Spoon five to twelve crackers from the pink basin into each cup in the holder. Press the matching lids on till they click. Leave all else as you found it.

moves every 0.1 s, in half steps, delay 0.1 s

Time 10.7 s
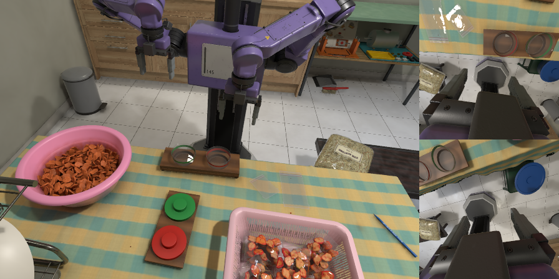C543 R457602448500600500402500522094e404561511 L526619410500600500403500522094e594545456

hold
R500496500 L500496500
R500488500e500488500 L500488500e500488500
R500474500e500474500 L500474500e500474500
R500458500e500458500 L500458500e500458500
R501446502e501448502 L501446502e501450502
R501436502e503442501 L500436500e500446504
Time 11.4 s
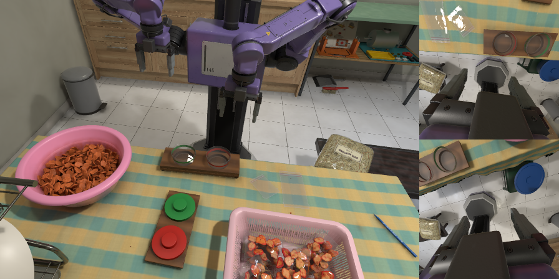C543 R457599447500600500402500522094e404558511 L526615410500600500403500522094e594541457

R500440500e503444501 L500440500e499446503
R500444500e500446500 L500444500e498446501
R500448500e500448500 L500448500e500446500
R500448500e500446500 L500446500e500446500
R500446500e500446500 L500446500e500446500
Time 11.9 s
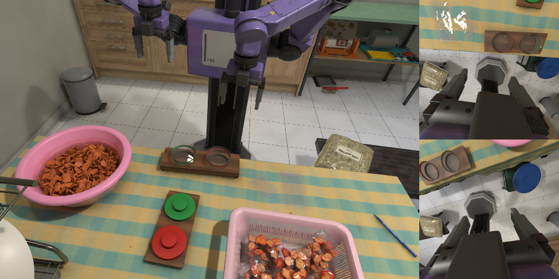C543 R457586448500600500402500522094e404546512 L526603410500600500403500522094e593530457

R500446500e500446500 L501446502e500446500
R500446500e500446500 L500446500e500446500
R500446500e500446500 L500446500e500446500
R500446500e500446500 L500444500e500446500
R500448500e500448500 L500448500e500446500
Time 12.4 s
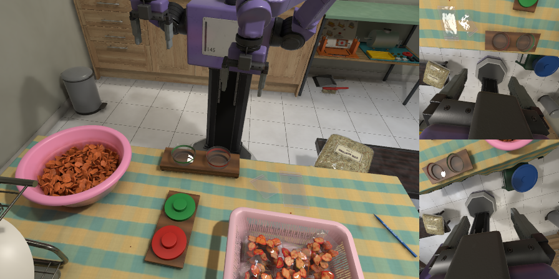C543 R457575448500600500402500522094e404534512 L526591410500600500403500522094e593518457

R500446500e500448500 L500446500e500448500
R500450500e500450500 L500450500e500450500
R500450500e500450500 L500450500e502450499
R500456500e497452499 L500456500e501450497
R501464502e495456498 L500464500e500454496
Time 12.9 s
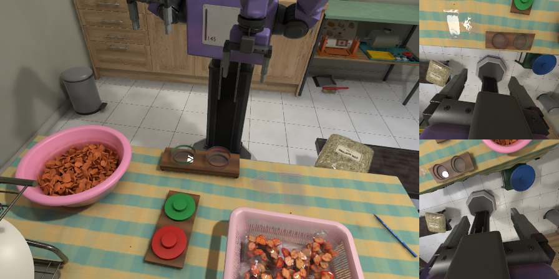C543 R457564448500600500402500522094e404523512 L526580410500600500403500522094e593507457

R501478502 Le500468496
R500490500
hold
L500498500
hold
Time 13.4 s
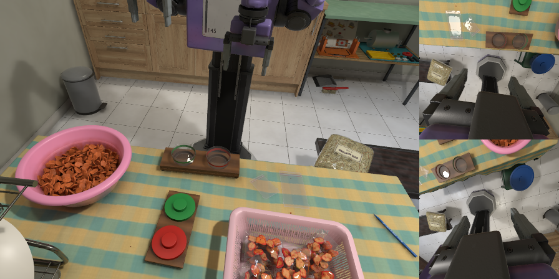C543 R457559448500600500403500522094e404518511 L526576410500600500403500522094e593501456

hold
hold
B506500502
B519500508
B536500515
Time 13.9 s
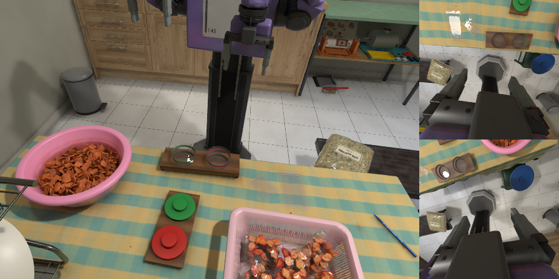C543 R457559447500600500402500522094e404518511 L526576410500600500403500522094e593501456

B549501521
B555501524
L502504490 B553501523
B543501518
B527500512
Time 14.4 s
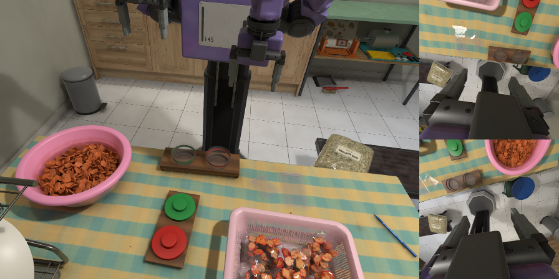C543 R458560419500600500401500516094e401518480 L529576387500600500401500516094e594501438

hold
L500494513
hold
hold
hold
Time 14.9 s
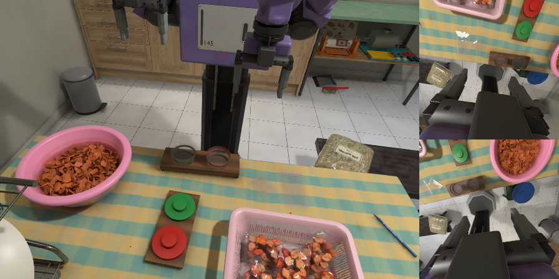C543 R459559413500600500401500513094e400518471 L531575382500600500401500514094e594501433

hold
hold
hold
R494518501500500500460 L515506508
R486542493500498500460 L536516510
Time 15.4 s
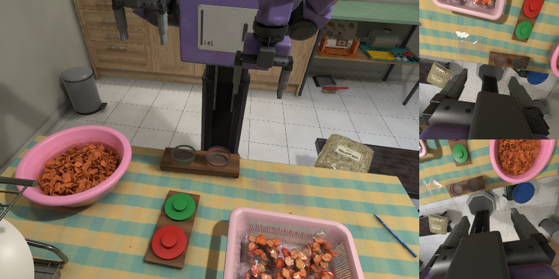C543 R459559412500600500401500514094e400518471 L531576381500600500401500514094e594501433

R473582486500498500460 L569530516
R464610479500496500460e463562493 L595540524
R455634479500496500460e459576493 L617550533
R452644478500496500486e462580494 L628554537e609534544
R450644479500496500500e467574496 L632556537e626558542
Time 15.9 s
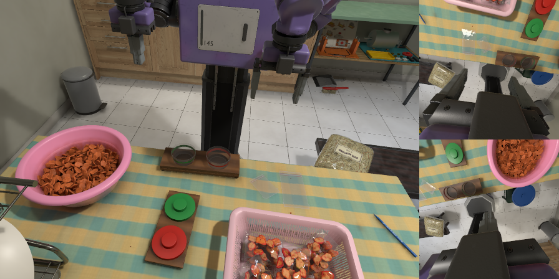C543 R453576409500600500401500512000e395527470 L545582385500600500401500514094e606503438

R455638479498496501500e472568498 L634556536e644598538
R463612482498496501500 L635558538e656642539
R474582488 L635558538e651684548
R486546493 L630556536e628714557
L622554533e593732562
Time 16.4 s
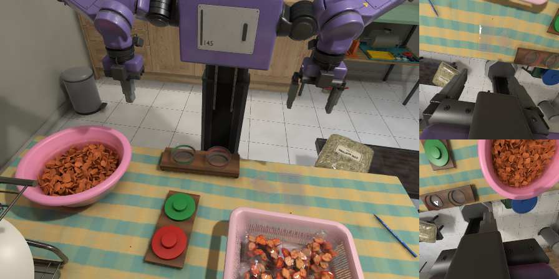C543 R444603406500600500400500509000e390540469 L573594393499600500401499514094e637525447

R497504499 L597544527e554706554
R497500499 L571534520e522652543
L540518510e508580527
L521508503e501526511
hold
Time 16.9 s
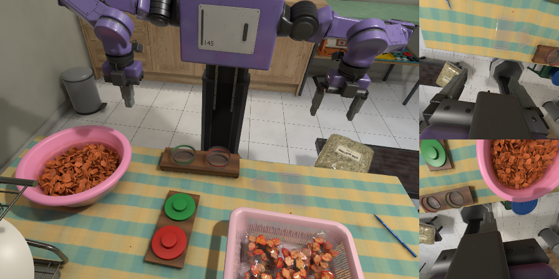C543 R443605405500600500400500509000e389541469 L592602398499600499401499514094e649564458

L503500501
hold
hold
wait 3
R488512493
R474526482
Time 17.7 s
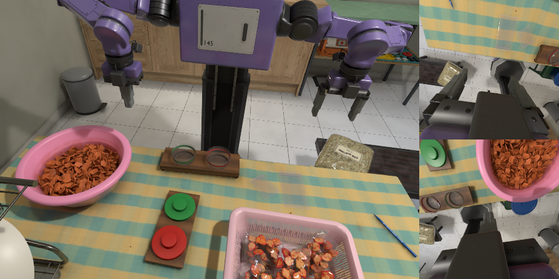C543 R443605405500600500400500509000e389541469 L593603398500600500401500514094e649565458

R455546466
R442560457
R433570452
R430572449
R430572449
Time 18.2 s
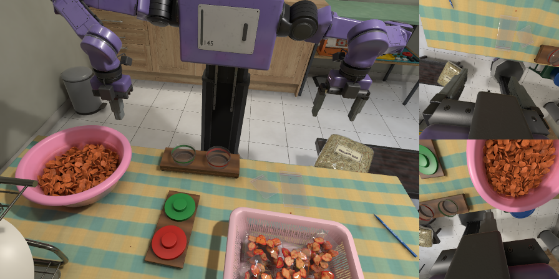C543 R436613400500600500400500509000e389544468 L593603398500600500401500514094e649565458

R430572449
R430574449
R430574449e508528470
R430572449e509534467
R430572449e512530465
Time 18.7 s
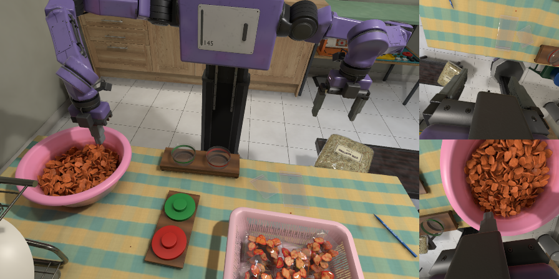C543 R419630388500600501400500509000e390549462 L593603398500600500401500514094e649565458

R430570449e516532459
R435570451
R452562463
R468556475497500499500
R486550489
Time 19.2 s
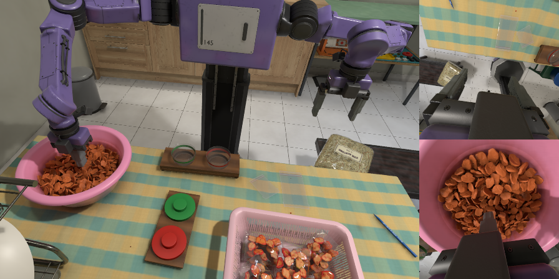C543 R405645378500600501400500509000e394556454 L593603398500600500401500514094e649565458

R496550495
R500548500
R500544500500500500540
R500530500500500500540
R499516498500500500540
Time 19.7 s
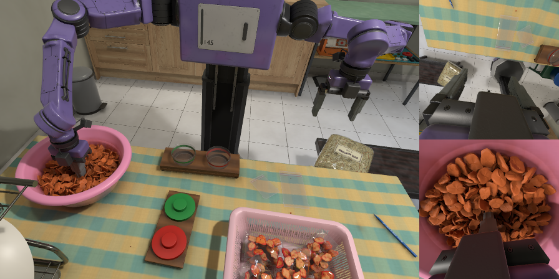C543 R403655377501600500400501509009e396560450 L593603398500600500401500514094e649564458

R500506500500500500540
R500502500500500500540
R501502502500500500516
hold
hold
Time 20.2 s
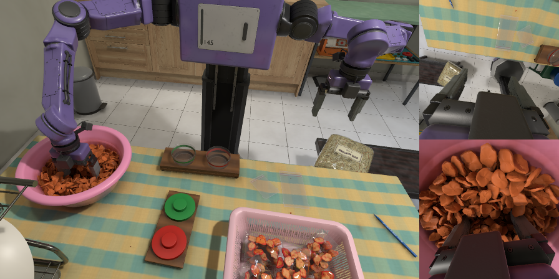C543 R403657377501600500400501509093e396561449 L593603398500600500401500514094e649564458

hold
hold
hold
hold
hold
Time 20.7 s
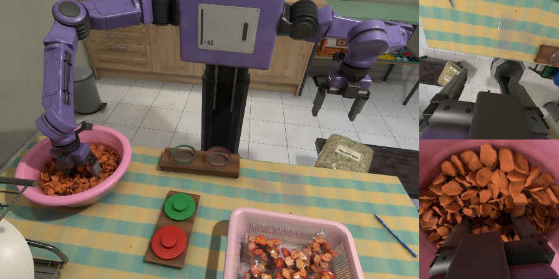C543 R403657377501600500400501509093e396561449 L593603398500600500401500514094e649564458

hold
R500498500
R500490500
R500476500
R500458500
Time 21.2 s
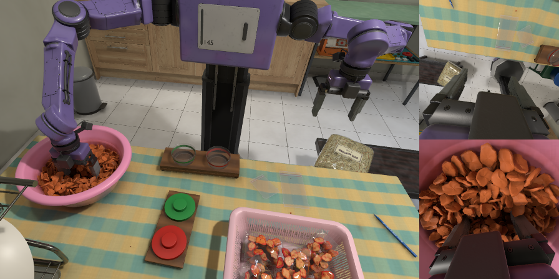C543 R403657377501600500400501509093e396560450 L593603398500600500401500514094e649564458

R499442498
R500444500e490484516
R501454497500500500460
R501474493500500500460
R499490483500500500460
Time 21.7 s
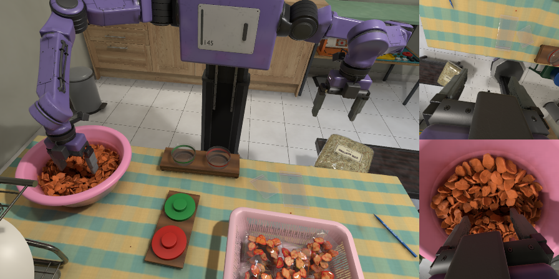C543 R403647377500600500400501509076e394557453 L593603398500600500401500514094e649565458

R499502478500500500460
R498508477500500500464
R498516481
R499524485
R498536492
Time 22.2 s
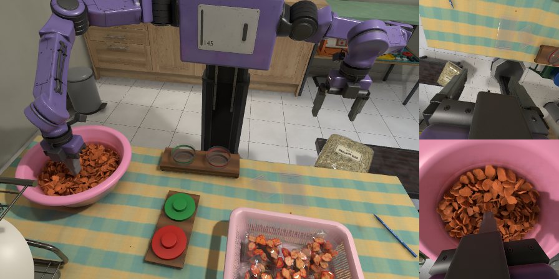C543 R403647373501600500400501509000e396557449 L593603398500600500401500514094e649565458

R500544496
R497548499
R500544500500500500540
R500530500500500500540
R501516502500500500540
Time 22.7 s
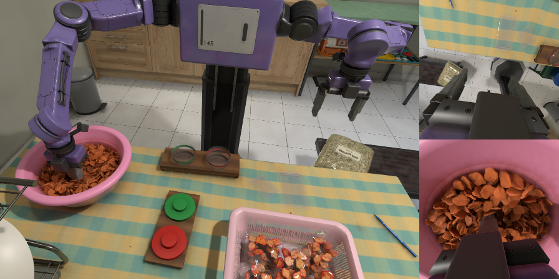C543 R403655372501600500400501509015e399561446 L593603398500600500401500514094e649565458

R500506500500500500540
R500502500500500500539
hold
hold
hold
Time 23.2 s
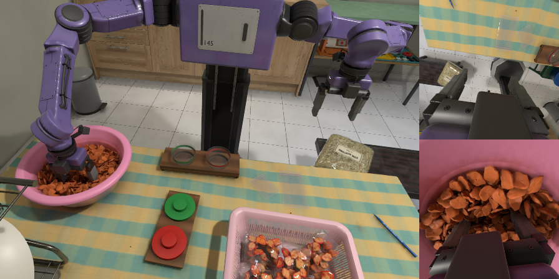C543 R403657372501600500400501509093e399562445 L593603398500600500401500514094e649565458

hold
hold
hold
hold
R500498500
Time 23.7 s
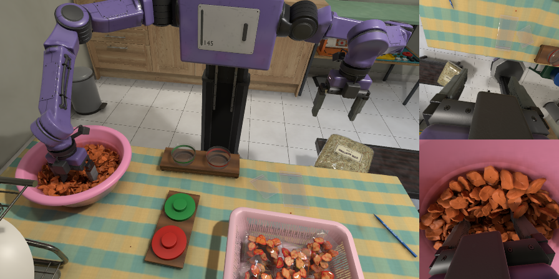C543 R403657372501600500400501509093e399562445 L593603398500600500401500514094e649565458

R500480500
R499460498
R500436496503500501500e492478511
R499424494507500501500
R496420482520500500500
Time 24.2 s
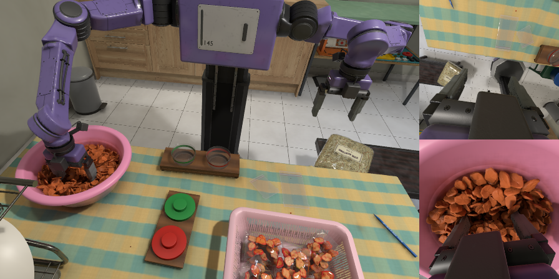C543 R403652372501600500400501509094e398559446 L593603398500600500401500514094e649565458

R496424473530500497500
R498436468531500496500
R502452472525500497500
R501472484517500499500
hold
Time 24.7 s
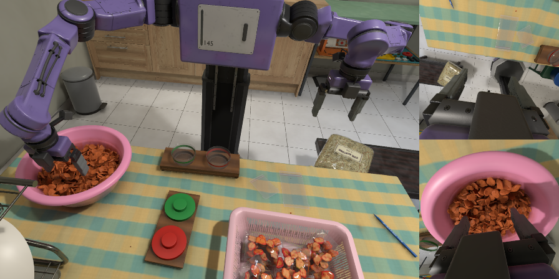C543 R402637367502599517400501509094e407557437 L593603398500600500401500514094e649565458

hold
hold
hold
hold
hold
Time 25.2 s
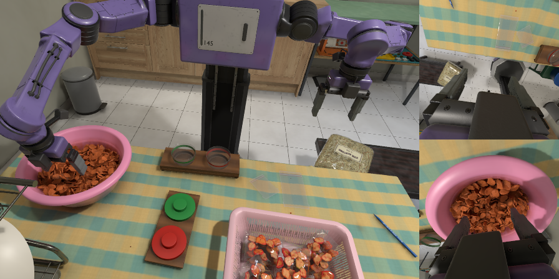C543 R402635366503598521400501509094e410558434 L593603398500600500401500514094e649565458

hold
hold
hold
hold
hold
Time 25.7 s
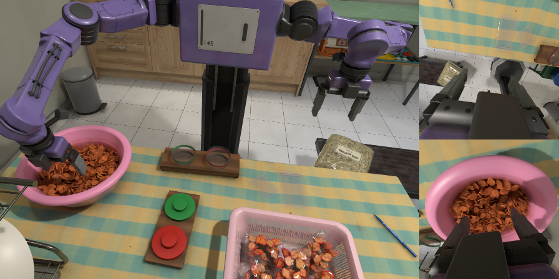C543 R402635366502598521400501509094e410558435 L593603398500600500401500514094e649565458

hold
R500500500
hold
hold
hold
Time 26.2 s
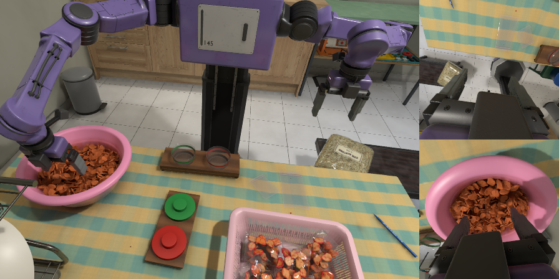C543 R402635366502598521400501509094e410558434 L593603398500600500401500514094e649565458

hold
hold
hold
hold
hold
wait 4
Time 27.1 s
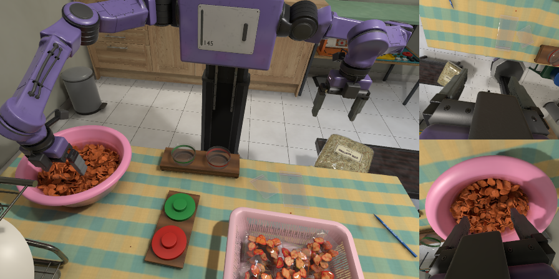C543 R402635366502598521400501509094e410558434 L593603398500600500401500514094e649565458

hold
hold
hold
hold
hold
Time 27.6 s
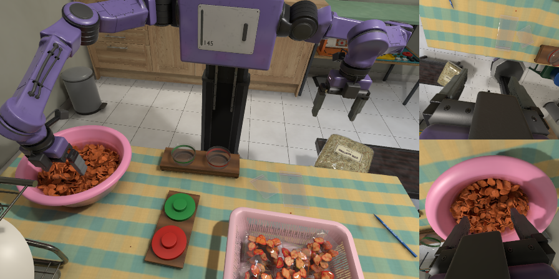C543 R402635366502598521400501509094e410558434 L593603398500600500401500514094e649565458

hold
hold
hold
hold
hold
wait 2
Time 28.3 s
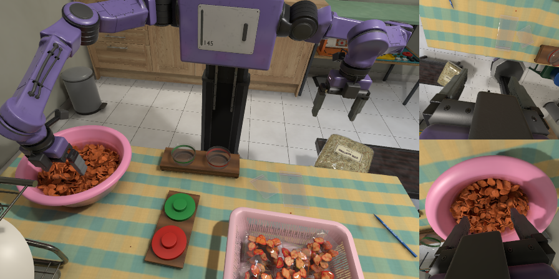C543 R402635366502598521400501509094e410558434 L593603398500600500401500514094e649565458

hold
hold
hold
hold
hold
hold
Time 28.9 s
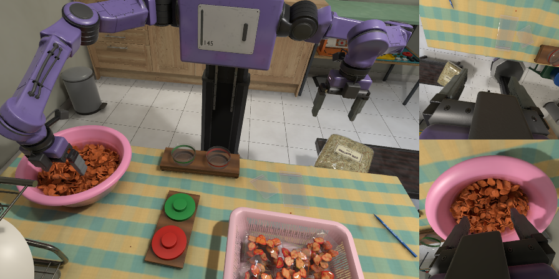C543 R402635366502598521400501509094e410558434 L593603398500600500401500514094e649565458

hold
hold
hold
hold
hold
hold
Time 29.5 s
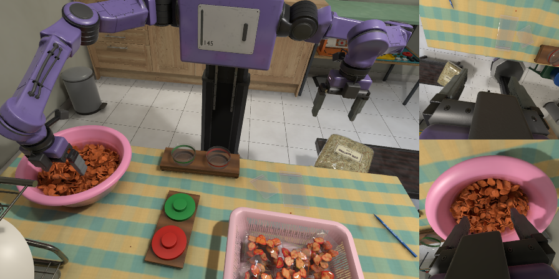C543 R402635366502598521400501509094e410558434 L593603398500600500401500514094e649565458

hold
hold
hold
hold
hold
hold
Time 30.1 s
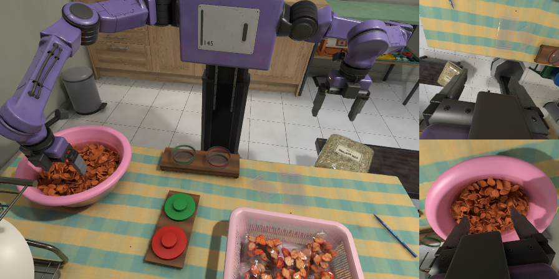C543 R402635366502598521400501509094e410558434 L593603398500600500401500514094e649565458

hold
hold
hold
hold
hold
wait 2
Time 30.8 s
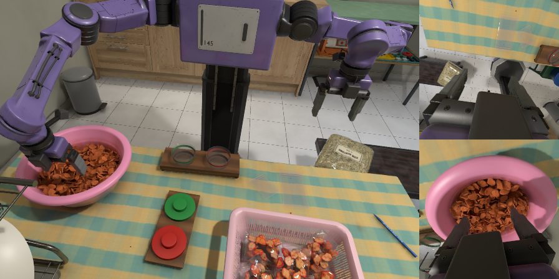C543 R402635366502598521400501509094e410558434 L593603398500600500401500514094e649565458

hold
hold
hold
hold
hold
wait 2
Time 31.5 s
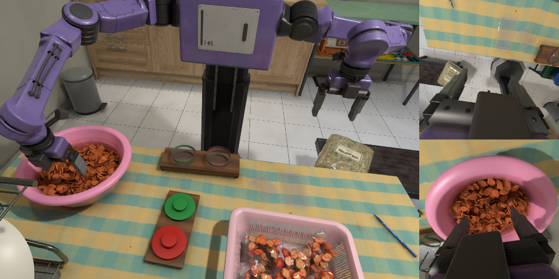C543 R402635366502598521400501509094e410558434 L593603398500600500401500514094e649565458

hold
hold
hold
hold
hold
hold
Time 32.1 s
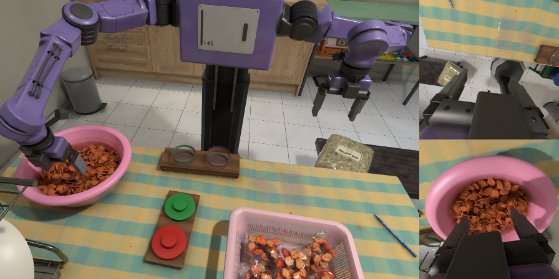C543 R402635366502598521400501509094e410558434 L593603398500600500401500514094e649565458

hold
hold
hold
hold
hold
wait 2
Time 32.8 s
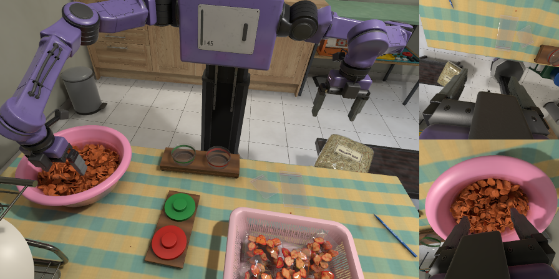C543 R402635366502598521400501509094e410558434 L593603398500600500401500514094e649565458

hold
hold
hold
hold
hold
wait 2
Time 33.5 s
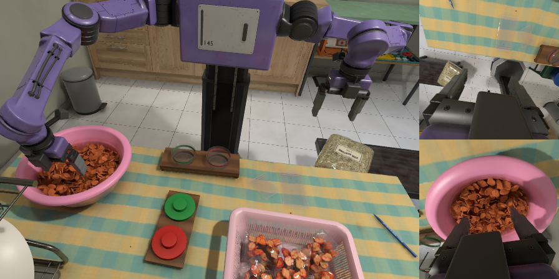C543 R402635366502598521400501509094e410558434 L593603398500600500401500514094e649565458

hold
hold
hold
hold
hold
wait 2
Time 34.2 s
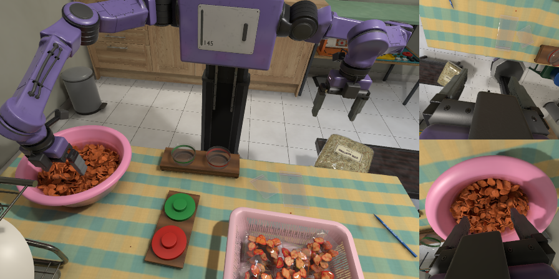C543 R402635366502598521400501509094e410558434 L593603398500600500401500514094e649565458

hold
hold
hold
hold
hold
hold
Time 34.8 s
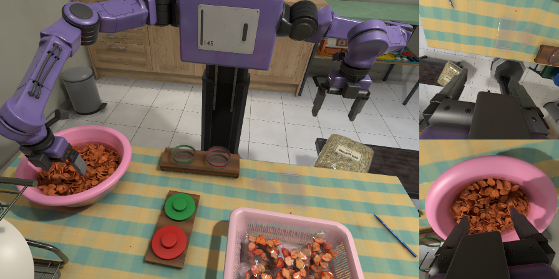C543 R402635366502598521400501509094e410558434 L593603398500600500401500514094e649565458

hold
hold
hold
hold
hold
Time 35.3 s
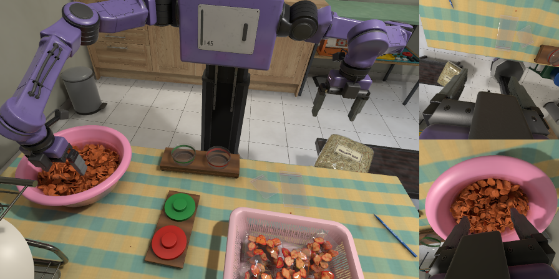C543 R402635366502598521400501509094e410558434 L593603398500600500401500514094e649565458

hold
hold
hold
hold
hold
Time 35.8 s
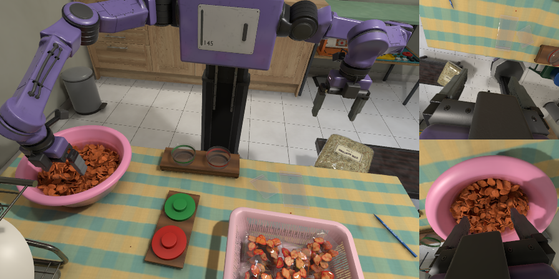C543 R402635366502598521400501509094e410558434 L593603398500600500401500514094e649565458

hold
hold
hold
hold
hold
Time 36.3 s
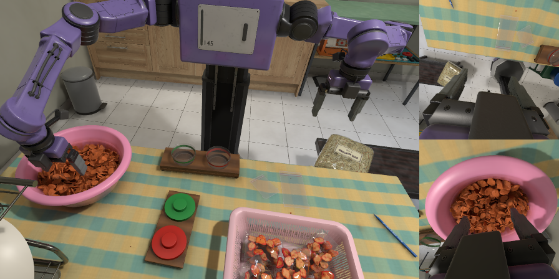C543 R402635366502598521400501509094e410558434 L593603398500600500401500514094e649565458

hold
hold
hold
hold
hold
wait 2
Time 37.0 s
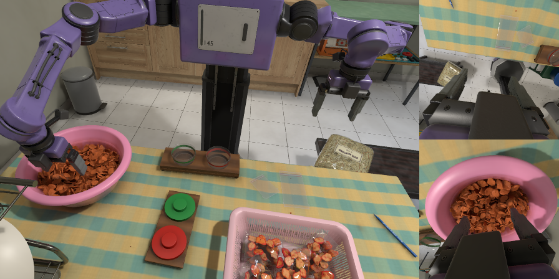C543 R402635366502598521400501509094e410558434 L593603398500600500401500514094e649565458

hold
hold
hold
hold
hold
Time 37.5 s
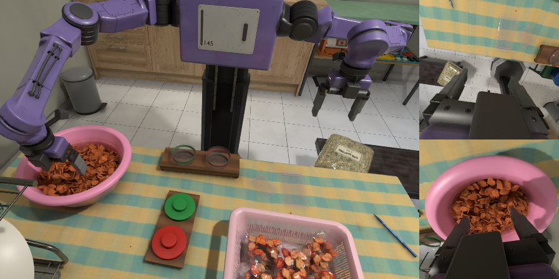C543 R402635366502598521400501509094e410558434 L593603398500600500401500514094e649565458

hold
hold
hold
hold
hold
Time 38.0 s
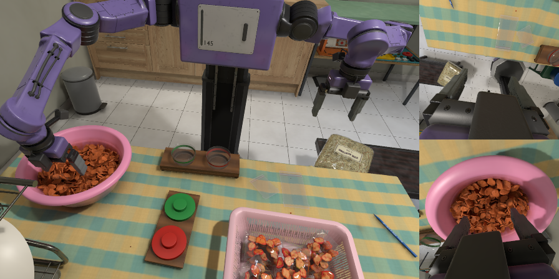C543 R402635366502598521400501509094e410558434 L593603398500600500401500514094e649565458

hold
hold
hold
hold
hold
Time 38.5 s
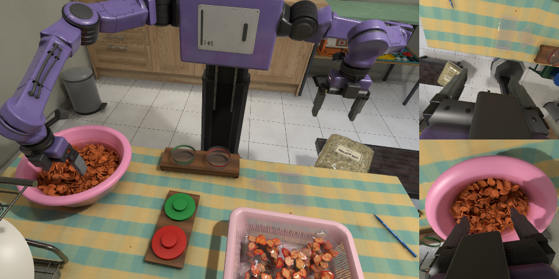C543 R402635366502598521400501509094e410558434 L593603398500600500401500514094e649565458

hold
R498502505498512501460
R496502511497526504460
R491504522496546506460
R489506527494562507460e462484540
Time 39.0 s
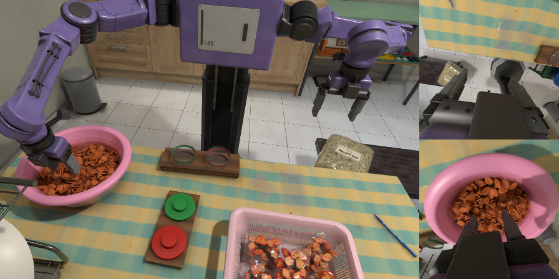C543 R402636367503598520402500517045e409557435 L593603398500600500401500514094e649565458

R485508534493572508500
R486508535493578508500
R486508535493578508500
R486508535493578508500
R486508535493578508500e465486548
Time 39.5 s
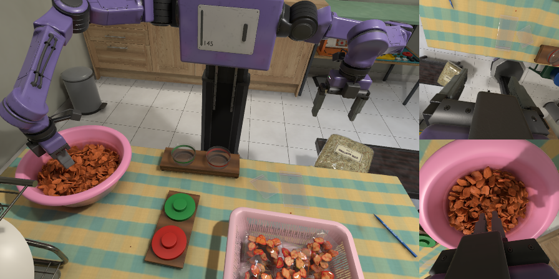C543 R399637374505599512424496565015e400553444 L593603398500600500401500514094e649565458

R484510536494580510500
R483510535494580510500
R481510535494580510500
R483508535493578508500
R483510535493574508500e479490541
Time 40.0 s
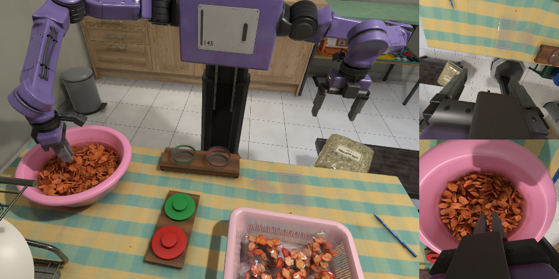C543 R396639381503600504473497596015e394549454 L593603398500600500401500514094e649565458

R489516529494560507500e484498532
R494524520496544506500
R499534512498526505500
R504542505
R507550501500506504500
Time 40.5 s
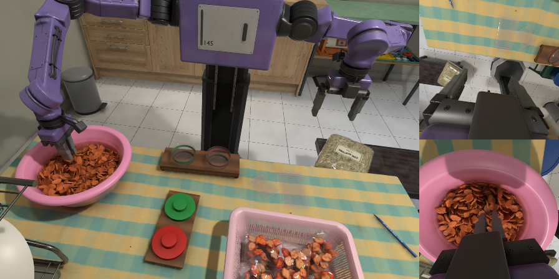C543 R394644386499600500509500600015e391548460 L593603398500600500401500514094e649565458

R509552500
R511554499
R513550498501500502500
R514542498
R517534499
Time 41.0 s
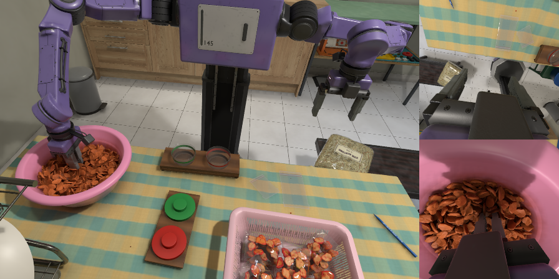C543 R396655386497600501511500599015e394551455 L593603398500600500401500514094e649565458

R519526498e505512491
R522524499
R524520500498498496500
R527518501498498492500
R530520499498500487500
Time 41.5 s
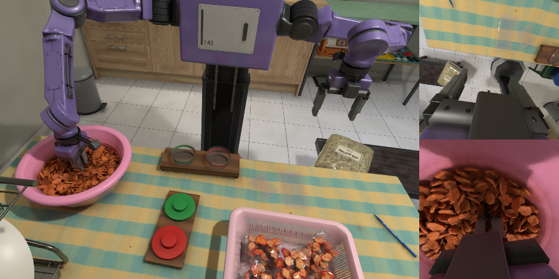C543 R400658385497600500510500599015e395553452 L593603398500600500401500514094e649565458

R531516496499500485500
R528512498499500478500
R524510500499500474500
R518510500496500469500
R515510499496500469485
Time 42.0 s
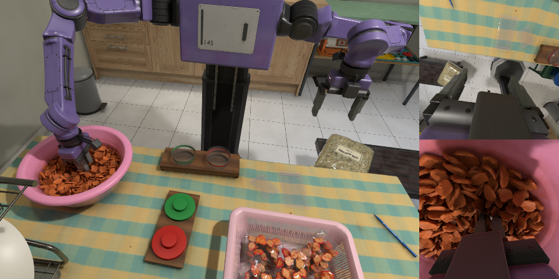C543 R405660385509600499511500599015e394555452 L593603398500600500401500514094e649565458

R509508500497500475500
hold
hold
hold
hold
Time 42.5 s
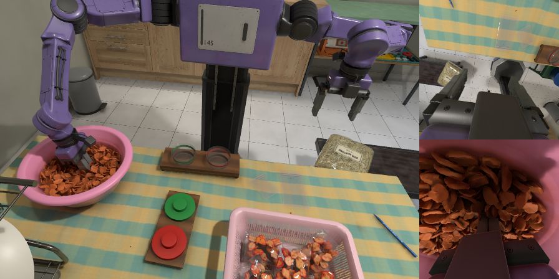C543 R406660385521598497511501599006e393558455 L593603398500600500401500514094e649565458

hold
hold
hold
hold
hold
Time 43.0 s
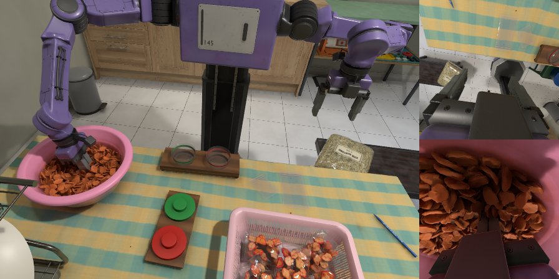C543 R406660385521598497511501599006e393558455 L593603398500600500401500514094e649565458

hold
hold
hold
R503500501
R503492501
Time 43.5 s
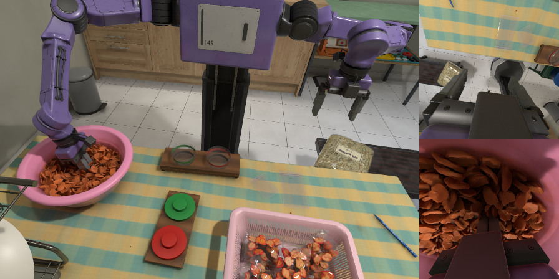C543 R406660385521598497511501599006e393558455 L593603398500600500401500514094e649565458

R503482501
R503474501
R503468501e493494512
R500466500
R495458498501500502500
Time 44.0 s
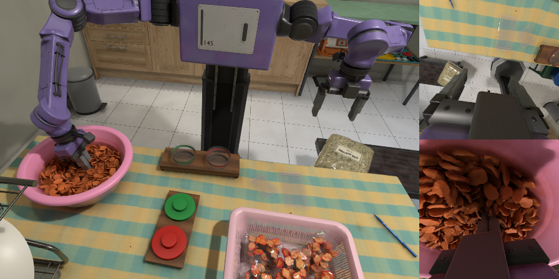C543 R406656385522597497511500599006e392557456 L593603398500600500401500514094e649565458

R488450497500498504500
R480442496502500508500
R478438495502500508500
R478436495502500508500
R479438497502498508500
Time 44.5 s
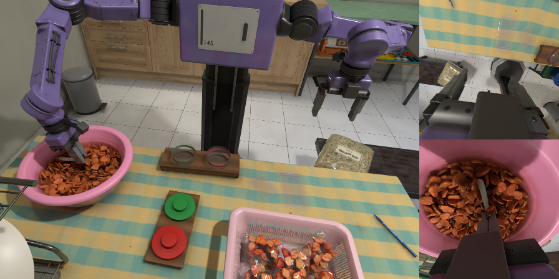C543 R403645384518598498510500599006e391552460 L593603398500600500401500514094e649565458

R480444494500492509500
R483452492498484510500
R490464487496468511500e502494499
R497476484493452514500e504496494
R501484479492440515500e504504489
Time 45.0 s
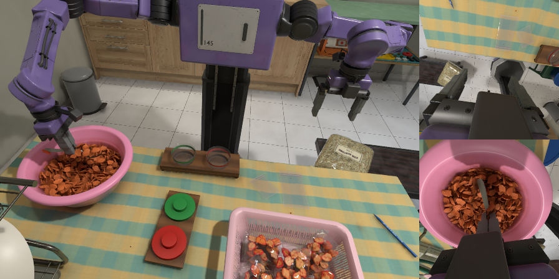C543 R399634383512599498499502600006e391548462 L593603398500600500401500514094e649565458

R502486477490434516500
R502486477489432514500
R502484477489432514500
R502484477490434516500
R502484477490434516500
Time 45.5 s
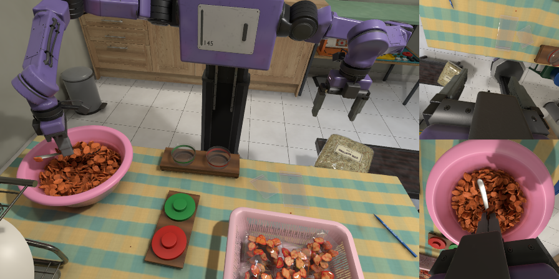C543 R400631378502600494452506587006e391548460 L593603398500600500401500514094e649565458

R502486477490434516500
R502486477492434515500e498508501
R504484476492434515500e498508501
R504486476492434515500
R506488480494432512500
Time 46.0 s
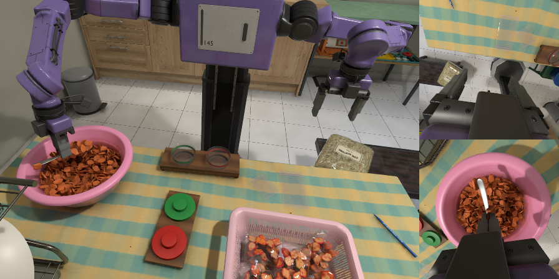C543 R400628373495599487416503554006e392548459 L593603398500600500401500514094e649565458

R511492486499432512500
R517498494509434509500
R522502501515434508500
R523504502519436508500
R524506504521434508500e517504470
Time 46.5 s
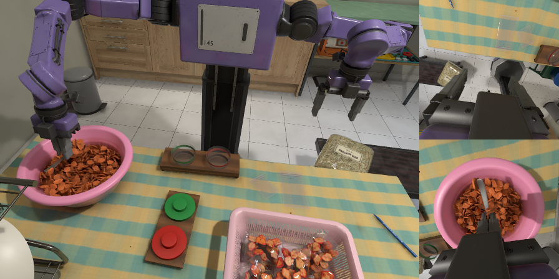C543 R403627371495599488400496508006e393548457 L593603398500600500401500514094e649565458

R524506504522434509500e519504469
R523506507522434509500e519506469
R522504505521436508500e520502468
R522504505521436508500e520504468
R522506505521436508500e519506471
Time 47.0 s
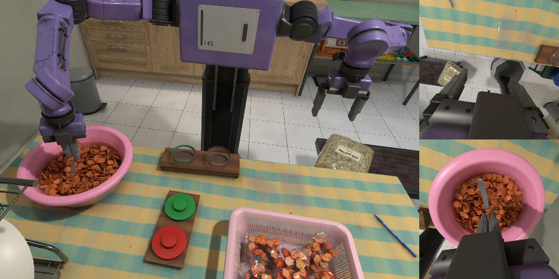C543 R408628372491600501409493460006e396549451 L593603398500600500401500514094e649565458

R522506505522434509500
R522504505521434508500
R521504503519438508500
R519502502517448508500
R512502503513460505500
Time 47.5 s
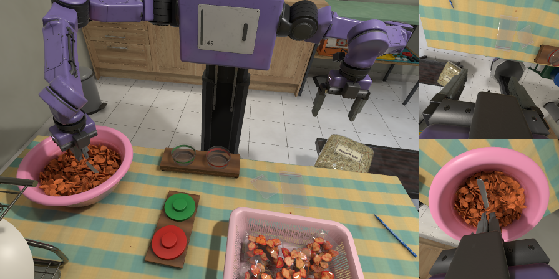C543 R413629372483598510438497422006e401550444 L593603398500600500401500514094e649565458

R507502501508476503500
hold
hold
hold
hold
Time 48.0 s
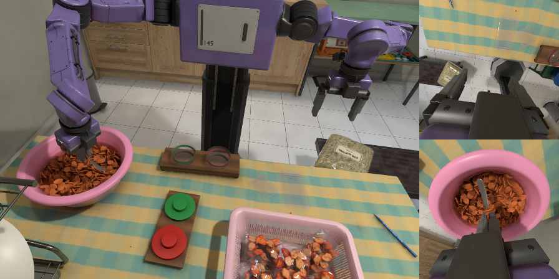C543 R414630372479597512450500414006e403550442 L593603398500600500401500514094e649565458

hold
hold
hold
hold
hold
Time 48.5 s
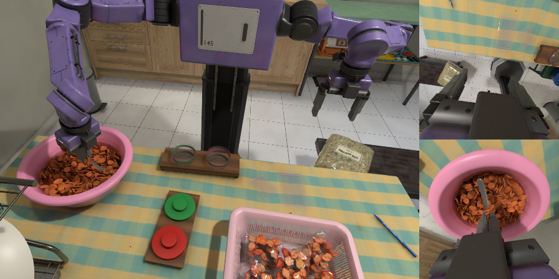C543 R414630372479597512450500414006e403550442 L593603398500600500401500514094e649565458

hold
hold
hold
hold
hold
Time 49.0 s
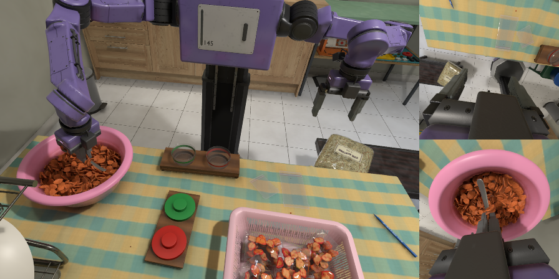C543 R414630372479597512450500414006e403550442 L593603398500600500401500514094e649565458

hold
hold
hold
hold
hold
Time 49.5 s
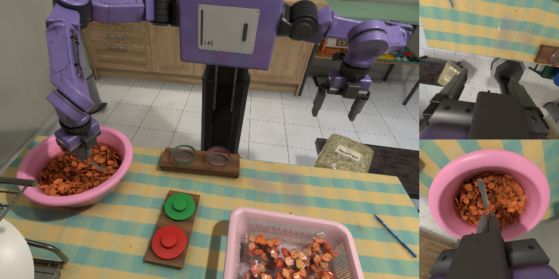C543 R414630372479597512450500414006e403550442 L593603398500600500401500514094e649565458

hold
hold
hold
hold
hold
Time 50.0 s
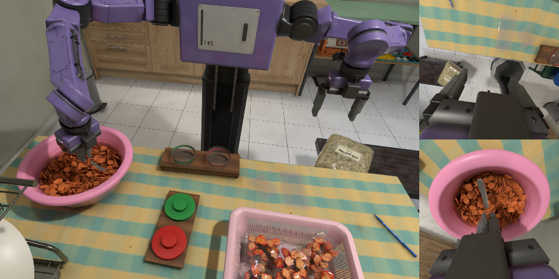C543 R414630372479597512450500414006e403550442 L593603398500600500401500514094e649565458

hold
hold
hold
hold
hold
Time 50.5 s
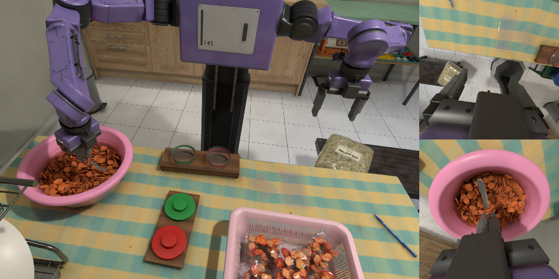C543 R414630372479597512450500414006e403550442 L593603398500600500401500514094e649565458

hold
hold
hold
hold
hold
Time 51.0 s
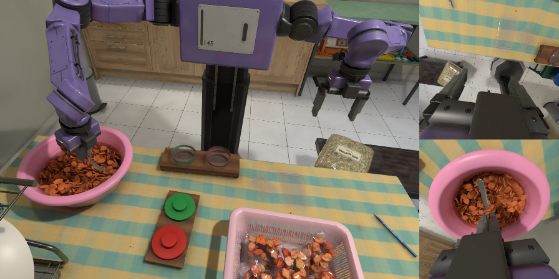C543 R414630372479597512450500414006e403550442 L593603398500600500401500514094e649565458

hold
hold
hold
hold
hold
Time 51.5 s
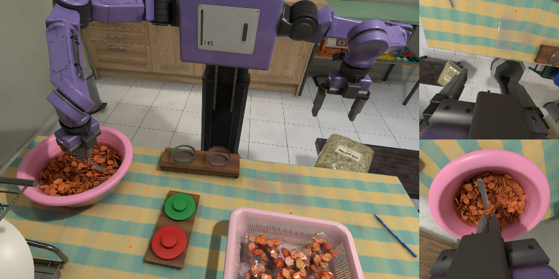C543 R414630372479597512450500414006e403550442 L593603398500600500401500514094e649565458

hold
hold
hold
hold
hold
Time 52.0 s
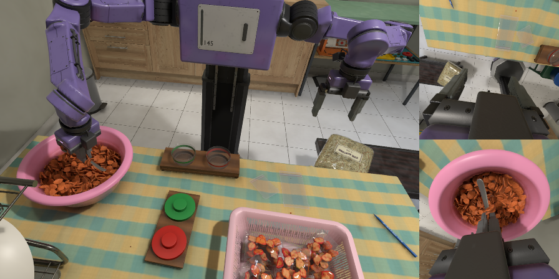C543 R414630372479597512450500414006e403550442 L593603398500600500401500514094e649565458

hold
hold
hold
hold
hold
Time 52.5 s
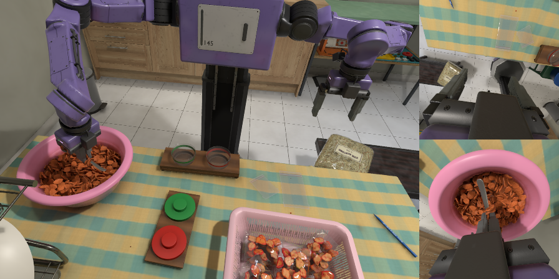C543 R414630372479597512450500414006e403550442 L593603398500600500401500514094e649565458

hold
hold
hold
hold
hold
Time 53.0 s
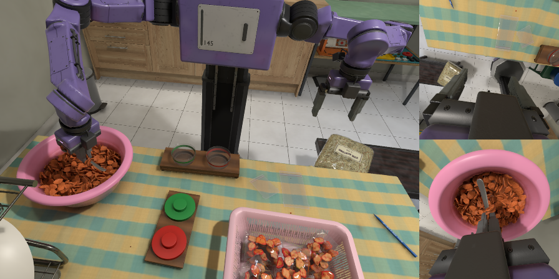C543 R414630372479597512450500414006e403550442 L593603398500600500401500514094e649565458

hold
hold
hold
hold
hold
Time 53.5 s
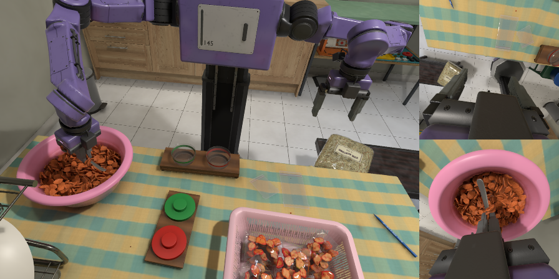C543 R414630372479597512450500414006e403550442 L593603398500600500401500514094e649565458

hold
hold
hold
hold
hold
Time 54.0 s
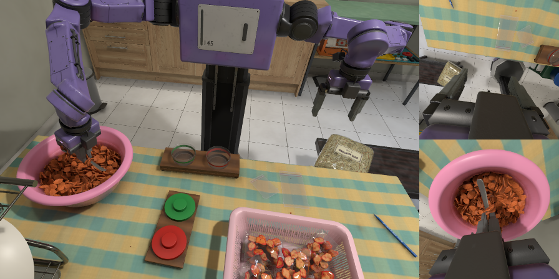C543 R414630372479597512450500414006e403550442 L593603398500600500401500514094e649565458

hold
hold
hold
hold
hold
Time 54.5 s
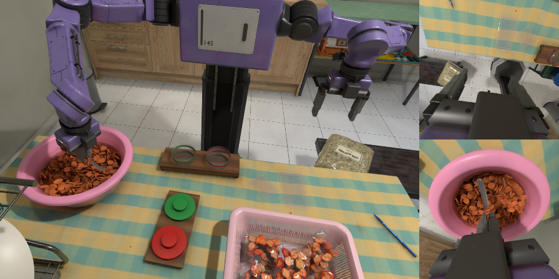C543 R414630372479597512450500414006e403550442 L593603398500600500401500514094e649565458

hold
hold
hold
hold
hold
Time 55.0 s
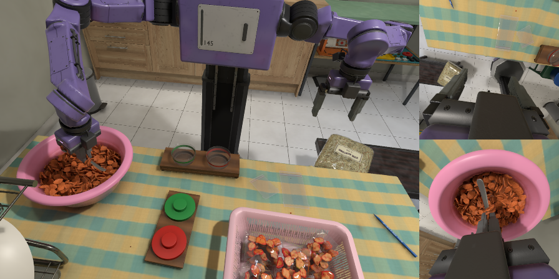C543 R414630372479597512450500414006e403550442 L593603398500600500401500514094e649565458

hold
hold
hold
hold
hold
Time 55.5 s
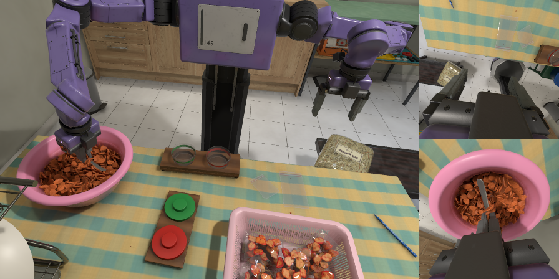C543 R414630372479597512450500414006e403550442 L593603398500600500401500514094e649565458

hold
hold
hold
hold
hold
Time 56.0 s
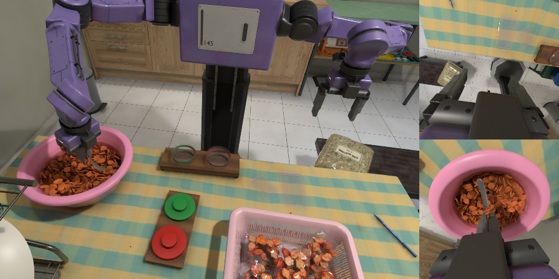C543 R414630372479597512450500414006e403550442 L593603398500600500401500514094e649565458

hold
hold
hold
hold
hold
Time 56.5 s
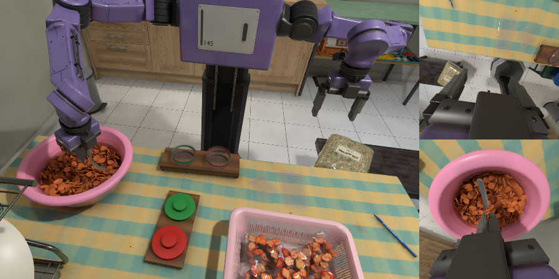C543 R414630372479597512450500414006e403550442 L593603398500600500401500514094e649565458

hold
hold
hold
hold
hold
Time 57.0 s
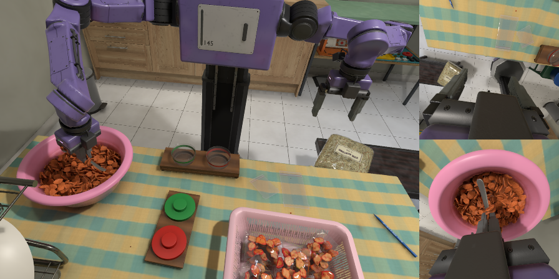C543 R414630372479597512450500414006e403550442 L593603398500600500401500514094e649565458

hold
hold
hold
hold
hold
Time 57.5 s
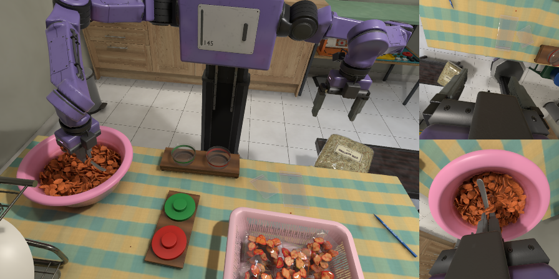C543 R414630372479597512450500414006e403550442 L593603398500600500401500514094e649565458

hold
hold
hold
hold
hold
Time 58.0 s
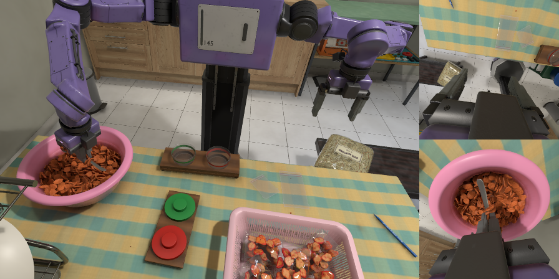C543 R414630372479597512450500414006e403550442 L593603398500600500401500514094e649565458

hold
hold
hold
hold
hold
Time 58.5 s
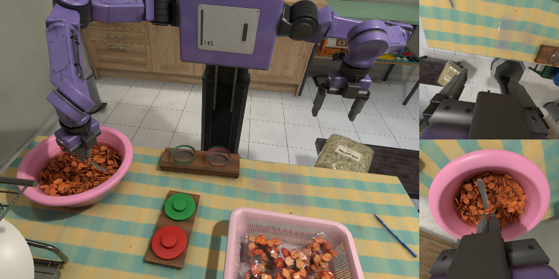C543 R414630372479597512450500414006e403550442 L593603398500600500401500514094e649565458

hold
hold
hold
hold
hold
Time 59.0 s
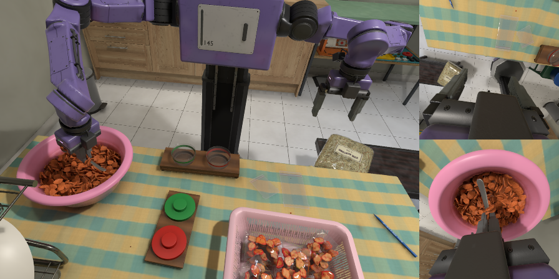C543 R414630372479597512450500414006e403550442 L593603398500600500401500514094e649565458

hold
hold
hold
hold
hold
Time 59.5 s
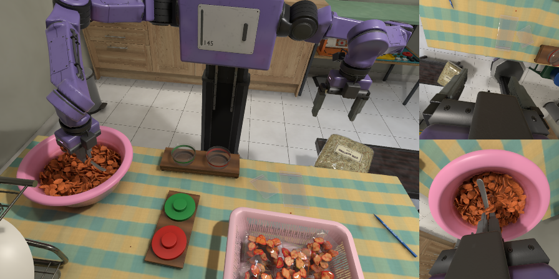C543 R414630372479597512450500414006e403550442 L593603398500600500401500514094e649565458

hold
hold
hold
hold
hold
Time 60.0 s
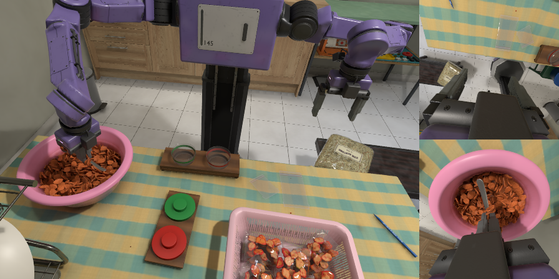C543 R414630372479597512450500414006e403550442 L593603398500600500401500514094e649565458

hold
hold
hold
hold
hold
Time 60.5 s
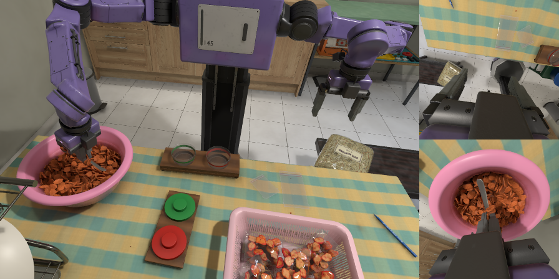C543 R414630372479597512450500414006e403550442 L593603398500600500401500514094e649565458

hold
hold
hold
hold
hold
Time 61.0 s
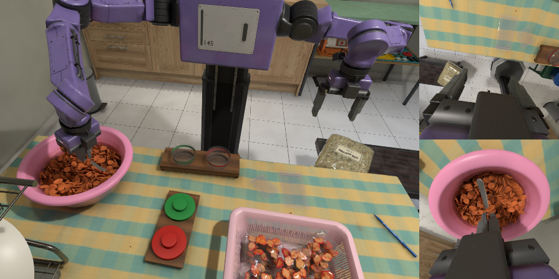C543 R414630372479597512450500414006e403550442 L593603398500600500401500514094e649565458

hold
hold
hold
hold
hold
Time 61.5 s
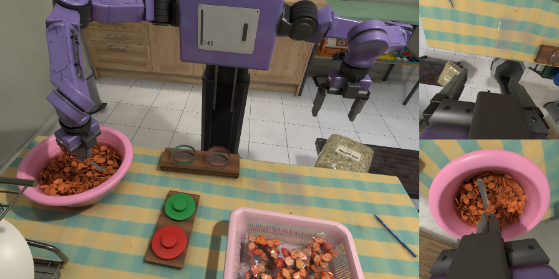C543 R414630372479597512450500414006e403550442 L593603398500600500401500514094e649565458

hold
hold
hold
hold
hold
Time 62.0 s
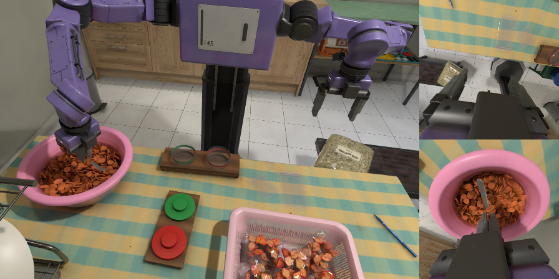C543 R414630372479597512450500414006e403550442 L593603398500600500401500514094e649565458

hold
hold
hold
hold
hold
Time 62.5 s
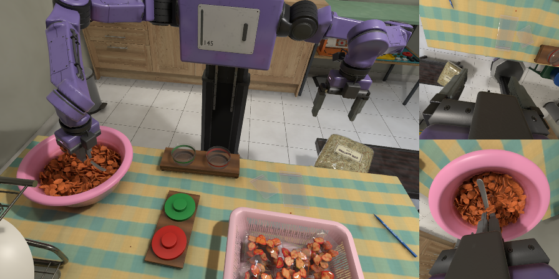C543 R414630372479597512450500414006e403550442 L593603398500600500401500514094e649565458

hold
hold
hold
hold
hold
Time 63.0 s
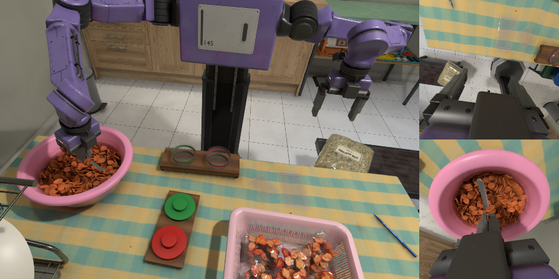C543 R414630372479597512450500414006e403550442 L593603398500600500401500514094e649565458

hold
hold
hold
hold
hold
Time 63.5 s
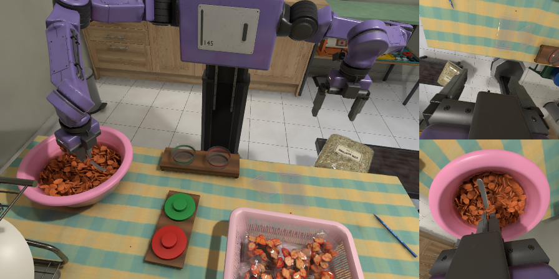C543 R414630372479597512450500414006e403550442 L593603398500600500401500514094e649565458

hold
hold
hold
hold
hold
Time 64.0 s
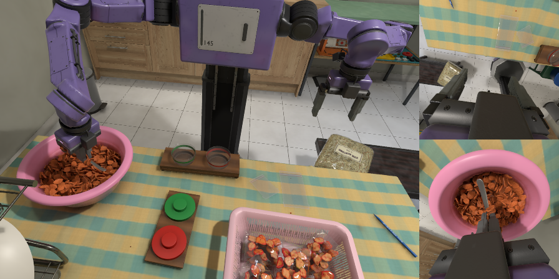C543 R414630372479597512450500414006e403550442 L593603398500600500401500514094e649565458

hold
hold
hold
hold
hold
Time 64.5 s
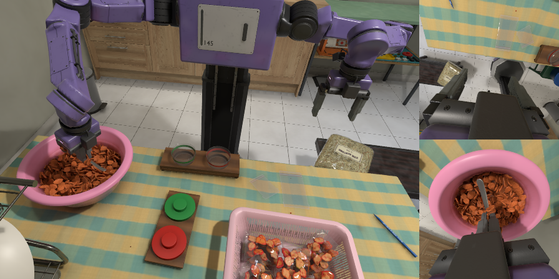C543 R414630372479597512450500414006e403550442 L593603398500600500401500514094e649565458

hold
hold
hold
hold
hold
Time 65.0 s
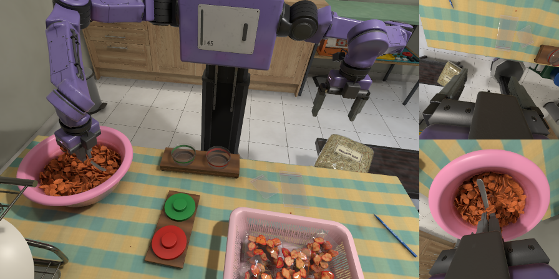C543 R414630372479597512450500414006e403550442 L593603398500600500401500514094e649565458

hold
hold
hold
hold
hold
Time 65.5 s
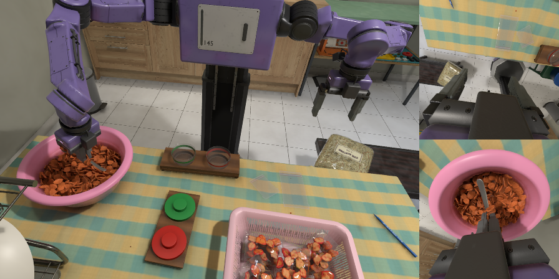C543 R414630372479597512450500414006e403550442 L593603398500600500401500514094e649565458

hold
hold
hold
hold
hold
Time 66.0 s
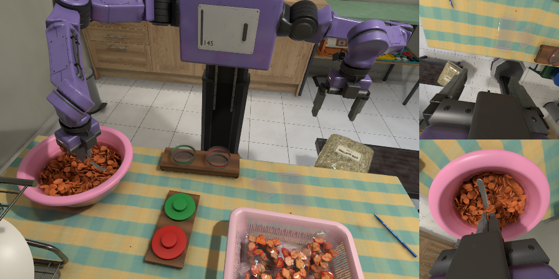C543 R414630372479597512450500414006e403550442 L593603398500600500401500514094e649565458

hold
R520498506500494500500
R543496511499490498500
R575494518498484496500e502494499
R597492523498480496500e505496496
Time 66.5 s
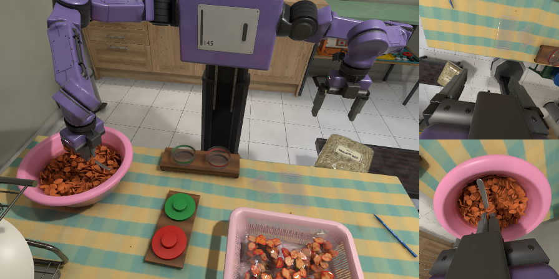C543 R418630373479597511453500412006e403549442 L593603398500600500401500514094e649565458

R610490528499476494500
R615490528499474494500
R613492529499474494500
R614496530498474496500
R616498531498474496500e531494472
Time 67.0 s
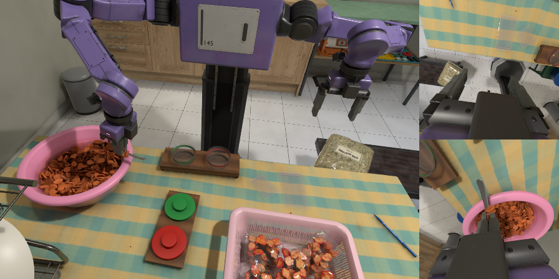C543 R441628379481598506469500405006e405547441 L593603398500600500401500514094e649565458

R620500534498474496500e535494470
R623502535501472497500e543498464
R622506538501472497500e552496460
R622508538502472499500e561500456
R622508538500472500500e564498459
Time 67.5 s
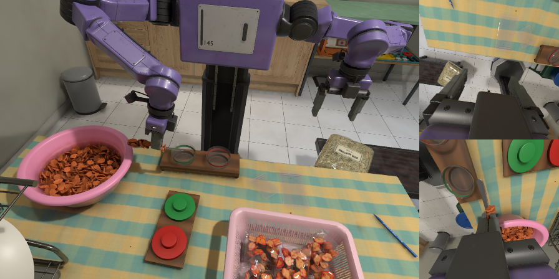C543 R467628386482598502488500401006e413545434 L593603398500600500401500514094e649565458

R622508538500472500500e571502458
R624506537499472498500e574504461
R624506539499472498500e581506462
R623508539499472498500e589506464
R623508539500472500500e596506468
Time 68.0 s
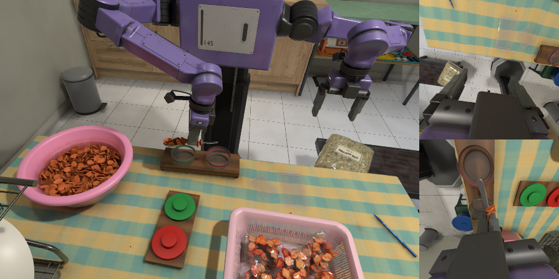C543 R493630393482598498509500400006e428546425 L593603398500600500401500514094e649565458

R622508538500472500500e595512473
R622506538500472500500
R620508539501472497500
R607514534503474492500
R588520527505480487500e549536492
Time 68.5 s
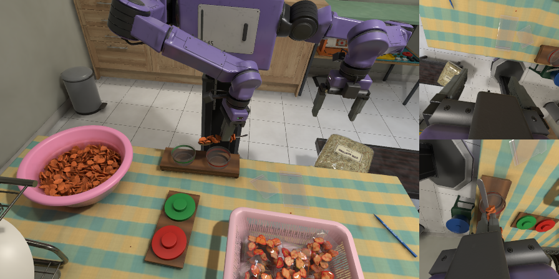C543 R519632401482598495529501404006e449547419 L593603398500600500401500514094e649565458

R556534516510488475500
R528544507514494465500
R505536502519498456500
R495520498522500452500
R492502497521500450500e405566518
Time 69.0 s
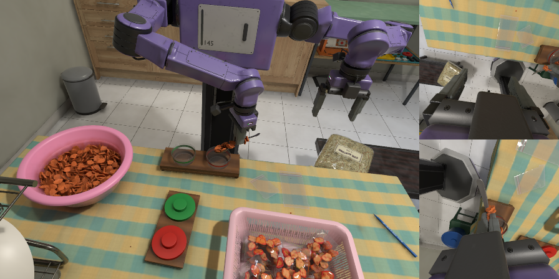C543 R528639404504600503537502407006e450558418 L593603398500600500401500514094e649565458

R494492496522500452500
R494486496522500452500
R491482495523500451500
R488478494523500451500
R486474493523500451500
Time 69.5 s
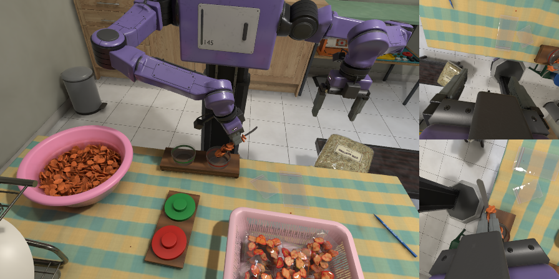C543 R527637404535592518538504407006e431570423 L593603398500600500401500514094e649565458

R483472492522502452500e444558542
R481472492522502452500
R478476491522500452500
R475478490523500451500
R474480488523500451500
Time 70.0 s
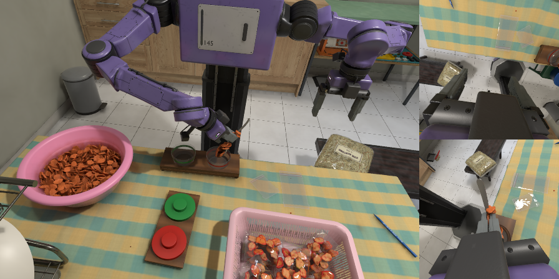C543 R523631402566568532539505408006e419582432 L593603398500600500401500514094e649565458

R472480487523500451500
R471480485522500452500
R469480486522500452500e500550529
R472480487521500455500e506548526
R474482488518500458500
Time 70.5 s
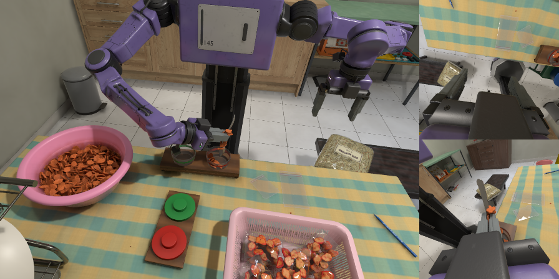C543 R517627399585534540541506409006e416592439 L593603398500600500401500514094e649565458

R483486492513500472500
hold
R497498499
hold
hold
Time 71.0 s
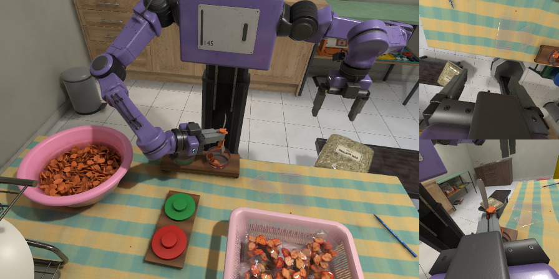C543 R514625398589518542542506409006e417597441 L593603398500600500401500514094e649565458

hold
hold
hold
hold
hold
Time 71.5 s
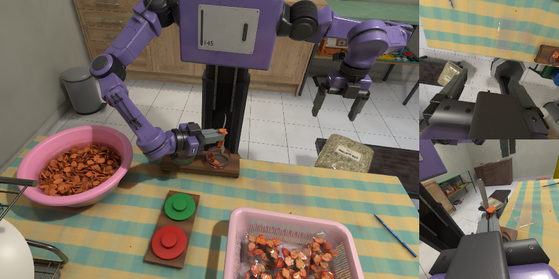C543 R514625398589518542542506409006e418597441 L593603398500600500401500514094e649565458

hold
hold
R509486505495500509500
R518472509490500520500
R524458513483500535500
R521456512479500545500
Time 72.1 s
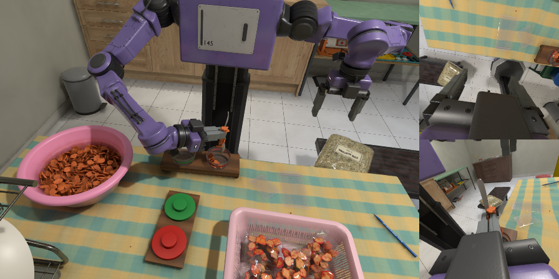C543 R516622398587525542541506409006e416595441 L593603398500600500401500514094e649565458

R506466508476504558500
R486480502473508568500e482402471
R468492497469510579500e487394473
R455498495465512585500e500388471
R447498492466512587500e514384469
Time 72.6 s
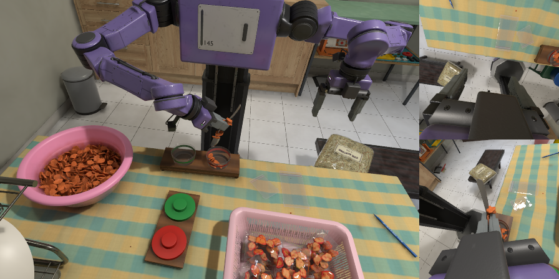C543 R516617400571563532536507407006e412577435 L593603398500600500401500514094e649565458

R440498491468514582500e523388474
R428496483474514567500e514414487
R413498479482516551500
R395500474491516528500
R382502470496518511500
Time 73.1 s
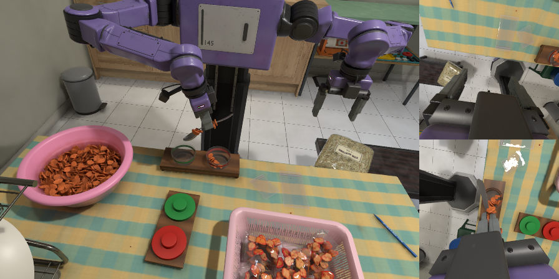C543 R503616397528596509523503403006e413557432 L594603398500600500401500514094e649565458

R374504467500518500500e432510561
R370506464502518495500
R370506464501518493500
R371504461500518491500
R372504463500520491500
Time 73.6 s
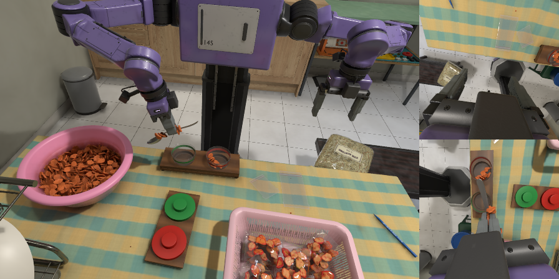C543 R474617389527596504509502400006e400557444 L593603398500600500401500514094e649565458

R372504463501520493500e462514556
R370506464501520493500e471516547
R370506464501518493500e476514542
R369504462501518493500e481508535
R376504463501518493500e488506526
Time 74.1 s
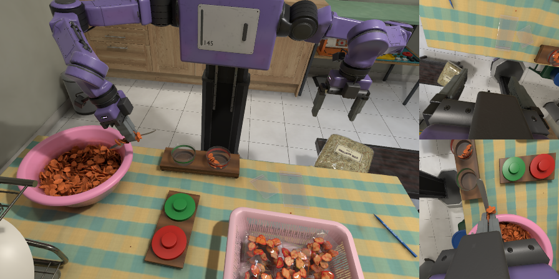C543 R446618382533594501495503400006e392559456 L593603398500600500401500514094e649565458

R395502470499516494500
R421502478500512496500
R455502488
hold
R497500499
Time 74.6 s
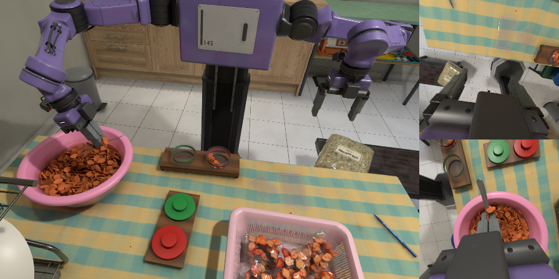C543 R428619377537593498486503401006e390560460 L593603398500600500401500514094e649565458

hold
hold
hold
hold
hold
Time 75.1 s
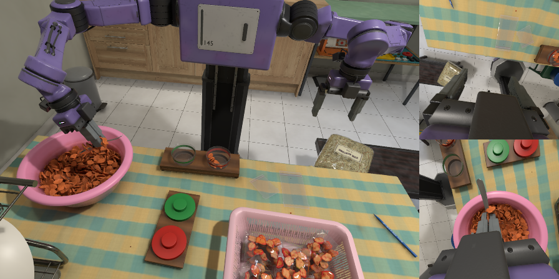C543 R428619376537593498486503401006e390560459 L593603398500600500401500514094e649565458

hold
R500500500
hold
hold
hold
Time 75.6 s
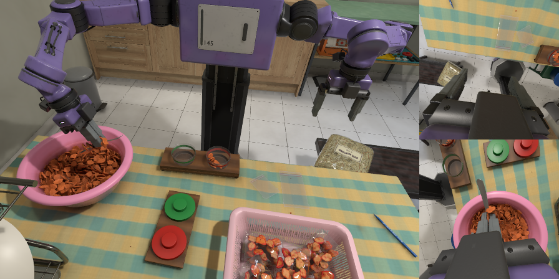C543 R428619376537593498486503401006e390560459 L593603398500600500401500514094e649565458

hold
hold
hold
hold
hold
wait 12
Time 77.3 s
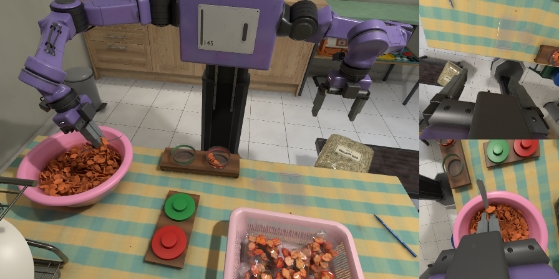C543 R428619376537593498486503401006e390560459 L593603398500600500401500514094e649565458

hold
hold
hold
hold
hold
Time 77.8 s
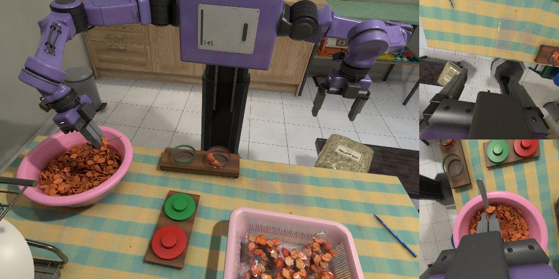C543 R428619376537593498486503401006e390560459 L593603398500600500401500514094e649565458

hold
hold
hold
hold
hold
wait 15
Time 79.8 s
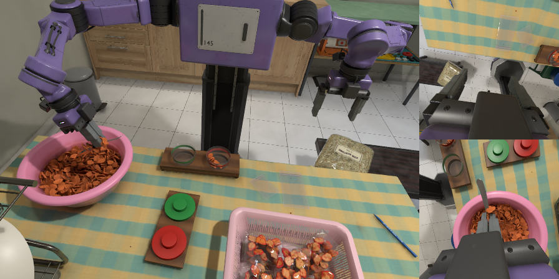C543 R428619376537593498486503401006e390560459 L593603398500600500401500514094e649565458

hold
hold
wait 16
R511512499501500488500
R523526498501500475500
R531544496503500463500
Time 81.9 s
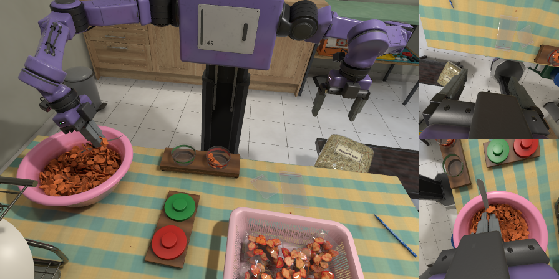C543 R428619376538593498486504401006e390560459 L593603398500600500401500514094e649565458

R531554496502500462500
R519560498502500471500
R504562500
R492556502501500497500
R486548502500500504500
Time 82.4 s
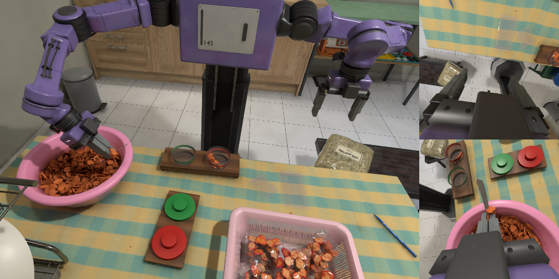C543 R433630376558582500488508401006e392567457 L593603398500600500401500514094e649565458

R480540505501500506500
R476534505500500509500e500514504
R472532502501500511500
R471530498502498513500
R469526499502498513500
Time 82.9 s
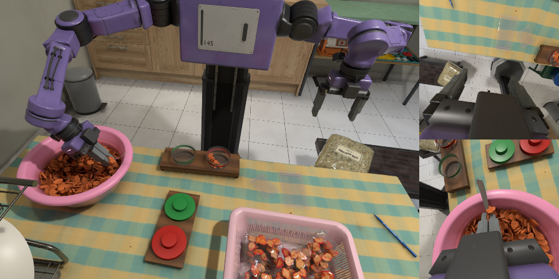C543 R429639377554584500488508401006e392569457 L593603398500600500401500514094e649565458

R469526506502500514500
R467524505503500516500
R464520499501500517500
R462518500502498519500
R462516505502498519500
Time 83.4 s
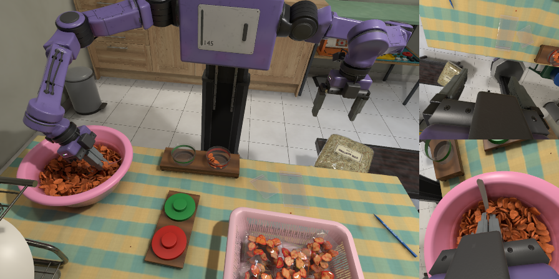C543 R423644377545589502487509401006e393570456 L593603398500600500401500514094e649565458

R464518504504498522500
R465520501503500525500
R471520500502500528500
R476522505501500530500
R479522503502500532500
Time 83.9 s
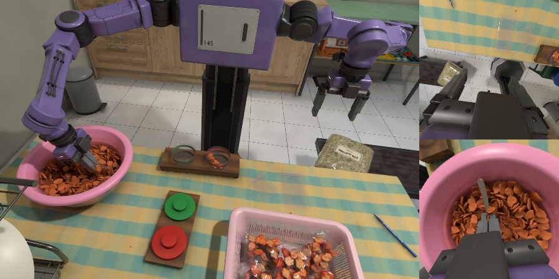C543 R415648377530595505486509401006e394569454 L593603398500600500401500514094e649565458

R479522499503500534500
R479520499504500536500
R479518503504500536500e508500489
R479518503503498534500
R481512498503500534500 L500500500
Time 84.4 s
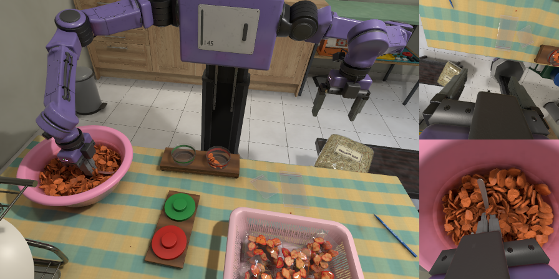C543 R411652378506600507484508402006e395567451 L593603398500600500401500514094e649565458

R484502499504500531500
R489488501502500528500
R493472503502500523500
R496458502502500519500
R498450501501500517500
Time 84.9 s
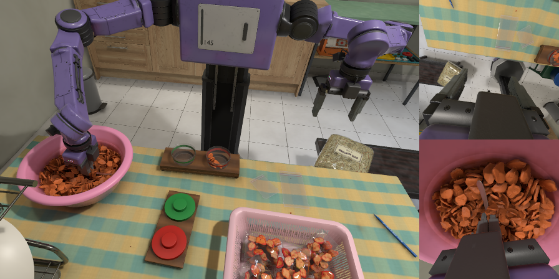C543 R408652378485598509483506402006e397566449 L593603398500600500401500514094e649565458

R503446501502500513500
R506444499
R513444500501498502500
R523440498500500491500e494484510
R530438499499500485500
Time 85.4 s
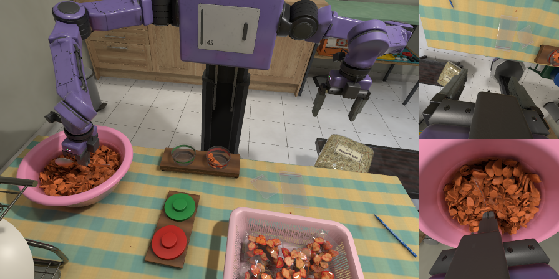C543 R409640378476597509483505402001e397560449 L593603398500600500401500514094e649565458

R532438498500500480500
R530446499500500480500
R521464497
hold
hold
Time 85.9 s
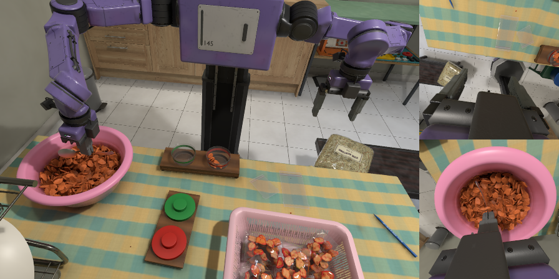C543 R415629378488599508483506402001e395557451 L593603398500600500401500514094e649565458

hold
hold
hold
hold
R499502503504490500500
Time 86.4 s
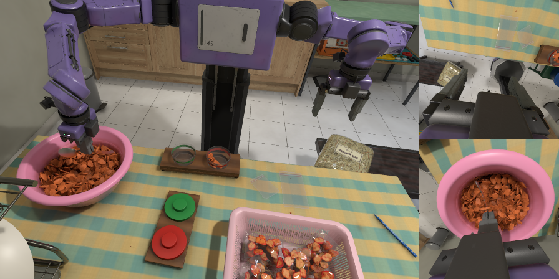C543 R415628378488599509483507402001e395557451 L593603398500600500401500514094e649565458

R495506504512480501500
R490510507522464505500
R486514509528452509500
R485516509534444511500e527514463
R485516509536442510500
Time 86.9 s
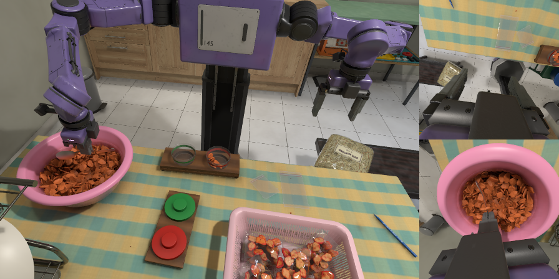C543 R413630379483597518504519402001e398557448 L593603398500600500401500514094e649565458

R483516510536442510500
R482516509536440510500
R481516507536440510500
R481516507536440510500
R483518506531446510500
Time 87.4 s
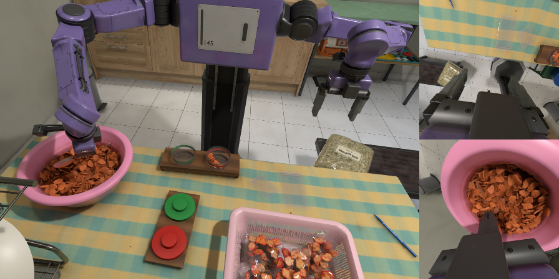C543 R410633380466588532541544421001e403560440 L593603398500600500401500514094e649565458

R485522505527454510500e518522483
R487524502518468509500e513524490
R493530499508482507500
R496536500501492506500
R497540499496498506500
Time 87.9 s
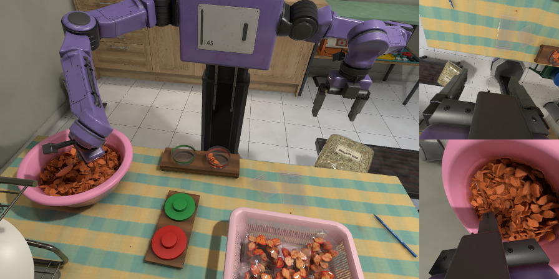C543 R407639381452581534557558442001e407564437 L593603398500600500401500514094e649565458

R497544499494498507500
R497544499493500508500
R497544499493500508500
R499540498494500505517
R499530498497500504500
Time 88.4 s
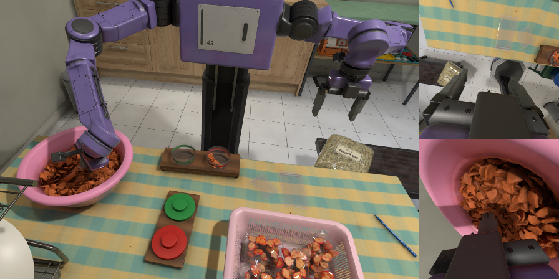C543 R406647381447579530554559440001e409568436 L593603398500600500401500514094e649565458

hold
hold
hold
hold
hold
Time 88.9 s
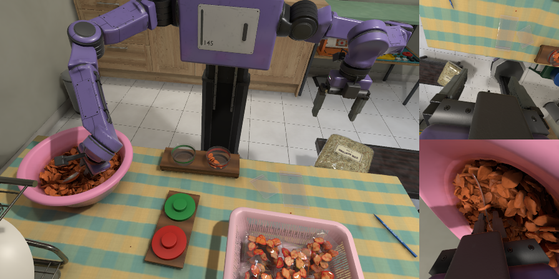C543 R406650381446579530553559439018e410570435 L593603398500600500401500514094e649565458

hold
hold
hold
hold
hold
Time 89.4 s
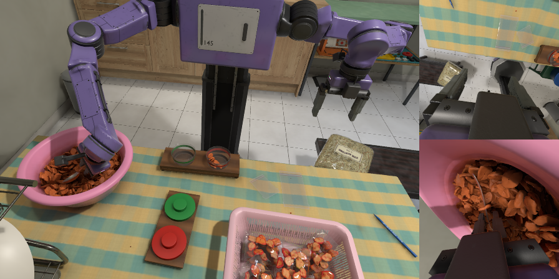C543 R406650381446579529553559439018e410570435 L593603398500600500401500514094e649565458

hold
R501500502493498494500
R503502501483498488500e463498535
R504502503470496474500
R504504505461494465500
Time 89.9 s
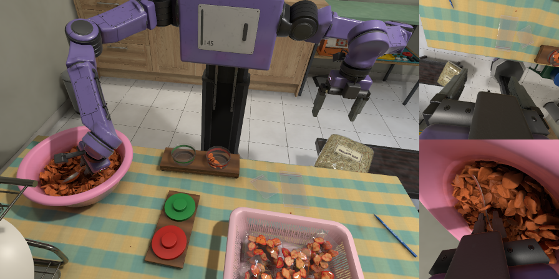C543 R407651381449582525556554437018e408569437 L593603398500600500401500514094e649565458

R505504502454492458500
R504504500452490454500
R505502497451490452500
R505502496453488452500
R505502496452490450500
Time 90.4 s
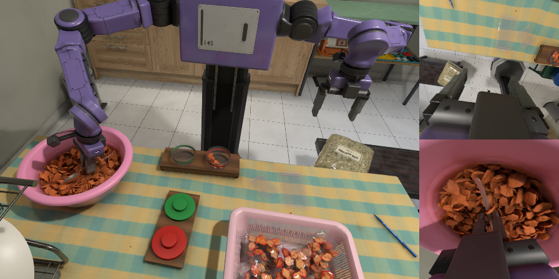C543 R408652381477597492570511430018e393568456 L593603398500600500401500514094e649565458

R504502494452492450500
R504502494454494449500
R504502494455496452500
R502502495463498460500
R500500496472500469482
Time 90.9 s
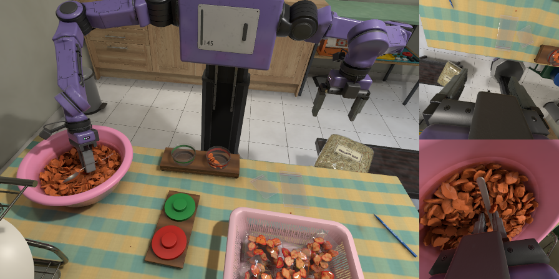C543 R409652380512591460569463438018e386567475 L593603398500600500401500514094e649565458

R498500496483502482500
hold
R500502500
hold
hold
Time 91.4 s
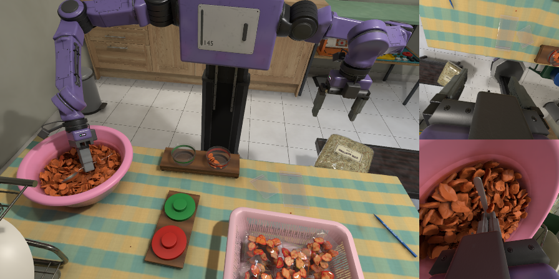C543 R409652379521584450564450442006e385567480 L593603398500600500401500514094e649565458

hold
hold
R500498500
R500486500
R500472500
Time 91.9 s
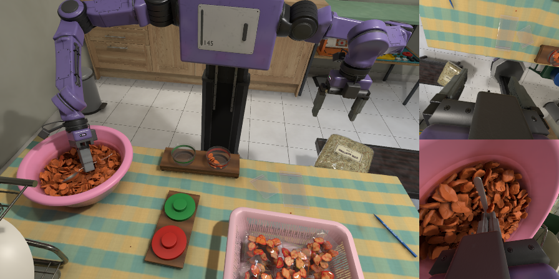C543 R409652379521584451564450442006e385568480 L593603398500600500401500514094e649565458

R500458500
R501452502502498499500
R503450505506498499500
R506452508513498500500
R517450518529496500500
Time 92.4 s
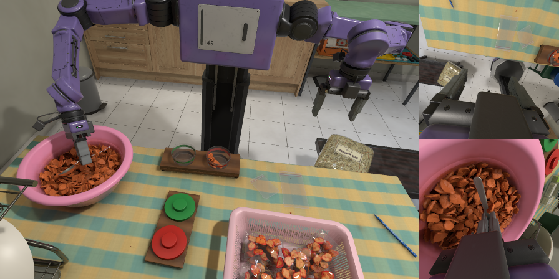C543 R409644379521585451565451442006e384565483 L593603398500600500401500514094e649565458

R528446531547494500500
R535438541562492500500e508496452
R538434548571492500500e511494435
R540432552574490498500
R539432550571490500500
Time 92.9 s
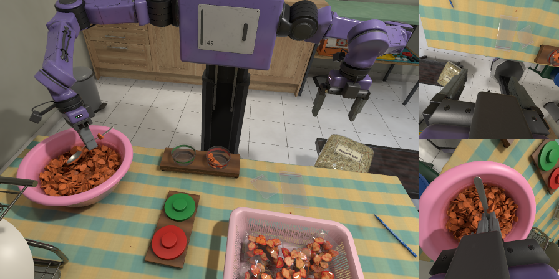C543 R415631387523596487567474430006e385564477 L593603398500600500401500514094e649565458

R532440540560490500500
R523454531545494501500
R513474518527496501500
R506488508
hold
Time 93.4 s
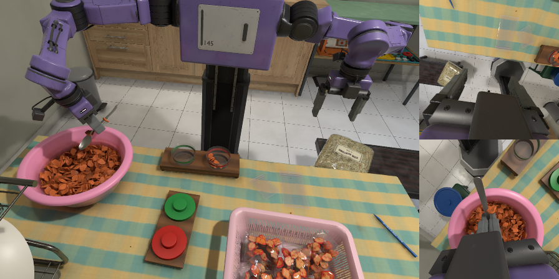C543 R420621394523595521570499429006e389560464 L593603398500600500401500514094e649565458

hold
hold
hold
hold
hold
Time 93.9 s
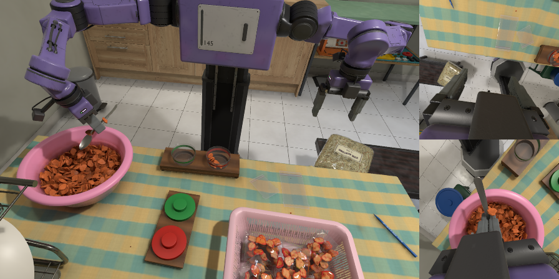C543 R421621394523595523571500429006e389560463 L593603398500600500401500514094e649565458

hold
hold
hold
hold
hold
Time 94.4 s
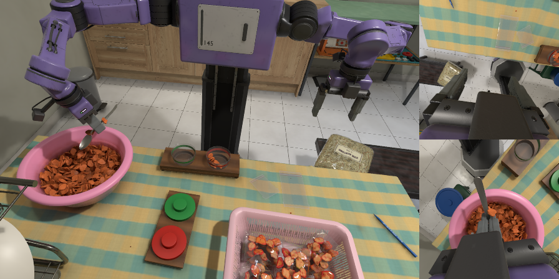C543 R421621394523595523571500429006e389560463 L593603398500600500401500514094e649565458

R510516511508502494500
R521532521517504490500
R530554530525508484500
R532564531526508481500
R522568523520506486500
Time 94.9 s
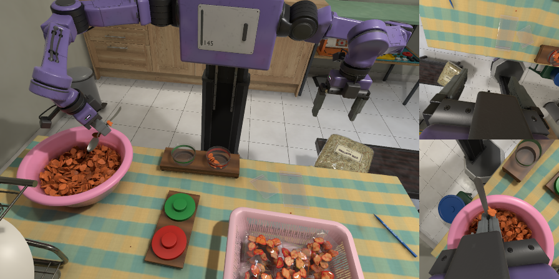C543 R424627397530590531569502427006e390561461 L593603398500600500401500514094e649565458

R509564509
R496556497
R489550492496500502500e506524490
R483542488495500504500
R482534484494500505500
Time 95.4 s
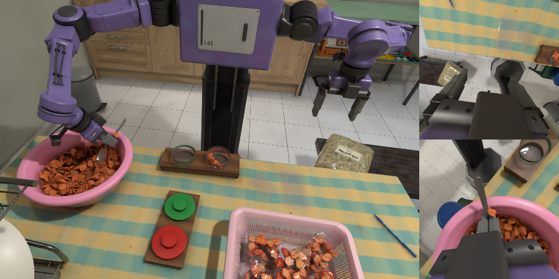C543 R425639399534587536568504426006e392566458 L593603398500600500401500514094e649565458

R482530480492502506500
R484528476492500506500
R481528478491500509500
R478526482491500509500
R477524480491500509500
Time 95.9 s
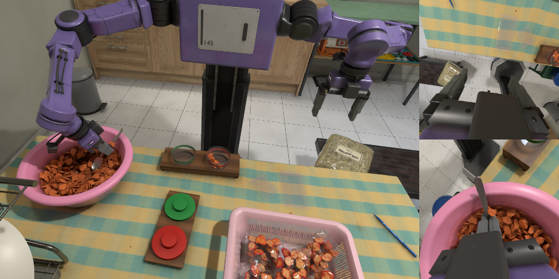C543 R421646394530590531567503426006e393569456 L593603398500600500401500514094e649565458

R480520476489500510500
R477518475488500512500
R474516477486500513500
R473514475486500513500
R476514472486500513500
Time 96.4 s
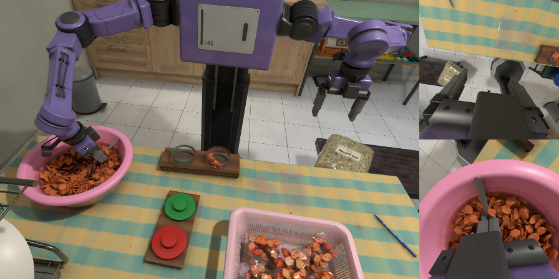C543 R416650390523594524567503426006e393570455 L593603398500600500401500514094e649565458

R476516474484500514500
R475518479482500517500
R479520479479500521500
R483520479477500522500
R483520482475502523500e492506515
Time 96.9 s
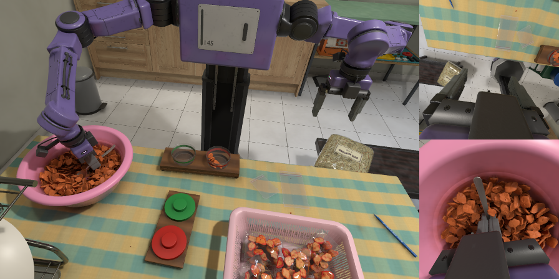C543 R411653385511599512567502426006e393570456 L593603398500600500401500514094e649565458

R480520485475500523500e490506520
R482520484476500525500e492506519
R484516481476500525500
R485514483478500524500
R483508488477500522500
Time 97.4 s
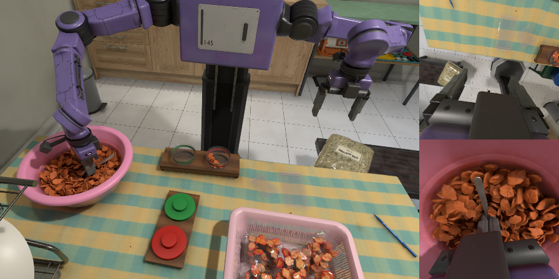C543 R408657381494600495566500425006e392570459 L593603398500600500401500514094e649565458

R485496492481500520500
R489480492482500517500
R495464494484502514500
R497454495486500513500
R499448498490500511500
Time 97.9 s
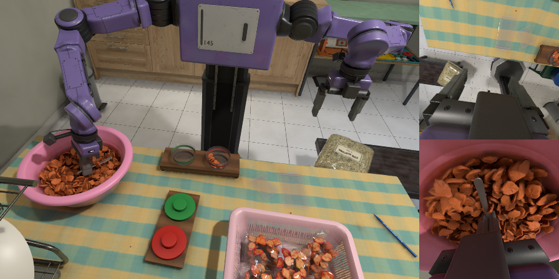C543 R406654379481596482566499425005e390569462 L593603398500600500401500514094e649565458

R500446500491500509500
R504446505
R510446511500500500500
R517442518508500494500
R522440523513500490500e495490513
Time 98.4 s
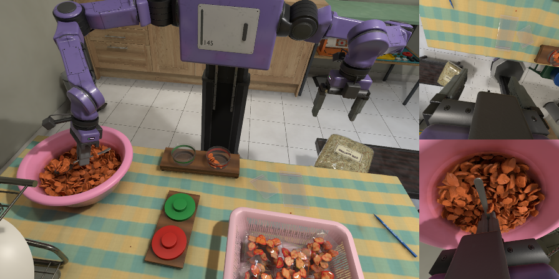C543 R406643380476594477566499425005e388565466 L593603398500600500401500514094e649565458

R526442523514500487500e494488512
R524452522514500487500e497492508
R516468515
R508482507506500495500
hold
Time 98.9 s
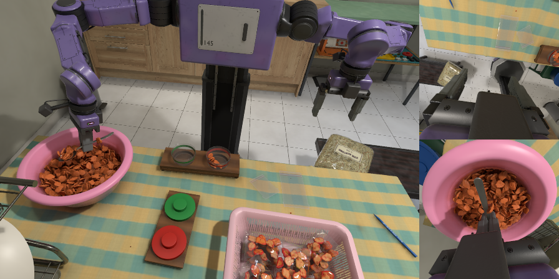C543 R411632384484598485566499425005e387563468 L593603398500600500401500514094e649565458

hold
R500500500
hold
hold
hold
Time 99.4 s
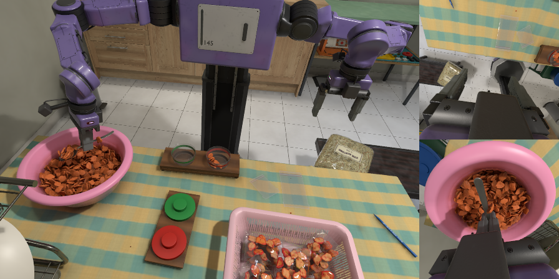C543 R411632384485598486566500425005e387563468 L593603398500600500401500514094e649565458

R517498508498500501500
R537498513495502504500
R568496521494502507500
R588494527494502510500
R601492532493502512500
R603492535493504512500
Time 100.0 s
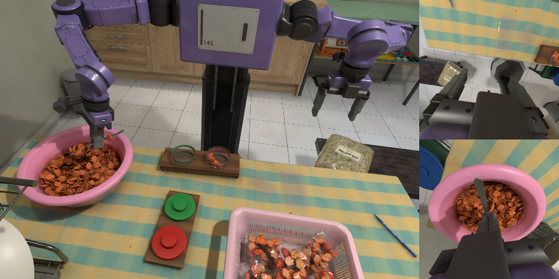C543 R420632387481597483566500425005e388562467 L593603398500600500401500514094e649565458

R605494535492504511500e520502453
R605496535493502508500
R608500533494502507500
R611502534496502506500
R616506534e552498418
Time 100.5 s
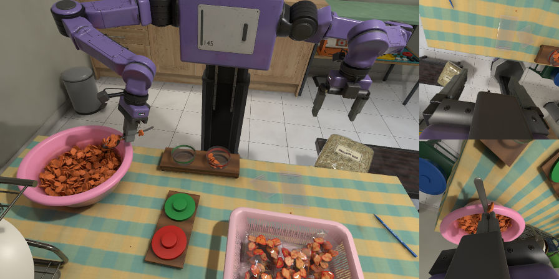C543 R442630394473594478564500423005e392562457 L593603398500600500401500514094e649565458

R616508534e562500416
R618510535e569500417
R618510535500502500500e578500417
R618508535e586498420
R618512535e597502423
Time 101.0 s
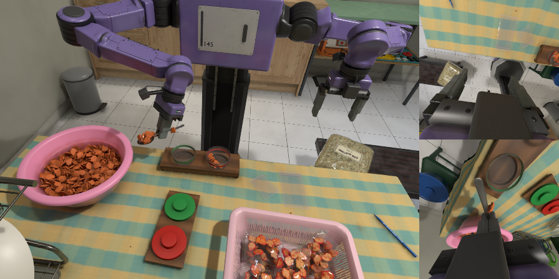C543 R467632401471593478563501423005e405561439 L593603398500600500401500514094e649565458

R618512535e602500430
R613514533501500497500e596504441
R590524526506500490500
R560534518514500482500
R532544511522500472500
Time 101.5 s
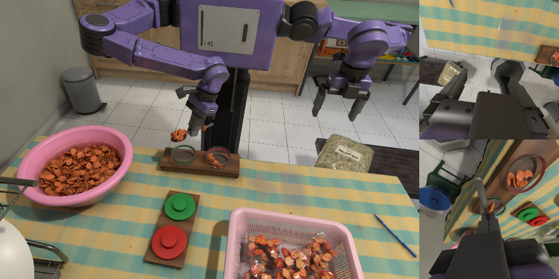C543 R491635408472594479563501422005e425562425 L594603398500600500401500514094e649565458

R512542506528500465500
R504530503532500460500
R500510500532500460500e440548546
R500496500532500460500e443538547
R499490498532502460500
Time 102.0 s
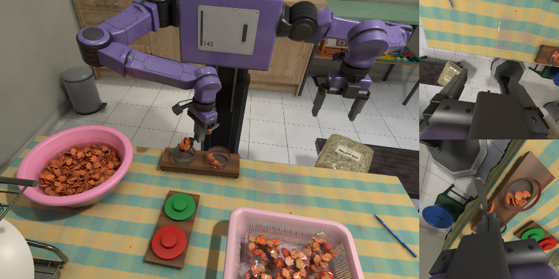C543 R495642410495600498563502422005e418572430 L593603398500600500401500514094e649565458

R496486497532500460500
R496482497532500460500
R494476496532500460500
R493474494532502460500
R489472492532502460500
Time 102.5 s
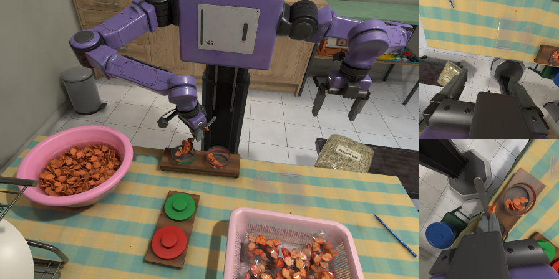C543 R495639409523595521563502423005e409577438 L593603398500600500401500514094e649565458

R489472490532500460500e486522522
R486474489532500460500
R485476487534500460500
R482478484534500460500
R481478483532500460500
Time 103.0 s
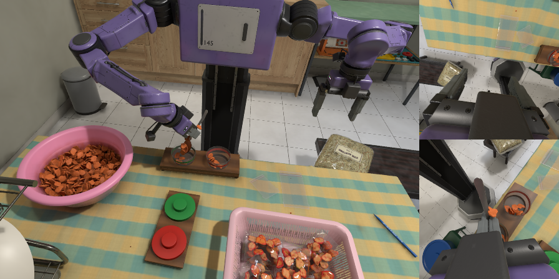C543 R492633407549577542563502423005e406581443 L593603398500600500401500514094e649565458

R479478483533500462500
R479478483533500462500
R481478483531500463500
R483480484527500468500
R489486490518500478500
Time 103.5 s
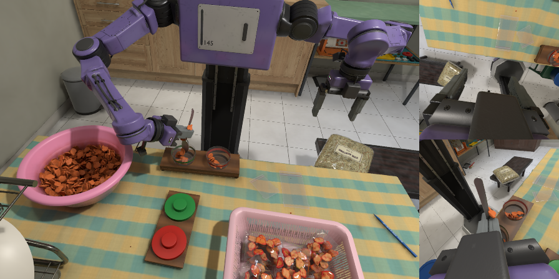C543 R488629404567548557564502423005e408585442 L593603398500600500401500514094e649565458

hold
R498498501503500496500
hold
hold
hold
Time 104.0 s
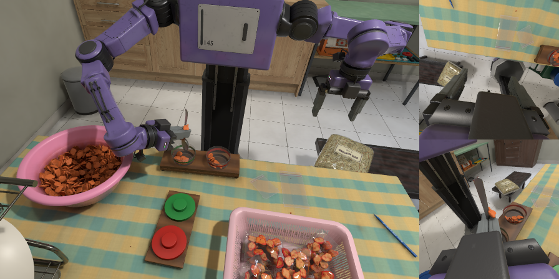C543 R486627402571536560564502423005e409586441 L593603398500600500401500514094e649565458

hold
hold
hold
hold
hold
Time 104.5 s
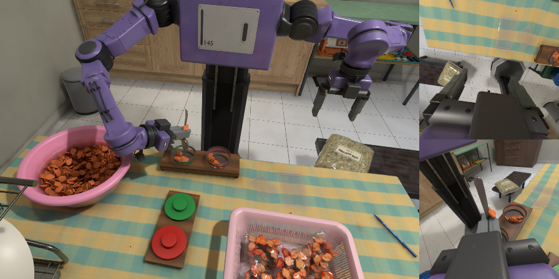C543 R486627402571536560564502423005e409586441 L593603398500600500401500514094e649565458

R507486506493500508500
R512472512484500518500e480480509
R518460514475502532500e472466511
R513458514470504540500
R500470504467512551500
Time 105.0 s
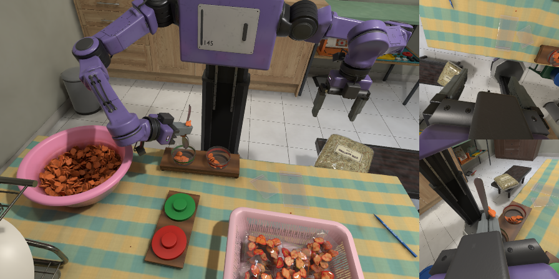C543 R488624404568547557564502423005e407583442 L593603398500600500401500514094e649565458

R481484493463520562500
R465496483461528572500
R455500479458532575500e484436503
R449500476459534577500e492438497
R445498473460536574500e497448495
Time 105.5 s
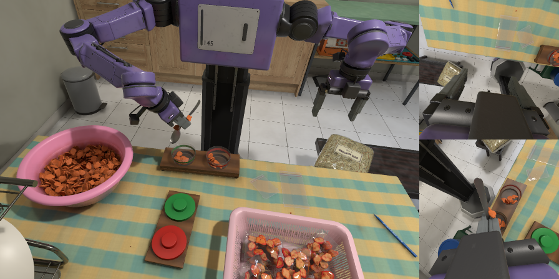C543 R484620403543584532550507413005e401570444 L593603398500600500401500514094e649565458

R436498464466540565500
R427498457473546550500
R413502446483554530500
R400502439491560513500
R392504431496564500500
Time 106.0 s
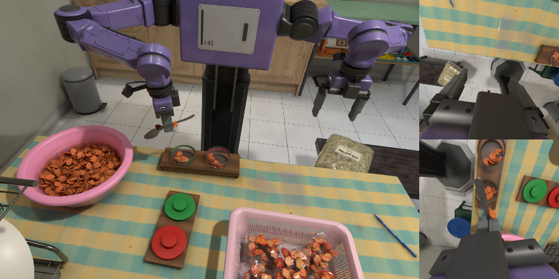C543 R471620395507600503518501402005e400561444 L594603398500600500401500514094e649565458

R389504429497566495500e475504536
R390506426496568491500e481510529
R389506424496568491500e483510526
R389506424496568491500e489508519
R387504425496568491500
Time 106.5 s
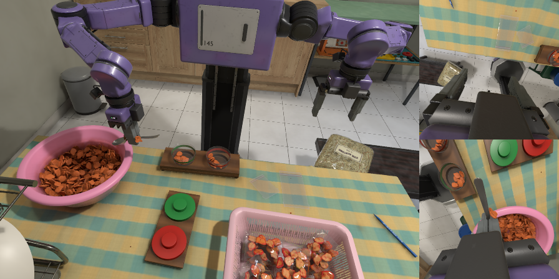C543 R448621380510599496470499404005e395561451 L593603398500600500401500514094e649565458

R387504425496568491500
R393506427496566491500
R409504439497554493500
R432504455497542495500
R461500474498524496500
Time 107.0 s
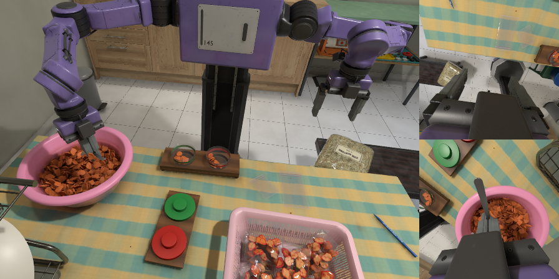C543 R424622365513599489429501429005e395561451 L593603398500600500401500514094e649565458

R483500488
hold
hold
hold
hold
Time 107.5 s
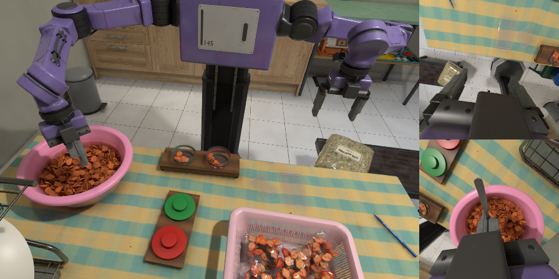C543 R419622361513598487422502437005e395561451 L593603398500600500401500514094e649565458

hold
hold
R492500502498514501500
R480498505498530501500
R463498511498554501500e484498527
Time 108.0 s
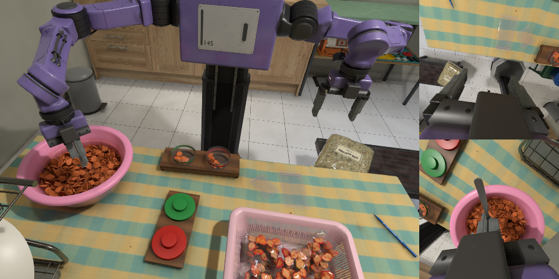C543 R419622361512598486420501440005e395561451 L593603398500600500401500514094e649565458

R450496515497572499500e480498534
R440498517496586500500e478496537
R435496517496592500500e479492536
R434498520496594502500e484492532
R437498521496594502500e487494528
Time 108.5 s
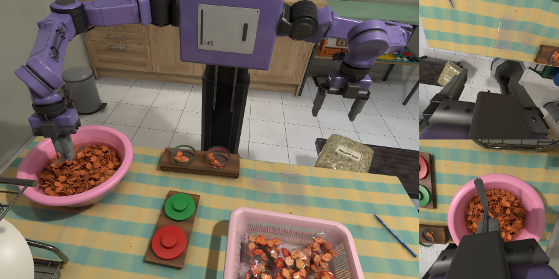C543 R408622365502598479400500491005e391560457 L593603398500600500401500514094e649565458

R440498524498594501500
R449500524499590498500
R467508529502586495500
R487512533505582491500
R504518536507580488500
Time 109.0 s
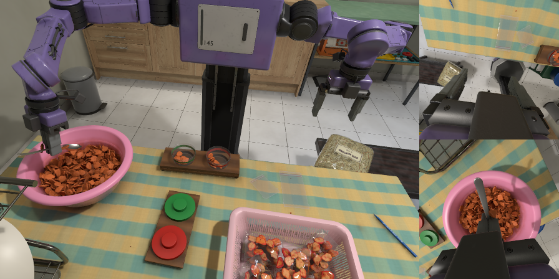C543 R397622370489598481416501554005e389559462 L593603398500600500401500514094e649565458

R511518537509578482500
R514520540509576482500e496506506
R516520539509576482500
R516522539509576482500
R517520536509574482500
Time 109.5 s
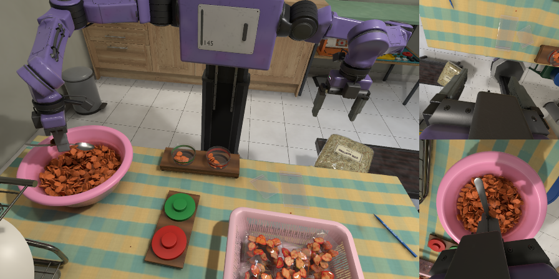C543 R399626378493600493459504591005e389558463 L593603398500600500401500514094e649565458

R517522536509572482500
R518524534509566482500
R514530524508552483500
R509534515504534485500
R506540508501518484500
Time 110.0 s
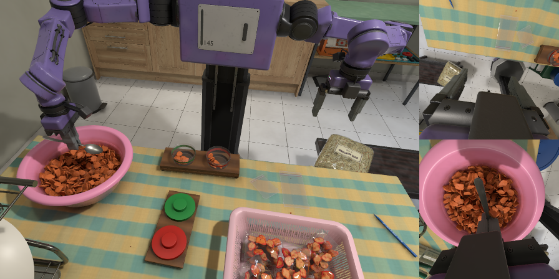C543 R403632384504600500506500600005e388559466 L593603398500600500401500514094e649565458

R504544505499510485500
R504548503499504483500
R504550500499502483500
R504552500499500483500e503526496
R504552500499500483500
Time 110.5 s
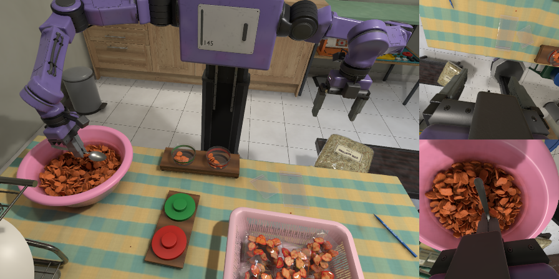C543 R404642385516599499512499599005e388561466 L593603398500600500401500514094e649565458

R502550499497500484500
R504544498498500486524
R503530501498500490500
hold
hold
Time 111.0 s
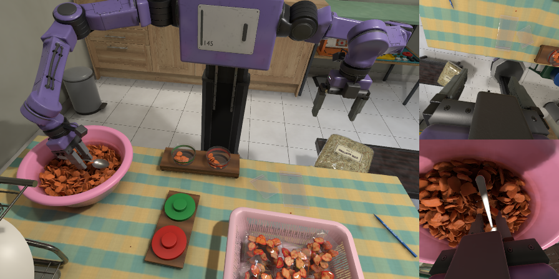C543 R405651385526596498512499599029e389566464 L593603398500600500401500514094e649565458

R500500500
hold
hold
hold
hold
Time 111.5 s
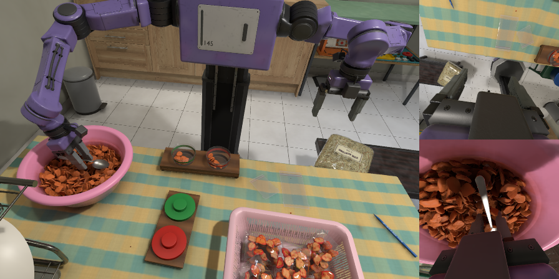C543 R405651385526596497512499599029e389566464 L593603398500600500401500514094e649565458

hold
hold
hold
hold
R496484500
R492466502
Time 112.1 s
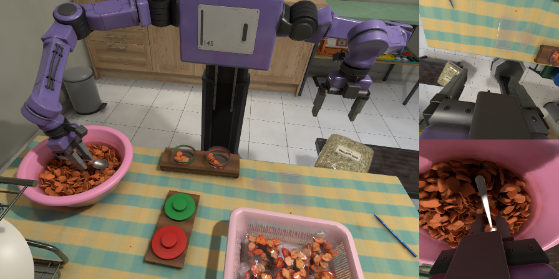C543 R405651385526596497512499599029e389566464 L593603398500600500401500514094e649565458

R487448502
R490438502
R498422501
R512410497501496502540
R537414485498478505500
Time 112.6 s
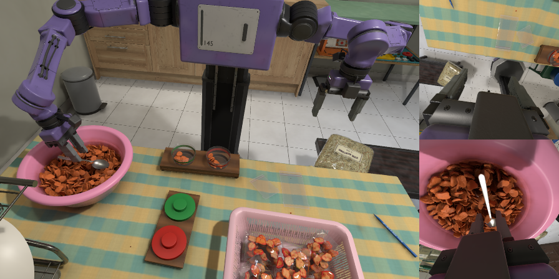C543 R403641385526596497512500599029e387563467 L593603398500600500401500514094e649565458

R560432472495456509500e511486466
R585458455493432514500e524494438
R601478446491416518500
R610490437490406520500
R611494436488402521500
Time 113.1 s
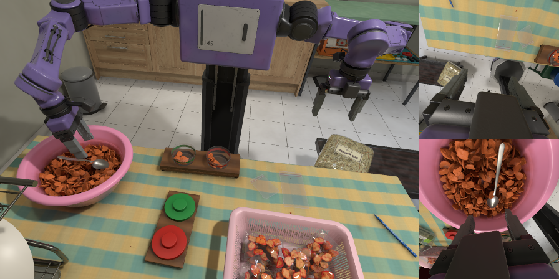C543 R415627379519598501479503598069e390559460 L593603398500600500401500514094e649565458

R613494435487400519500e562500407
R611494436489400519500e567506413
R612494438489402514500e572510418
R611494441490402511500e574508423
R614494446493400508500e578514435
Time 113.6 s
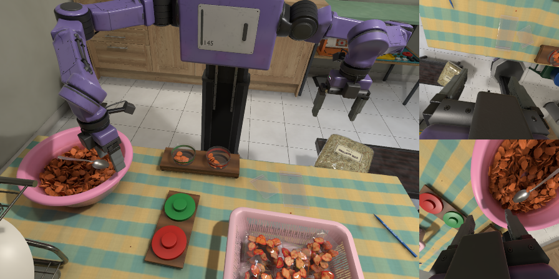C543 R439626365504600502419502558069e404559440 L593603398500600500401500514094e649565458

R616494450495400504500e583516437
R616494450496400502500e586518444
R615498453498400501500e592518448
R613496453499400498500e600518450
R607498456500402500500e606516457
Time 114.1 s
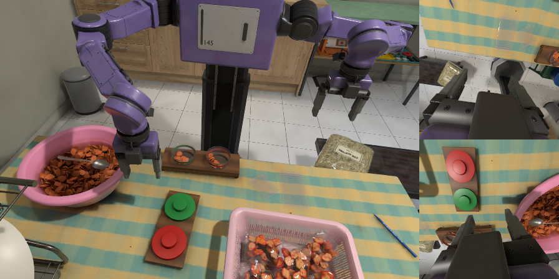C543 R463625354500600500401500489069e421562426 L593603398500600500401500514094e649565458

R592496461499418498500e594514469
R569498472498438501500
R539498484497464499500
hold
hold
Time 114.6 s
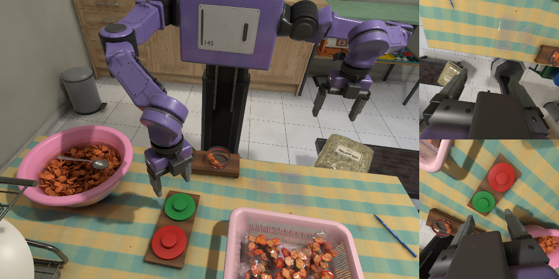C543 R481625347500600500422500437069e440565420 L594603398500600500401500514094e649565458

R500500500500500500500
hold
hold
B501500500
B510500500
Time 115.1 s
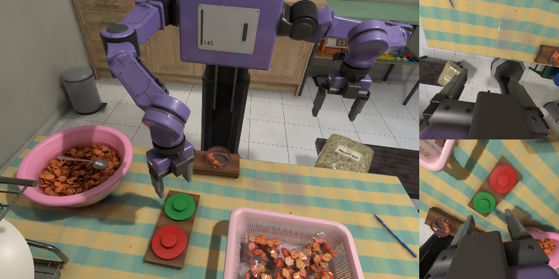C543 R482625346500600500423500436069e441565419 L593603398500600500401500514094e649565458

B525500500
B540500503
B546501507
B543501507
B529501504
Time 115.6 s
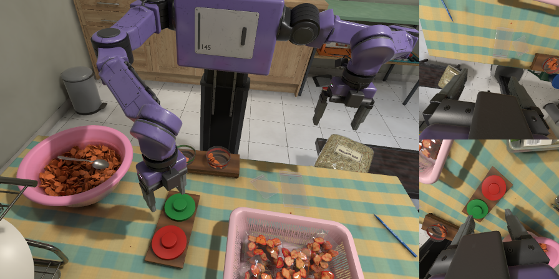C543 R479625333500600500423500437069e438565407 L591603384500600500401500514094e647565444

hold
hold
hold
hold
hold
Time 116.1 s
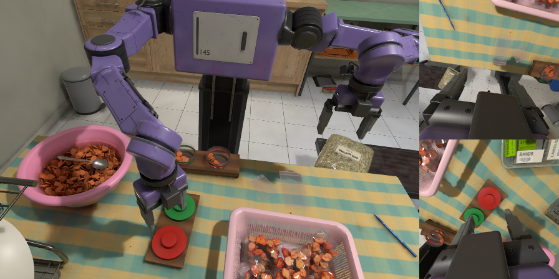C543 R480624327500600500424500436069e438565399 L591602379500600500401500513094e647565439

hold
hold
hold
hold
hold
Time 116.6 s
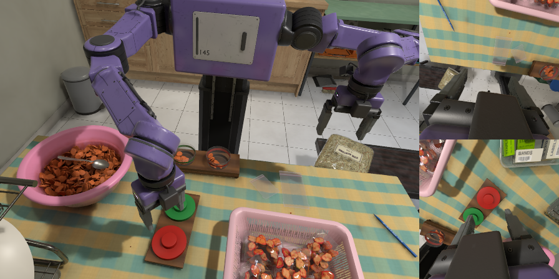C543 R479625326500600500423500436069e438565399 L590603378500600500401500514094e646565438

hold
R499516498 B500500500
R500534500
R502564499
R500584496
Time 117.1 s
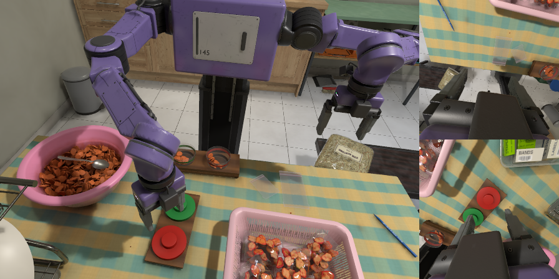C543 R479626326500600500423500436069e438566399 L590603378500600500401500514094e646565438

R500584496
R500566496
R502538499e512524501
hold
R500504500
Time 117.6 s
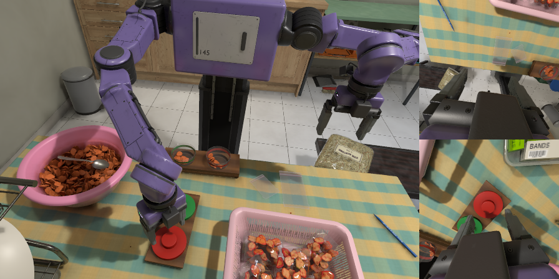C543 R479642325500600500423500436069e442572399 L590603378500600500401500514094e646565438

hold
hold
hold
hold
R501514502500500500488
R501532502
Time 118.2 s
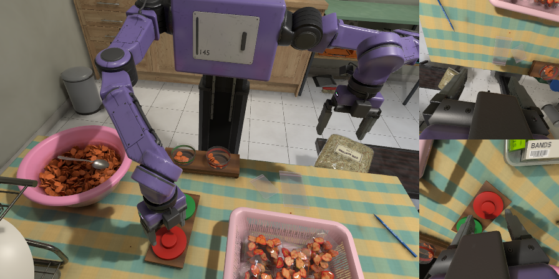C543 R479642325500600500423500436069e442573399 L590603378500600500401500514094e646565438

R502550504
R502556504
R499552503
R499544503
R500536500
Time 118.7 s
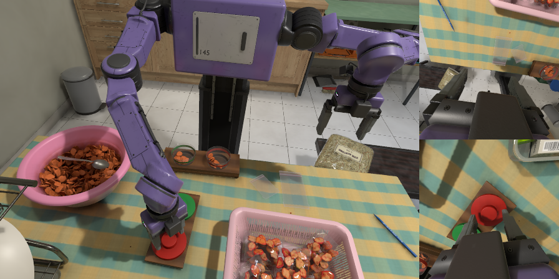C543 R479652326500600500423500436057e445577400 L590603378500600500401500514094e646565438

R500530500
R500522500
hold
hold
R500502500500500500477
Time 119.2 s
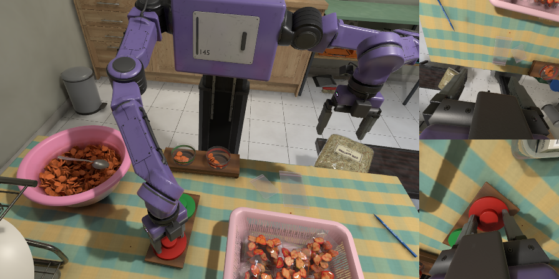C543 R479657326500600500423500436057e447579400 L591603378500600500401500514094e646565438

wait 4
R500502500500500500500
hold
hold
R500484500
R500464500e481486498
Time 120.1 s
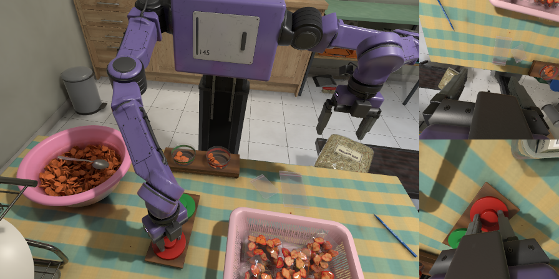C543 R479657326500600500423500436038e447579400 L590603378500600500401500514094e646565438

R500436504e465478497
R502420514
R509422538
R516436563
R526458596e417474517
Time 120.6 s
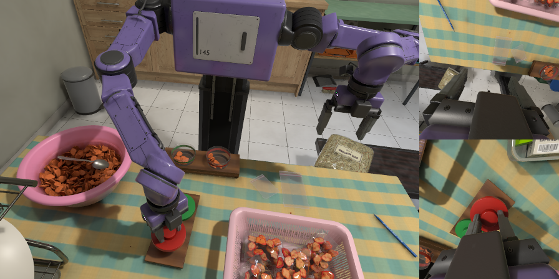C543 R480645327500600499423499436038e439574400 L590603378500600500401500514094e646565438

R530474616e420482522
R533482630e426486526
R535484634e439486525
R535484634e450482521
R535484631e463478515
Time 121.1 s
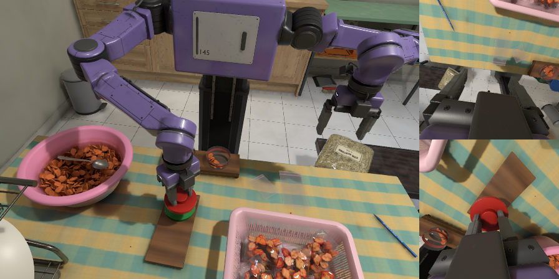C543 R486638350500600499423499436038e423570405 L590603378500600500401500514094e646565438

R535484630e471482514
R535486625e482484509
R527488604e487486506
R520492579e496490502
R511496546
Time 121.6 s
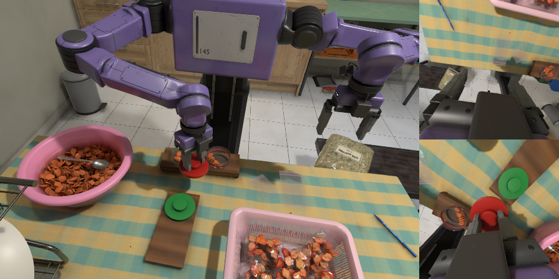C543 R493635376500600499423499436038e416566408 L590603378500600500401500514094e646564438

hold
hold
hold
hold
hold
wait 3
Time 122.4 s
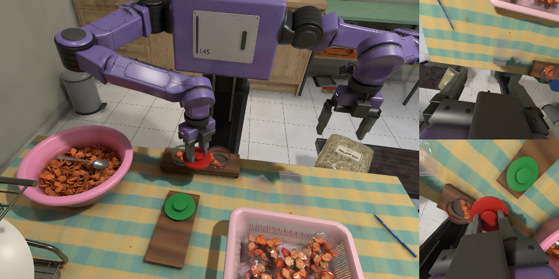C543 R495634382500600500423500436038e416565408 L590603378500600500401500514094e646564438

R514502511
R529504524
R545508539
R553510546
R560512551e545510479
R560512551
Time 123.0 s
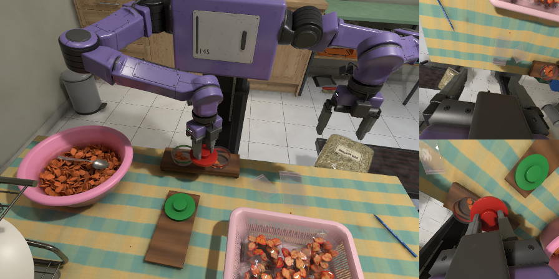C543 R501635387500600500423500436038e420565405 L590603378500600500401500514094e646564438

R553514548
R546516540
R531520528
R517524516
R504526505
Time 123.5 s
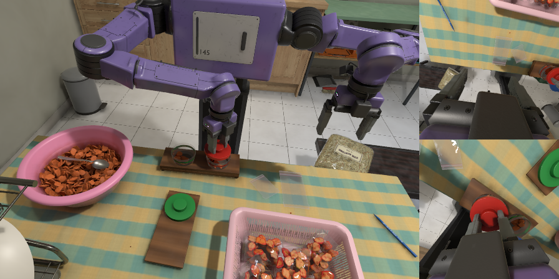C543 R512639396500600500423500436038e430567401 L591603378500600500401500514094e646565438

R501526502e501520502
R500522500e499520503
R500518500e499518503
R500514500
R500516500
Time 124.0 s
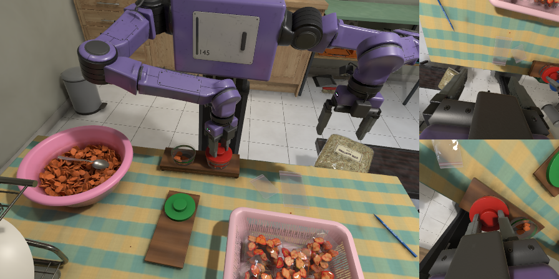C543 R512644397500600500423500436039e431570402 L590603378500600500401500514094e646565438

R500516500
R500516500
R498516501
R498522501
hold
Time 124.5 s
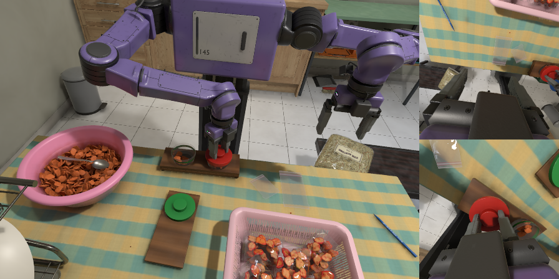C543 R512646397500600499423500436040e431571402 L590603378500600500401500514094e646565438

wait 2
R500510500
R498502501503498501520
R498500501
hold
R500500500500500500500
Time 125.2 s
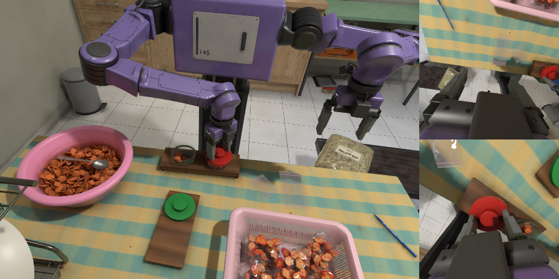C543 R512646397500600500424500436060e431571402 L590603378500600500401500514094e646565438

R500498500
R500482500e498498501
R500464500
R498438496
R494426492500500500510
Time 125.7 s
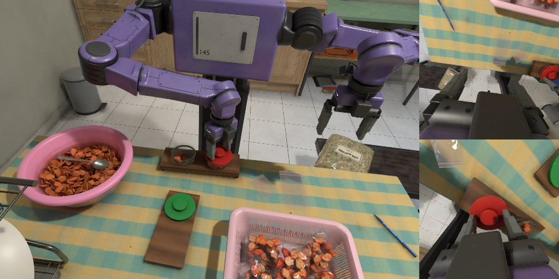C543 R512644397500600500424500436060e431570402 L590603378500600500401500514094e646565438

R484432475e479460503
R472454456e473480508
R456484430e467504514
R442508410e459510517
R434524398e464520517
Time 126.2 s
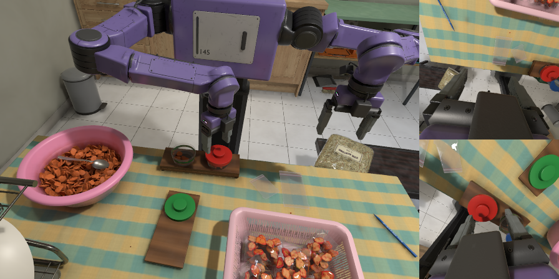C543 R509632391500600500424500435070e426564402 L591603378500600500401500514094e646565438

R433528395e472524515
R434528394e479522512
R434528394e486520509
R433530396e492520506
R436526402e499520503
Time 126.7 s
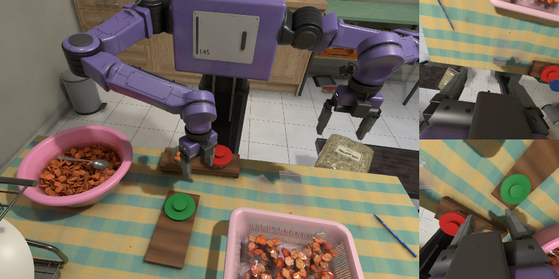C543 R495637369500600501424500435070e421568405 L590603378500600500401500514094e646565438

R448522418e500518504
R462516438
R479508466
R491504485
hold
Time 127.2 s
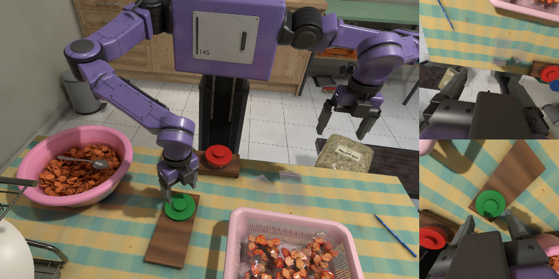C543 R484642353500600501424500436070e421571406 L590603378500600500401500514094e646565438

hold
hold
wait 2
R500516500499500498488
R498532501
R498552501
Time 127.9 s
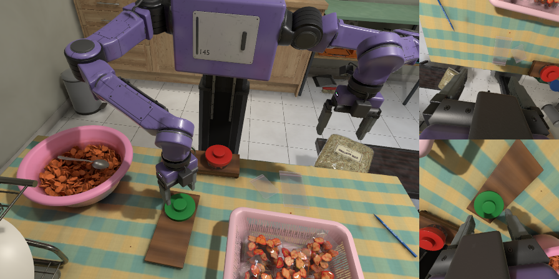C543 R484642352500600500424500436058e421571406 L590603378500600500401500514094e646565438

R498558501e506532504
R501556502e510532502
R500546500e508528503
R500536500e507516501
R500530500e507516501
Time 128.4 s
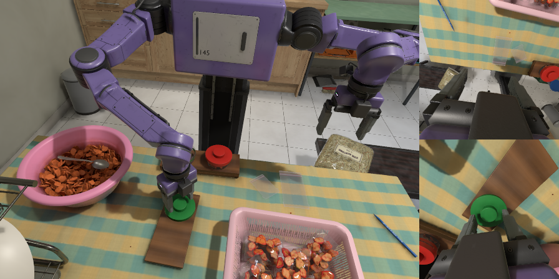C543 R484653352500600500424500436058e422577406 L590603378500600500401500514094e646565438

R498520501
hold
R500502500
R501502502500502500477
hold
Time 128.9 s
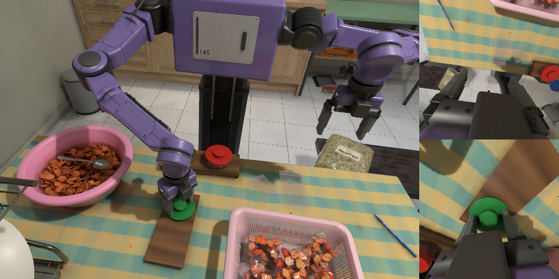C543 R483657352500600500424500436058e423579407 L590603378500600500401500514094e646565438

hold
R500502500
hold
hold
hold
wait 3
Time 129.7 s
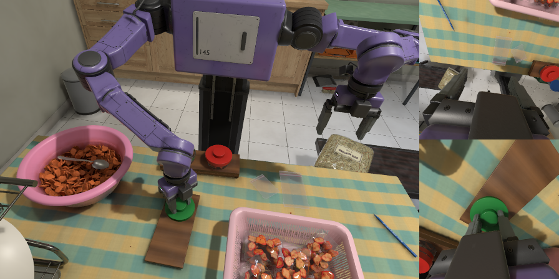C543 R484657352500600500423500436039e423579406 L590603378500600500401500514094e646565438

hold
R500484500
R498462501
R497432504e482466500
R491418513e473460504
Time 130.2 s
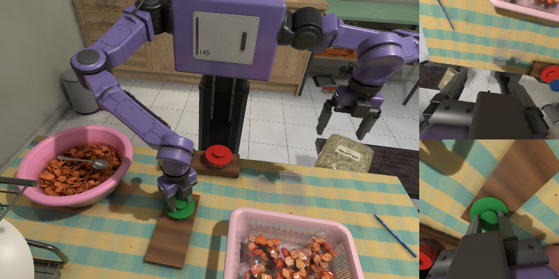C543 R483653352500600500423500436038e423578406 L590603378500600500401500514094e646565438

R479420536e451460519
R463434562e435462531
R447452589e416472551
R438464607
R433472616
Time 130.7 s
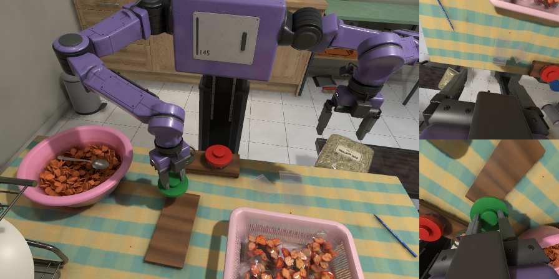C543 R477639363500600499423500436038e412570411 L591603378500600500401500514094e646565438

R435476615
R446480596e432486572
R459486572
R476492542
hold
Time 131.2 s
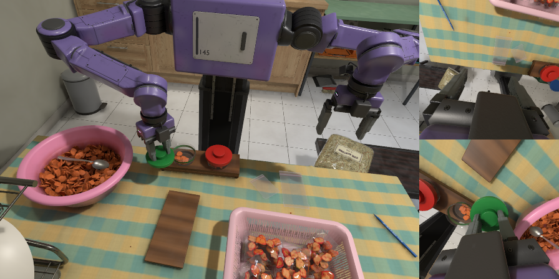C543 R466634383501600499423500436038e395566426 L590603378500600500401500514094e646565438

hold
hold
hold
hold
hold
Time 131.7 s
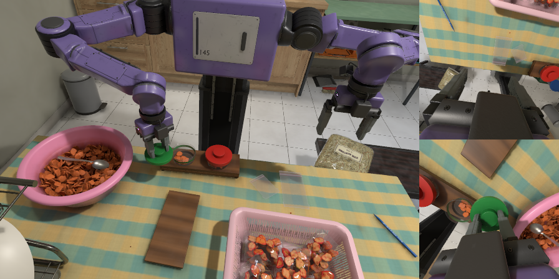C543 R465634385500600500423500436038e394566428 L590603378500600500401500514094e646565438

hold
hold
hold
hold
R512502512
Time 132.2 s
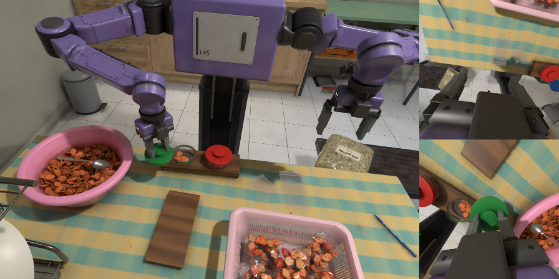C543 R465634385500600500423500436038e394566428 L590603378500600500401500514094e646565438

R526506523
R545510539
R554512545500498500500
R560514551e526510470
R558514552e528516471
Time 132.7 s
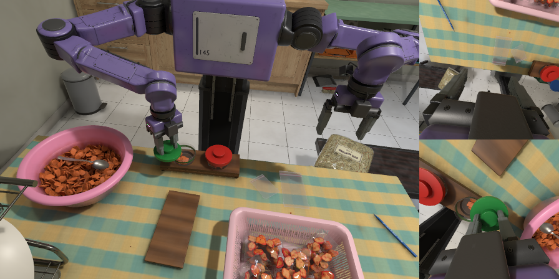C543 R472636391500600500423500436038e396566425 L590603378500600500401500514094e646565438

R553516548
R545516539
R530522526
R516524515
R505526506
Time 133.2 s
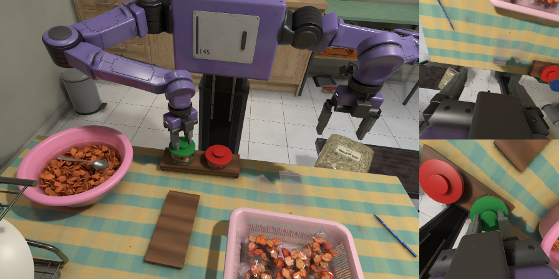C543 R482640399500600500423500436038e402569420 L590603378500600500401500514094e646564438

R501524502
R500522500
R500518500
R500516500
R500516500
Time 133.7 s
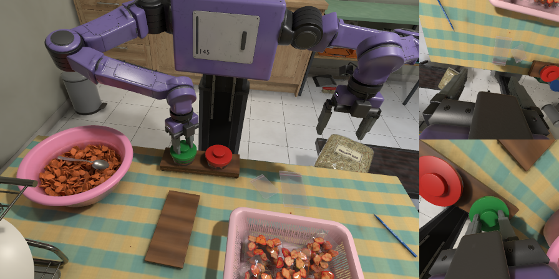C543 R482644400500600500424500436040e403571419 L590603378500600500401500514094e646564438

R500516500
R500516500
R500520500e501516502
R500522500e502522504
R500524500e501516502
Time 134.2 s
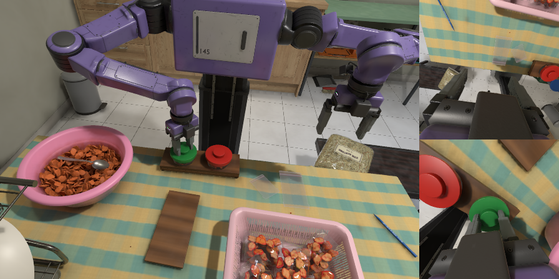C543 R482646400500600499424500436040e403572419 L590603378500600500401500514094e646564438

Re501514502
hold
hold
R498512501
R498504501502500499520
R498502501
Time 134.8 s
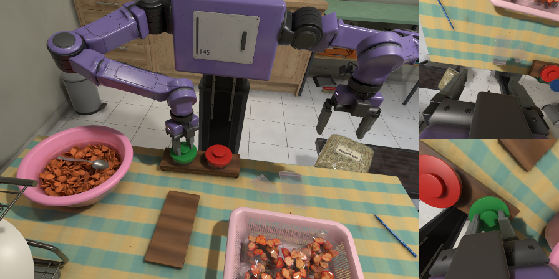C543 R483646400500600499424499436040e403573419 L591603378500600500401500514094e646565438

hold
hold
R500498500
R500480500
R499458498
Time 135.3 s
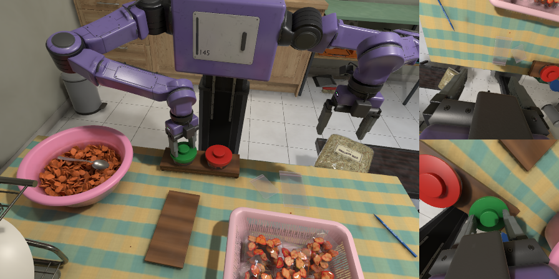C543 R482646400500600500424500435060e403572419 L591603378500600500401500514094e646565438

R496428497e492460502
R488408494500500500534e486454509
R470398488e474448524
R449396476e462446538
R427402468e457448554
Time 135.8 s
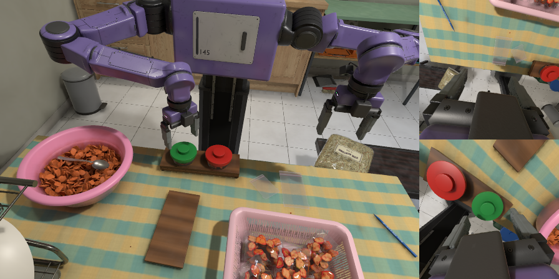C543 R481631399501600500424500436094e400565421 L591603378500600500401500514094e646565438

R419408463e454456562
R427424466e463470553
R442442472
R465464483501500502500
hold
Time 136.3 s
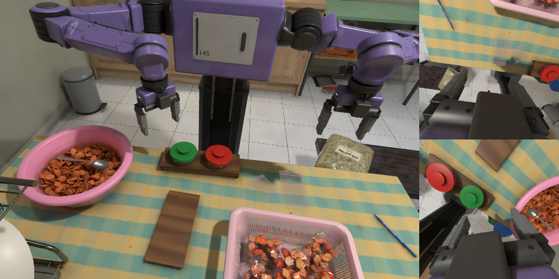C543 R466613392501600500424500435094e392556432 L590603378500600500401500514094e646565438

hold
hold
hold
hold
hold
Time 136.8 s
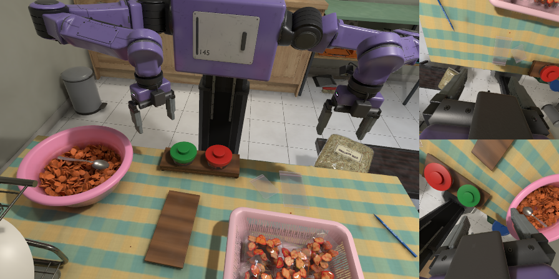C543 R464611391500600500424500435094e391555433 L590603378500600500401500514094e646565438

hold
hold
hold
hold
hold
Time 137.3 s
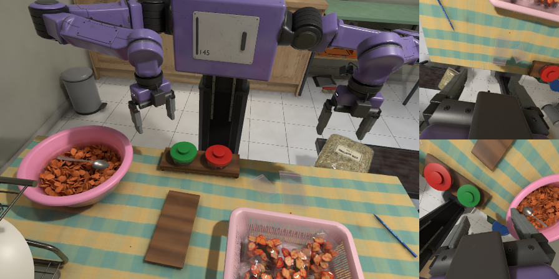C543 R464611391500600500424500435094e391555433 L590603378500600500401500514094e646565438

done
